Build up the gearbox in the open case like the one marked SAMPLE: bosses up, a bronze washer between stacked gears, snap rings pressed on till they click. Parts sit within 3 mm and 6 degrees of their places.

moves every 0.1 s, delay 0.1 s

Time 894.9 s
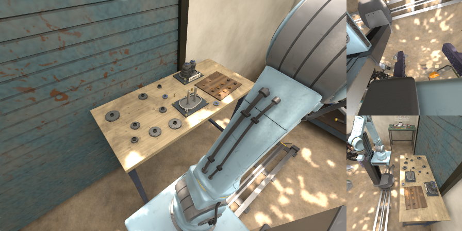C548 R602601338500600500579500561072e540519295 E462548

hold
B500497500
B500490500
B500479500
B500468500
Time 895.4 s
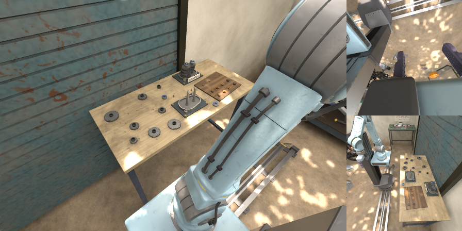C548 R602600338500600500580500561072e539519295 E462548

B500459500
B500451500
B500445500
B500440500
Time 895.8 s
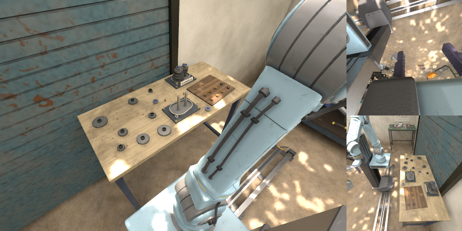C548 R602601338500600500579500561072e537519294 E462548

B500436500
B500434500
B501435499
B501438499
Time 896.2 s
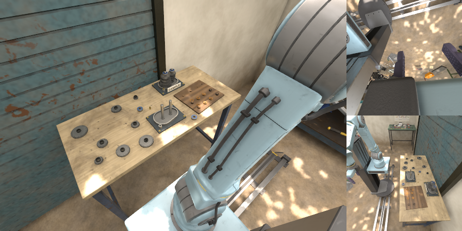C548 R602601338500600500579500561072e537519293 E462548

B500441500
B500447500
B500453500
B500462500
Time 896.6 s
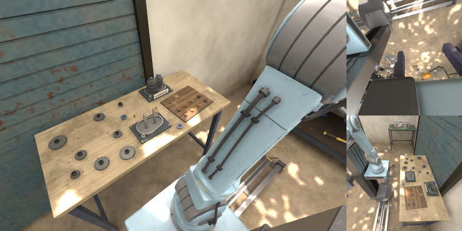C548 R602601338500600500579500561072e540519295 E462548

B500471500
B500481500
B500491500
hold
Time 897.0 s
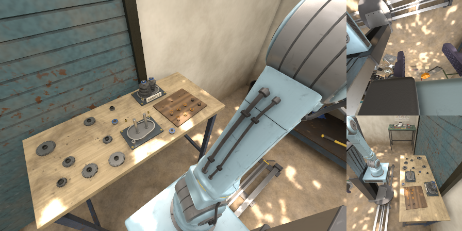C548 R602601338500600500579500561072e539519295 E462548

hold
E501500
E514500
E541501
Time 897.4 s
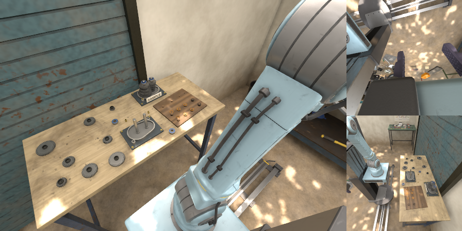C548 R603601338500600500580500560072e540519295 E463548

E572502
E590502
E586502
E561502
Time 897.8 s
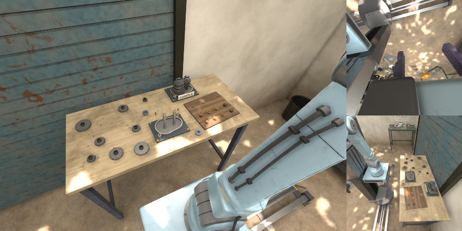C548 R629601304500600500594500535072e556519280 E479548

hold
hold
hold
hold
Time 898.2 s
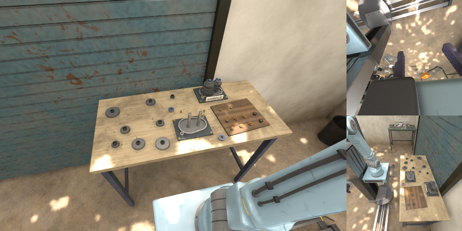C549 R638600282500600500598500520072e563519270 E488549

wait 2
R493502506499499500464
R485504513498498499500
R474507523496496499500
R466509530495495499500
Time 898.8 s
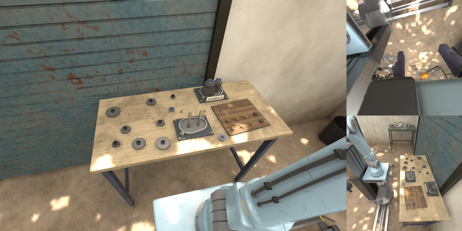C549 R635601284500600498598500521060e561518271 E488549

R461511535494494498500
R460511535494494498500
R460511535494494498500
R460511535494494498500
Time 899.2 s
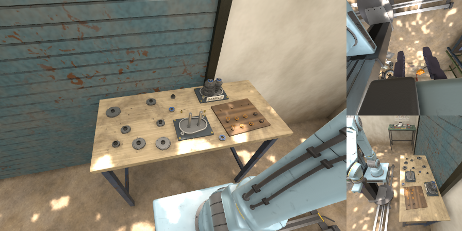C549 R619606298503599490596500529036e551516275 E488549

R461511535494494498500
R460511536494494498500
R460511536494494498500
R460511535494494498500
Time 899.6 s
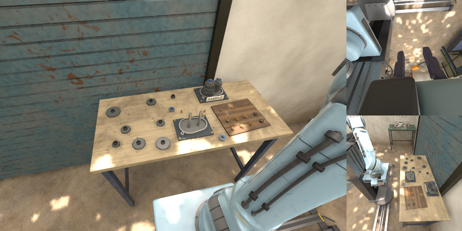C549 R602611314508598481592500538036e546516278 E488549

R460511536494494498500
R461511536495494498500
R461511536495494497500e518506521
R461511535495494497500
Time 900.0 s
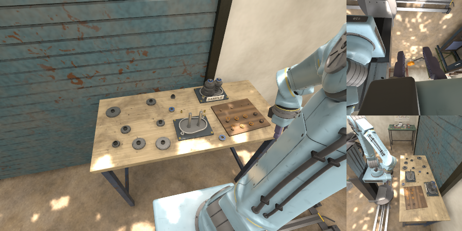C549 R585615330514596474589500546036e550517284 E488549

R461511536495494497500
R460511536495494497500
R460511537495494497500
R462510536495494497500
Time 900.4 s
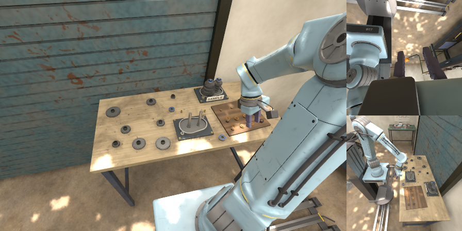C549 R567620345521592468584500554036e558521298 E488549

R461511536495494497500
R461511535495494497500
R461511535495494496500e493525549
R461511536495495496500
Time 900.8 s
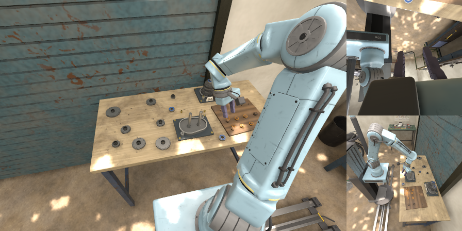C549 R550624361529588463579500562036e559530319 E488549

R461511537495494496500
R461510536496494496500
R461510536496494496500
R461511536496494496500
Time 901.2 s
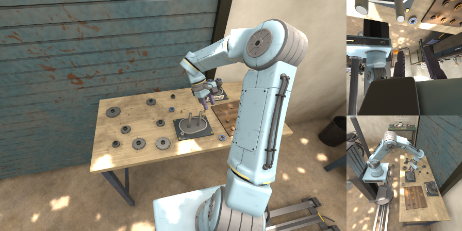C549 R533629377538583460573500568036e550543339 E488549

R461515536496494496500
R463519534496494496500e462540532
R466527532496494496500
R471535528497495496500
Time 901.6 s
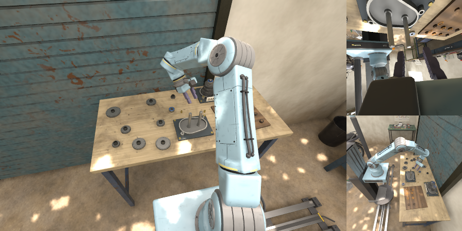C549 R517635393546578458567500575036e534558354 E488549

R480540519498497497500
R489542511499498499500
R496534506
R500521502
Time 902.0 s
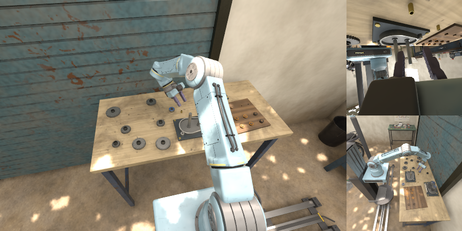C549 R507652401552574458563500578036e521576363 E488549

R501510500
hold
hold
hold
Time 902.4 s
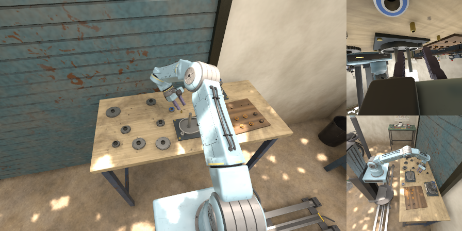C549 R507658402552574458562500578036e521580365 E488549

hold
R501505502500500500483e503506503
R503510505
R505516507
R504517508
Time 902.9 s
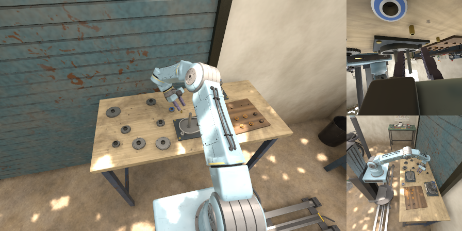C549 R508660403552574458562500578027e521582366 E488549

R503516506
R502512503
R502507501
R502503503
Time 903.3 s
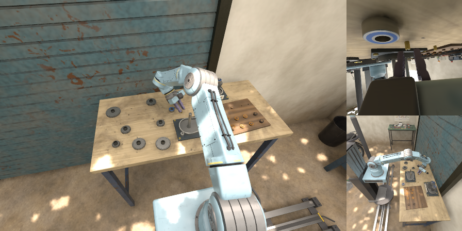C549 R509666405552574458562500578019e521588367 E488549

hold
hold
R500499500500500500481
R500500500
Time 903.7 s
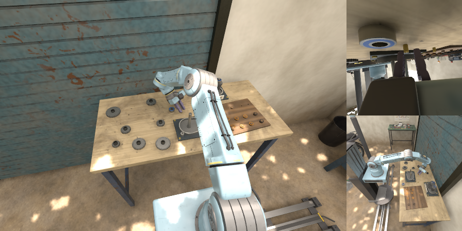C549 R510667406552574458562500578019e521588368 E488549

hold
hold
hold
hold
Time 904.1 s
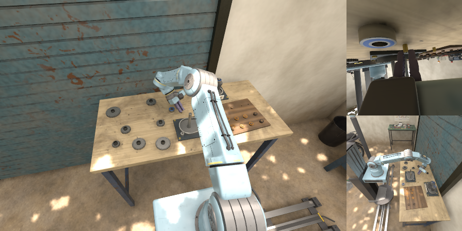C549 R510667406552574458562500578008e521588368 E488549

hold
hold
R500493499
R500486497
R500478488
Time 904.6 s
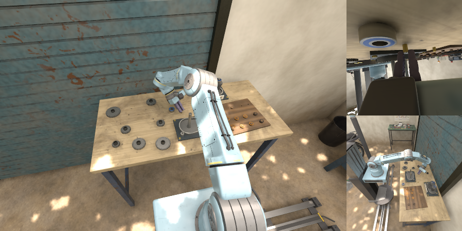C549 R510667406552574458562500578008e521588367 E488549

R500475476
R500480462e518465488
R500488451e521468487
R500491447e519470486
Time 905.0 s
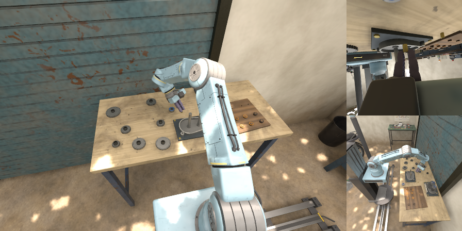C549 R510657396552575459562500578008e526575363 E488549

R500491446500500499500e516473486
R500494449
R500498456
R500504471
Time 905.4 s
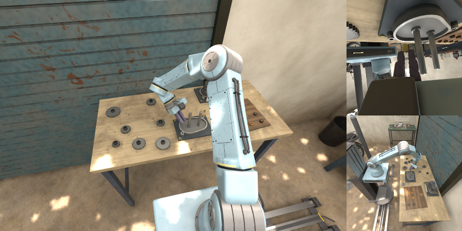C549 R509653373553574459562499578008e533563357 E488549

R500510488
R500508497
R500503499
hold
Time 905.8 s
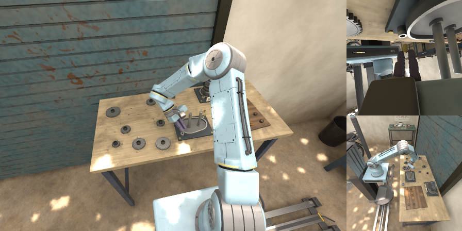C549 R509656365553574459562500578008e534562356 E488549

hold
hold
hold
hold
R499503500
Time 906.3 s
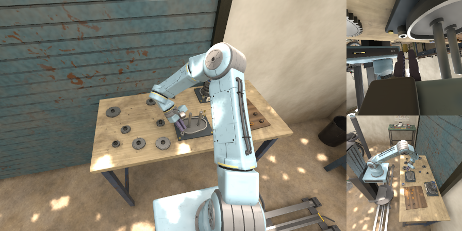C549 R509656365553574459562500578008e534562357 E488549

R498506500
R499508501
R500509500
R500509500
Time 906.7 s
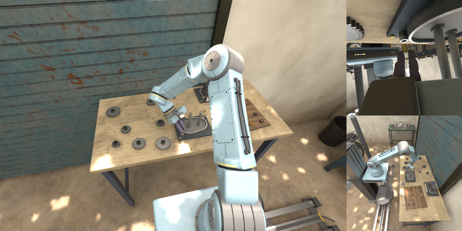C549 R509659366553574458562500578008e533564358 E488549

R500508500
R500506500
R500504500
Re503503502
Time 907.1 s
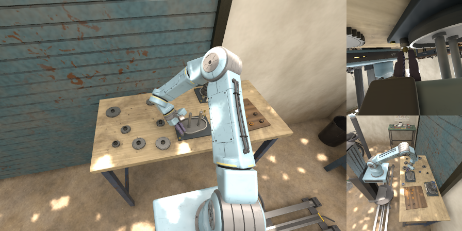C549 R509662365553574458562500578008e533566359 E488549

hold
hold
R500501500500500501510
R500501500500500501507
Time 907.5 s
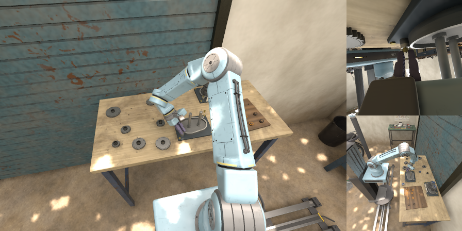C549 R509662365553574459562500578008e533567360 E488549

hold
R500500500
hold
R500495499
R499488498
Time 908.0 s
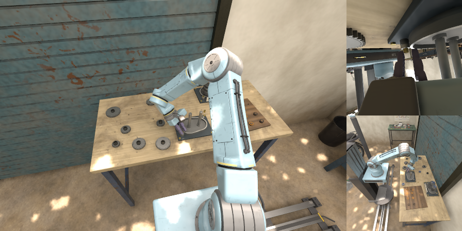C549 R509662365552575458562500578015e534567360 E488549

R499476499
R499464500
R500454500e502470479
R501452500e503471478
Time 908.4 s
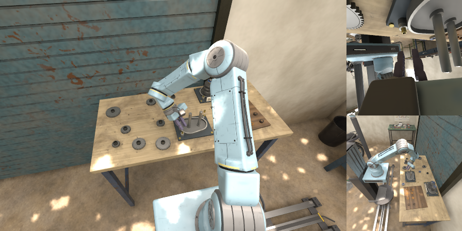C549 R509650365552575459562500578015e534559355 E488549

R505456506499498500500e502475480
R511466513499496499521e502482485
R521487524500494499500
R529504532500492500500
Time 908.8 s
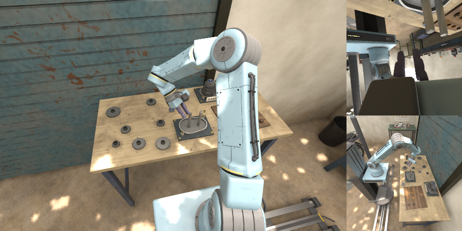C549 R512633369554574461559500581021e535548346 E488549

R533513538500490500500
R533517539500489500500
R533518539500489500500
R534519539500490500500e511519514
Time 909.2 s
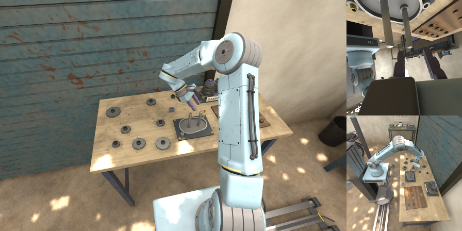C549 R526639385559574469547500588036e538552350 E488549

R532521537501490500500e512521515
R530526535501490500500e510523515
R523532527500492500500e508525516
R515536518500495500500e506527516
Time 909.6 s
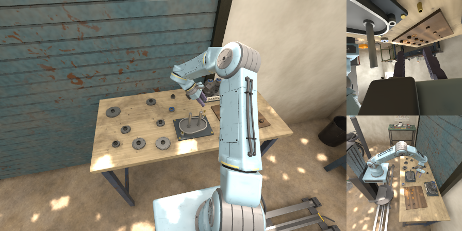C549 R539648400563574477534500594036e543560356 E488549

R506529509
R502520502
R500509500
hold
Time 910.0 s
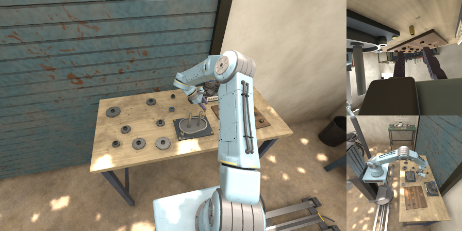C549 R542659403563574479531501595036e544569361 E488549

hold
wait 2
R502507504500500500483
R505515508
R504518508
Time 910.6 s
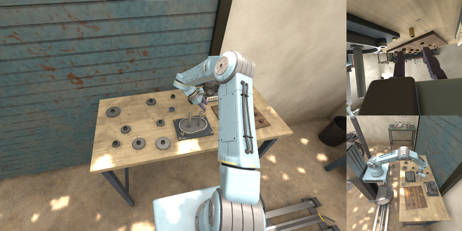C549 R542660404563575479531500595035e544571362 E488549

R502516506
R501509504
R502504503
hold
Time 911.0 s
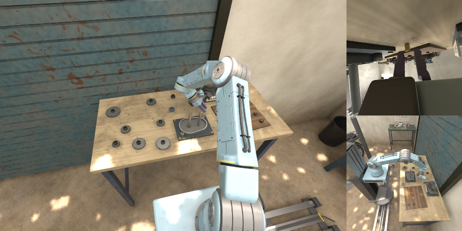C549 R543667407563574479531501595019e544576364 E488549

hold
R500500500500500499481
R500500500
hold
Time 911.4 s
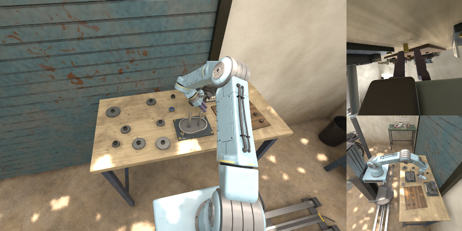C549 R544667407564574479531500595017e543576364 E488549

hold
hold
hold
hold
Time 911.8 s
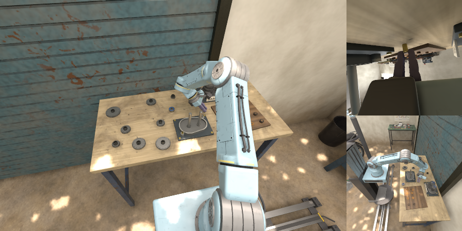C549 R544667407564574479531500595008e543576364 E488549

hold
R500494500
R499486498
R496477489e505480490
R493473479
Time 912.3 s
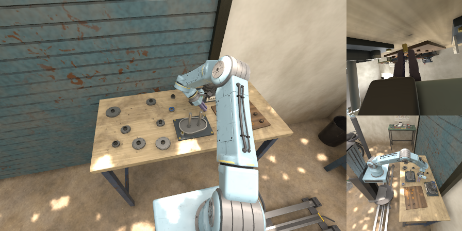C549 R544664407564574479531500595008e543574363 E488549

R490477470
R487488467
R491500476
R496508489
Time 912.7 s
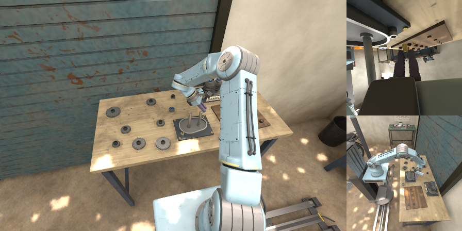C549 R539655395564574479531500595008e544563357 E488549

R499508497
hold
hold
hold
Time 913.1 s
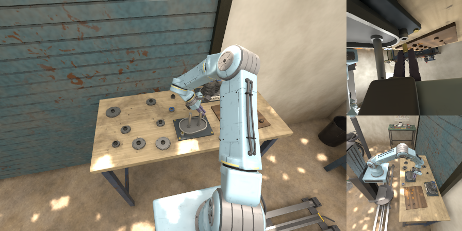C549 R538657392564574479531500595008e544564358 E488549

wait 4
R500502501
R500504501
R500505500
R500506500
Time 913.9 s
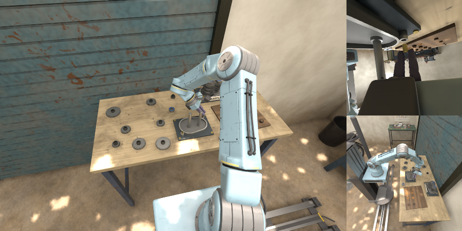C549 R538658393564574479531500595008e544564358 E488549

R500507500
R500507500
R500505500501500501500
R500504500
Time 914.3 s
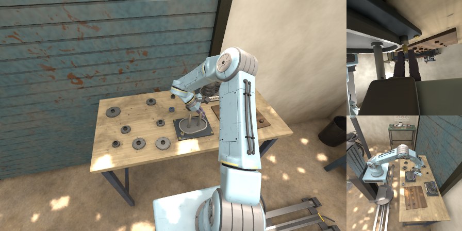C549 R538661392564574479531500595008e544566359 E488549

hold
hold
R500501500499500500510
R500501500499500500507
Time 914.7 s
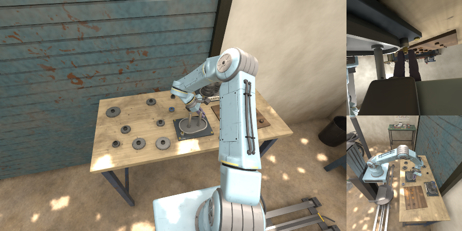C549 R538662393563575480531500595008e544567359 E488549

R500501500
hold
R500499500
R500495499
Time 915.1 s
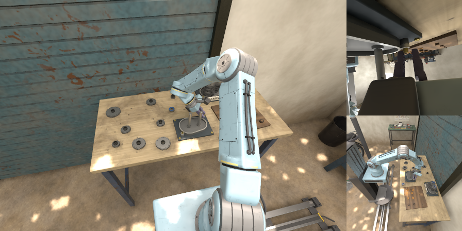C549 R538662392563574479531500595015e544567359 E488549

R499489498500501500500e503494496
R494483499501503500500
R489480500501506500527
R482486501500511500500
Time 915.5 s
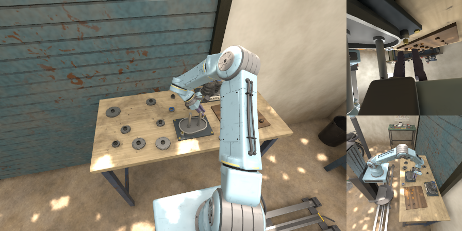C549 R537656392563575478534500594015e544564358 E488549

R476494502500516501500
R472500503500518501500
R470500503500519501500
R470500503500518501500e489516509
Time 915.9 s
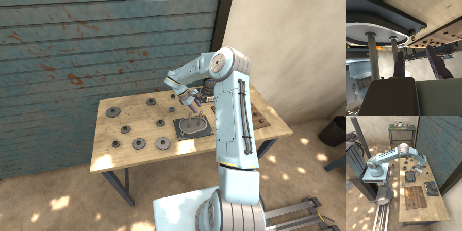C549 R526654393555575464555500583042e539566359 E488549

R470500503500518501500e490516509
R471500503500519501500e489515508
R470500503500519500500e488515507
R470500503501518500500
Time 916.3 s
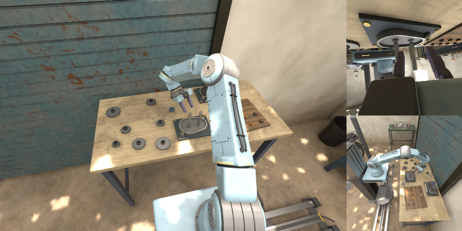C549 R513654394542576450576500565042e534573363 E488549

R470500503501518501500
R470500503501518501500
R470501504500519501500
R470500504500519501500
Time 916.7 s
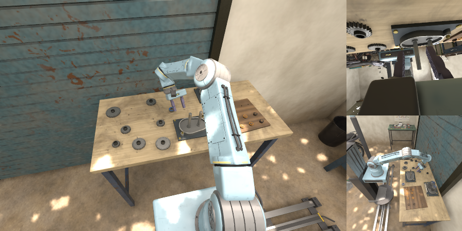C549 R500654396527577442591500541042e529579365 E488549

R470500504501518500500
R469500504501519500500
R469500504501519501500e495512504
R470500505501519501500e497511503
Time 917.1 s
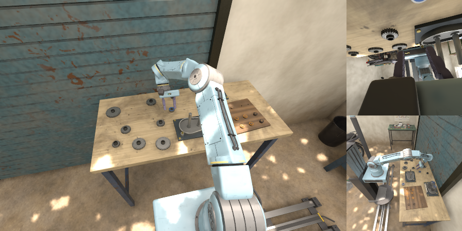C549 R486654398509577437599500514042e525584367 E488549

R470500505501518500500e495511503
R470500505500518500500
R470500505500518501500
R470500504501518500500
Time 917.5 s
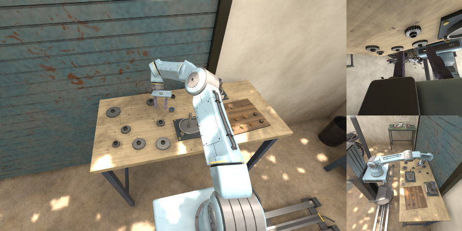C549 R473654400492578438599500486042e523589368 E488549

R470499505501519500500
R470499506501519500500
R471500506501518500500
R470500505501518500500
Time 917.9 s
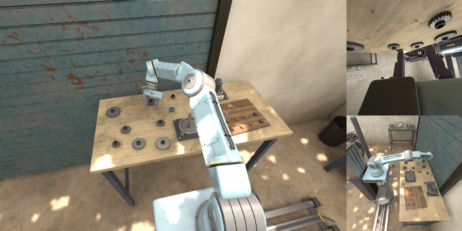C549 R460654402476579444591499459042e519590368 E488549

R470500506501519500500
R471500506501519500500
R470500506501519500500
R470500506501519500500
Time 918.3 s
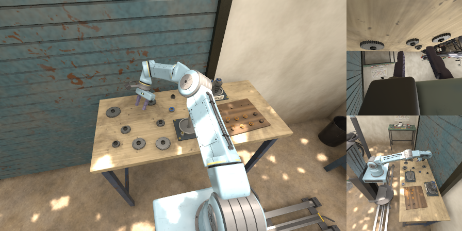C549 R447654405462580454577500436042e516591367 E488549

R471500507501518500500e493500498
R471500507501518500500e492501498
R471500507501519499500e489499497
R470500506500519499500
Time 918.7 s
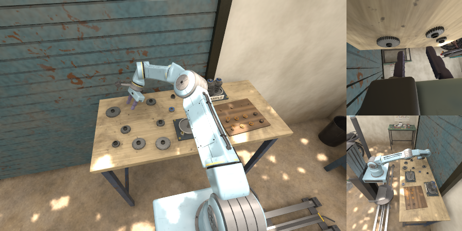C549 R434653408451580467556500417042e512590366 E488549

R472500506501518499500
R472500507501518499500
R472499507501518500500
R472500507501519500500
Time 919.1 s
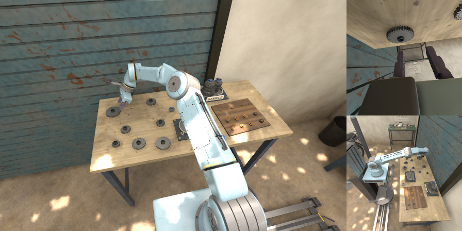C549 R421653411445581481531499405042e506589364 E488549

R473500506501518499500
R477504505501515499500
R484509505500511500500
R492513503500506500500
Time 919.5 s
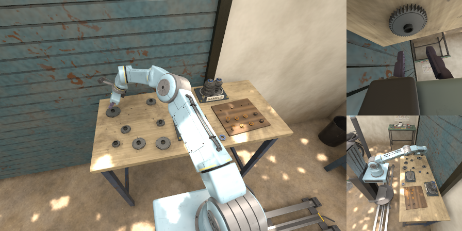C549 R411654413443582496507500400042e497589361 E488549

R497513501
R500508500
hold
R500501500
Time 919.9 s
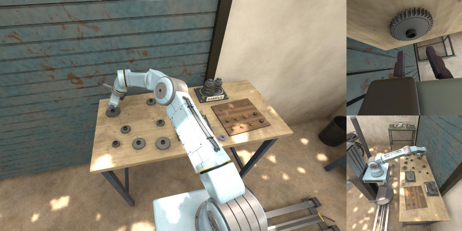C549 R409659413443582498504500400042e495592361 E488549

hold
hold
hold
R500504499500500500489
R499509498
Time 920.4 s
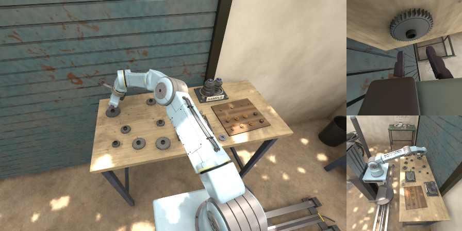C549 R409659413443582498504500400042e495592361 E488549

R499515498
R499516498
R500515498
R500511498
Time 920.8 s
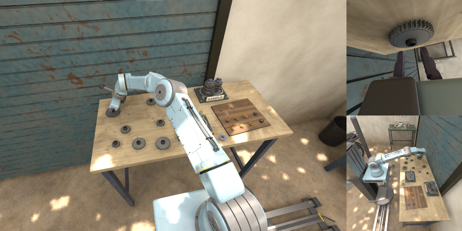C549 R409664413443582498504500400031e494595361 E488549

R500506498
R500502498
R500500498
hold
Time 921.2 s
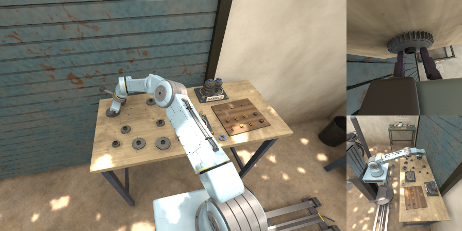C549 R409667412443582498504500400031e494596362 E488549

hold
R500500500500500500482
hold
hold
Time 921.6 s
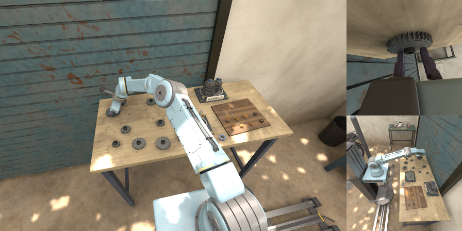C549 R409667411443582498504500400030e494595362 E488549

hold
hold
hold
R500500500500500500490
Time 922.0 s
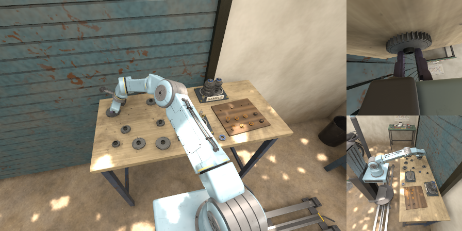C549 R409667411443582498504500400021e494595362 E488549

hold
hold
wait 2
R501493500
R502486500
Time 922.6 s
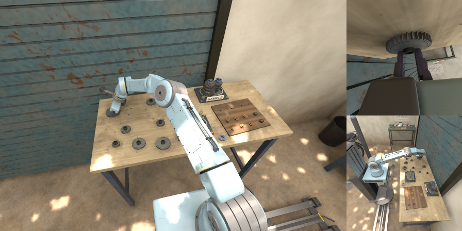C549 R409667411443582498504500400021e494595362 E488549

R508476498500496500500
R517472494500492500500e520480503
R528476491500487500500
R535483488500483500500
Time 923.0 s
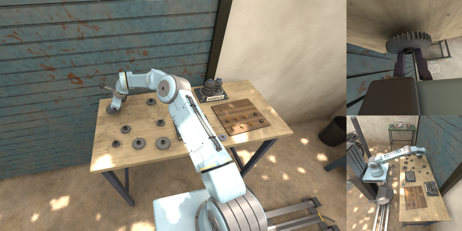C549 R413659410443582495509500400021e499589362 E488549

R539488487500481500500
R540488486500481500500
R540488486499481500500
R540488486499480500500
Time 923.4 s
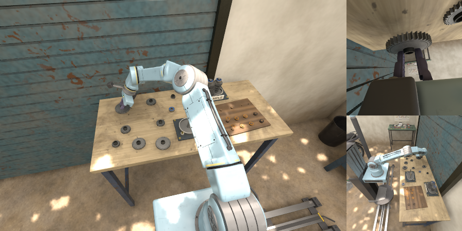C549 R428653405446582481535501406021e513582364 E488549

R539488487500481500500
R540488487500481500500e527491501
R541488486500480500500e526491500
R540489487499481500500e523491498
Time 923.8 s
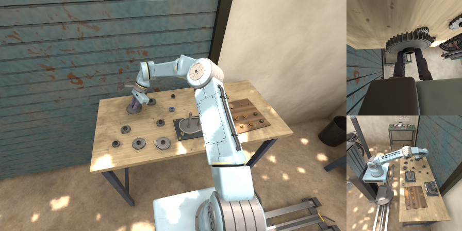C549 R443649400453582468557501418021e525577364 E488549

R540488487499481500500e521490497
R540488487500481500500e520490497
R540488487500480499500
R540488487500481499500
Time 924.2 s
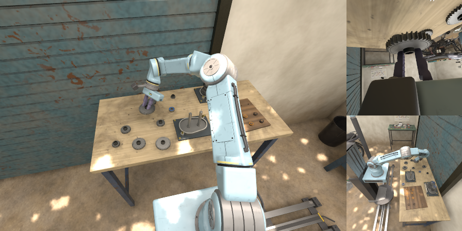C549 R463644393465582454580501440021e535573363 E488549

R541488487499481500500
R541488488499481500500
R540489488500480500500
R540489488500480500500e517488491
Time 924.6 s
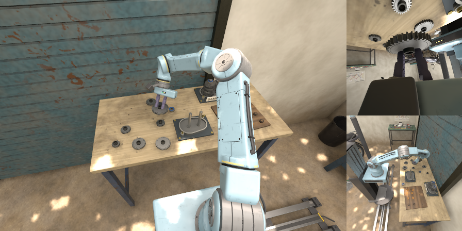C549 R478640388478582447592501461021e543567360 E488549

R541488488499481499500e517488490
R541488489499481499500
R541488488500480500500
R541489488500481500500
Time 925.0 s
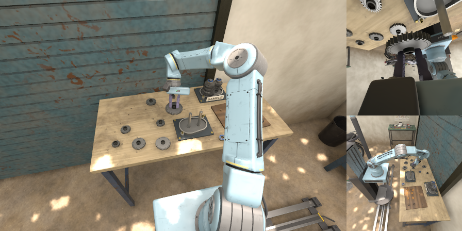C549 R498634383496582443600500493021e550561355 E488549

R537491490500483499500
R530494492500485499500
R519502495500490500500e508497496
R509508498
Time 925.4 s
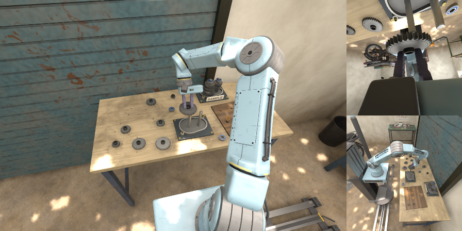C549 R514631378510582444598500518021e554554349 E488549

R503507500499499500500
hold
R500500500
hold
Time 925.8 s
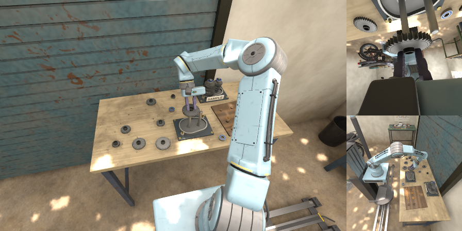C549 R516634378512582444598500522021e556556350 E488549

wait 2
R499501500
R499504500
R499509500500499499500
R500512500
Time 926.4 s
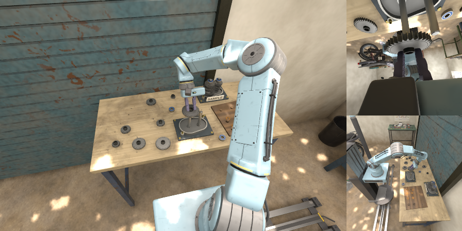C549 R516635378512582444598500522021e556556350 E488549

R500516500
R500520500
R500527500e505517511
R500533501
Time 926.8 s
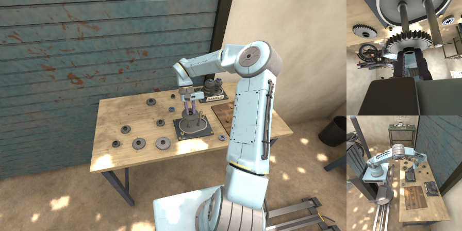C549 R516641378513582444597500523021e556560353 E488549

R500536501
R500534501
R500526501
R500517501
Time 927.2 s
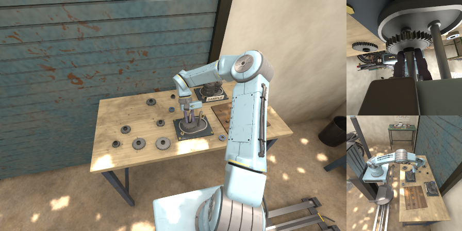C549 R516657378513582444597500523021e557570359 E488549

R500508500501500500500
hold
hold
R500501500500500500510
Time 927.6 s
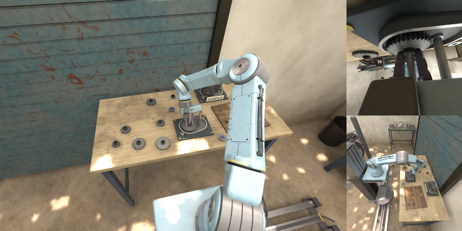C549 R516662378513582444597500523021e557572360 E488549

R500501500500500500507
hold
hold
R500499500
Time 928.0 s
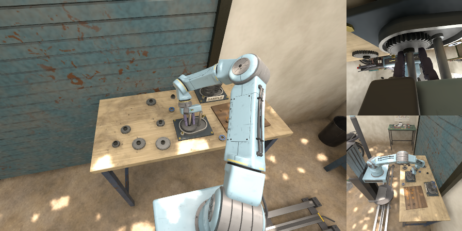C549 R516662378513582444597500523028e557572360 E488549

R499495500
R498488499
R498474499e501485491
R499460500e501477486
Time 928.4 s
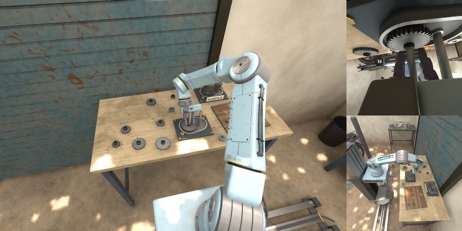C549 R515658377513582444597500523028e556571359 E488549

R500451500e499471483
R500451501e497471482
R499462504500497500500e494480488
R498475508499493500515
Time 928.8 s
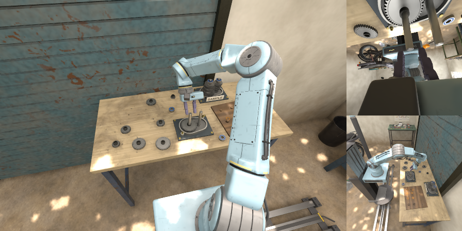C549 R515638378513582445597500523028e556559353 E488549

R496491515499488500500
R495503520500484500500
R494509523500482500500
R494509524500481500500
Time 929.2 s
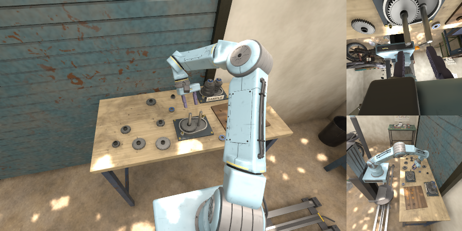C549 R513635385524582448591500542043e550559353 E488549

R495509524500481500500
R494510524500481500500
R494510525500481500500
R494509524500482500500
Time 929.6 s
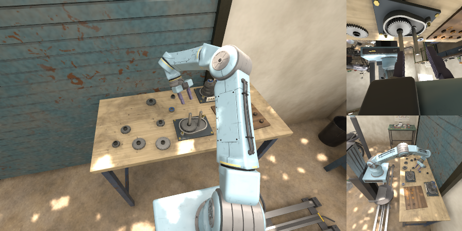C549 R511639395537582456576500566043e539564358 E488549

R494509524501482500500e482514507
R494509525501481500500e483515507
R494510525501481500500
R493509524501481500500
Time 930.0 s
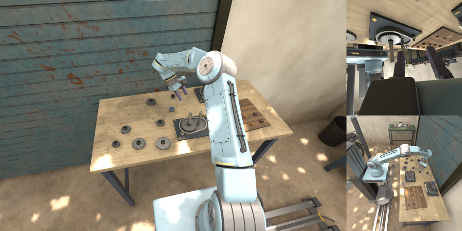C549 R508643406548582469555500584043e531570361 E488549

R493509525500481500500
R493509526500481500500
R494510525501481500500
R493509525501481500500
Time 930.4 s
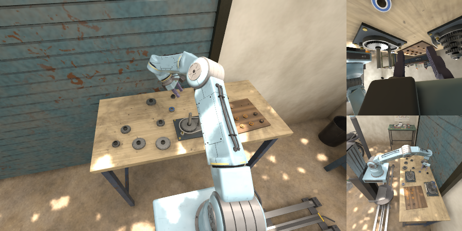C549 R505647417555582483529500596043e523576363 E488549

R493509525500482500500
R493510526500481500500
R493510525501481500500
R493509524501482500500e496514504
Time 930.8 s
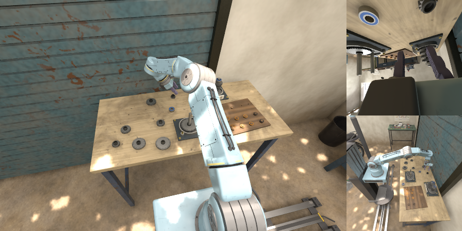C549 R502651428557582499501501600043e517582365 E488549

R494511521501484500500
R496514516500488501500
R497516508500494501500
R499515503
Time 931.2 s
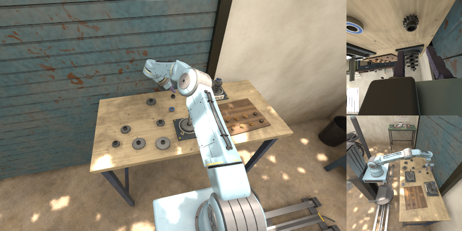C549 R500656436556582511480501598043e516588366 E488549

R500510501
hold
hold
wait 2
R499507502500499500488
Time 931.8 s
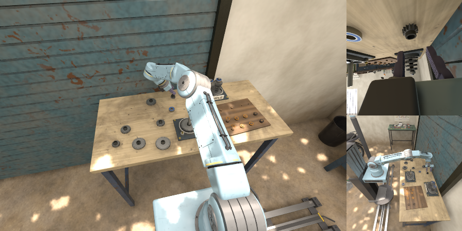C549 R500659436556582511480500598043e515590367 E488549

R499515503
R499518503500500499500
R499515502
R498508502
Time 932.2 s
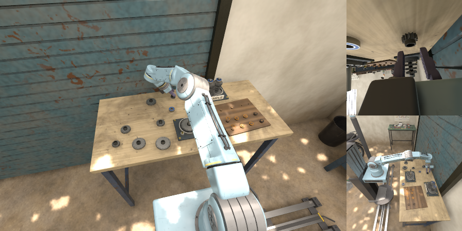C549 R500664437556582512479500598031e514594368 E488549

R499504502
hold
R500500501
R500500501500500500482
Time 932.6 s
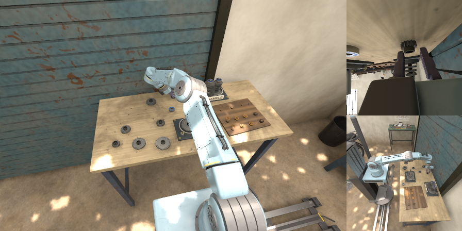C549 R499667438556582512479500598031e513597368 E488549

R500500500
hold
hold
hold
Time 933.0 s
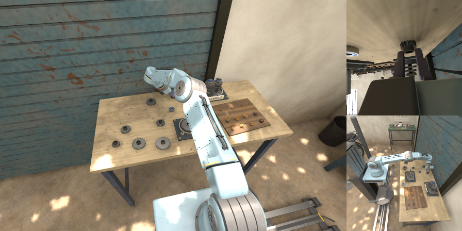C549 R499667438556582512479500598021e513597368 E488549

hold
hold
hold
R500493500
R501485499
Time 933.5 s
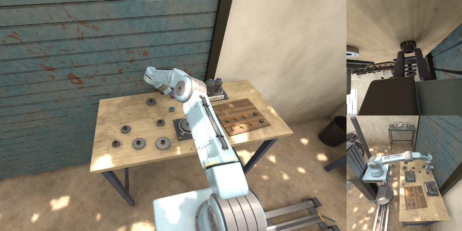C549 R499667438556582512479500598021e513597368 E488549

R504477494500504500500
R507473487500509500500e510479497
R511476480500513500500
R515483474500517500500
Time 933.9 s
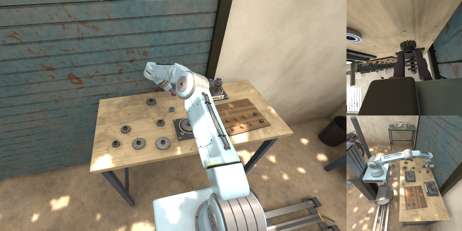C549 R500659436557582510483500599021e515590367 E488549

R516487472500519500500
R515487471499520500500
R515486470499520500500
R516486471500519500500
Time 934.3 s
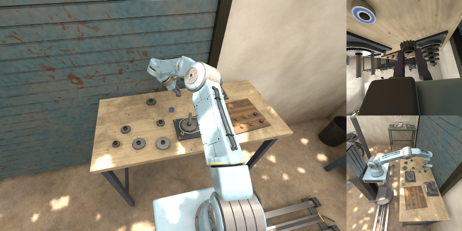C549 R506652425557582496508499600021e522580365 E488549

R516486471500519500500
R515487471499520500500e523484494
R514487471499520500500
R515486471499520500500
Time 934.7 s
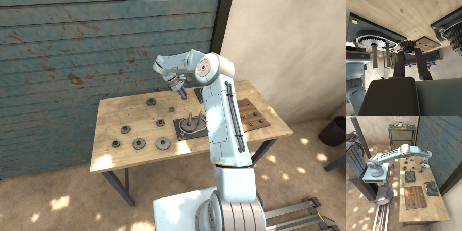C549 R514645411553582478540499592021e531571362 E488549

R515486470500520500500
R515487471500520500500
R515486471500520500500e527484488
R514486472499519500500e528485487
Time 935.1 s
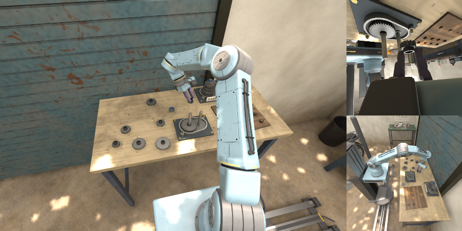C549 R519640400545582465562499579021e541563357 E488549

R514487472499519500500
R514487472500520500500
R512489475500518501500
R510493480499514501500
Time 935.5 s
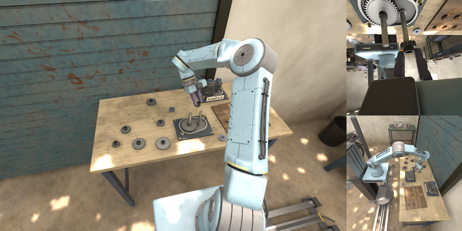C549 R526633386532582452584499554021e553556351 E488549

R506502487499509500500
R503509494500505500500
R501508499
hold
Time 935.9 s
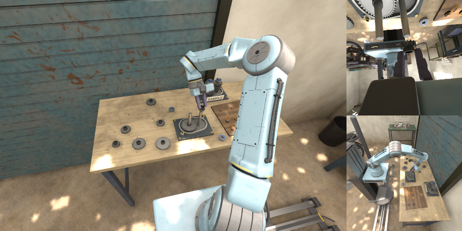C549 R529634380524582448591500541021e559554348 E488549

hold
hold
hold
R500500500500502500500
R499501500500505500500
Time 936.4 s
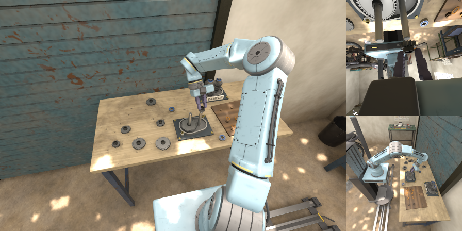C549 R529634380523582448591500541021e559554348 E488549

R499502500500508500500
R500502500500510500500e508505501
R500501501500509500500
R500501501500506500500
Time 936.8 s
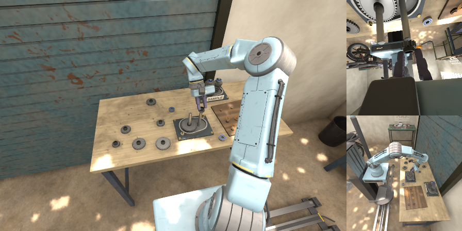C549 R529635380518582446595500531021e561555348 E488549

R499505500500503500500
R500510500
R500514500
R500517500
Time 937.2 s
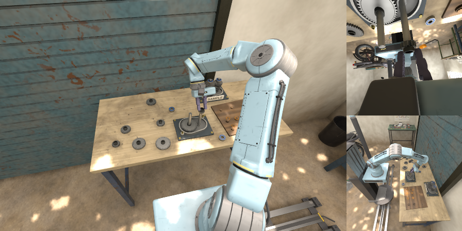C549 R529637380515582445597500525021e562557349 E488549

R500524500
R500531500e505519512
R500534500e505522513
R500532500e504521512
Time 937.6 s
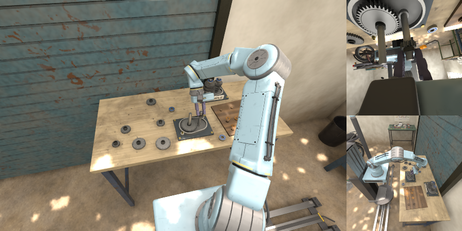C549 R529647380515582444597500525021e563563353 E488549

R500525500
R500519500
R500513500
R500509500
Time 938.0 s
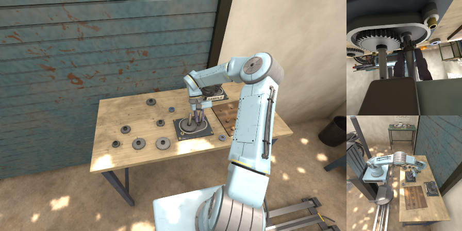C549 R529659380515582444597500525021e564570357 E488549

R500505500
hold
R500501500
hold
R500501500500500500510
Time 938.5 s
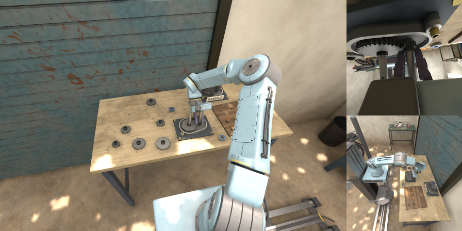C549 R529661380515582445597500525021e564572358 E488549

R500501500500500500506
hold
hold
R500499500
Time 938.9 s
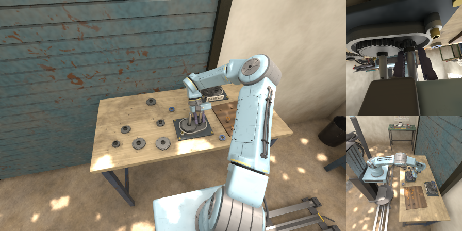C549 R529662380515582444597500525027e564572358 E488549

R499495500
R498489499
R498476499
R499464500e499478487
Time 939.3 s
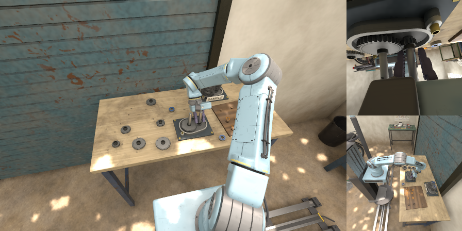C549 R529659380515582445597500525027e563570357 E488549

R500454500e499474484
R501452500
R506461501
R514475503500501500517
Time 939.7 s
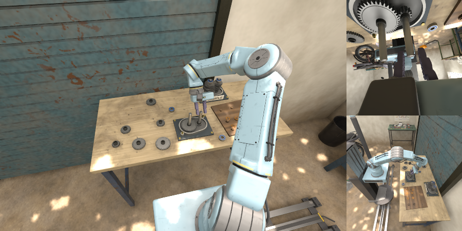C549 R529641380515582445597500525027e562559351 E488549

R528494506
R540509508499501500500
R545517510499501500500e522513501
R547519511500501500500e524515501
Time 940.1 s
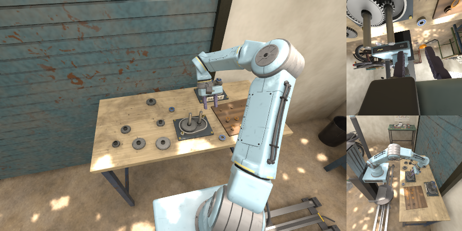C549 R537636382514582445597500524040e566556347 E488549

R547519510500501500500e521515501
R547519510500501500500e519515502
R547519511500501500500e518516502
R546519510e517517502
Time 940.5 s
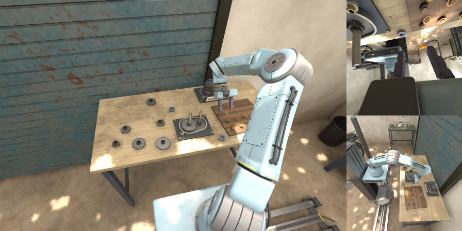C549 R560645387513582444597500522044e575563348 E488549

R540521509500501500500
R533522507
R518520504
R506516501501500499500
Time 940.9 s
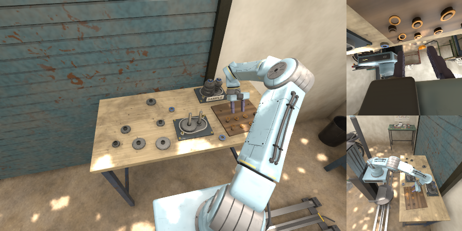C549 R576653390512582443598501521044e582571350 E488549

R500508500
hold
hold
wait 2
R502508500500500500487
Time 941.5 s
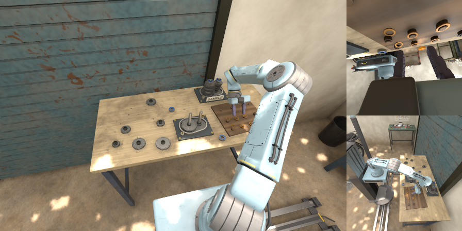C549 R579658391512582444598500521044e583573351 E488549

R505516500
R505518500
R504516500
R503510500
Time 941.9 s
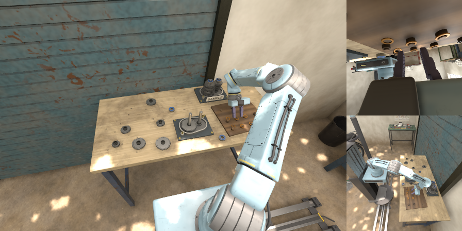C549 R581663391512582444598500521031e584577352 E488549

R503504501
hold
hold
R501500500500500500482
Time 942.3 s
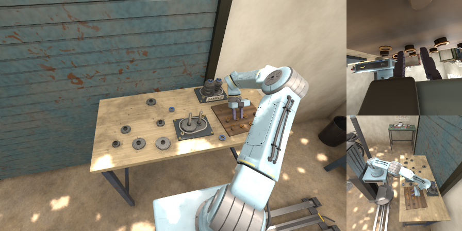C549 R582666391512582444598500521031e584579352 E488549

hold
R500500500
Re503502499
hold
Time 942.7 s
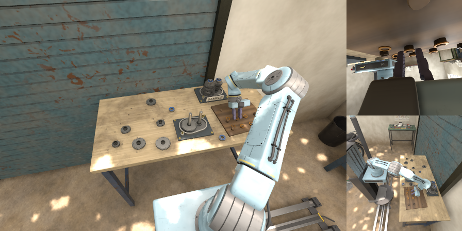C549 R582666391512582444598500521022e584579352 E488549

hold
hold
hold
R500494500
R499487500
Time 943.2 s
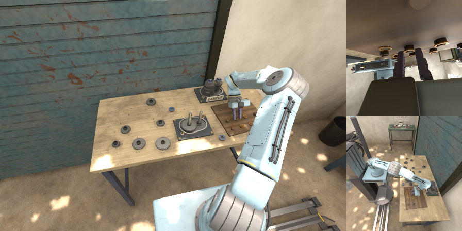C549 R582666391512582444598500521022e585579352 E488549

R491477498
R481470496
R468470494
R459476492e487480495
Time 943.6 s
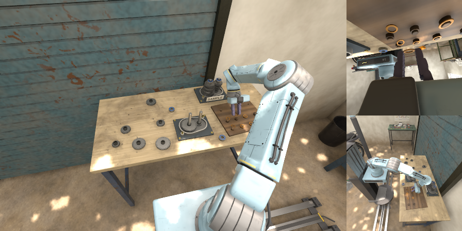C549 R576655390512582444598499521022e582572350 E488549

R455479491e487483496
R454479490e484483497
R453479490e481484498
R454480490499499501500e481485499
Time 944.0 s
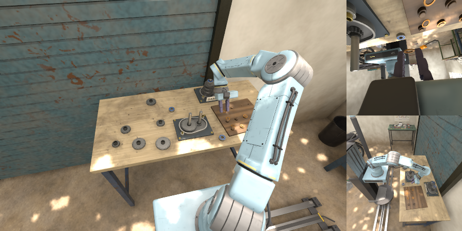C549 R559647386513582444598499521022e576564348 E488549

R453479490e480486499
R454480491e480488499
R458483492500500500500e481491500
R466488493e485494501
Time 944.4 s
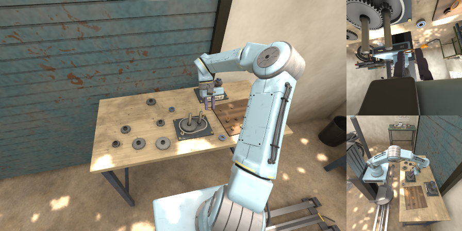C549 R537637382513582444598500522022e567558348 E488549

R480499495
R492508498
R498507500
hold
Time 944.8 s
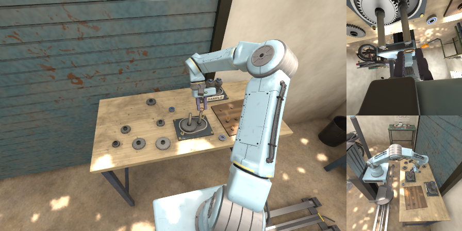C549 R529637380513582444598500522022e563557349 E488549

R500500500
hold
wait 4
R500502501
R500504501
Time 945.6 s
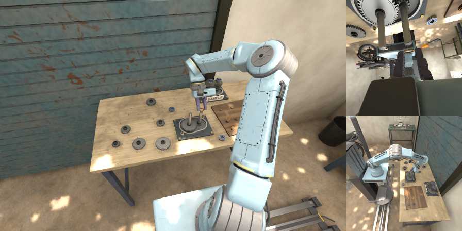C549 R529637380512582444598500522022e563557349 E488549

R500506500
R500507500
R500507500
R500508500
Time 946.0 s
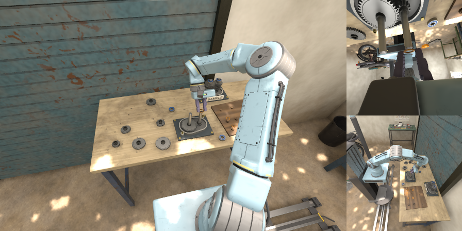C549 R529640381512582444598500522022e563558350 E488549

R500510500
R500513500
R500517500
R500519500e504513507
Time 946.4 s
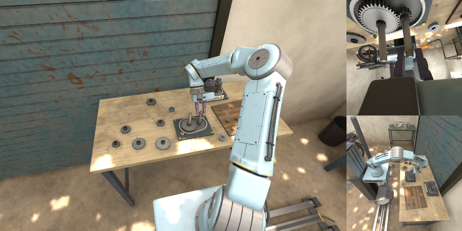C549 R529645380512582444598500522022e563561352 E488549

R500520500e504514508
R500521500e502513508
R500521500e501512507
R500520500e501513507
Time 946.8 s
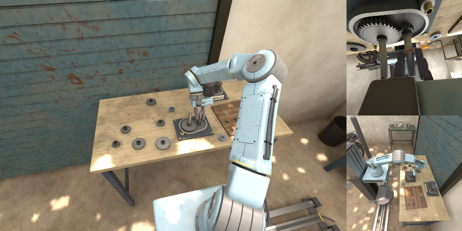C549 R529654380513582444598500522022e564567355 E488549

R500515500e501511506
R500511500
R500506500
hold
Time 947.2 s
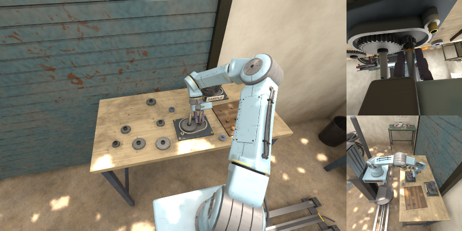C549 R529660380512582444598500522022e565571357 E488549

hold
R500500500500500500510
R500500500500500500506
hold
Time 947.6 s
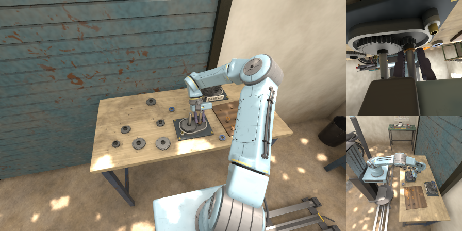C549 R529660380513582444598500522028e565571357 E488549

hold
hold
R499495500
R498488500
R498475500
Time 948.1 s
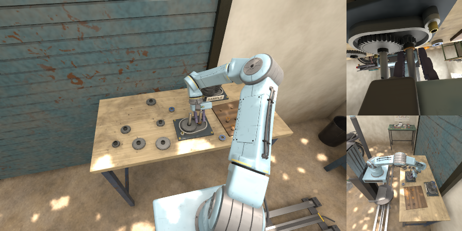C549 R529659380513582444598500522028e565571357 E488549

R499463500
R500454499e497473484
R502454499500499500516e498475483
R510465499
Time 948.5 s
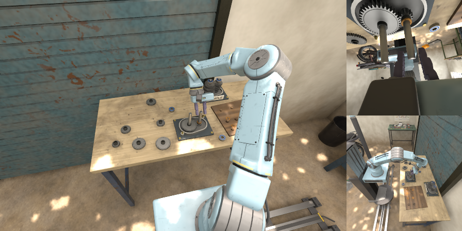C549 R528645380512582444598500522028e563562352 E488549

R520481499
R534499499
R544512498499501500500
R549517497e527506493
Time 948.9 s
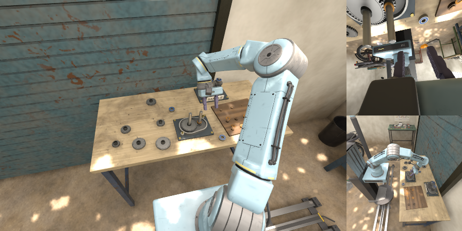C549 R537635380513582444597500523044e566555346 E488549

R549518498e527508493
R550519498e526508493
R550519498e524508493
R550518497501501500500e523509493
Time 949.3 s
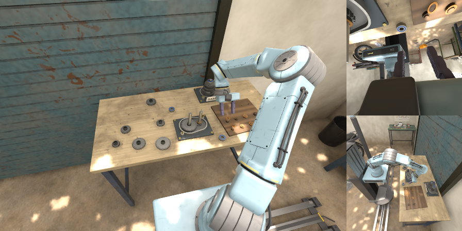C549 R561644379512582444598500522044e577558343 E488549

R549519497e522511494
R542520498e519513497
R534521499e516514500
R519519499e511513502
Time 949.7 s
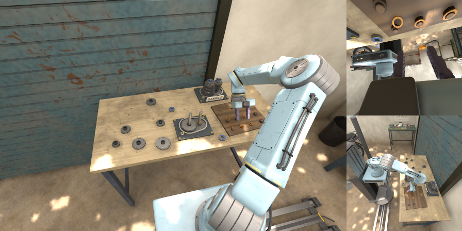C549 R580653377511582444598501521044e587563341 E488549

R507516499
R500509500
hold
hold
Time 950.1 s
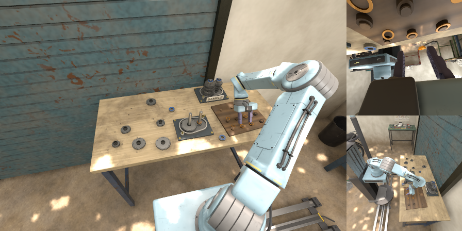C549 R584658377512582444598500521044e590567342 E488549

hold
hold
R502508501500500500488
R504515501
R504517501
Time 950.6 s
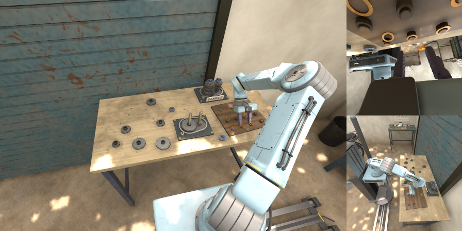C549 R584661377512582444598500521036e590568342 E488549

R503514501500500499500
R503510501
R503504501
hold
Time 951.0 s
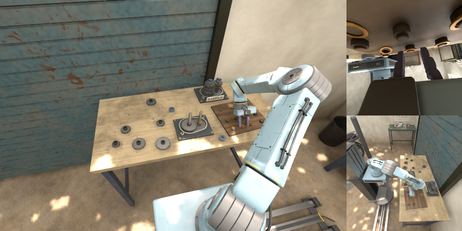C549 R585666378512582444598500521032e591572344 E488549

hold
R500500500500500500482
R500500500
hold
hold
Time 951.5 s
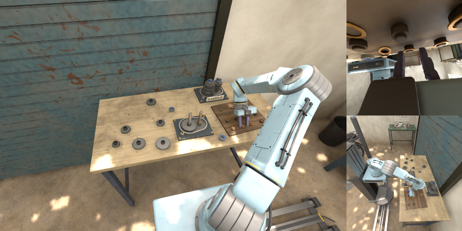C549 R586666378512582444598500521024e591572344 E488549

hold
hold
hold
R500500500500500500490
hold
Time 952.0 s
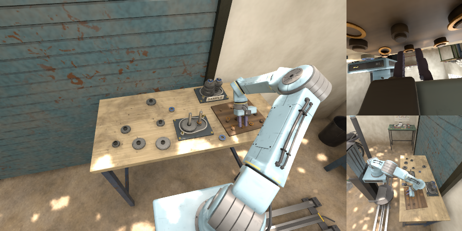C549 R586666378512582444598500521021e591572344 E488549

hold
hold
hold
R500493500
R499485500
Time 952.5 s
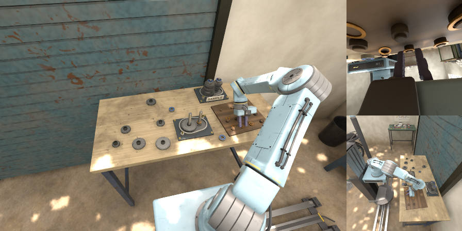C549 R586666378512582444598500521021e591572344 E488549

R494472500e495483492
R487462500e491477490
R474463499
R460470499
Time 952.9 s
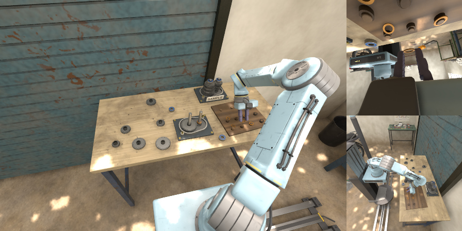C549 R582652378512582444598499521021e589565341 E488549

R451478500
R447484500e479491507
R445488500e480495508
R446488500500499501500e478495509
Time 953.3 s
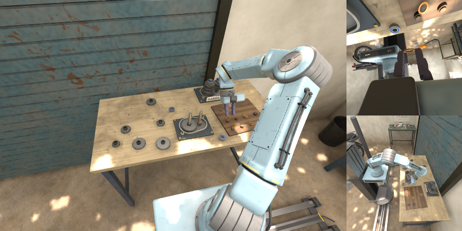C549 R561644378513582444598499521021e579558342 E488549

R446487499e476495509
R446487500e474497510
R446488500e473499510
R446488500e473500511
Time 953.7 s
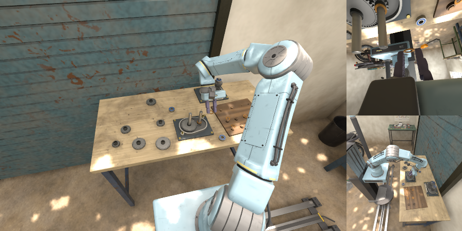C549 R537638378513582444598500522021e569556345 E488549

R451490499e475501510
R457494500e477503510
R474503500500499500500
R489509500
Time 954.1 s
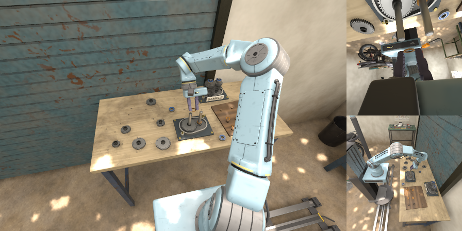C549 R517635378513582444597500522021e558556350 E488549

R497508500
hold
hold
hold
hold
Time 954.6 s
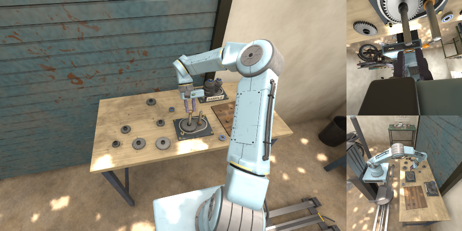C549 R516637378513582444597500523021e556558352 E488549

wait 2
R500502500
R500504500
R500506500
R500507500
R500507500
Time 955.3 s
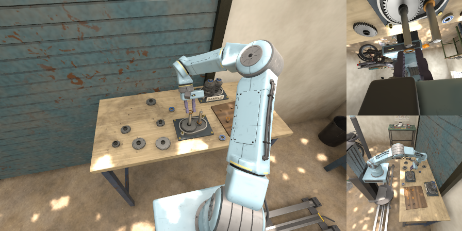C549 R516639378513582444597500523021e556559352 E488549

R500507500
R500510500
R500513500
R500517500
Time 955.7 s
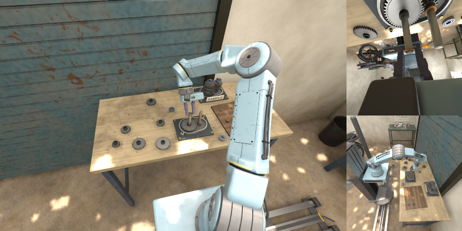C549 R516642378513582444597500523021e556561353 E488549

R500520500e504514508
R500521501
R500520500
R500520500
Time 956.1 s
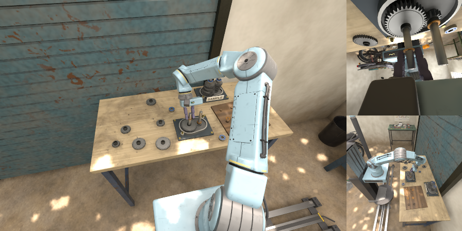C549 R515651378513582444597500523021e557566356 E488549

R500520500
R500516500
R500512500
hold
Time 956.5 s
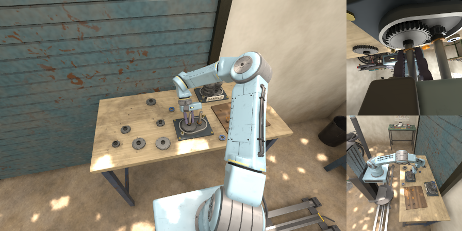C549 R516658378513582444597500523021e557571359 E488549

hold
R500501500500500500510
R500501500500500500506
hold
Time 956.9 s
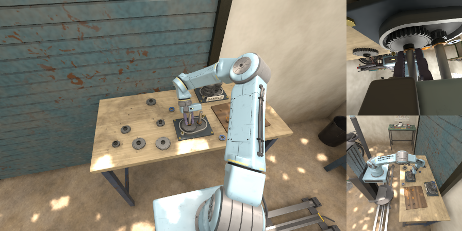C549 R515660378514582444597499523022e557571360 E488549

hold
R500499500
R499495500
R498488500
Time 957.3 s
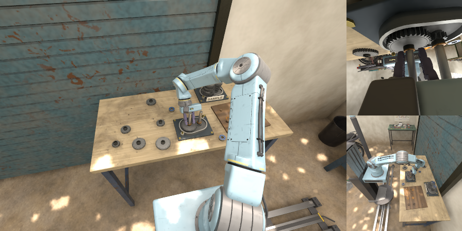C549 R516660378513582444597499523028e557572360 E488549

R498475500e502486492
R499463500
R500454499
R499453498499500500515
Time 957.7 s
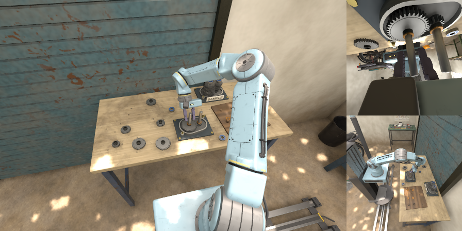C549 R515650378513582445597499523028e557566356 E488549

R493466494
R484484489e496491494
R473502482500501500500
R466516477
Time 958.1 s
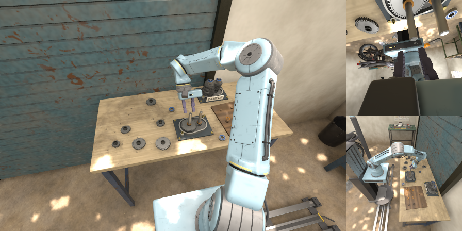C549 R512636375513582444597500523028e555557351 E488549

R462523474
R461524473e483514512
R461524473
R462524474500501501500
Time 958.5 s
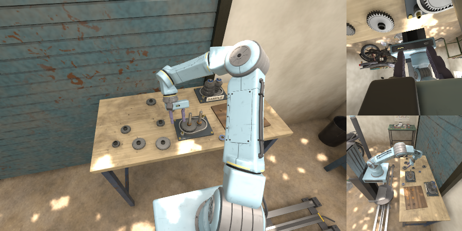C549 R496644364513582444598499522043e548560355 E488549

R466525477
R473525481
R484522489e488516510
R495516496e497513507
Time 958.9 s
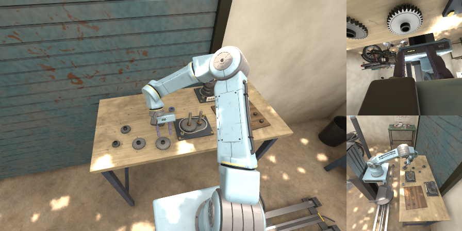C549 R481655354512582444598500521043e538567360 E488549

R500508500
hold
R500500500
hold
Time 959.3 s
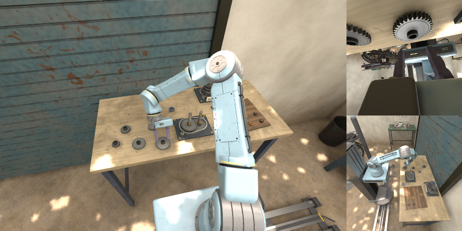C549 R480659353512582444598500521043e537570362 E488549

hold
hold
R503508502500500500488
R505515502
R505518502
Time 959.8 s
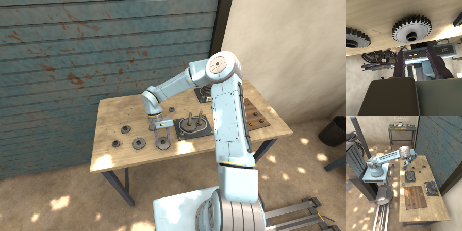C549 R480661354512582444598500521043e537571362 E488549

R504515501
R503509501
R502504501
R502501500
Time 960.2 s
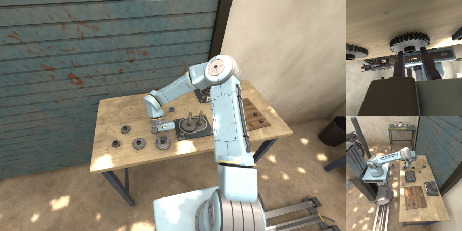C549 R482667354512582444598500521031e537575364 E488549

hold
hold
R500500500500501499482
hold
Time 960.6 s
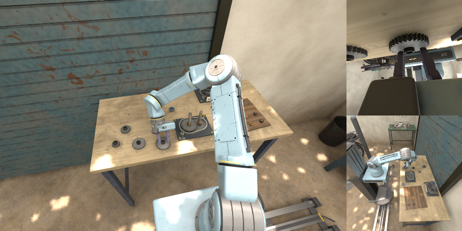C549 R482667354512582444598500521031e538575364 E488549

R500500500500500500500
hold
hold
hold
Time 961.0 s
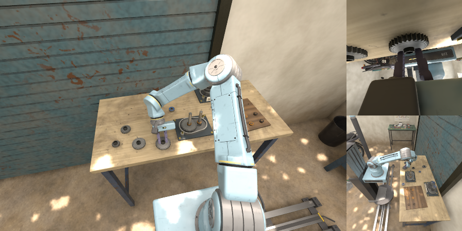C549 R482667354512582444598500520021e538575364 E488549

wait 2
R500493500
R500485501
R504471503e508483492
R508459506e513475487
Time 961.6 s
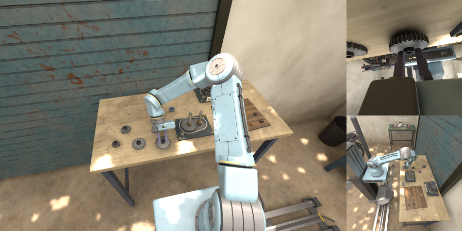C549 R482664354512582444598500520021e538573363 E488549

R518457512
R527460519500499500500
R535467525
R538472527e521487488
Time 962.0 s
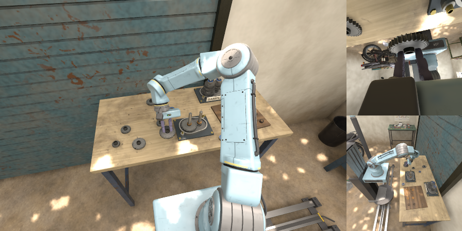C549 R490647359512582444598500521021e545562356 E488549

R539475528
R539476528499499500500
R535480525
R530485522
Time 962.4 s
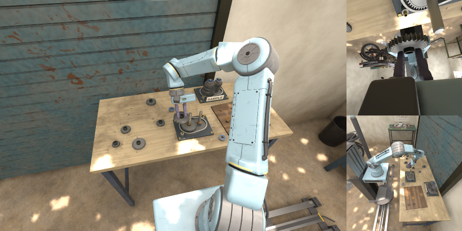C549 R507635371512582444598500521021e553556351 E488549

R520496514
R509506506
R501507502
hold
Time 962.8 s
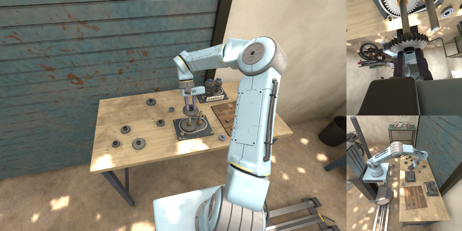C549 R516633378512582444598500522021e556556350 E488549

hold
hold
hold
R500501500
R500504500e503504502
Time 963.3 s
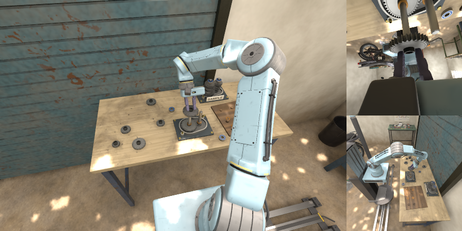C549 R516634378513582444598500522021e556556350 E488549

R500508500e503506504
R500511500e502507504
R500513500e501507505
R500515500e501508506
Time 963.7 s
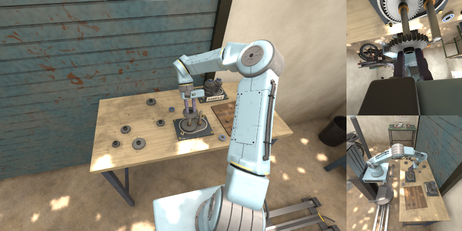C549 R516638378513582444598500522021e557558352 E488549

R500521500501500500500e501512508
R500527500e501516510
R500530501e501518511
R500527500e501518511
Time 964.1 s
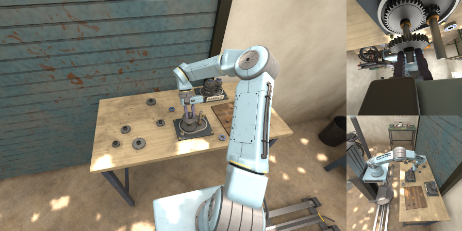C549 R516648378513582444598500522021e557564355 E488549

R500520500
R500513500
R500505500
hold
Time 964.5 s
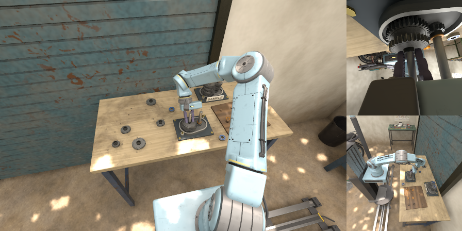C549 R516657378513582444598500522021e558570358 E488549

hold
R500500500500500500510
R500500500500500500506
hold
hold
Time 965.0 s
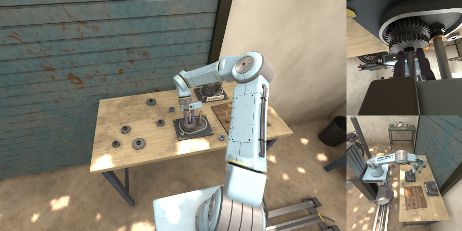C549 R515657378513582444598500522024e558570359 E488549

R500498500
R498493500
R498482499
R499468499
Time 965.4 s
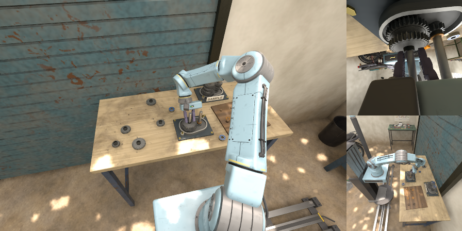C549 R515655378513582444598500522028e558569358 E488549

R499459500
R497455499e496476485
R488465496499500500515e493483490
R475483493e486493498
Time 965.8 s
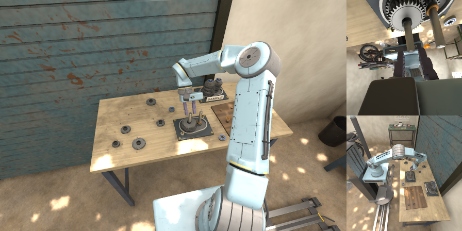C549 R514639378513582444598500522028e556559352 E488549

R461499490e480503506
R454507488e476509510
R450511486500500500500e473511512
R450512486e471513512
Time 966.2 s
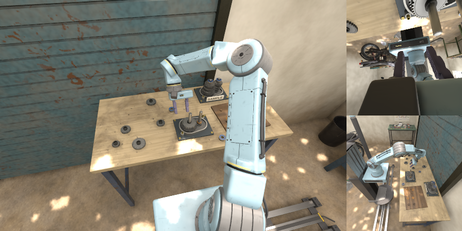C549 R499636374513582444598500522043e548559354 E488549

R450512486e469513510
R449512486e466515509
R449512486e465515508
R450511487500501500500e464516507
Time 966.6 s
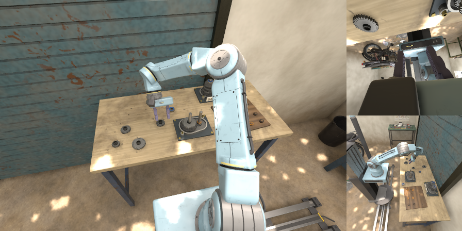C549 R477641368513582444598500522043e534565358 E488549

R450511487e463517505
R449512486e461518503
R450512486e461519501
R451512486e460520499
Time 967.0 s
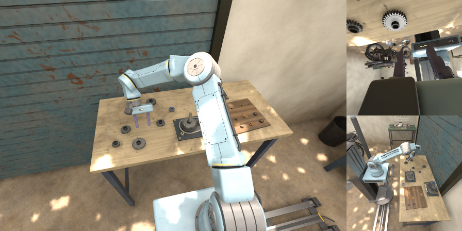C549 R455646362513582444598499521043e517572361 E488549

R450512486e459520496
R450511486e458520493
R453513487e460521491
R460516489500501501500e465522492
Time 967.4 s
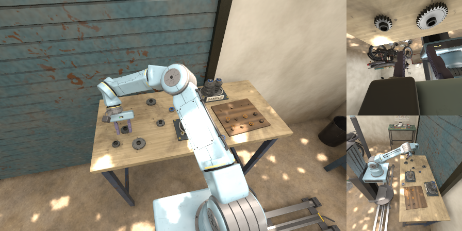C549 R434651356513582444598499521043e499581359 E488549

R474517493e477519495
R488516498
R497512500
hold
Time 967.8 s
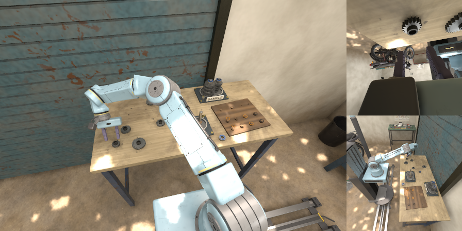C549 R421658352512582444598500521043e488589356 E488549

R501501500
hold
hold
R500500500
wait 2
R503508501500500500488
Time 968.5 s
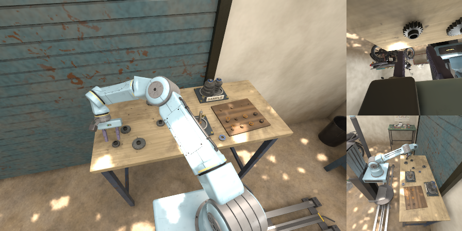C549 R421659352512582444598500521043e488590357 E488549

R506515502
R506517502
R504514501
R503509501
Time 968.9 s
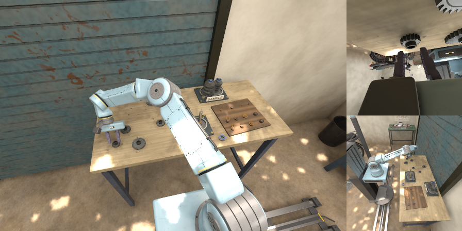C549 R423665353512582444598500521031e489592358 E488549

R503505501
R502501500
hold
hold
R500500500500500500482
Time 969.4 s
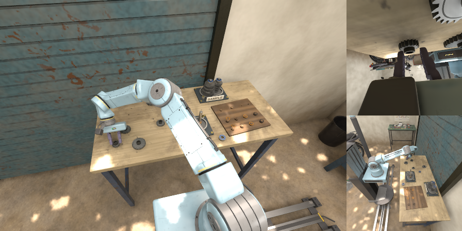C549 R424667353512582444598500521031e490593359 E488549

hold
hold
hold
hold
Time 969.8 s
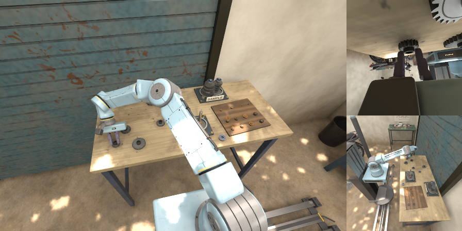C549 R424667353512582444598500521021e490593359 E488549

hold
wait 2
R500493500
R501485500
R506471501e508483500
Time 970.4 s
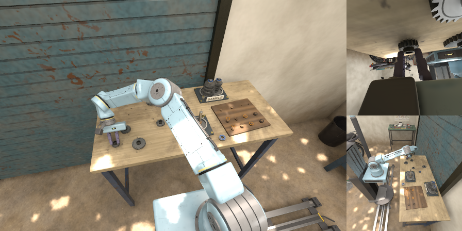C549 R424667353512582444598500521021e490592358 E488549

R513461504
R528463508500499500500
R540472510500498499500
R549480513500498499500e541475505
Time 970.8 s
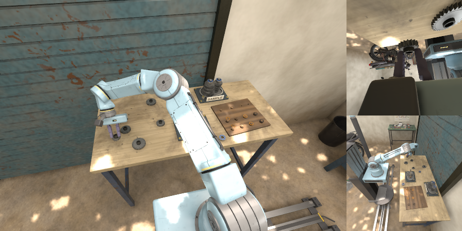C549 R428654354511582444598500521021e497582358 E488549

R552486514500497500500e543480505
R554490514e543481503
R554490514500498500500e541481500
R554489515500497499500e539482497
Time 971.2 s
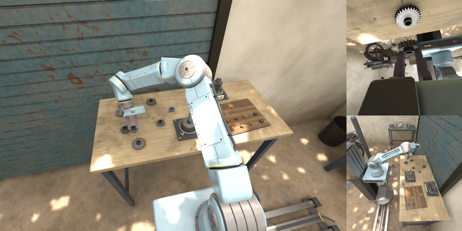C549 R453645360514582445597500524021e515572360 E488549

R553489515500497499500e537483495
R553490514500498500500e537484494
R553490514500498500500e535485492
R553490514500497499500e532485491
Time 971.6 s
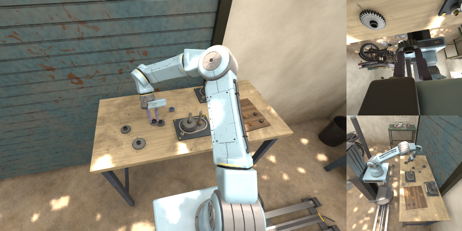C549 R473641366515582445596500527021e533564358 E488549

R553489514e531486490
R552489514500498500500e530487489
R552490514499497500500e527489488
R553489515e525489487
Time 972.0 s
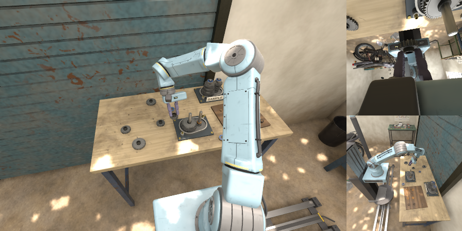C549 R496637372517582446595500530021e547558354 E488549

R552490514500498500500e523490487
R550491513e521492489
R543495511500498499500e518496492
R527503508
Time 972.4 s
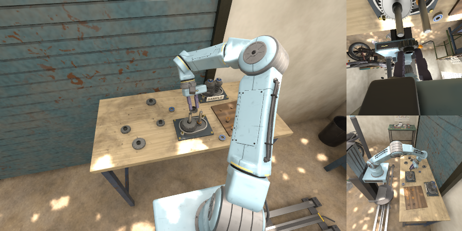C549 R522632378519582446594500533021e557554348 E488549

R511509503
R503508501
hold
hold
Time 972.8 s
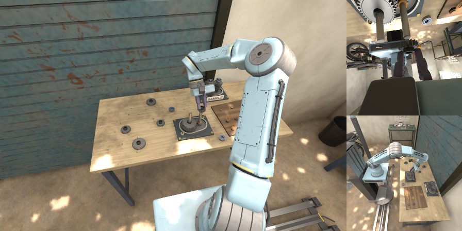C549 R529634380520582446594500534021e560555348 E488549

hold
hold
R500502500
R500504500500501501500
R500508500
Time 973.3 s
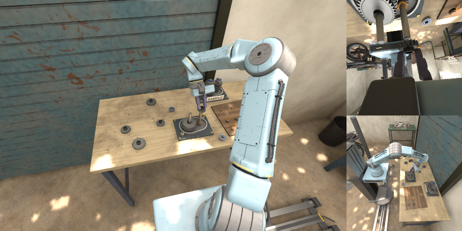C549 R529635380520582446594500534021e560555348 E488549

R500511500
R500515500
R500519500
R500527500
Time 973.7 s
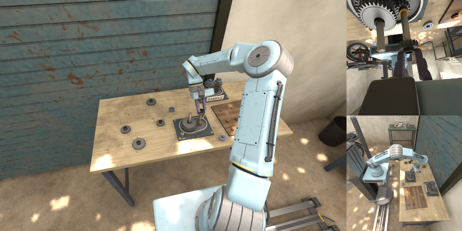C549 R529640380519582446594500533021e561558350 E488549

R500533500e504520512
R500529500e504519511
R500522500e503514508
R500515500e502510506
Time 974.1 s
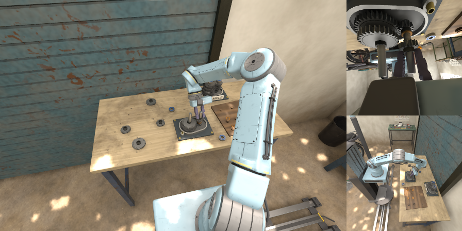C549 R529652380519582446594501534021e562565355 E488549

R500511500
R500506500
hold
hold
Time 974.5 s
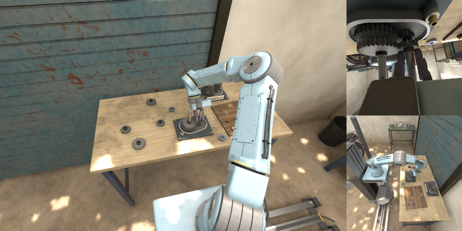C549 R529657380519582446594500533021e563569357 E488549

R500500500500500500510
R500500500500500500507
hold
hold
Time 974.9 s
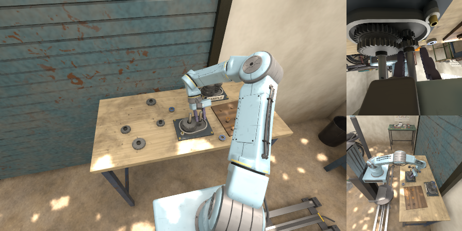C549 R529657380519582446594500534028e563569357 E488549

R500498500
R499493500
R498483500
R498470500
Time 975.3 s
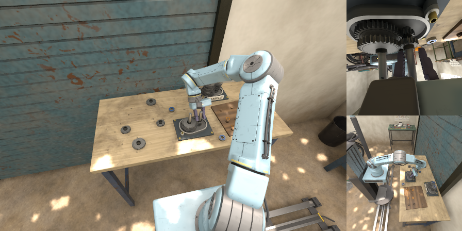C549 R529654380519582446594500533028e563568356 E488549

R500461499
R502458500e498476483
R507466502500503500516e502483486
R516483505500506500500e508493492
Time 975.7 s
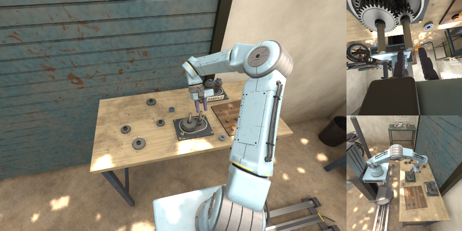C549 R529638380519582446594500533028e561558350 E488549

R527500509500509500500e515503498
R536515513499512500500e522513502
R540522514499514500500e524519504
R542524515500515500500e525521504
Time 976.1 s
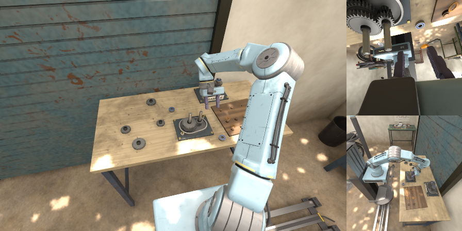C549 R542640385510582443598500518044e567559349 E488549

R542523515501515500500e524521503
R542524515500515500500e523523503
R539525513500514500500e521525504
R532526511500511500500e518524504
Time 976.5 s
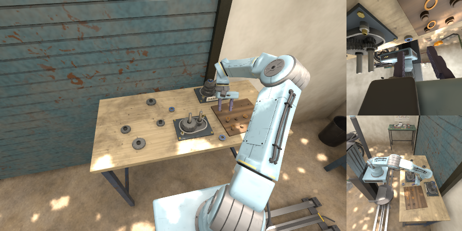C549 R560650391497582442600500496044e578568350 E488549

R522524508500508499500e513522505
R511519504500504499500e507515504
R502512501
hold
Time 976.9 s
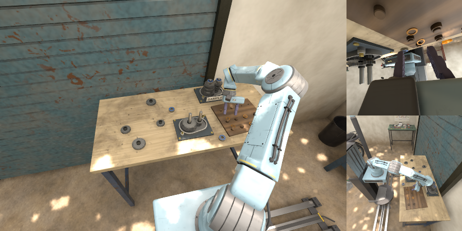C549 R568659393492582443599500486044e583577352 E488549

hold
hold
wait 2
R502503500500503500486
R504507500500506500500
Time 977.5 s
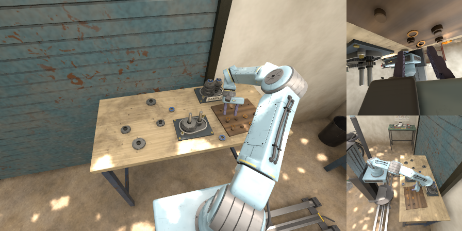C549 R568660394492582443599500486044e583578352 E488549

R505511500500507500500
R504513500500506500500
R503514501500504500500
R501512501
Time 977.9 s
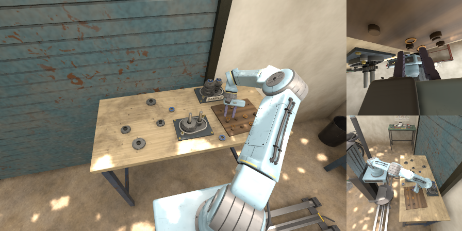C549 R569664394487582444597500477030e586581352 E488549

R501508500
R502503499
hold
R501500500
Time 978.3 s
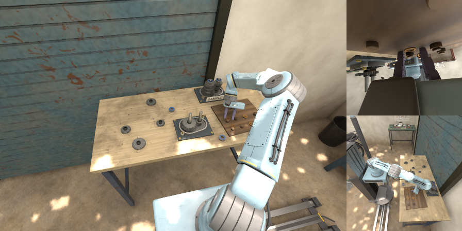C549 R570668394486582444597500476030e586584353 E488549

R501500500500500500484
hold
R500500500
hold
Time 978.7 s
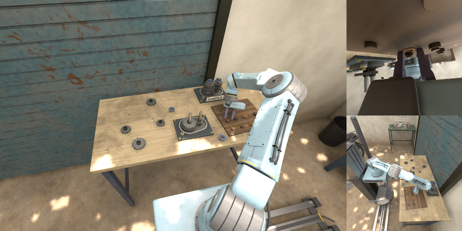C549 R570668394486582444597500476022e587583353 E488549

hold
hold
R500500500501500500490
hold
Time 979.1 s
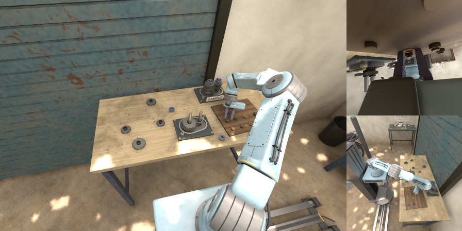C549 R570668394486582444597500476021e587584353 E488549

hold
hold
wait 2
R500493500
R498485499
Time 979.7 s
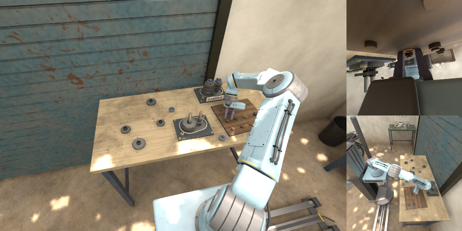C549 R570668394486582445597500476021e587583353 E488549

R490474497500497500500
R481467494499493501500e490476494
R468466490499490500500e485474495
R461471486500487500500
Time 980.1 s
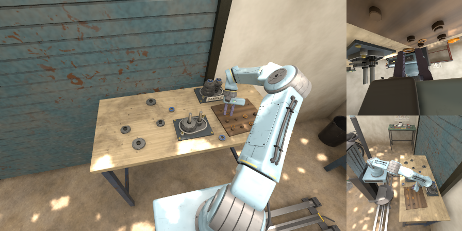C549 R566657392489582444598500481021e584576351 E488549

R457473486500486500500
R455473486500486500500
R455473486499485500500e474478498
R457473486499485500500e475481497
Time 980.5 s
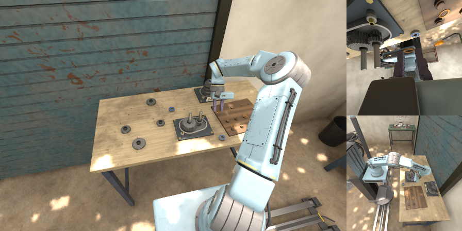C549 R551646387499582443600500498021e574564349 E488549

R461477487500487500500
R467484489500490500500
R480496494500494500500
R492506498500497500500
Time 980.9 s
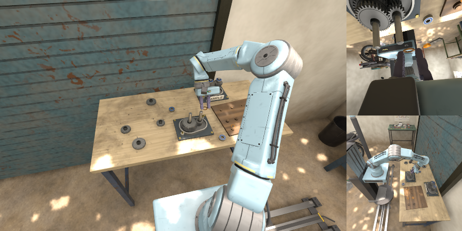C549 R531635381512582444598500520021e564556348 E488549

R498507500
hold
hold
hold
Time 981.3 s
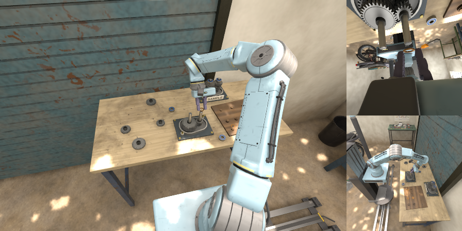C549 R529637381513582444597500522021e563557349 E488549

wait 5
R501500500
hold
hold
hold
R500502500
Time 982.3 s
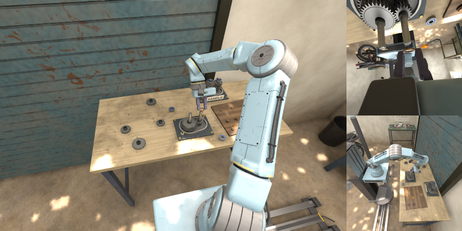C549 R529637381513582445597500522021e563557349 E488549

R500504500
R500506500499500501500
R500507500
R500507500500500500500
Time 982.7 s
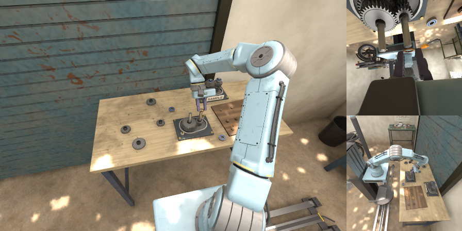C549 R529639381512582444597501522021e563558350 E488549

R500508499
R500510499
R501513500e504509505
R501516500e504511507
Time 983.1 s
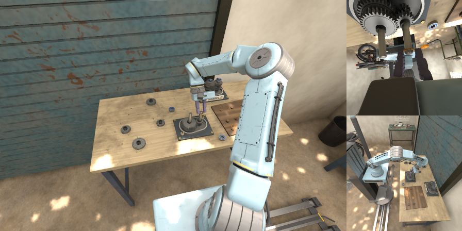C549 R529642380513582444597500522021e563560351 E488549

R501519500e503512507
R501521500e502513508
R501520500
R501516501
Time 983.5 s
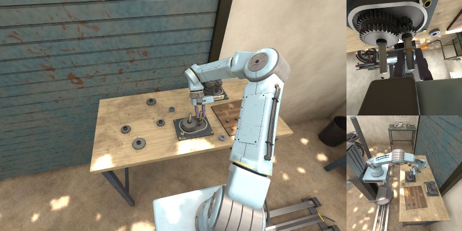C549 R529651380513582444597501522021e565565354 E488549

R501512500
R501506500
hold
hold
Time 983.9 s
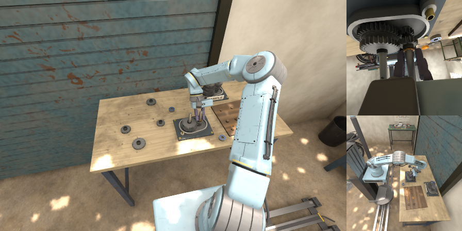C549 R529655380513582444597500523021e565568356 E488549

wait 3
R501500500500500500510
R501500500500500500506
hold
hold
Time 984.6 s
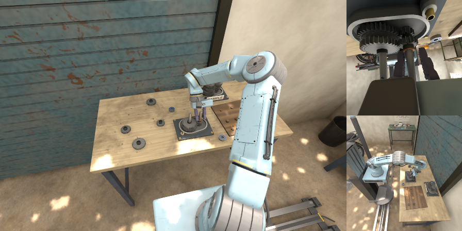C549 R529655380512582444597501523028e565568356 E488549

R500497501
R499492500
R499480500
R499466500
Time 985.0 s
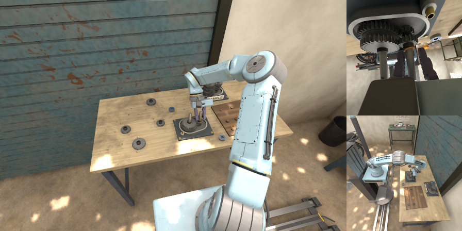C549 R529654380512582444597501522027e565567355 E488549

R501459500e498477485
R505458501e500478484
R517471503500500500516
R530492507
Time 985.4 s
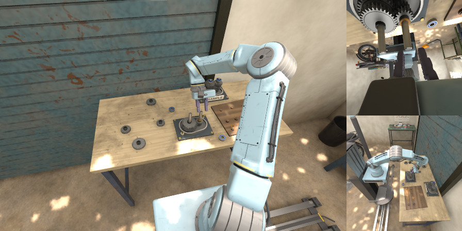C549 R530638381513582444597500522027e564558349 E488549

R543507510
R549514511499501500500e521511500
R551516511e522513501
R552517512e520514501
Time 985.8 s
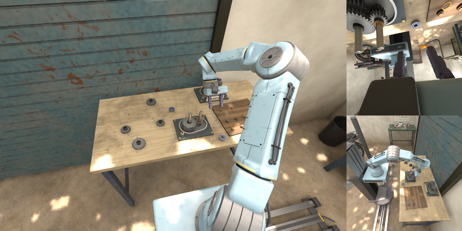C549 R546638384512582444598501522043e570558347 E488549

R551516512e518515501
R552517511e518516501
R550517511e517517502
R551517512e516520504
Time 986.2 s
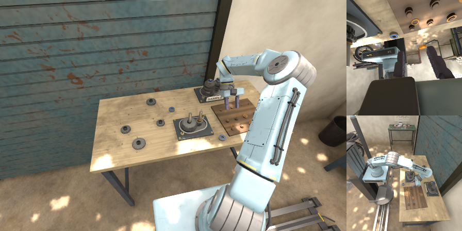C549 R568645389512582444598501521043e578565348 E488549

R547517511501501499500
R541519509
R529519506
R513518504500500500500
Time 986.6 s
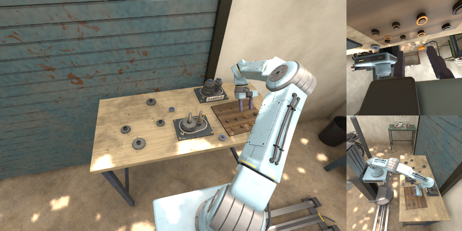C549 R589653394512582444598500521043e584573350 E488549

R502512501
R499506500
hold
hold
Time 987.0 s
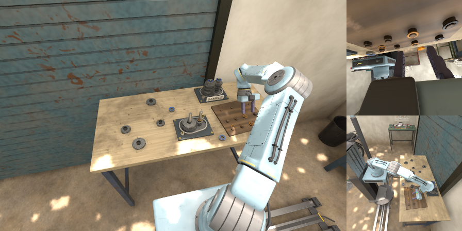C549 R592658394512582444598500521043e586578351 E488549

hold
hold
R503507501500500500488
R505515501
R505519501
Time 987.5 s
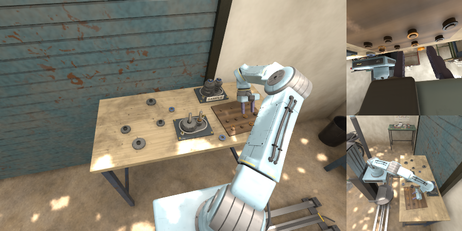C549 R593659395512582444598500521040e586579351 E488549

R504517501e505514503
R503510501e505510501
R503504500
R502500501
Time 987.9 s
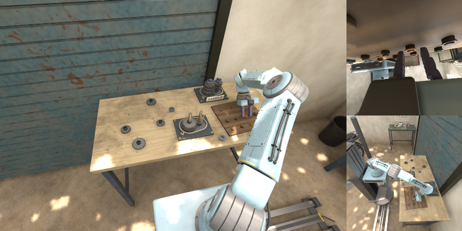C549 R595666395512582444598500521031e587584352 E488549

hold
R500500500
R500500499500500500482
R500500500
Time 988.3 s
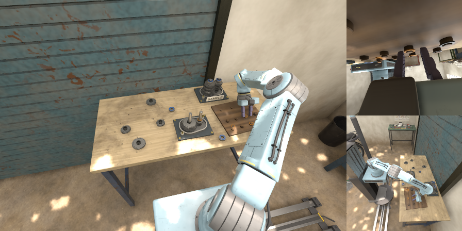C549 R595666395512582444598500521031e588584352 E488549

hold
hold
hold
hold
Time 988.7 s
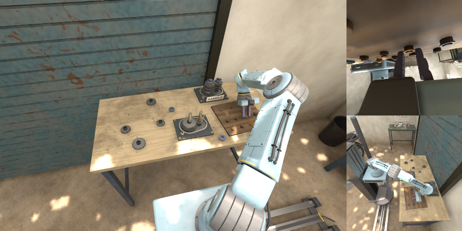C549 R595666395512582444598500520022e588584352 E488549

hold
hold
R500493500
R499485500
R495472499
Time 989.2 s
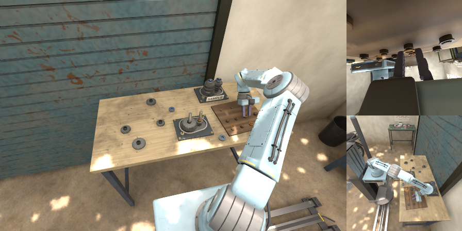C549 R595664395512582444598500520022e587583352 E488549

R488463497
R474463494
R461471491e488473492
R453480490e488478494
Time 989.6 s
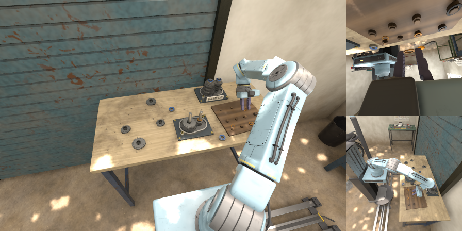C549 R587650393512582444598500521022e584572349 E488549

R450486488e487482497
R448489488499499500500e485485498
R448489489e484487500
R447490489
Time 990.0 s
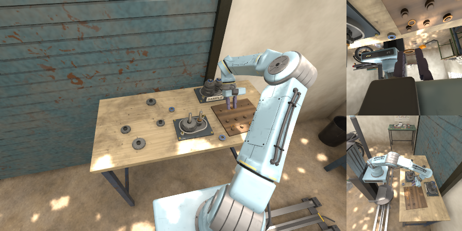C549 R565643388513582444598500522022e578564347 E488549

R448489489
R448489488
R448489488e481493502
R447489489e481495503
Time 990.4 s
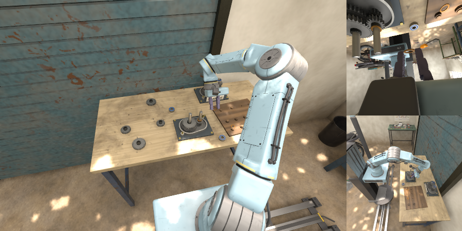C549 R542639383513582444598500522022e569559348 E488549

R448490489500500501500e479496504
R453492490e480497504
R460495491500499500500e482499505
R474502494
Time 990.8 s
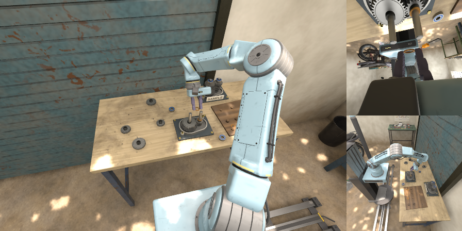C549 R521635379513582444598500522022e560557349 E488549

R488509497
R498508500
hold
hold
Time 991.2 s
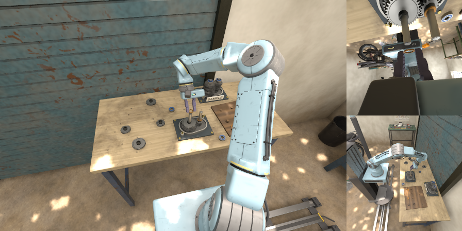C549 R516637378513582444597500523022e557558352 E488549

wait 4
R499502500
R498505499
R499507499
R500507500
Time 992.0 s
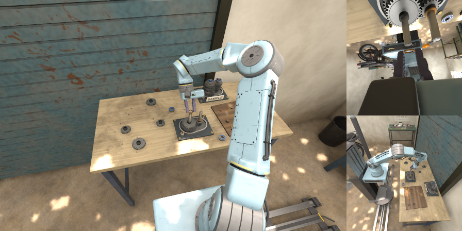C549 R516638378513582444597500523022e557559352 E488549

R500507500
R500508500
R500510500
R500513500
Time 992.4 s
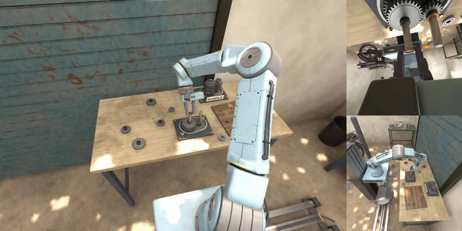C549 R516641378513582444597500523022e557560353 E488549

R500516500
R500518500
R500520500e503514508
R500519500
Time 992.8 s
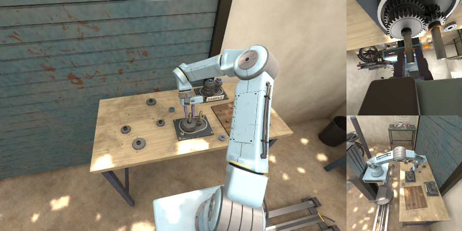C549 R516647378513582444597500523022e557564356 E488549

R500515500
R500511500
R500506500
hold
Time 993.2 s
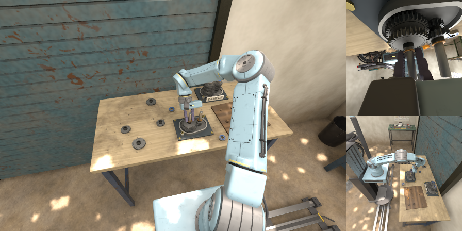C549 R516655378513582444597500523022e558569358 E488549

hold
R500501500500500501510
R500501500500500501506
hold
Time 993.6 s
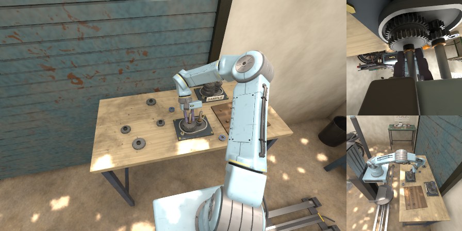C549 R516655378513582444597500523024e558569358 E488549

hold
R499497500
R498492500
R498483499
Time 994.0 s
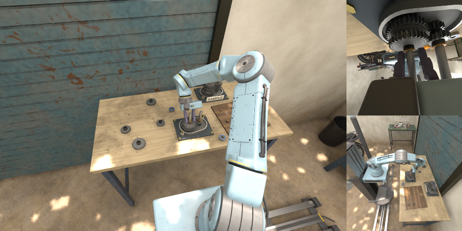C549 R516655378513582444597501523028e558569358 E488549

R499471500
R499461500e498478486
R497458499e498478485
R489468495500500500515
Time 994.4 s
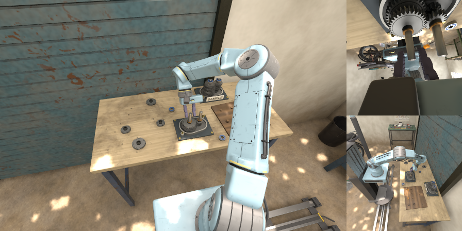C549 R515643378513582444597500523028e557562354 E488549

R477485491
R466501487
R458511484499501500500e480509511
R455515483e478513513
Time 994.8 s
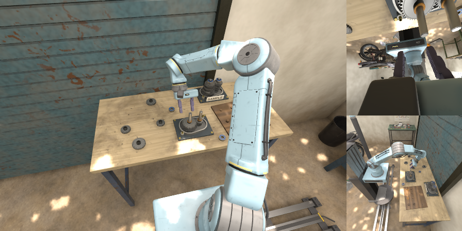C549 R506635374513582444597500523043e552557352 E488549

R454516483e475513512
R453515482e472513511
R454515483e471514511
R454516483e469515510
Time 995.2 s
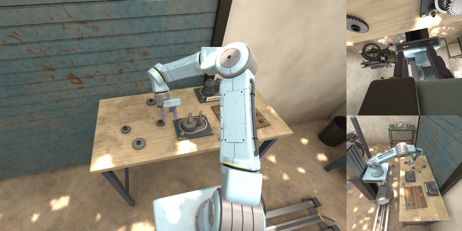C549 R486642367512582444598500522043e541563357 E488549

R454516483500501500500e468516508
R455515483e467517506
R455515483e466517505
R458516484e467517504
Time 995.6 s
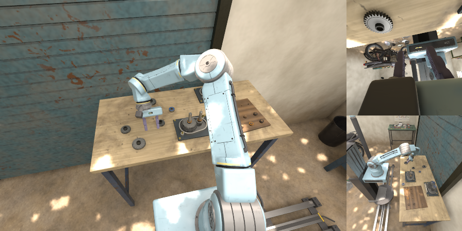C549 R466649359512582444598500521043e527570361 E488549

R464518486e471518503
R477519491
R489517496
R498511500
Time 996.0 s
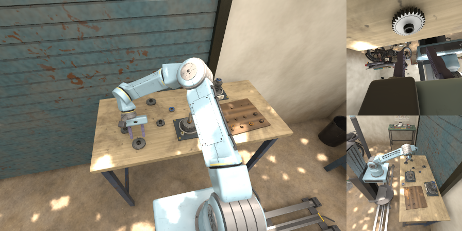C549 R450656353512582444598500521043e514577362 E488549

hold
R500501500
hold
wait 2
R503507500500500500488
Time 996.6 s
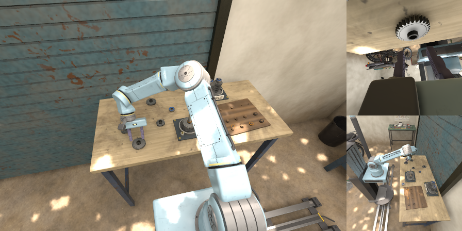C549 R450659353512582444598500521043e513579363 E488549

R505515501
R505518501
R504515501
R503509501
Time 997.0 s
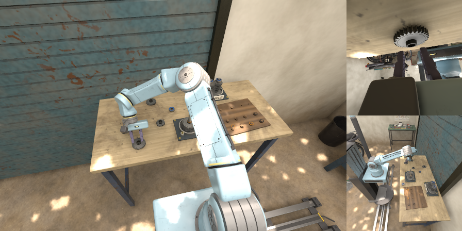C549 R451664353512582444598500521031e513582364 E488549

R503504501
hold
hold
R500500500501500500482
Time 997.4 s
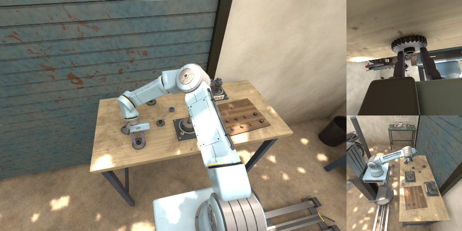C549 R452667354512582444598500521031e514583364 E488549

hold
hold
hold
hold
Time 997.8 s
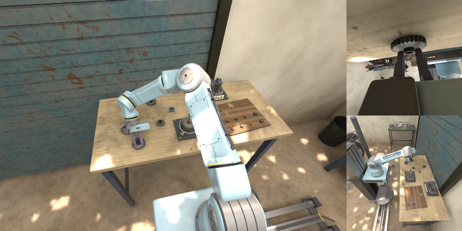C549 R452667354512582444598500521021e514583364 E488549

hold
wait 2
R500493500
R502486500e505493499
R509475503
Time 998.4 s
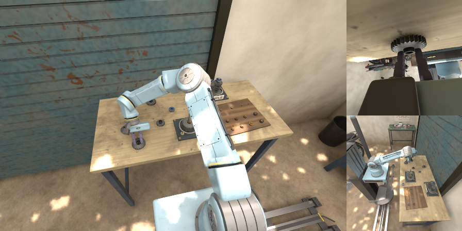C549 R453666354512582444598500521021e514582364 E488549

R519469508
R532470513
R542475516e535479495
R546479518e537482494
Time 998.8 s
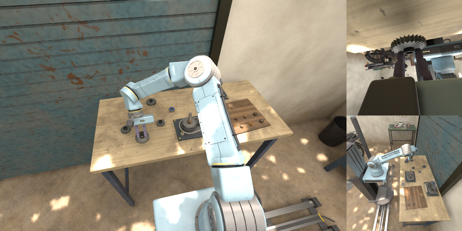C549 R461655357512582445598500521021e522573362 E488549

R546479517e534482492
R546479518e532482490
R546479518499499499500e530483489
R546479518e528484488
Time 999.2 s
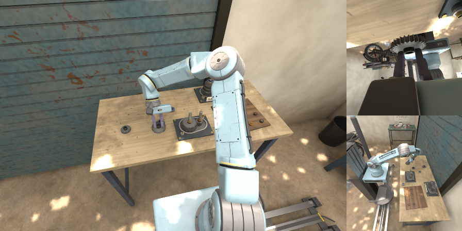C549 R480645364511582444598500521021e538565359 E488549

R546479518e527484487
R546479518e525485487
R545480518500499500500
R541483516
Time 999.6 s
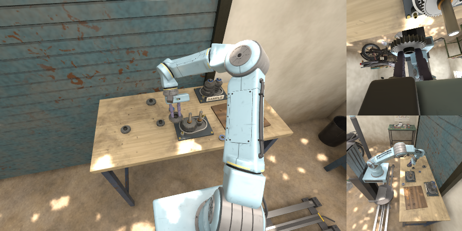C549 R501637372512582444598500521021e550559353 E488549

R533489513
R521499508
R510507504
R502507501
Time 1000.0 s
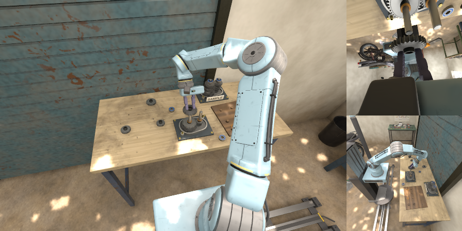C549 R514632377512582444598500522021e556555350 E488549

hold
hold
hold
hold
R500501500
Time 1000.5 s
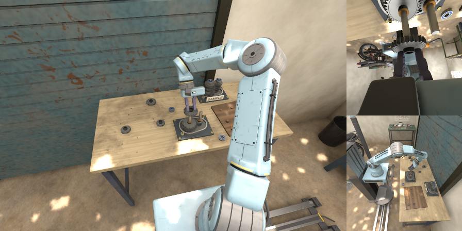C549 R516634378513582444597500522021e556556350 E488549

R500504500
R500508500
R499511500e503508505
R499514500
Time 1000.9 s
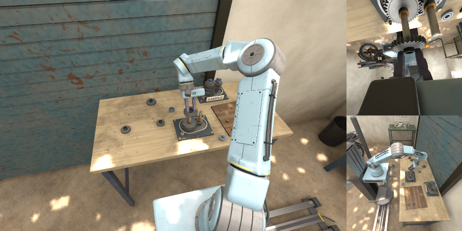C549 R516636378513582444597500522021e556557351 E488549

R500517500
R500524500
R500528500
R500524500
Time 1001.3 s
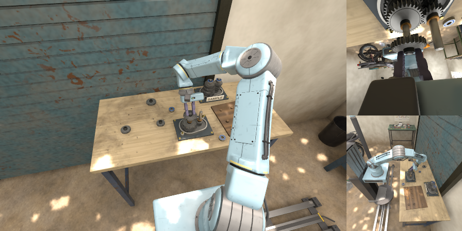C549 R516644378513582444597500522021e557562354 E488549

R500515500
R500507500
hold
hold
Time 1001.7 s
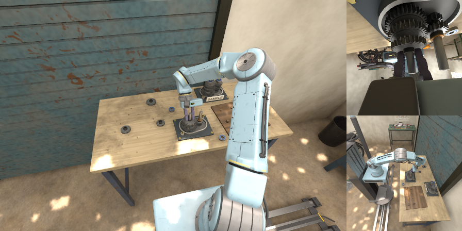C549 R516652378513582444597500522021e557566357 E488549

R500501500500500500510
R500501500500500500506
hold
hold
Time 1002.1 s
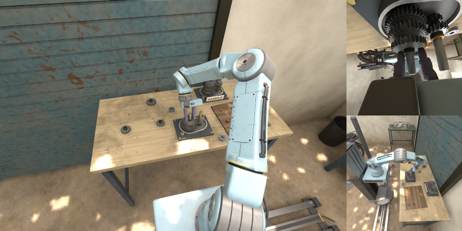C549 R516652378513582444597500522027e557566357 E488549

R500499500e503501500
R499494500e503499498
R498488499
R498474499
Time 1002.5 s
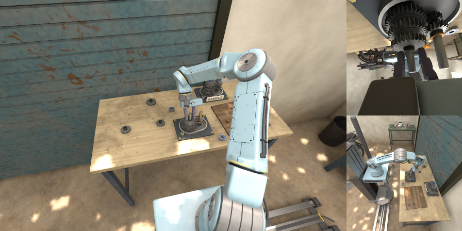C549 R515650378513582444597500522027e558566357 E488549

R498464500
R494465501
R487476502500500500516
R474495505e485505507
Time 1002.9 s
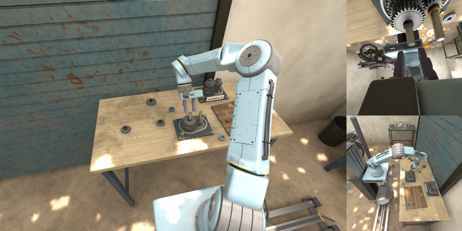C549 R514638378513582444598500522027e555558352 E488549

R463512507500501500500e479519517
R456523509e472526521
R454525508e468527520
R453526508e465529519
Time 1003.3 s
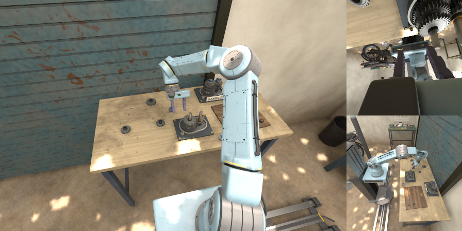C549 R497642381512582444598500522043e546564358 E488549

R454526509500501500500
R459526508
R466527506
R480524504
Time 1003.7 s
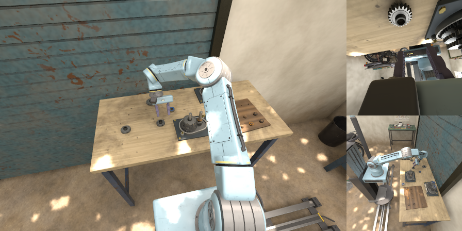C549 R478653384512582444598500521043e531577365 E488549

R494517502
R500509500
hold
hold
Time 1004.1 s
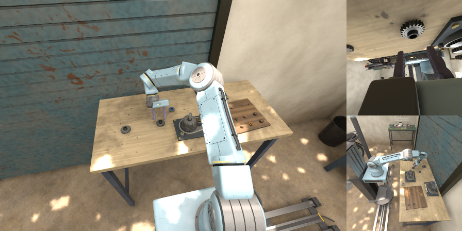C549 R475660385512582444598500521043e526583367 E488549

hold
hold
R503507501500500500488
R506515502
R506518502e506512504
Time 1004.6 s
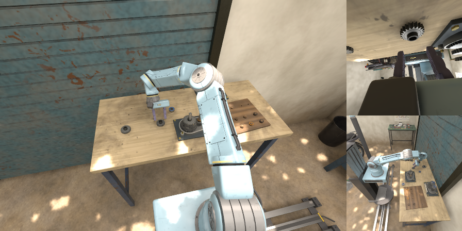C549 R476662385512582444598500521040e526584367 E488549

R504515501
R503509501
R502504500
hold
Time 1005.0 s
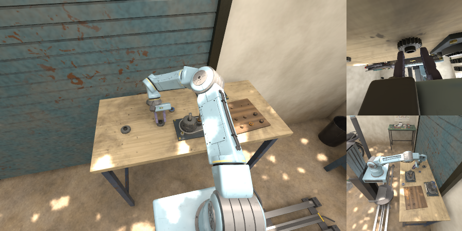C549 R477667386512582444598500521031e527588368 E488549

R501500500
R500500500500500500482
hold
hold
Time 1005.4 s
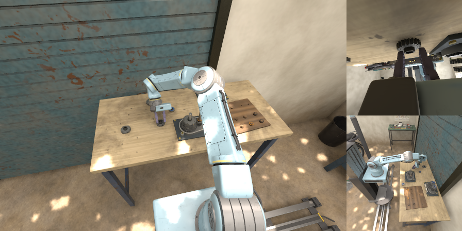C549 R478667386512582444598500521024e528588368 E488549

hold
hold
hold
R500499500500500501490
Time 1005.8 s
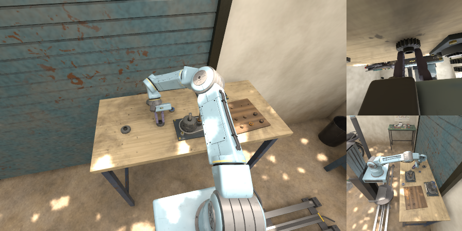C549 R478667386512582444598500521021e528588368 E488549

hold
hold
hold
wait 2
R500494500
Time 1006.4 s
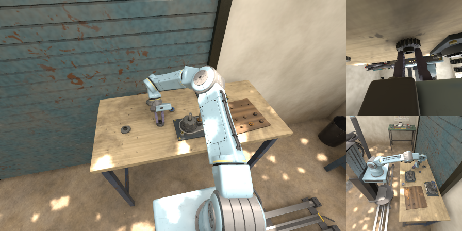C549 R478667386511582444598501521020e528588368 E488549

R500485500
R502471500
R506460500
R516453499e515468488
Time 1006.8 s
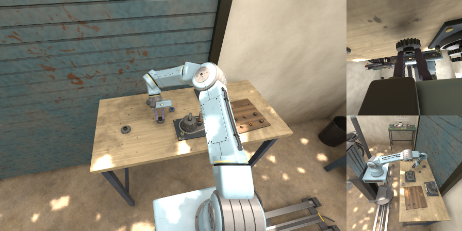C549 R478658386511582444598501521020e529584367 E488549

R527455497e523468487
R538463496500499499500e529469485
R545473495
R550480495500499500500
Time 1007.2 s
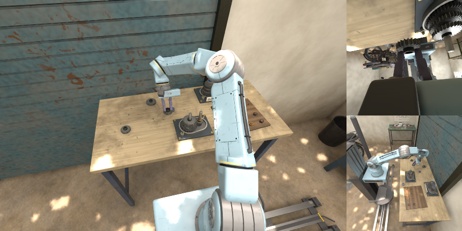C549 R491641384512582445598500521020e538570361 E488549

R553484495499499500500
R553486495e533481482
R552487495500499500500e532483482
R549489495500498500500e528485482
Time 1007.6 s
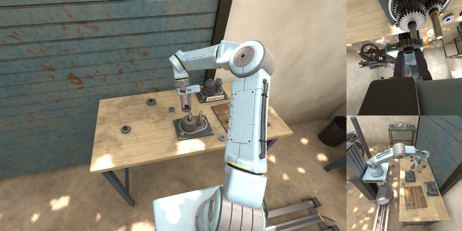C549 R514634382512582444597500522020e552559353 E488549

R541493496
R526502498
R511508499
R502507500
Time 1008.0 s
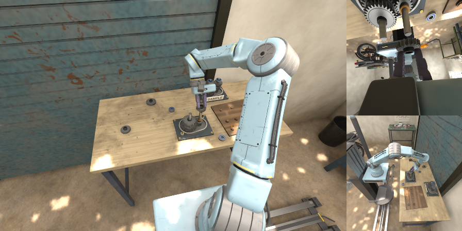C549 R529633381513582444597501524020e562555348 E488549

hold
R500500500
hold
R500500500
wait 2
R501502500500498500500
R501504500500497500500
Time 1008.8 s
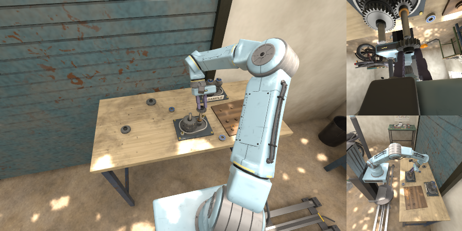C549 R529634380513582444597500524020e562556348 E488549

R500508500
R500511500500499500500
R500513500
R500514500
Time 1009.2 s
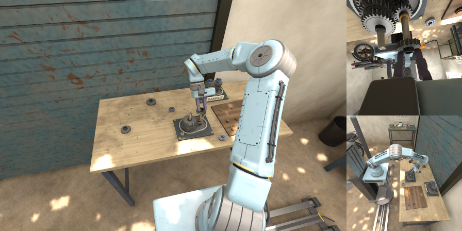C549 R529638380515582445596500527020e562557349 E488549

R500520500e504513508
R500525500e505516510
R500522500e503513508
R500514500e501508505
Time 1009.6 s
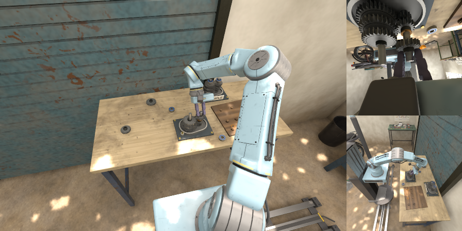C549 R529647380515582444596501527020e563563352 E488549

R500510500e501506503
R500508501e501505503
R500505500
hold
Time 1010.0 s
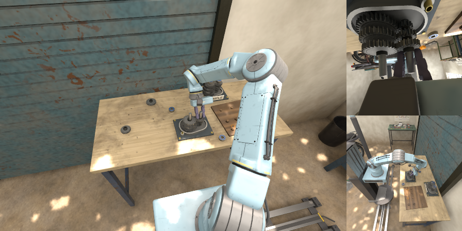C549 R529651380515582445596501527020e564566354 E488549

R500500500
hold
R500500500500500500510
R500500500500500500507
hold
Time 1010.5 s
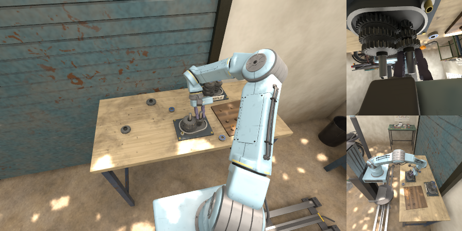C549 R529652380515582445596500527025e564566355 E488549

hold
hold
R499495500
R498487499
R498472499
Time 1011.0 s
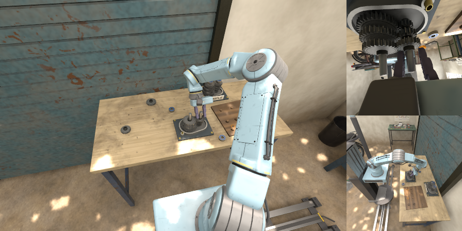C549 R529650380515582445596500527028e564565354 E488549

R501462500
R507465500500503500500e502481485
R516478500500506500516e511489487
R530498500500511500500e522499490
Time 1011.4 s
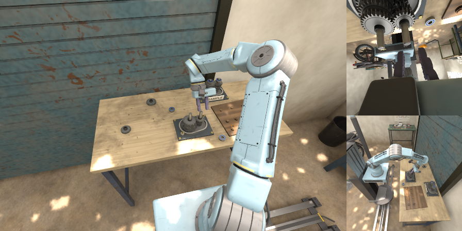C549 R531636380514582445597500524028e563557349 E488549

R540515500500516500500
R547524501500519500500
R548524501500519500500
R549525500500519500500e536517492
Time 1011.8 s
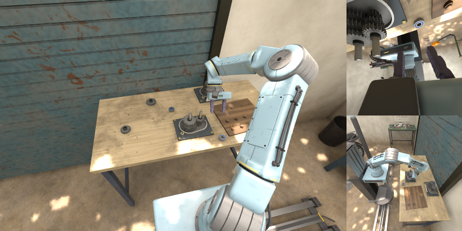C549 R548642380500582443600500500044e574558345 E488549

R548525501500519500500e535519492
R543526501500517500500e530519494
R536526501500514500500e524519496
R522524501500509500500e516517499
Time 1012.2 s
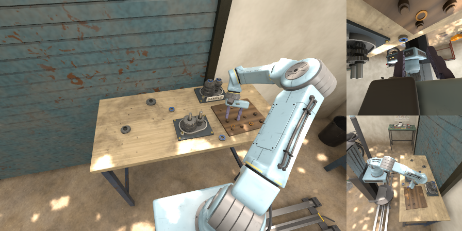C549 R568654381485582445596500474044e589566342 E488549

R507518500e507512502
R500509500
hold
hold
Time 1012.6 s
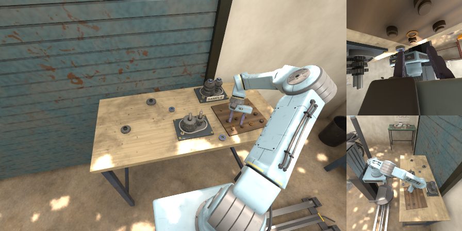C549 R571660381482582446595500469044e593572342 E488549

hold
hold
R502505500500500500486
R504510499
R505513499
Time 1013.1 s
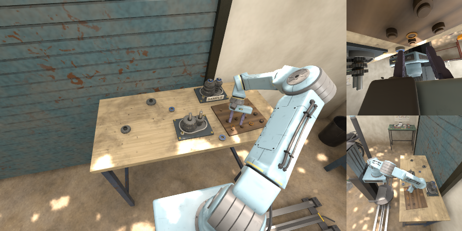C549 R572661381482582446595500469038e593572342 E488549

R503513499
R502512500
R501510500
R501506500
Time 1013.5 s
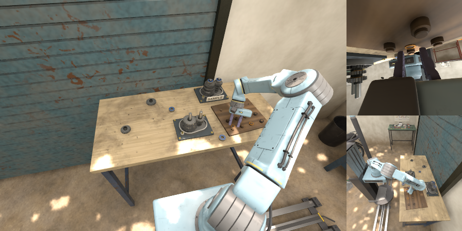C549 R573666380482582446595500469030e594575343 E488549

R502503499
hold
hold
R501501500500500500484
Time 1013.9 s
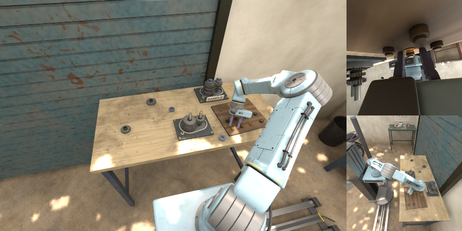C549 R574667380482582446595500469029e595576344 E488549

hold
hold
hold
hold
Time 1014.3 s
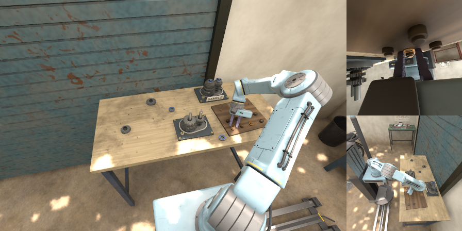C549 R574667380482582446595500469021e595576344 E488549

hold
hold
R499501500500500500490
hold
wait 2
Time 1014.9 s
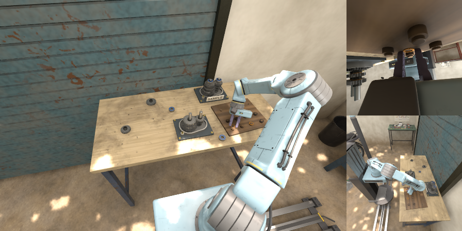C549 R574667380482582446595500469021e594576344 E488549

hold
R499494500
R498486500500499500500
R489474499500496500500e493483496
R478466499500493500500e486477497
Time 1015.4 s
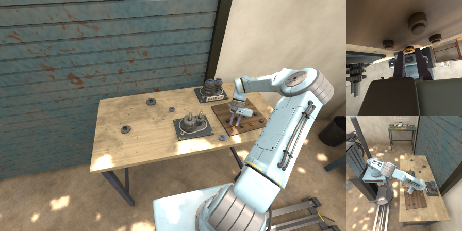C549 R573663380483582445595500470021e594574343 E488549

R466467500500489500500e478477502
R457470500500485500500e471479506
R452472500500483500500e468481508
R453473500499484500500e468484507
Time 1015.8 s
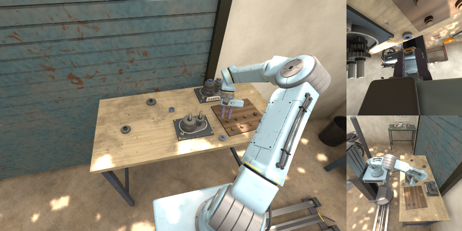C549 R560651380492582444599500485021e585565343 E488549

R453473500500484500500e466485507
R453474500500484500500e466486506
R458477500500485500500e469489506
R464483501499487500500
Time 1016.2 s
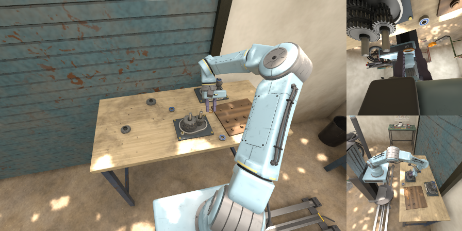C549 R537638380507582444599499512021e571558346 E488549

R477496500500492501500
R490506500500497501500
R498507500
hold
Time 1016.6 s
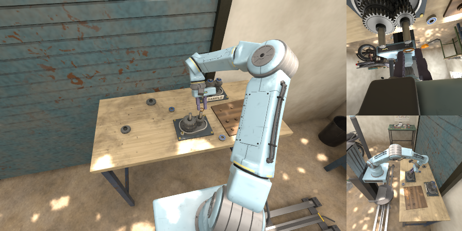C549 R529636380513582444597500522021e563557349 E488549

hold
hold
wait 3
R501502501
R501504501
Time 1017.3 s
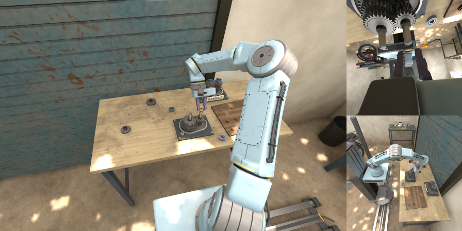C549 R529637380512582444598500522021e563557349 E488549

R500506500
R500507500
R500508500
R500508500
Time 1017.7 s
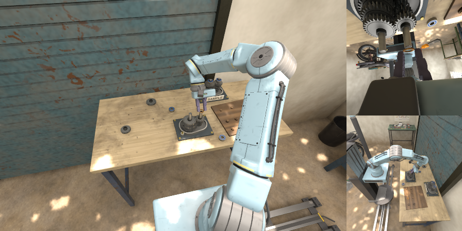C549 R529639381512582444598500522021e563559350 E488549

R500509500
R500511500
R500515500
R500517500
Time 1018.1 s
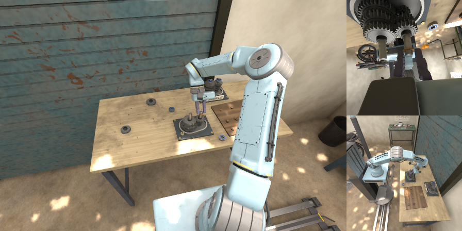C549 R529643381512582444598500522021e563561351 E488549

R500515500e503511506
R500510500e503508504
R500505500e502504502
R500502500
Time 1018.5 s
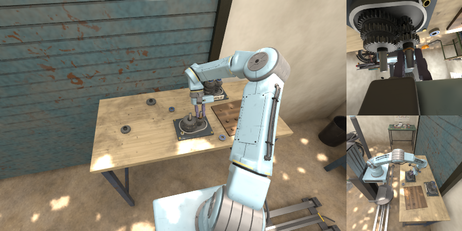C549 R529649381512582444597500522021e564565354 E488549

hold
hold
hold
R500500500500500500510
R500500500500500500507
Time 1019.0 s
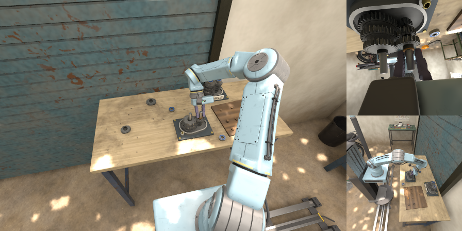C549 R529650381512582444598500522021e564565354 E488549

hold
hold
R500497500
R499492499
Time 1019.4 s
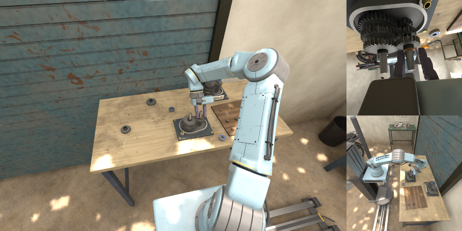C549 R529650381512582444598500522028e564565354 E488549

R498482499
R499469500
R504465500
R514472500
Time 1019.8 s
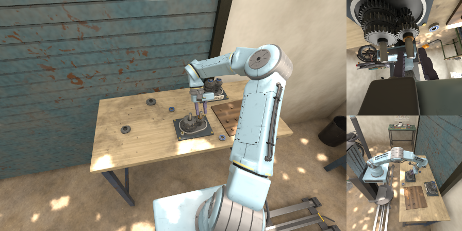C549 R528642380512582444598500522028e563560351 E488549

R527487500500500500516e513492489
R540502501e521500492
R549512501e524504493
R551516501e524506494
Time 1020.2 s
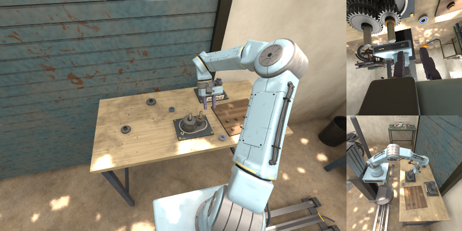C549 R539635381513582445598500522035e568555346 E488549

R551516500500501500500e523507494
R552516501e523508494
R551515501e522510495
R551515501500500499500e521511496
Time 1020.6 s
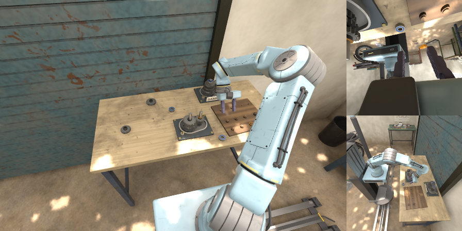C549 R562642381512582444598501521044e578559343 E488549

R551516501e520512496
R551515501e519512496
R548517501e518515498
R542519501500501500500e516516499
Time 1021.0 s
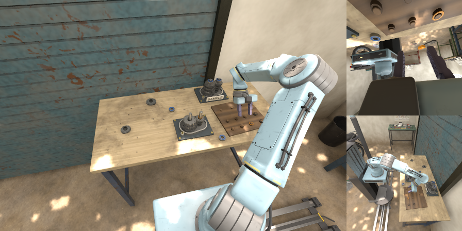C549 R584649381512582444598500521044e587564341 E488549

R529519500e513516501
R513517500
R502512500
hold
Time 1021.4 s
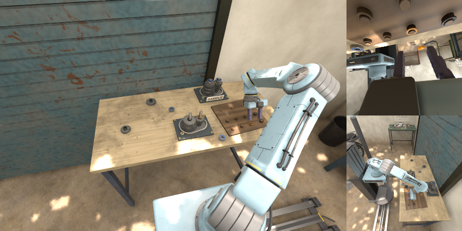C549 R597657381511582444598500520044e593570342 E488549

R500501500
hold
hold
hold
R502507500500500500488
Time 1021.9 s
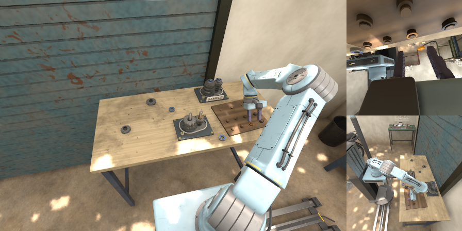C549 R597658381512582444598500520044e593571342 E488549

R504515501
R505518501
R504516501
R503509501
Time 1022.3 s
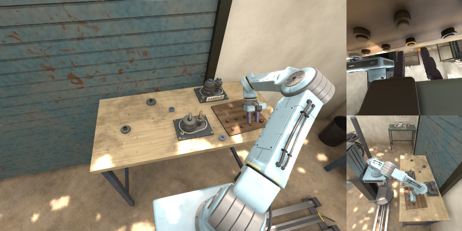C549 R598663381512582444598500520032e594574343 E488549

R503504501
hold
hold
R500500500500500500482
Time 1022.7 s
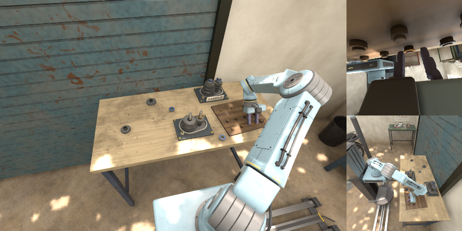C549 R599666382512582444598500520032e594576344 E488549

hold
hold
hold
hold
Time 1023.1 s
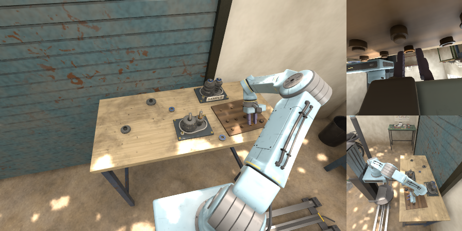C549 R599666382512582444598500520022e594576344 E488549

hold
hold
hold
R500493500
R499484500
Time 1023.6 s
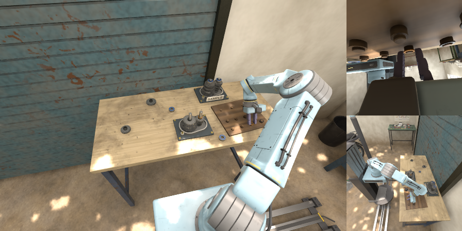C549 R599666382512582444598500520022e594576344 E488549

R494471499e495481493
R487462499e491474491
R472463498e486473493
R458472498500499500500e482477497
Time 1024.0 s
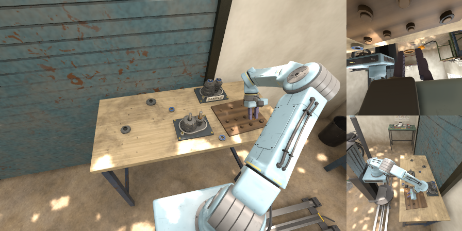C549 R595653382512582444598500520022e592569341 E488549

R450481498e481482500
R447486497e480487503
R445489497e480490505
R445490497e480492506
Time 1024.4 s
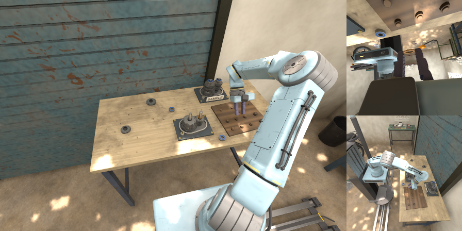C549 R573645380513582444598499521022e584560341 E488549

R445489497e479493507
R446489497e478494508
R446489497e477495508
R445490497500499500500e476497509
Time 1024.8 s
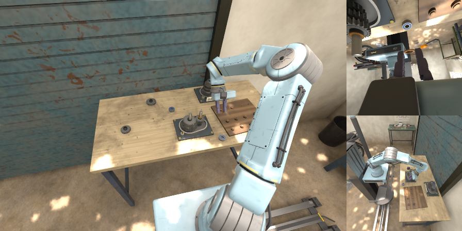C549 R549640379512582444598500521022e575557344 E488549

R445490497e475498510
R446490497e474499510
R449491497e474501510
R457495498
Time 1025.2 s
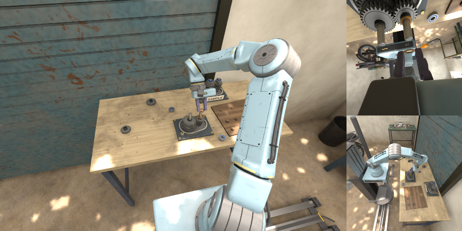C549 R526636378513582445598499522022e563556348 E488549

R473503499
R488510499
R497508500
hold
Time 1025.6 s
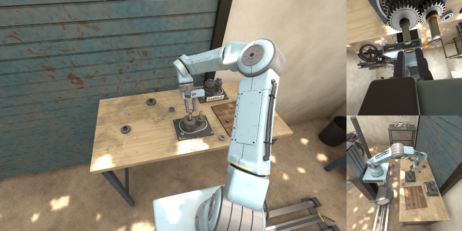C549 R516637377513582444598499522022e557558351 E488549

R500500500
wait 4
R500502500
R500504501
R500507501
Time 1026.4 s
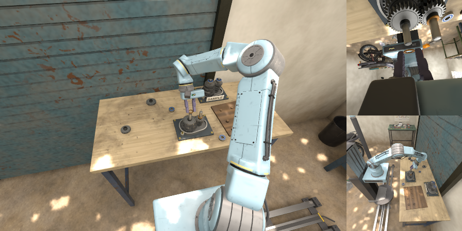C549 R516638378513582444598499522022e557558352 E488549

R500508500
R500507500
R500507500
R500509500
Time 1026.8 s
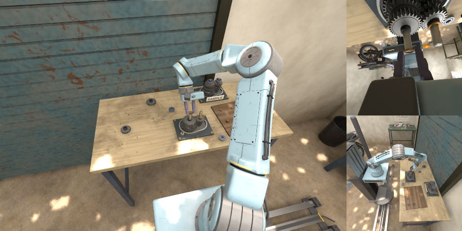C549 R516641378513582444598500522022e557560353 E488549

R500512500
R500515500
R500517500e504512507
R500514500
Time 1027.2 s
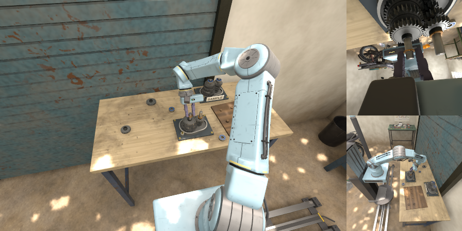C549 R516646378513582444598500522022e557562355 E488549

R501510500
R500505500
hold
hold
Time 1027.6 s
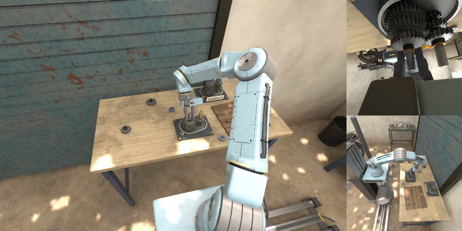C549 R516650378513582444598500522022e558566356 E488549

R500502500500500500510
R500502500500500500506
hold
hold
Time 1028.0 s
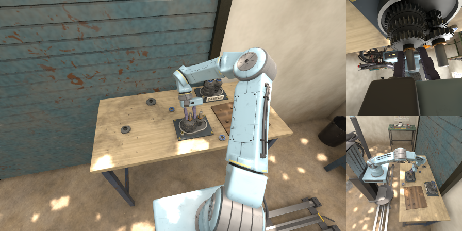C549 R516650378513582444598500522029e557566357 E488549

R500499500
R499493500
R498480500
R499466500
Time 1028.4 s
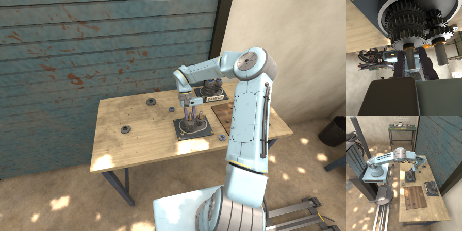C549 R515649378513582444598500522028e557565356 E488549

R497462501500502501515
R494471505499505501500e498490493
R489485511499510500500e497501501
R484498516500515500500e496510508
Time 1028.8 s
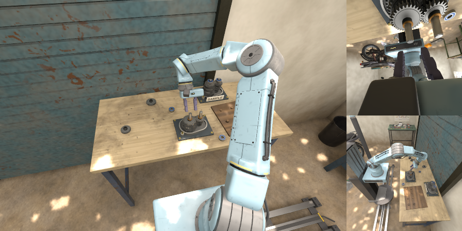C549 R514635379510582444598500519038e556558351 E488549

R481506518500518500500e495515512
R480508520500519500500e495518513
R478509521500519500500
R479508521500519500500
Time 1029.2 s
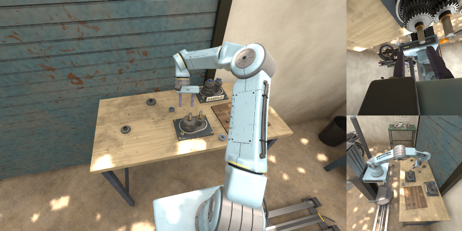C549 R507635385498582443600500497043e554563356 E488549

R479508521500520500500
R480509521500519501500
R480509521500519501500
R480508521500519500500
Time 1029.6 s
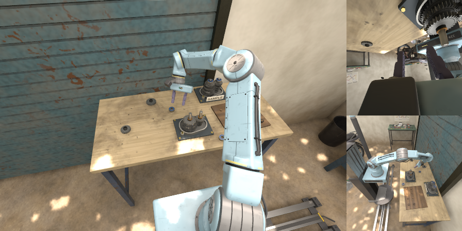C549 R498639394482582445595500468043e551570360 E488549

R479508522500520500500
R479509522501520500500e496513507
R480508522501519500500
R480508522500519501500
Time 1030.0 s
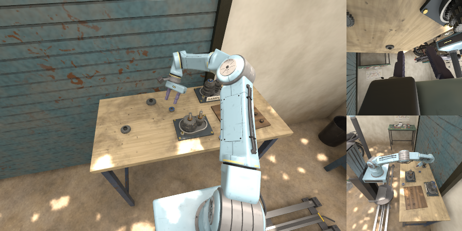C549 R488643405466582454580499440043e548575363 E488549

R480508522500520501500
R480509522500520500500
R480508522501520500500
R480508522501519500500
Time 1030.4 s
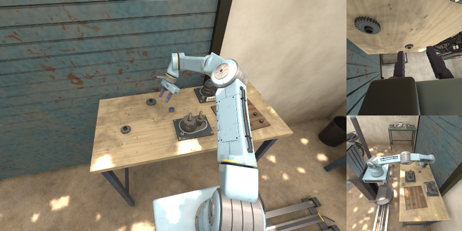C549 R479647415454582466559499419043e544580366 E488549

R481508522500519500500
R481509523500519500500
R481508523501520500500e490510504
R481508523501520500500e489509503
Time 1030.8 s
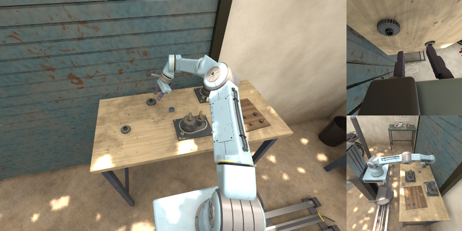C549 R471650424446582480533499406043e538584367 E488549

R482509521500518501500
R485511517501515500500
R491515511501510500500
R496516506
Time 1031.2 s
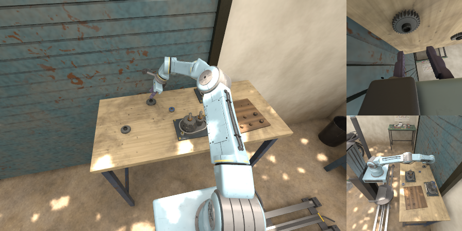C549 R463654433443582495507500400043e533588369 E488549

R499513502500501500500
hold
hold
hold
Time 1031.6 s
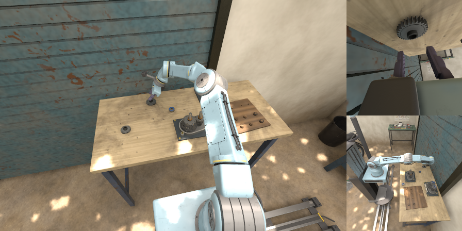C549 R462660435443582498503500400043e531591370 E488549

hold
hold
R500508498500500500488
R500516495
R500518495
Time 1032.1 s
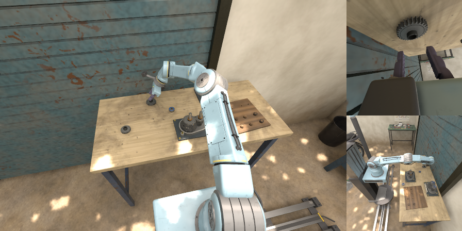C549 R462661434443582498503500400041e532592370 E488549

R500514497
R500509497
R500504497
hold
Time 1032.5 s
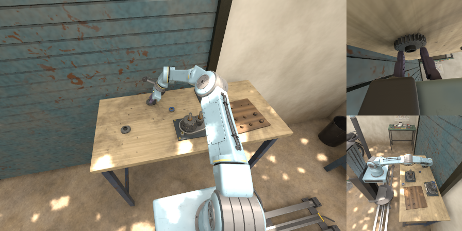C549 R462667432443582498503500400031e532594370 E488549

hold
R500500500500500500482
R500500500
hold
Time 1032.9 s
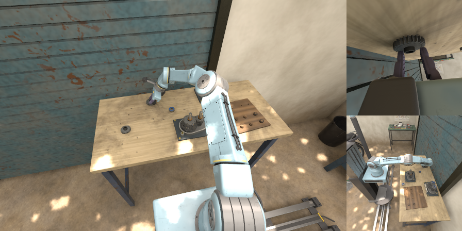C549 R462667432443582498503500400028e533593370 E488549

hold
hold
hold
hold
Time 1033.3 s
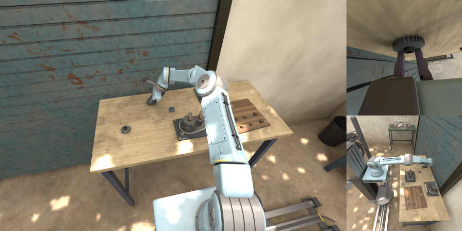C549 R462667432443582498503500400021e533593370 E488549

hold
R500494500
R501486499500499500500
R504477496500496500500
R508473492500493500500
R513478486500488500500
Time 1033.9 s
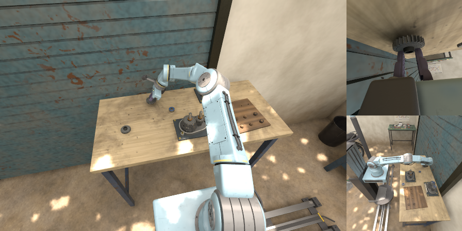C549 R463662431443582497506500400021e533590369 E488549

R517485481500483500500e517492497
R518489479500481500500
R519489479500481500500
R519489478499481500500
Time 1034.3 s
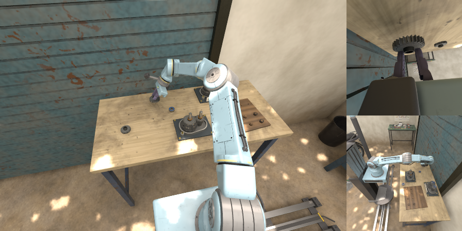C549 R469655425445582486525500403021e540585367 E488549

R520489479499481500500
R520489479500480500500
R519489479500480500500
R520490479499481500500
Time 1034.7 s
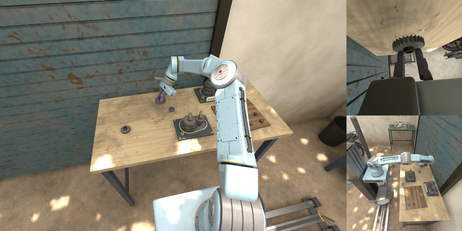C549 R478649415452582469554501416021e545581366 E488549

R520489479500481500500
R520489479500481500500
R520489479500480499500e508491495
R521489480499480499500
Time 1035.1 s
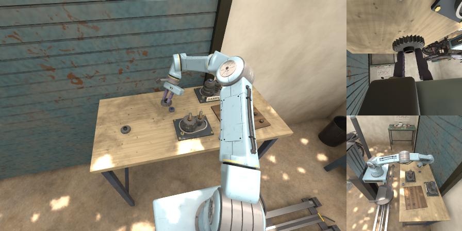C549 R487645406462582457575501434021e548576363 E488549

R520490480499481500500
R520490480500481500500
R520489480500481500500
R521489480500480500500
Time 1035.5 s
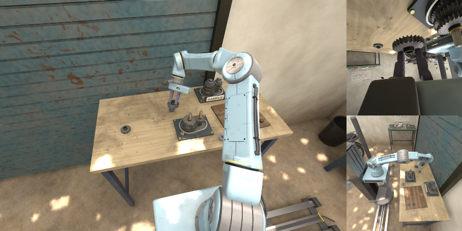C549 R495640397476582448591500459021e551571360 E488549

R521489480500480500500
R521489480500481499500
R521489480500481499500
R521489481500480500500e506485489
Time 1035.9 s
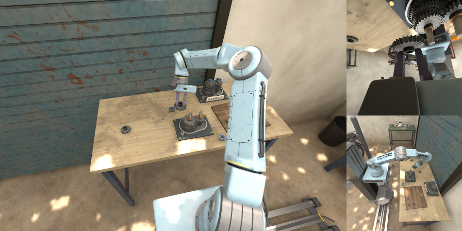C549 R504636388492582444599500486021e554564356 E488549

R520490482499481500500e506486489
R518492483499483499500e504486489
R515495486500486499500
R509503491500491500500
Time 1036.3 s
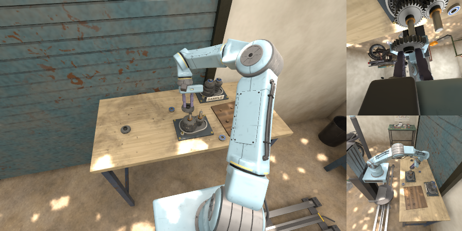C549 R512632381506582443599500511021e556557351 E488549

R504509497500496500500
R501508499
R500502500
hold
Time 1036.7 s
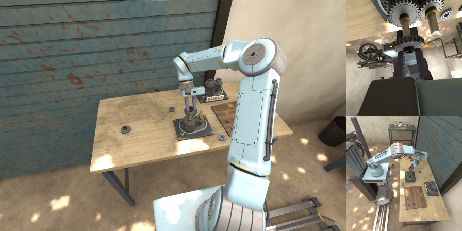C549 R516634378513582444597500522021e557557350 E488549

hold
hold
hold
R500501500
R500504500
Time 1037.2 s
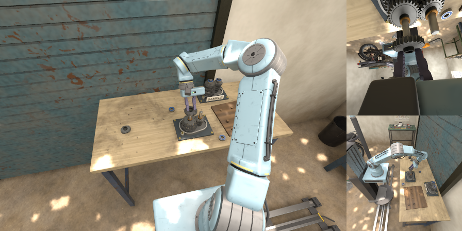C549 R516634378513582444597500522021e557557350 E488549

R500508500
R500510500
R500511500
R500512500
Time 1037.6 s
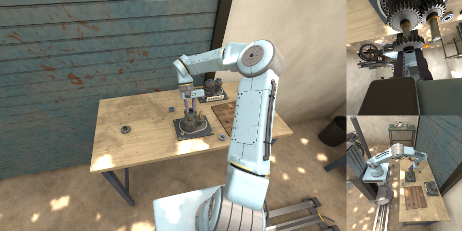C549 R516638378513582444597500522021e557558352 E488549

R500515500
R500518500e503512507
R500515500
R500509501
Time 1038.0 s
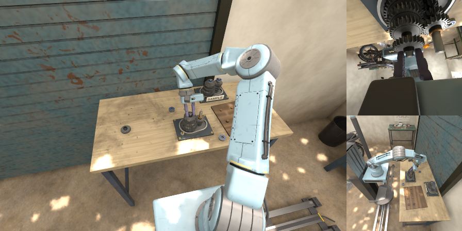C549 R516645378513582444597500522021e557562354 E488549

R500504500
hold
hold
R500501500500500500510
R500501500500500500506
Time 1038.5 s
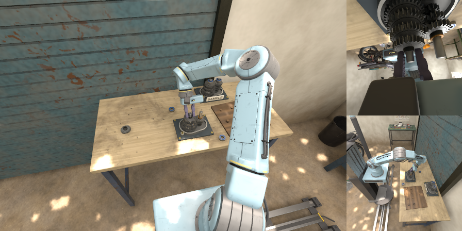C549 R516646378513582444597500522021e558564355 E488549

hold
hold
R500497500
R498492500
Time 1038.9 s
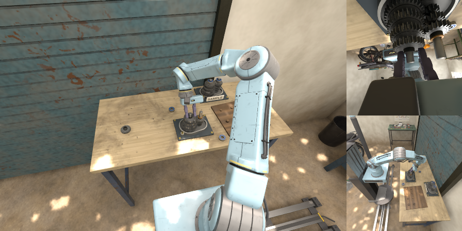C549 R516646378513582444598500522027e558564355 E488549

R497482499
R497471499
R489470499500500500515
R476482499500501500500e488496501
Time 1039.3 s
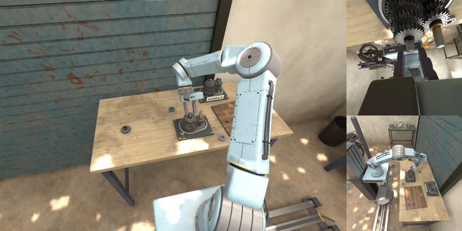C549 R515639378513582444597500522027e556559352 E488549

R463498499499502500500
R454508499499503500500
R447513498500504500500
R445514498500504500500e469520515
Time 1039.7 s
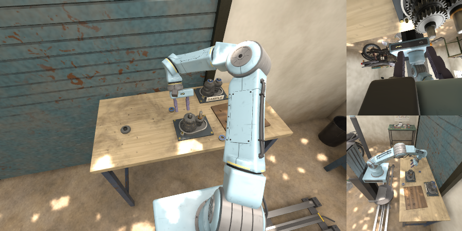C549 R500636377511582443598500520042e548561355 E488549

R448513498500504500500e469521514
R448513498500503501500e466520511
R447514498501503501500e463520509
R446514498500504500500e462522507
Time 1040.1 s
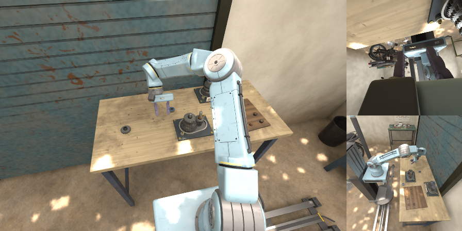C549 R477642376508582443599500514042e533569361 E488549

R448513498500504500500e461522505
R447514498500504500500e459524503
R447514498500504501500e458524500
R448513499500503501500e457526497
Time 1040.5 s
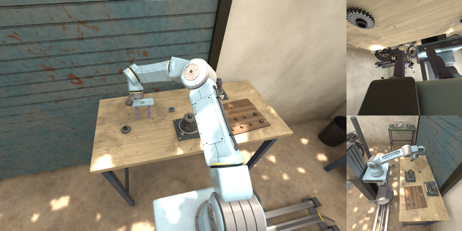C549 R453648376506582443600499509042e515579363 E488549

R451514499501503500500e458527495
R457518499501503500500
R472518499
R487517500500501501500
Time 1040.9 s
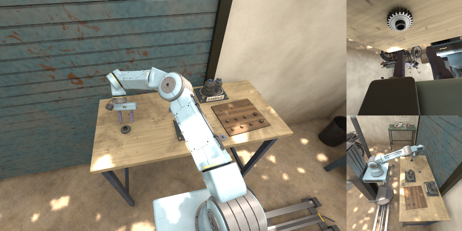C549 R433654375503582443600500505042e497591361 E488549

R497512501
R500506501500501500500
hold
hold
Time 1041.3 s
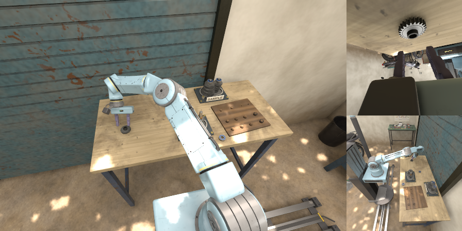C549 R429660375502582443600500503042e493595361 E488549

hold
hold
R503508501500500500488
R506515502
R506517502
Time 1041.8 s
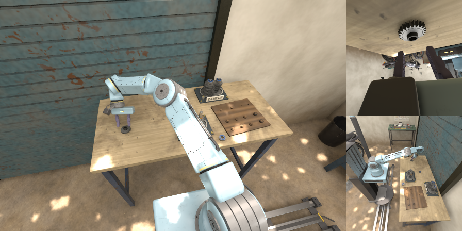C549 R430662375502582443600500503040e494596361 E488549

R503514501
R502509500
R503504500
hold
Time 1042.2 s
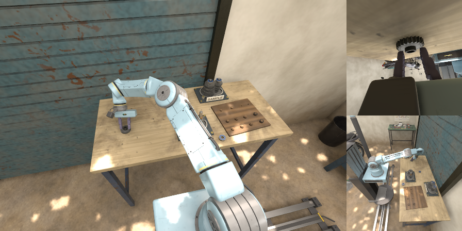C549 R432667376502582443600500503030e495599362 E488549

hold
hold
R500500500500500500482
hold
hold
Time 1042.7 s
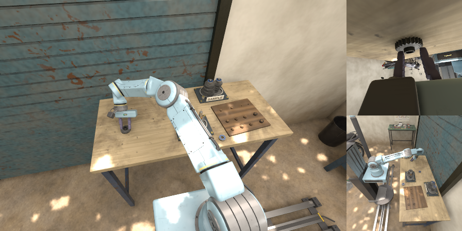C549 R432667376502582443600500503028e495599363 E488549

hold
hold
hold
hold
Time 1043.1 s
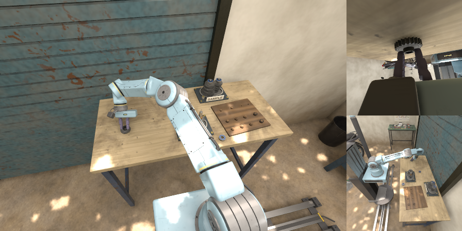C549 R432667376502582443600500503020e495599363 E488549

hold
R500493500
R501484500
R506470500
R514460501500499500500e517473500
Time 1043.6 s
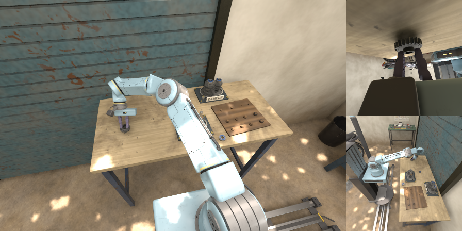C549 R432662376502582443600500503020e496596362 E488549

R529462502
R543470503
R551480503499499500500
R554485503
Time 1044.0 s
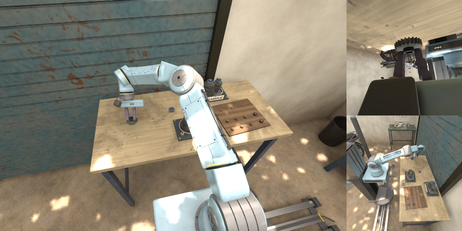C549 R446648377502582443600500504020e508583363 E488549

R557487503500498499500e547477499
R556488503
R556488504500498500500
R555489504
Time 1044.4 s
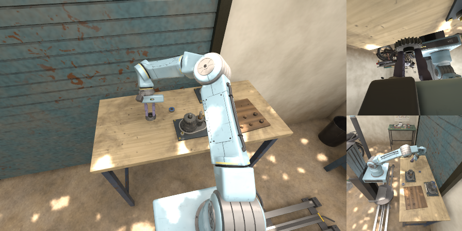C549 R468643377503582443600500506020e528573362 E488549

R556489504e539482489
R556488503500499499500e538484488
R556487503500498499500e536485486
R556487503
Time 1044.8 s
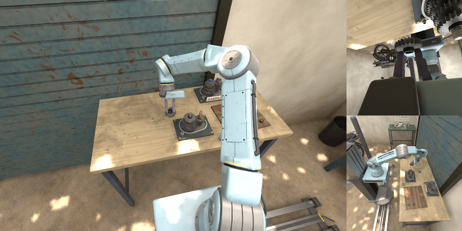C549 R495637379504582443600500508020e545564358 E488549

R555489504499499500500
R555488504499499500500
R551490503500498500500e525489485
R544494502e522493488
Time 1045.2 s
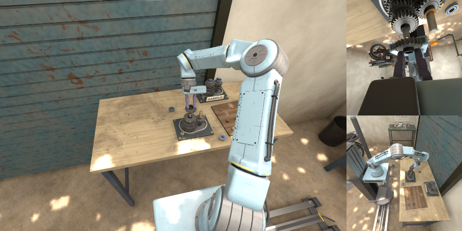C549 R518632380505582443600500509020e558557350 E488549

R529502502
R512509502
R503508501
hold
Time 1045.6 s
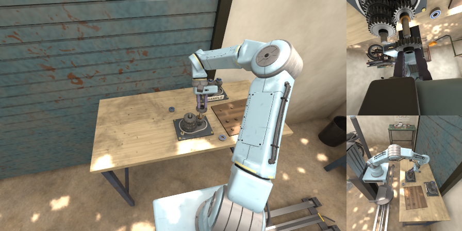C549 R529634381506582443599500510020e565557348 E488549

hold
hold
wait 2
R499502500
R499504500500501500500
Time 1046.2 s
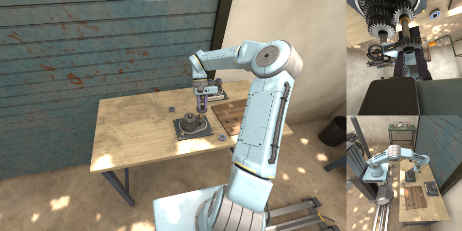C549 R529634381506582443599500510020e565557348 E488549

R500508500
R500511500
R500514500
R500515500
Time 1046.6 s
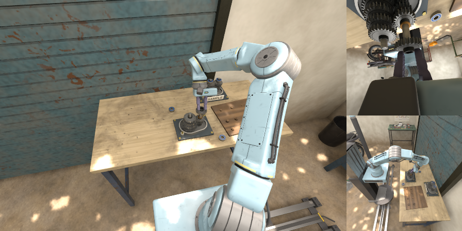C549 R529637381505582443600500509020e566559349 E488549

R500515500
R500514500
R500512500e504509505
R500509500
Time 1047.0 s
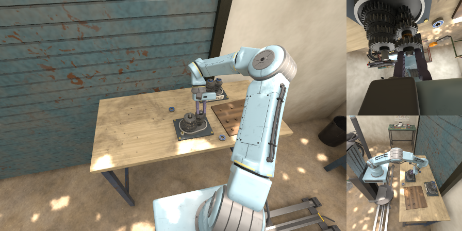C549 R529644381505582443600500510020e566562351 E488549

R500505500
hold
hold
R500501500500500500510
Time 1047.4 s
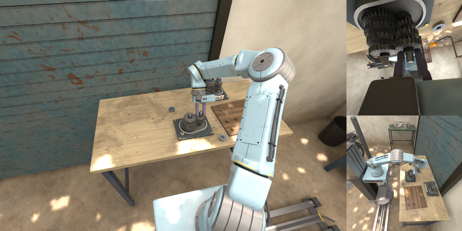C549 R529646381505582443600500509020e567564352 E488549

R500501500500500500507
hold
hold
R499497500
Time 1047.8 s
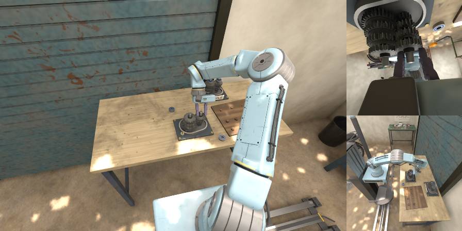C549 R529647381505582443600500509027e567564352 E488549

R498492500
R498483499
R500472499
R505474496500501500528
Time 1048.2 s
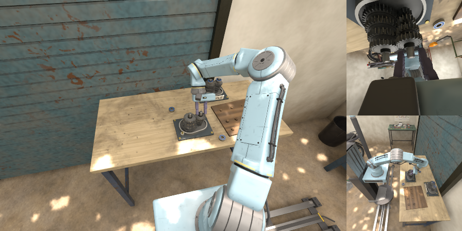C549 R528643381505582443600500510028e566562351 E488549

R513489490500504500500
R521507485500506500500e522497488
R528521479500508500500
R533531476499509500500
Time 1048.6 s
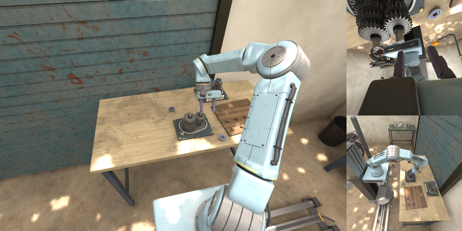C549 R533638377503582443600500505052e570557346 E488549

R535533475500509500500
R531532477500509500500
R527533479500508500500e528514492
R519530486500505500500e522516497
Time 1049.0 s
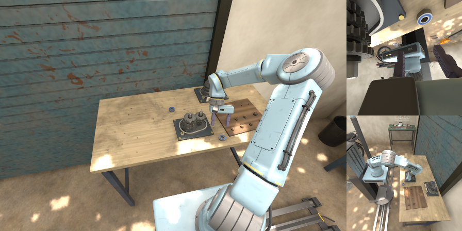C549 R547651366495582443600500491056e583559341 E488549

R509523494
R502513499
R500505500
hold
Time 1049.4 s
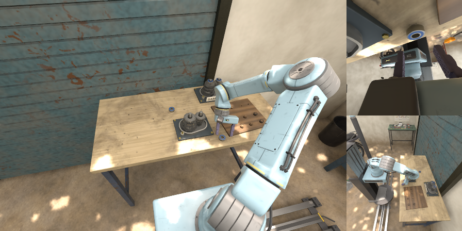C549 R552661362492582443599500486056e589565341 E488549

hold
hold
hold
R503508501500501500488
R505515501
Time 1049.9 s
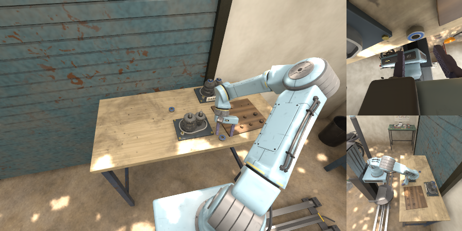C549 R552662362492582443599500487056e589565341 E488549

R505517501
R503514500
R503509500
R503504500
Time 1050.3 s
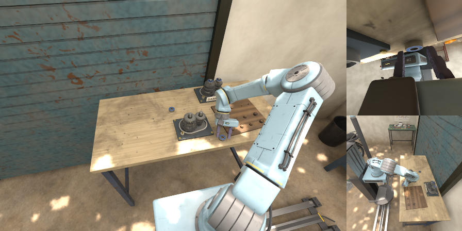C549 R554667363492582443599500486044e590569343 E488549

hold
hold
R500500500500500500482
hold
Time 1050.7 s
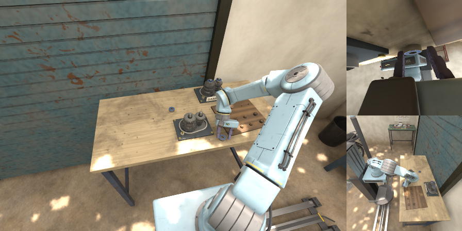C549 R555669363492582443599500486044e591570343 E488549

hold
hold
hold
hold
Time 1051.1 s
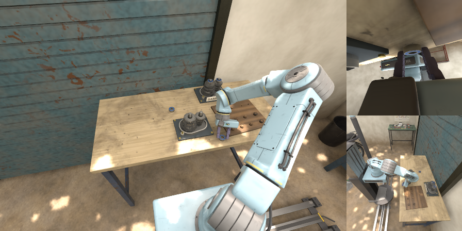C549 R555669363492582443599500486034e591570343 E488549

hold
R500500500500500500490
hold
hold
hold
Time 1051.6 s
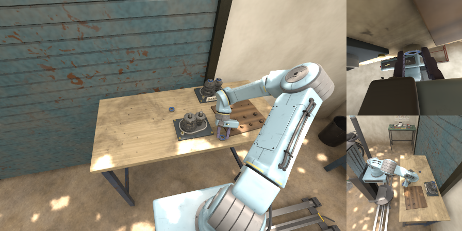C549 R555669363492582443599500486033e591570343 E488549

hold
R500494499
R500487499
R498475500e497484491
R496464502500499500500e494478488
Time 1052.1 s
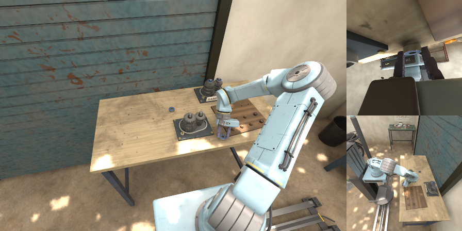C549 R555666363492582443599500486033e590568342 E488549

R490457504500497500500e487474489
R481456506500495500500e481475493
R471462510499492500500e475481501
R464469513499491500500e472489509
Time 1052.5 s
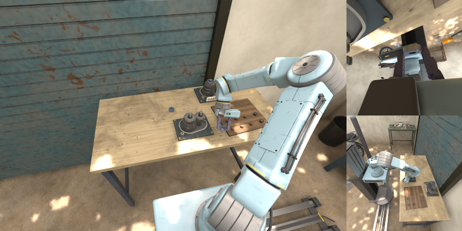C549 R550649364494582443599500490033e585557337 E488549

R459477515500490500500e470496515
R457483516500489500500
R456485516500488500500
R456486516500489500500
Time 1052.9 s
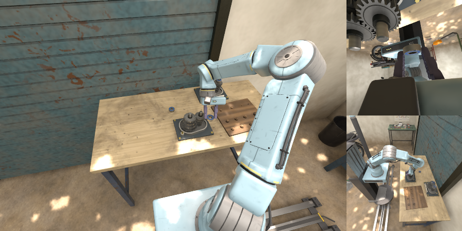C549 R533638371503582443600500505033e572554343 E488549

R460489514500490500500
R468495512500492500500e475508515
R480503507500495500500
R492509503500498501500
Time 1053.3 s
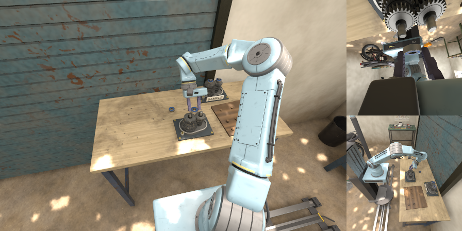C549 R516634377512582444598499520033e558556350 E488549

R499507501
hold
hold
hold
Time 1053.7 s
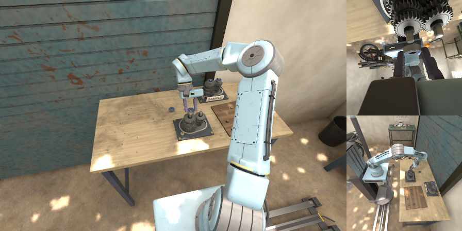C549 R514636378512582444598500522033e557559352 E488549

R500500500
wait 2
R500502500
R500504500
R500508500
R500511500
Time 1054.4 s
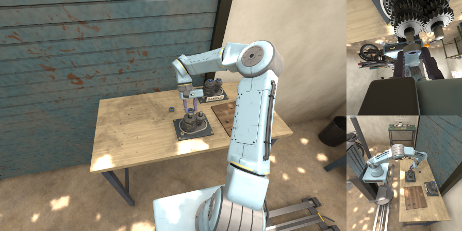C549 R514637378512582444598500522033e557559352 E488549

R500512500
R500511500
R500510500
R500509500
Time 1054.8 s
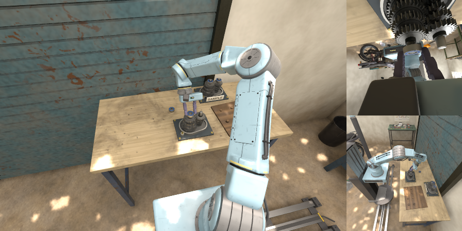C549 R514643378512582444598500522033e557561354 E488549

R500505500
hold
hold
R500500500500500500510
R500500500500500500505
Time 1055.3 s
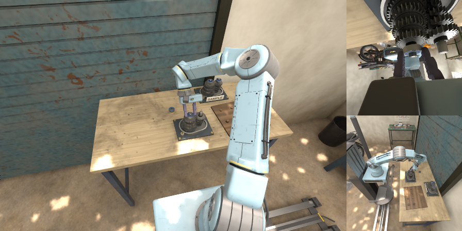C549 R514644378512582444598500522033e557563355 E488549

hold
hold
R499497500
R498492500
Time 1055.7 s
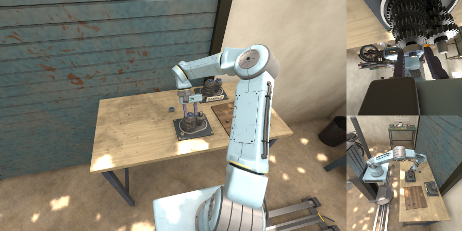C549 R514644378512582444598500522038e557563355 E488549

R497484501500499500500e498494496
R496476503500498500500e495490494
R492482510500495500517e487496500
R485499519500490500500e476510512
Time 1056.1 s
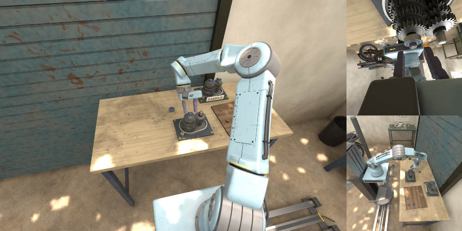C549 R513639378513582444597500523038e556560353 E488549

R479516529500486500500e467524521
R474525534500483500500e458532524
R472529536500482500500e453536523
R471531537500481500500e449539519
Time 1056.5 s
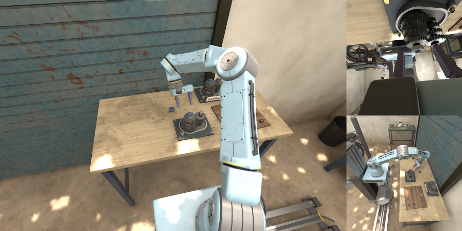C549 R505641390524582448591500541055e542568360 E488549

R473531535500483500500e450540515
R476532532501484500500e453541512
R483529523501489500500e467534507
R492523511501495500500
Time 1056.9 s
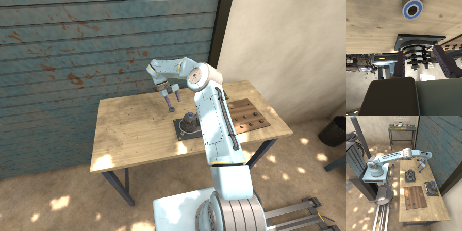C549 R493655405536582455578500563055e521585367 E488549

R499515503
hold
R500502500500500500500
hold
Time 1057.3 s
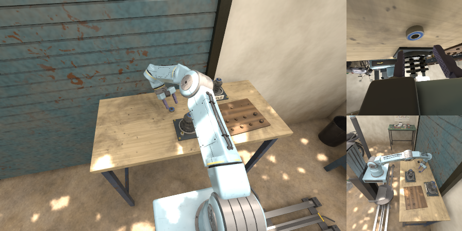C549 R491661407538582457575500567055e517591368 E488549

hold
hold
R501507502500500500488
R503515503
R503518503
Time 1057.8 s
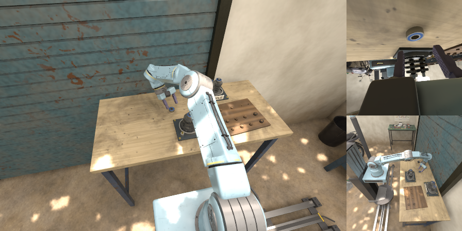C549 R491663408538582457575500567052e517592368 E488549

R502514502
R502509502
R502504502
hold
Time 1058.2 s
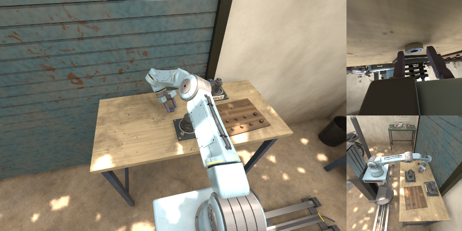C549 R493669409538582457575500567043e517596369 E488549

hold
R500500501500500500482
hold
R500500500
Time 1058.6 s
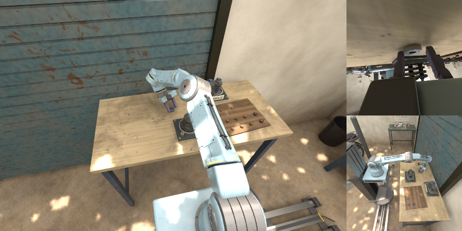C549 R493669409538582457575500567042e517597369 E488549

hold
hold
hold
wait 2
R500493500
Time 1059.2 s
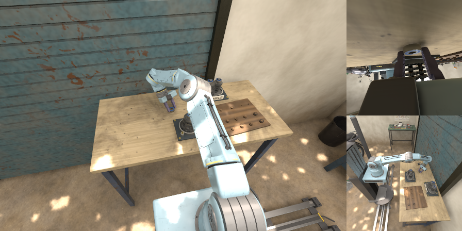C549 R493669409538582457575500567033e517597369 E488549

R501484499
R508473493500503500500
R517466486500507500500e529466495
R527465478500511500500e543462493
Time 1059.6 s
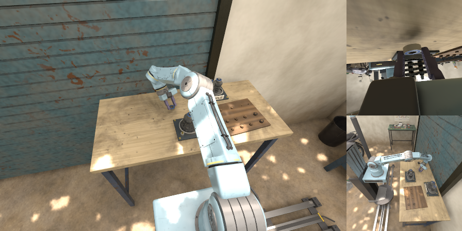C549 R493664409538582457575500566033e519591368 E488549

R534468472500514500500e550460489
R537469469499515500500e552462485
R536470470499515500500
R536470470499516500500
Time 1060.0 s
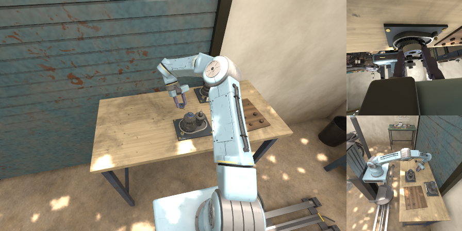C549 R507648397529582451587500550033e539574363 E488549

R537470469500516500500
R533475473500514500500
R527482478499511500500
R517494486499507500500e520492488
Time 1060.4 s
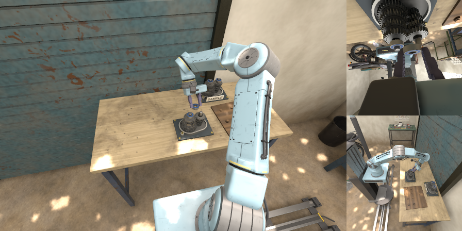C549 R522636384517582446596500529033e557560353 E488549

R508505493500504500500
R502507499
hold
R500500500
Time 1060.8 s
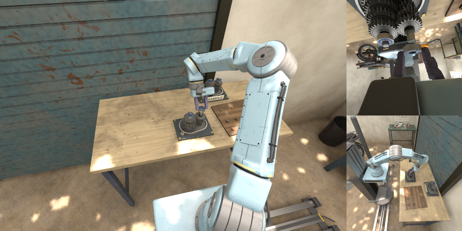C549 R527636380513582444597500522033e563558349 E488549

hold
hold
R501502500
R501504500
R500508500499500500500
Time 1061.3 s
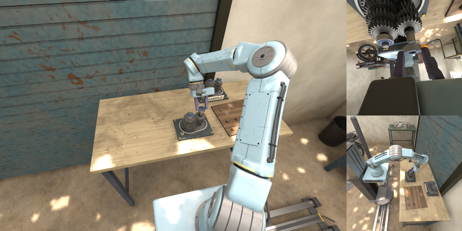C549 R527637380513582444597500522033e563558349 E488549

R500511500
R500512500
R500511500
R500510500
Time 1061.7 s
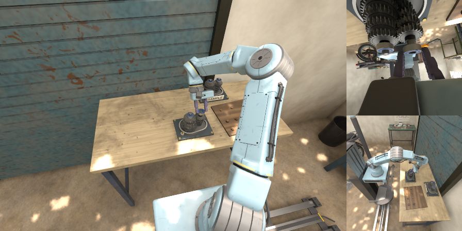C549 R527641380513582444597500522033e564561351 E488549

R500508500
R500504500
R500501500
hold
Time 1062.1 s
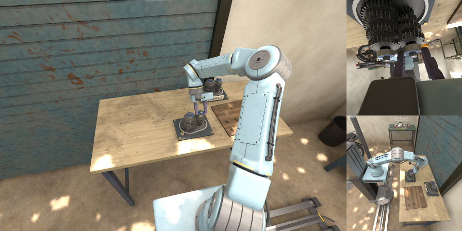C549 R527644380513582444597500522033e564562352 E488549

hold
R500501500500500500510
R500501500500500500504
hold
hold
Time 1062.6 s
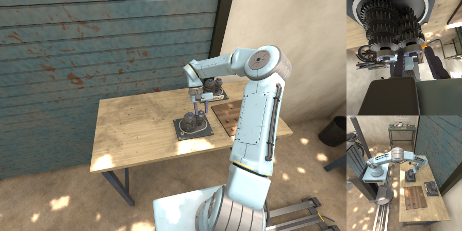C549 R527644380513582444597500522038e564562352 E488549

R499497500
R498492499
R499484499
R503475500e500487490
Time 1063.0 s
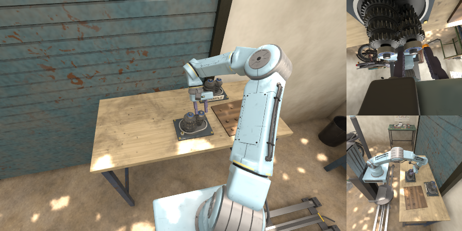C549 R527642380513582444597500523038e563561352 E488549

R513477503500500500505e505489490
R527488507
R538501510
R546509511
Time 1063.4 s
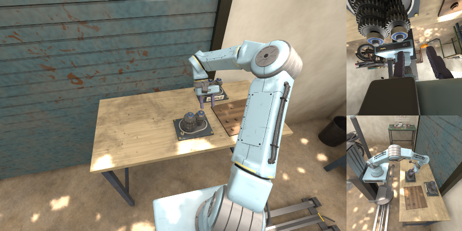C549 R535635382513582444597500523043e565557348 E488549

R548512511e520509498
R550513512500501500500e521512499
R549512512e519512500
R550512512e517512500
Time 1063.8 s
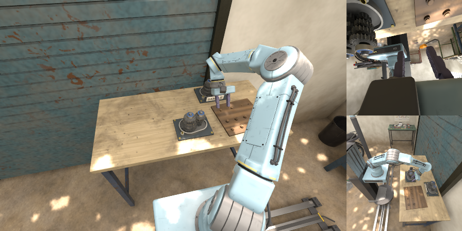C549 R556640387512582444598500522043e573560347 E488549

R550513511e516514501
R550513512e514516502
R550513512e514517503
R549512512e512518504
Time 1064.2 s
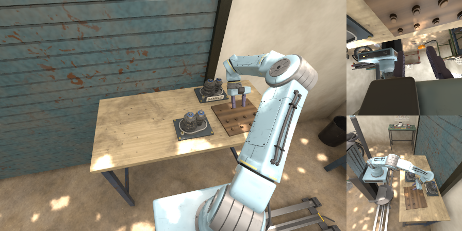C549 R578645392512582444598501522043e580567348 E488549

R550513512e511521506
R550513512500501499500e509524507
R544514511e509526507
R537516509
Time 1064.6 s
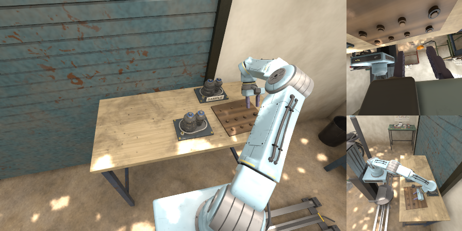C549 R599650397512582443598500521043e585576350 E488549

R526517506
R511516503501500500500
R502512501
hold
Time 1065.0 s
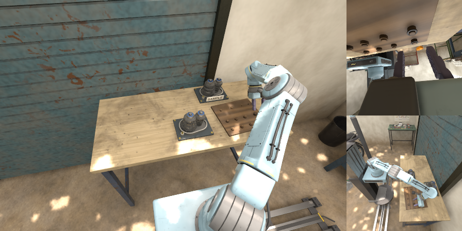C549 R608657399512582444598500521043e588585353 E488549

hold
hold
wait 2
R502508501500500500488
R504515501
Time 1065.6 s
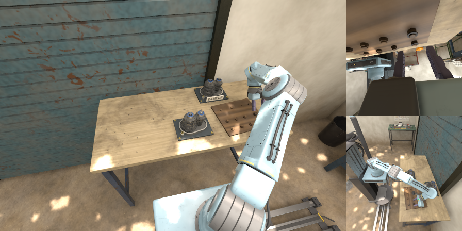C549 R608658399512582444598500521043e588586353 E488549

R505518501
R505515501
R504510501
R503504501
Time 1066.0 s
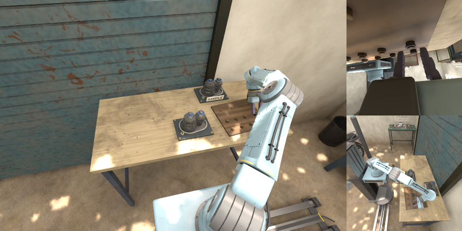C549 R610665399512582444598500521031e589591354 E488549

hold
hold
R500500500500500500482
hold
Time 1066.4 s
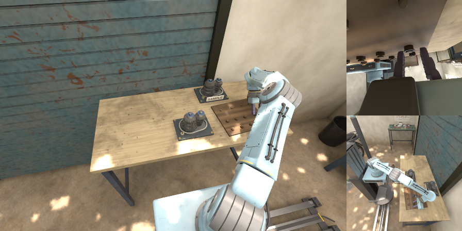C549 R611666400512582444598500521031e589592355 E488549

hold
hold
hold
hold
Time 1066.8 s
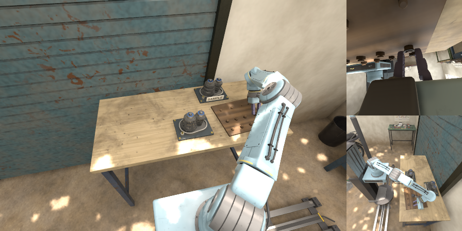C549 R611666400512582444598500521021e589592355 E488549

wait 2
R500493500
R499484500
R494470498
R486462497e495470492
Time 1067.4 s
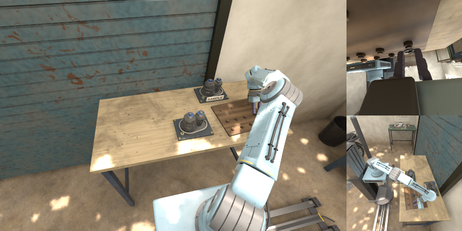C549 R611663400512582444598500521020e588590354 E488549

R471463493e494466490
R459473490
R450482488
R447488488
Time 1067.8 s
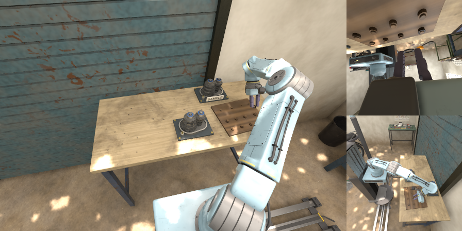C549 R599648397512582444598500521020e585576350 E488549

R445491487e489480495
R446491487499499500500e489484496
R446491488e487485498
R445491488e485486499
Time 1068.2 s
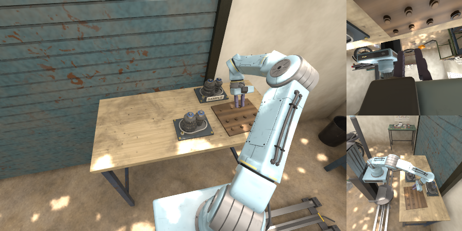C549 R576643391513582444598499521020e580566347 E488549

R445491487e483488500
R446491487e483490501
R445491488
R446491488
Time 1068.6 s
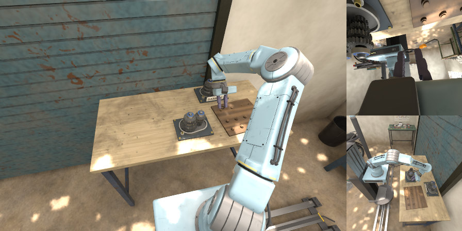C549 R555640387513582444598499522020e573561347 E488549

R446491488500500501500
R447491488e480496505
R449493488e480499506
R457496490e481501506
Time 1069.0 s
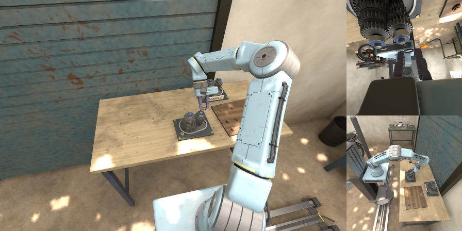C549 R529636381513582444598500522020e564558349 E488549

R472503494e488504506
R487509497e495506506
R497508499e500505504
R500503500500500500500
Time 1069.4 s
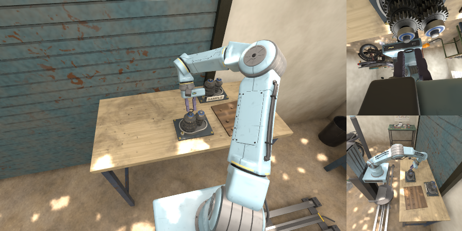C549 R516636378513582444598500522020e558559352 E488549

hold
hold
R500500500
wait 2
R500502500
R500504501
R500506501
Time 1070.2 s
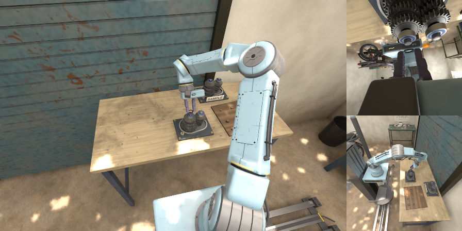C549 R516637378513582444598500522020e558559352 E488549

R500507500
R500507500
R500507500
R500505500
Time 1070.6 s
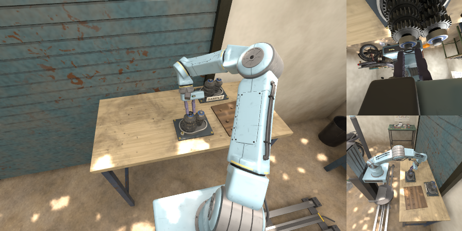C549 R516640378513582444598500522020e558561353 E488549

R500503500
hold
hold
hold
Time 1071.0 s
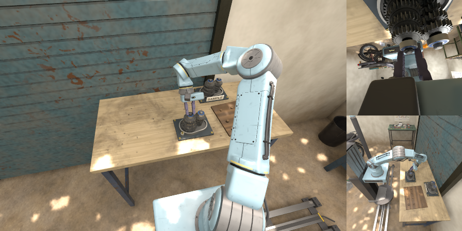C549 R516642378513582444598500522020e558562354 E488549

R500500500500500500510
R500500500500500500506
hold
hold
R500498499
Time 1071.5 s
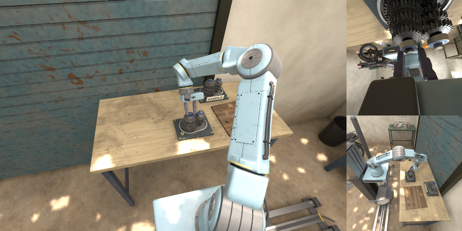C549 R516642378513582444598500522027e558562354 E488549

R499495498
R500494498500500500490
R502498500
R502503501
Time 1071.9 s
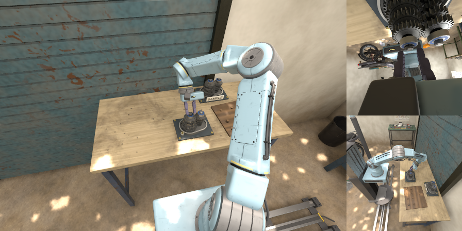C549 R516640378513582444598500522020e558561353 E488549

R501507501
R501511500
R501515501
R502517501
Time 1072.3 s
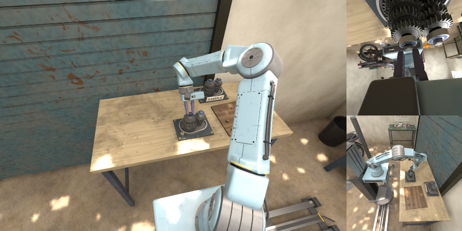C549 R516640378513582444598500522016e558561354 E488549

hold
R502515500
R502511500
R502507500e508505501
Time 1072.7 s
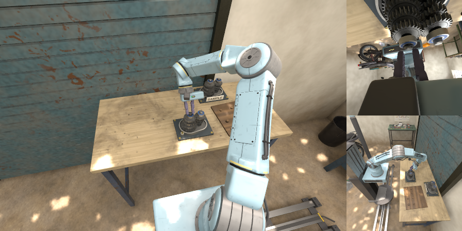C549 R516640378514581444598498522016e557561354 E488549

R501504500
R500503500501499502511
R498504501
R498505501
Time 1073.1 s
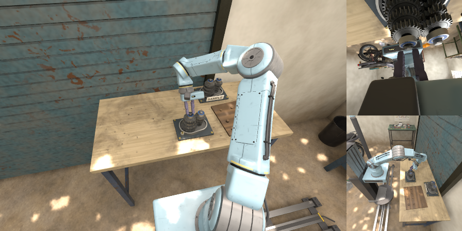C549 R516640378513582444598499522016e558561353 E488549

R501507502
R503507501500500501486
R501502500500500500500
R500500500
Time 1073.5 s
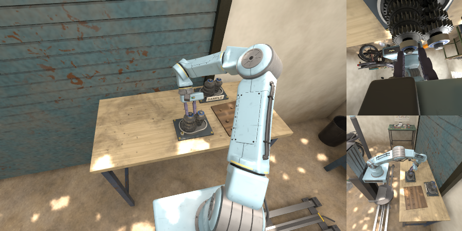C549 R515642378513582444597500522026e558562354 E488549

hold
hold
hold
R499500500500500500490
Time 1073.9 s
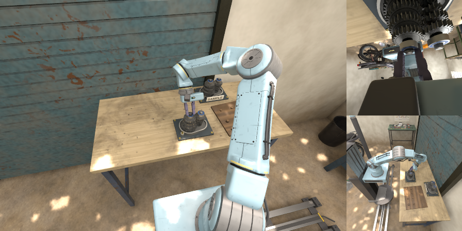C549 R516642378513582444597500522021e558562354 E488549

hold
hold
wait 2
R499499500
R499498500
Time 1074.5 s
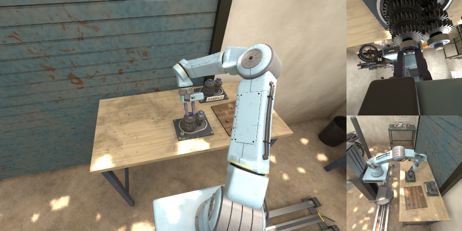C549 R516642378513582444597499522020e558562354 E488549

hold
hold
R499499500
hold
hold
R499501500
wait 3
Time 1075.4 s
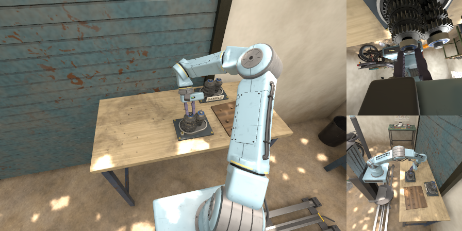C549 R516642378513582444597499522020e558562354 E488549

R499501500500500501510
R499501500500500501506
hold
hold
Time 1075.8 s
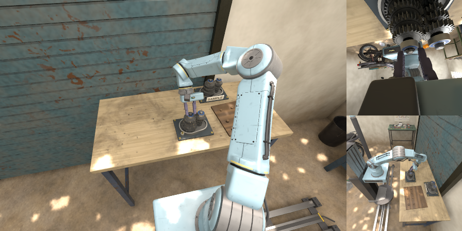C549 R515642378513582444597500522027e558562354 E488549

R500498500
R500495499
R501494499500500500490
R502497500
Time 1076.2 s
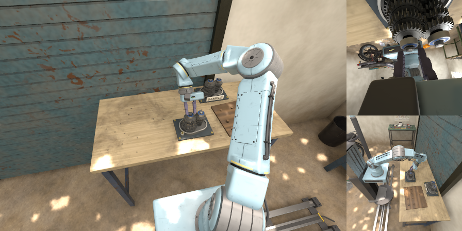C549 R515640377513582444597500522025e558561353 E488549

R503502501
R501506500
R500508500
R500508500
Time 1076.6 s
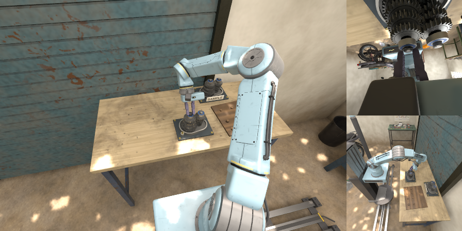C549 R516641378513582444597500522017e559561353 E488549

R500511500
R500514500
R500515500
hold
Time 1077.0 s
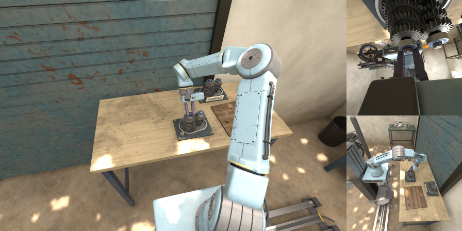C549 R516642378513582444598499522017e558562354 E488549

R500512500
R500508500
R500503500
R500498500e504500499
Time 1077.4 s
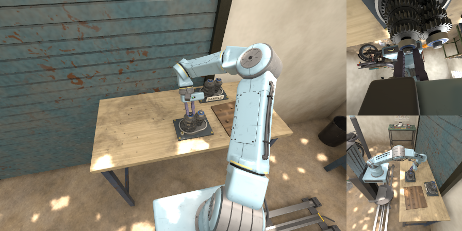C549 R516642378513582444598499522017e557561354 E488549

R498497500501500501510
R496498500
R496501500500500500500
R500504501
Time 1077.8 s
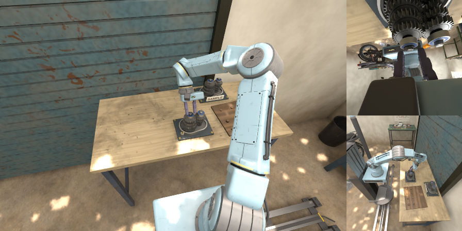C549 R515641378513582444597500522027e558561353 E488549

R502504501
hold
hold
R500500500500500500486
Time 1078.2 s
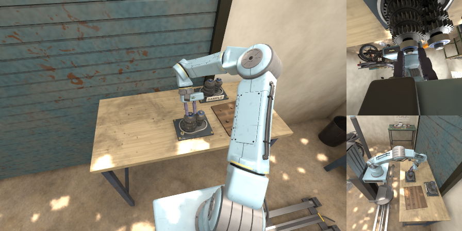C549 R516642378513582444597500522027e558562354 E488549

hold
hold
hold
hold
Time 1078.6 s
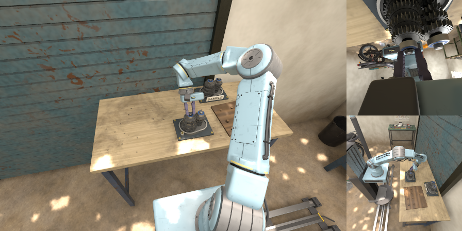C549 R516642378513582444598500522021e558562354 E488549

hold
R499500500500500500490
hold
hold
hold
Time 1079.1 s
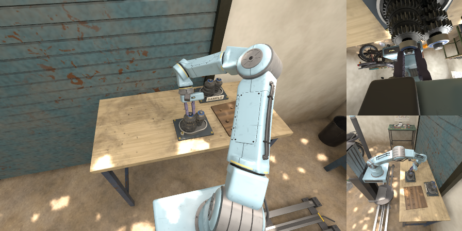C549 R516642378513582444598500522020e558562354 E488549

hold
R499499499
R499498499
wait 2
R499497499500500500510
R499497499500500500507
R499499500
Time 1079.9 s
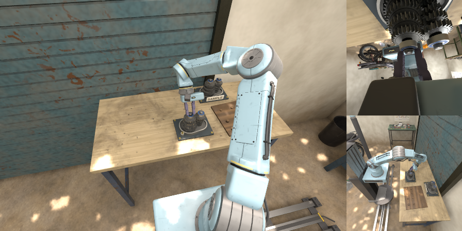C549 R516642378513582444598500522023e558561353 E488549

hold
R500498500
R499493499
R501487500
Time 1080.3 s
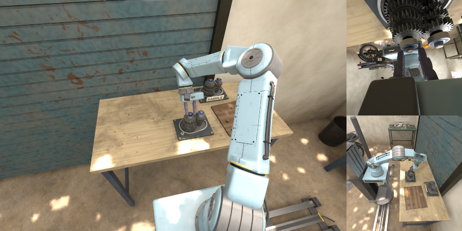C549 R515641378513582444597500522027e558561353 E488549

R507480501
R520483502500500500516
R535495503e519495490
R546505504e526501492
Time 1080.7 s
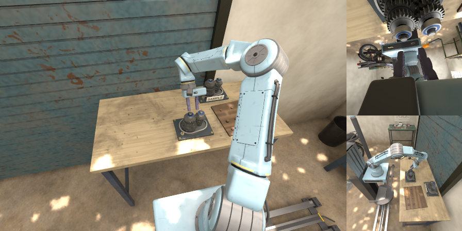C549 R519634378513582444597500522027e559556350 E488549

R549510504
R550510504
R552511504
R551510505e523506493
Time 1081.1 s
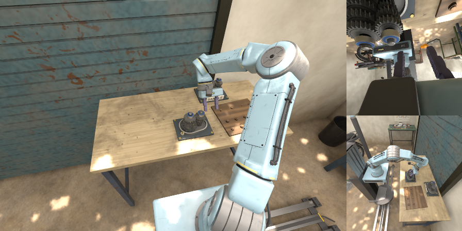C549 R540637380513582444597500522043e570557346 E488549

R551511505500501500500e523508494
R550511504e521507495
R551511504e519508495
R551511504e518509496
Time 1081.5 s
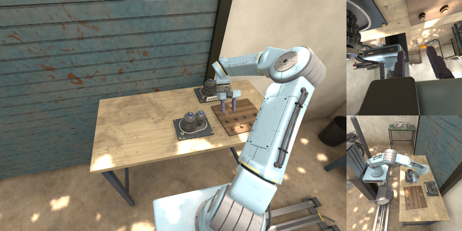C549 R562642382512582444598500521043e579560343 E488549

R550510505e517510497
R551510505e517512498
R550511504e516513498
R550510504e515515499
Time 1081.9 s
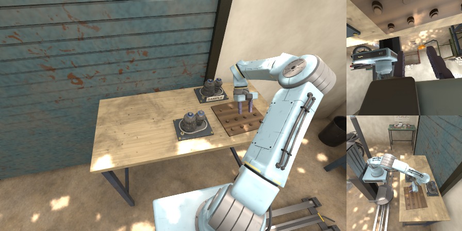C549 R584647383512582444598500521043e587564342 E488549

R551510505e514516500
R546512504e513518502
R538515503
R526517502
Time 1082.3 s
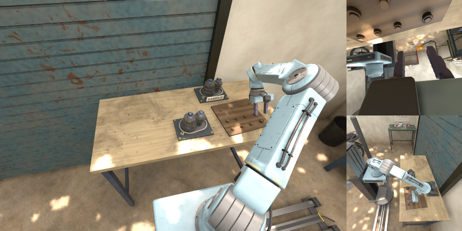C549 R605651385512582444598500521043e593571342 E488549

R511516502
R502511500
R499505500
hold
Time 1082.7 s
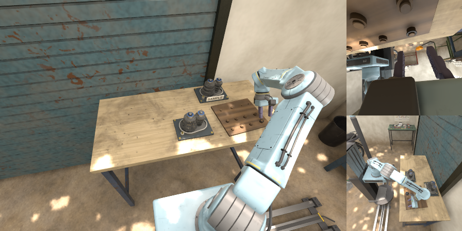C549 R612657386512582444598500521043e596577343 E488549

R500500500500501500500
R500500500
R500500500500500500500
hold
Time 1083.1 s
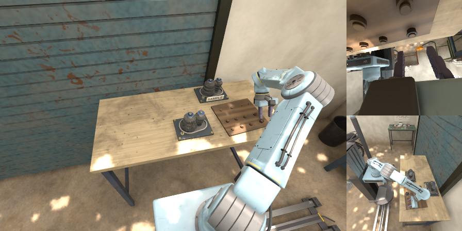C549 R612658386512582444598500521043e596577343 E488549

hold
R502508501500500500488
R504515502
R504518502
R503515501
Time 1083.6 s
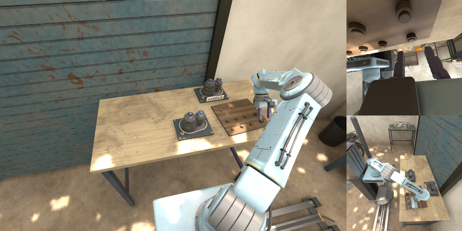C549 R613661386512582444598500521034e596579344 E488549

R503510501
R503504501
R502501500
hold
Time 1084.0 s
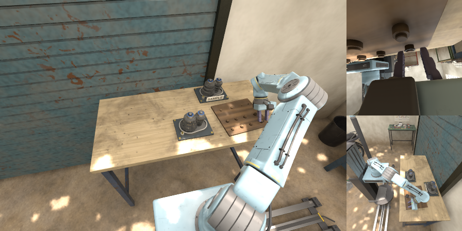C549 R614666386512582444598500521031e597583345 E488549

R501500500500500500482
R500500500
hold
hold
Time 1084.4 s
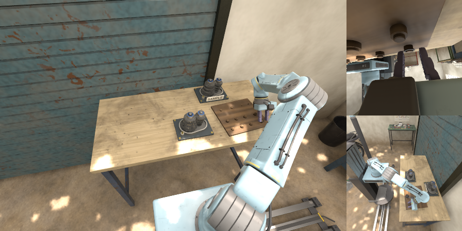C549 R615666386512582444598500521025e597583345 E488549

hold
hold
hold
R500500500500500500490
hold
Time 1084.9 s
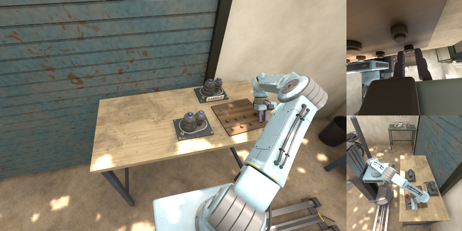C549 R615666386512582444598500521020e597583345 E488549

hold
hold
hold
R500493500
R498486500e500491495
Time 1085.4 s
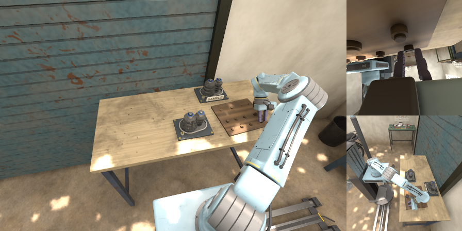C549 R615665386512582444598500521020e597583345 E488549

R488477499
R476472498
R461475497
R452482497e486478497
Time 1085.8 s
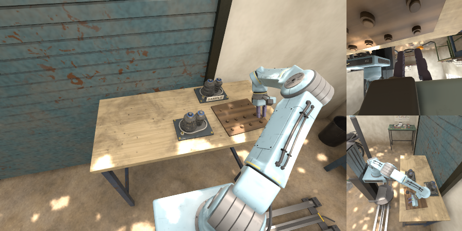C549 R607655386512582444598500521020e595576343 E488549

R448485497e486482499
R447485496e484483500
R446485496500499500500e482483501
R446486496e482486503
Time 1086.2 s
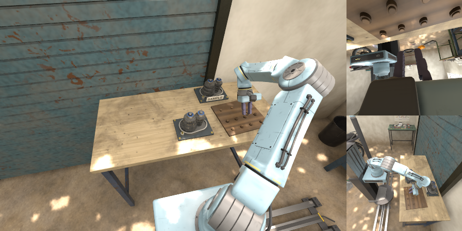C549 R585648384512582444598500521020e588567343 E488549

R447486496e481488504
R447485496e480489504
R446485497e479490505
R448486497e478492506
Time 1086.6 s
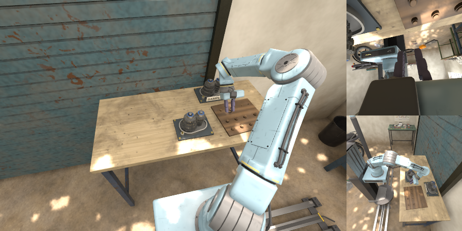C549 R562642383513582444598499522020e580561344 E488549

R447485496e477493506
R447485496e477494506
R452488497e478496507
R459492497e481499507
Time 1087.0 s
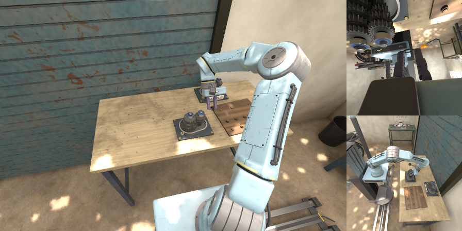C549 R538636381513582444598500522020e570557346 E488549

R474501498
R488509499
R497508500
R500503500500499500500
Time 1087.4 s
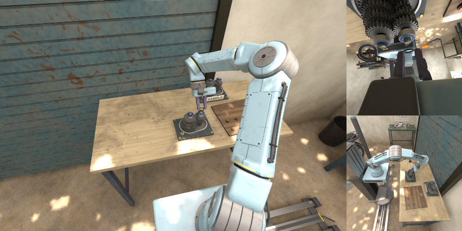C549 R529637381513582444598500522020e564558349 E488549

hold
hold
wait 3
R500502500
R500504500
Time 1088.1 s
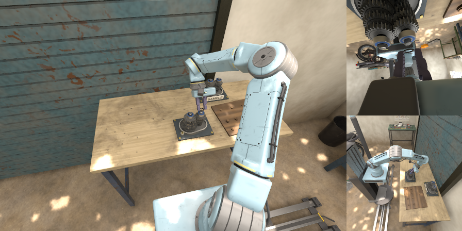C549 R529637381513582444597500523020e564558349 E488549

R500506500
R500506500
R500507500
R500507500
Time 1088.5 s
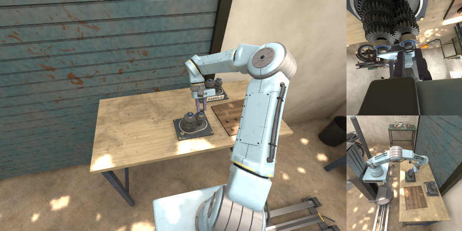C549 R529639381513582444597500523020e564560350 E488549

R500505500
hold
R500501500
hold
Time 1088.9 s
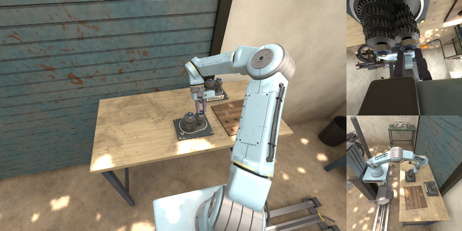C549 R529641381513582444597500523020e564561351 E488549

hold
hold
R500500500500500500510
R500500500500500500506
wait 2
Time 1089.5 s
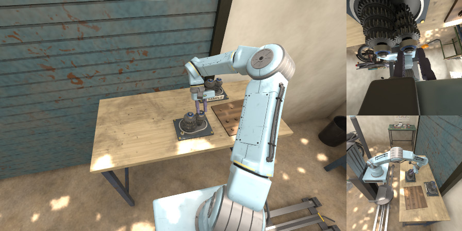C549 R529641381513582444597500523029e564561351 E488549

R499498500
R499495498
R500495498500500500490
R502498499
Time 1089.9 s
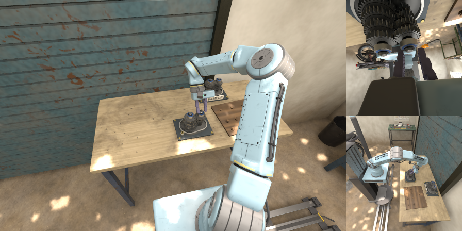C549 R529640380513582444597500523026e564560351 E488549

R502502501
R501506500
R501510500
R501513500
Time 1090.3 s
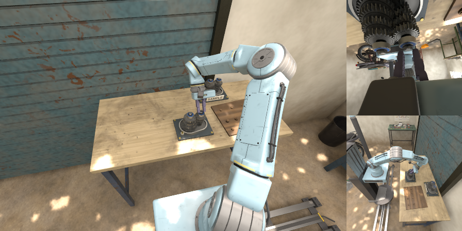C549 R529640380513582444597500522017e564560351 E488549

R501515500
R501515500
R500510499
R501505499
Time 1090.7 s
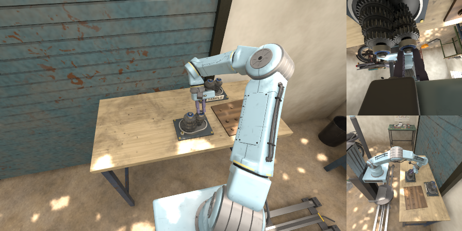C549 R529642381514582444597499522017e564561352 E488549

R501501499
R501498499e505500499
R499497499500500501510
R496498500
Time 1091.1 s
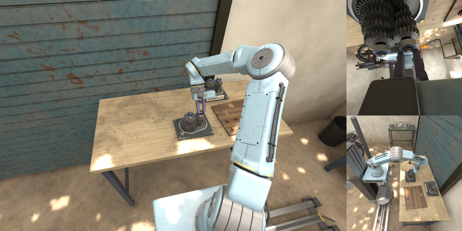C549 R529641380513582444597499522016e565560351 E488549

R496502501
R500504501
R502504501
hold
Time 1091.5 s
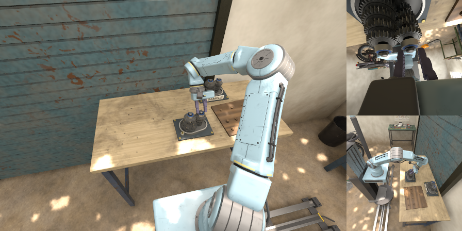C549 R528641380513582444597500523027e565561351 E488549

hold
R500500500500500500486
hold
hold
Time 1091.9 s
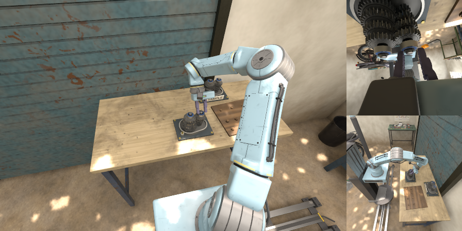C549 R529642381513582444597500523027e565561351 E488549

hold
hold
hold
R499500499500500500490
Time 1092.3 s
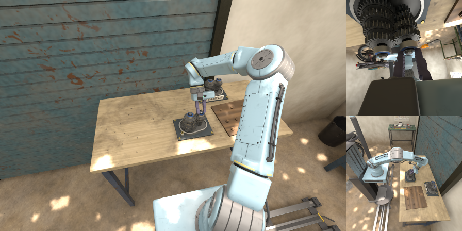C549 R529642381513582444597500522020e565561351 E488549

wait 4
R499499499
R499498499
R499497499
hold
hold
R499497499500500500510
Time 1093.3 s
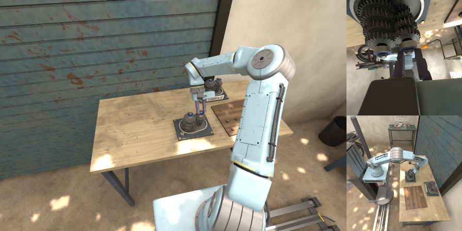C549 R529642380513582444597500523020e565561351 E488549

R499497499500500500507
hold
hold
R500499501
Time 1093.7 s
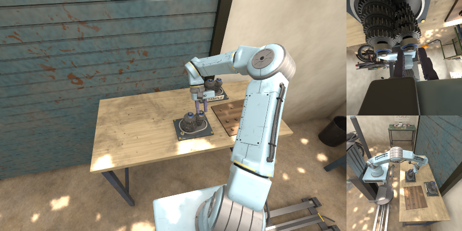C549 R529641380513582445597500523027e565561351 E488549

R498495500
R496487499
R494477499
R487471498500500500522
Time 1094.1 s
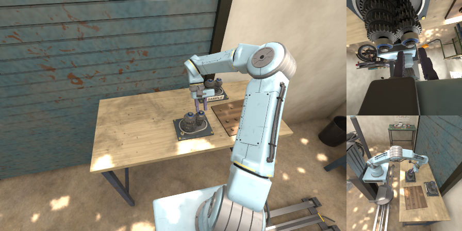C549 R528637380513582444597500523027e564559350 E488549

R475471497e486489496
R466474496
R464478496
R469482496
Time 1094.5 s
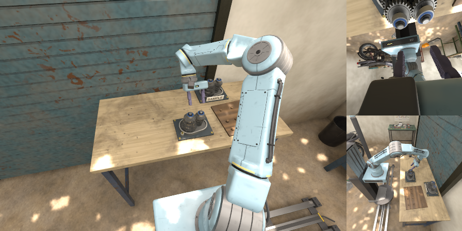C549 R516625379513582444597500523049e558554348 E488549

R478487497
R488493499
hold
hold
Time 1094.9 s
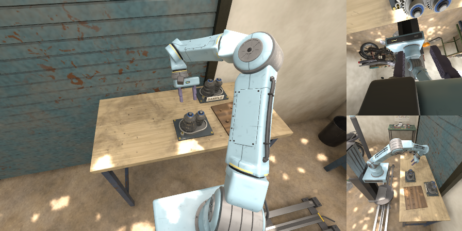C549 R508621378513582444597500523049e551552348 E488549

R501500500
hold
hold
hold
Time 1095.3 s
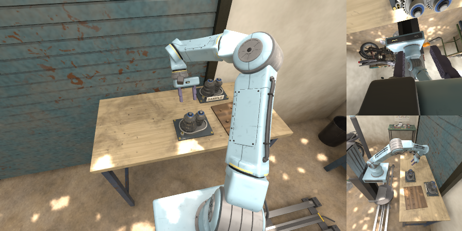C549 R508621378513582444597500522049e551552348 E488549

hold
hold
hold
hold
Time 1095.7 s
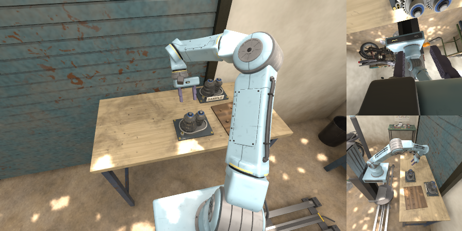C549 R508621378513582444597500522049e551552348 E488549

done
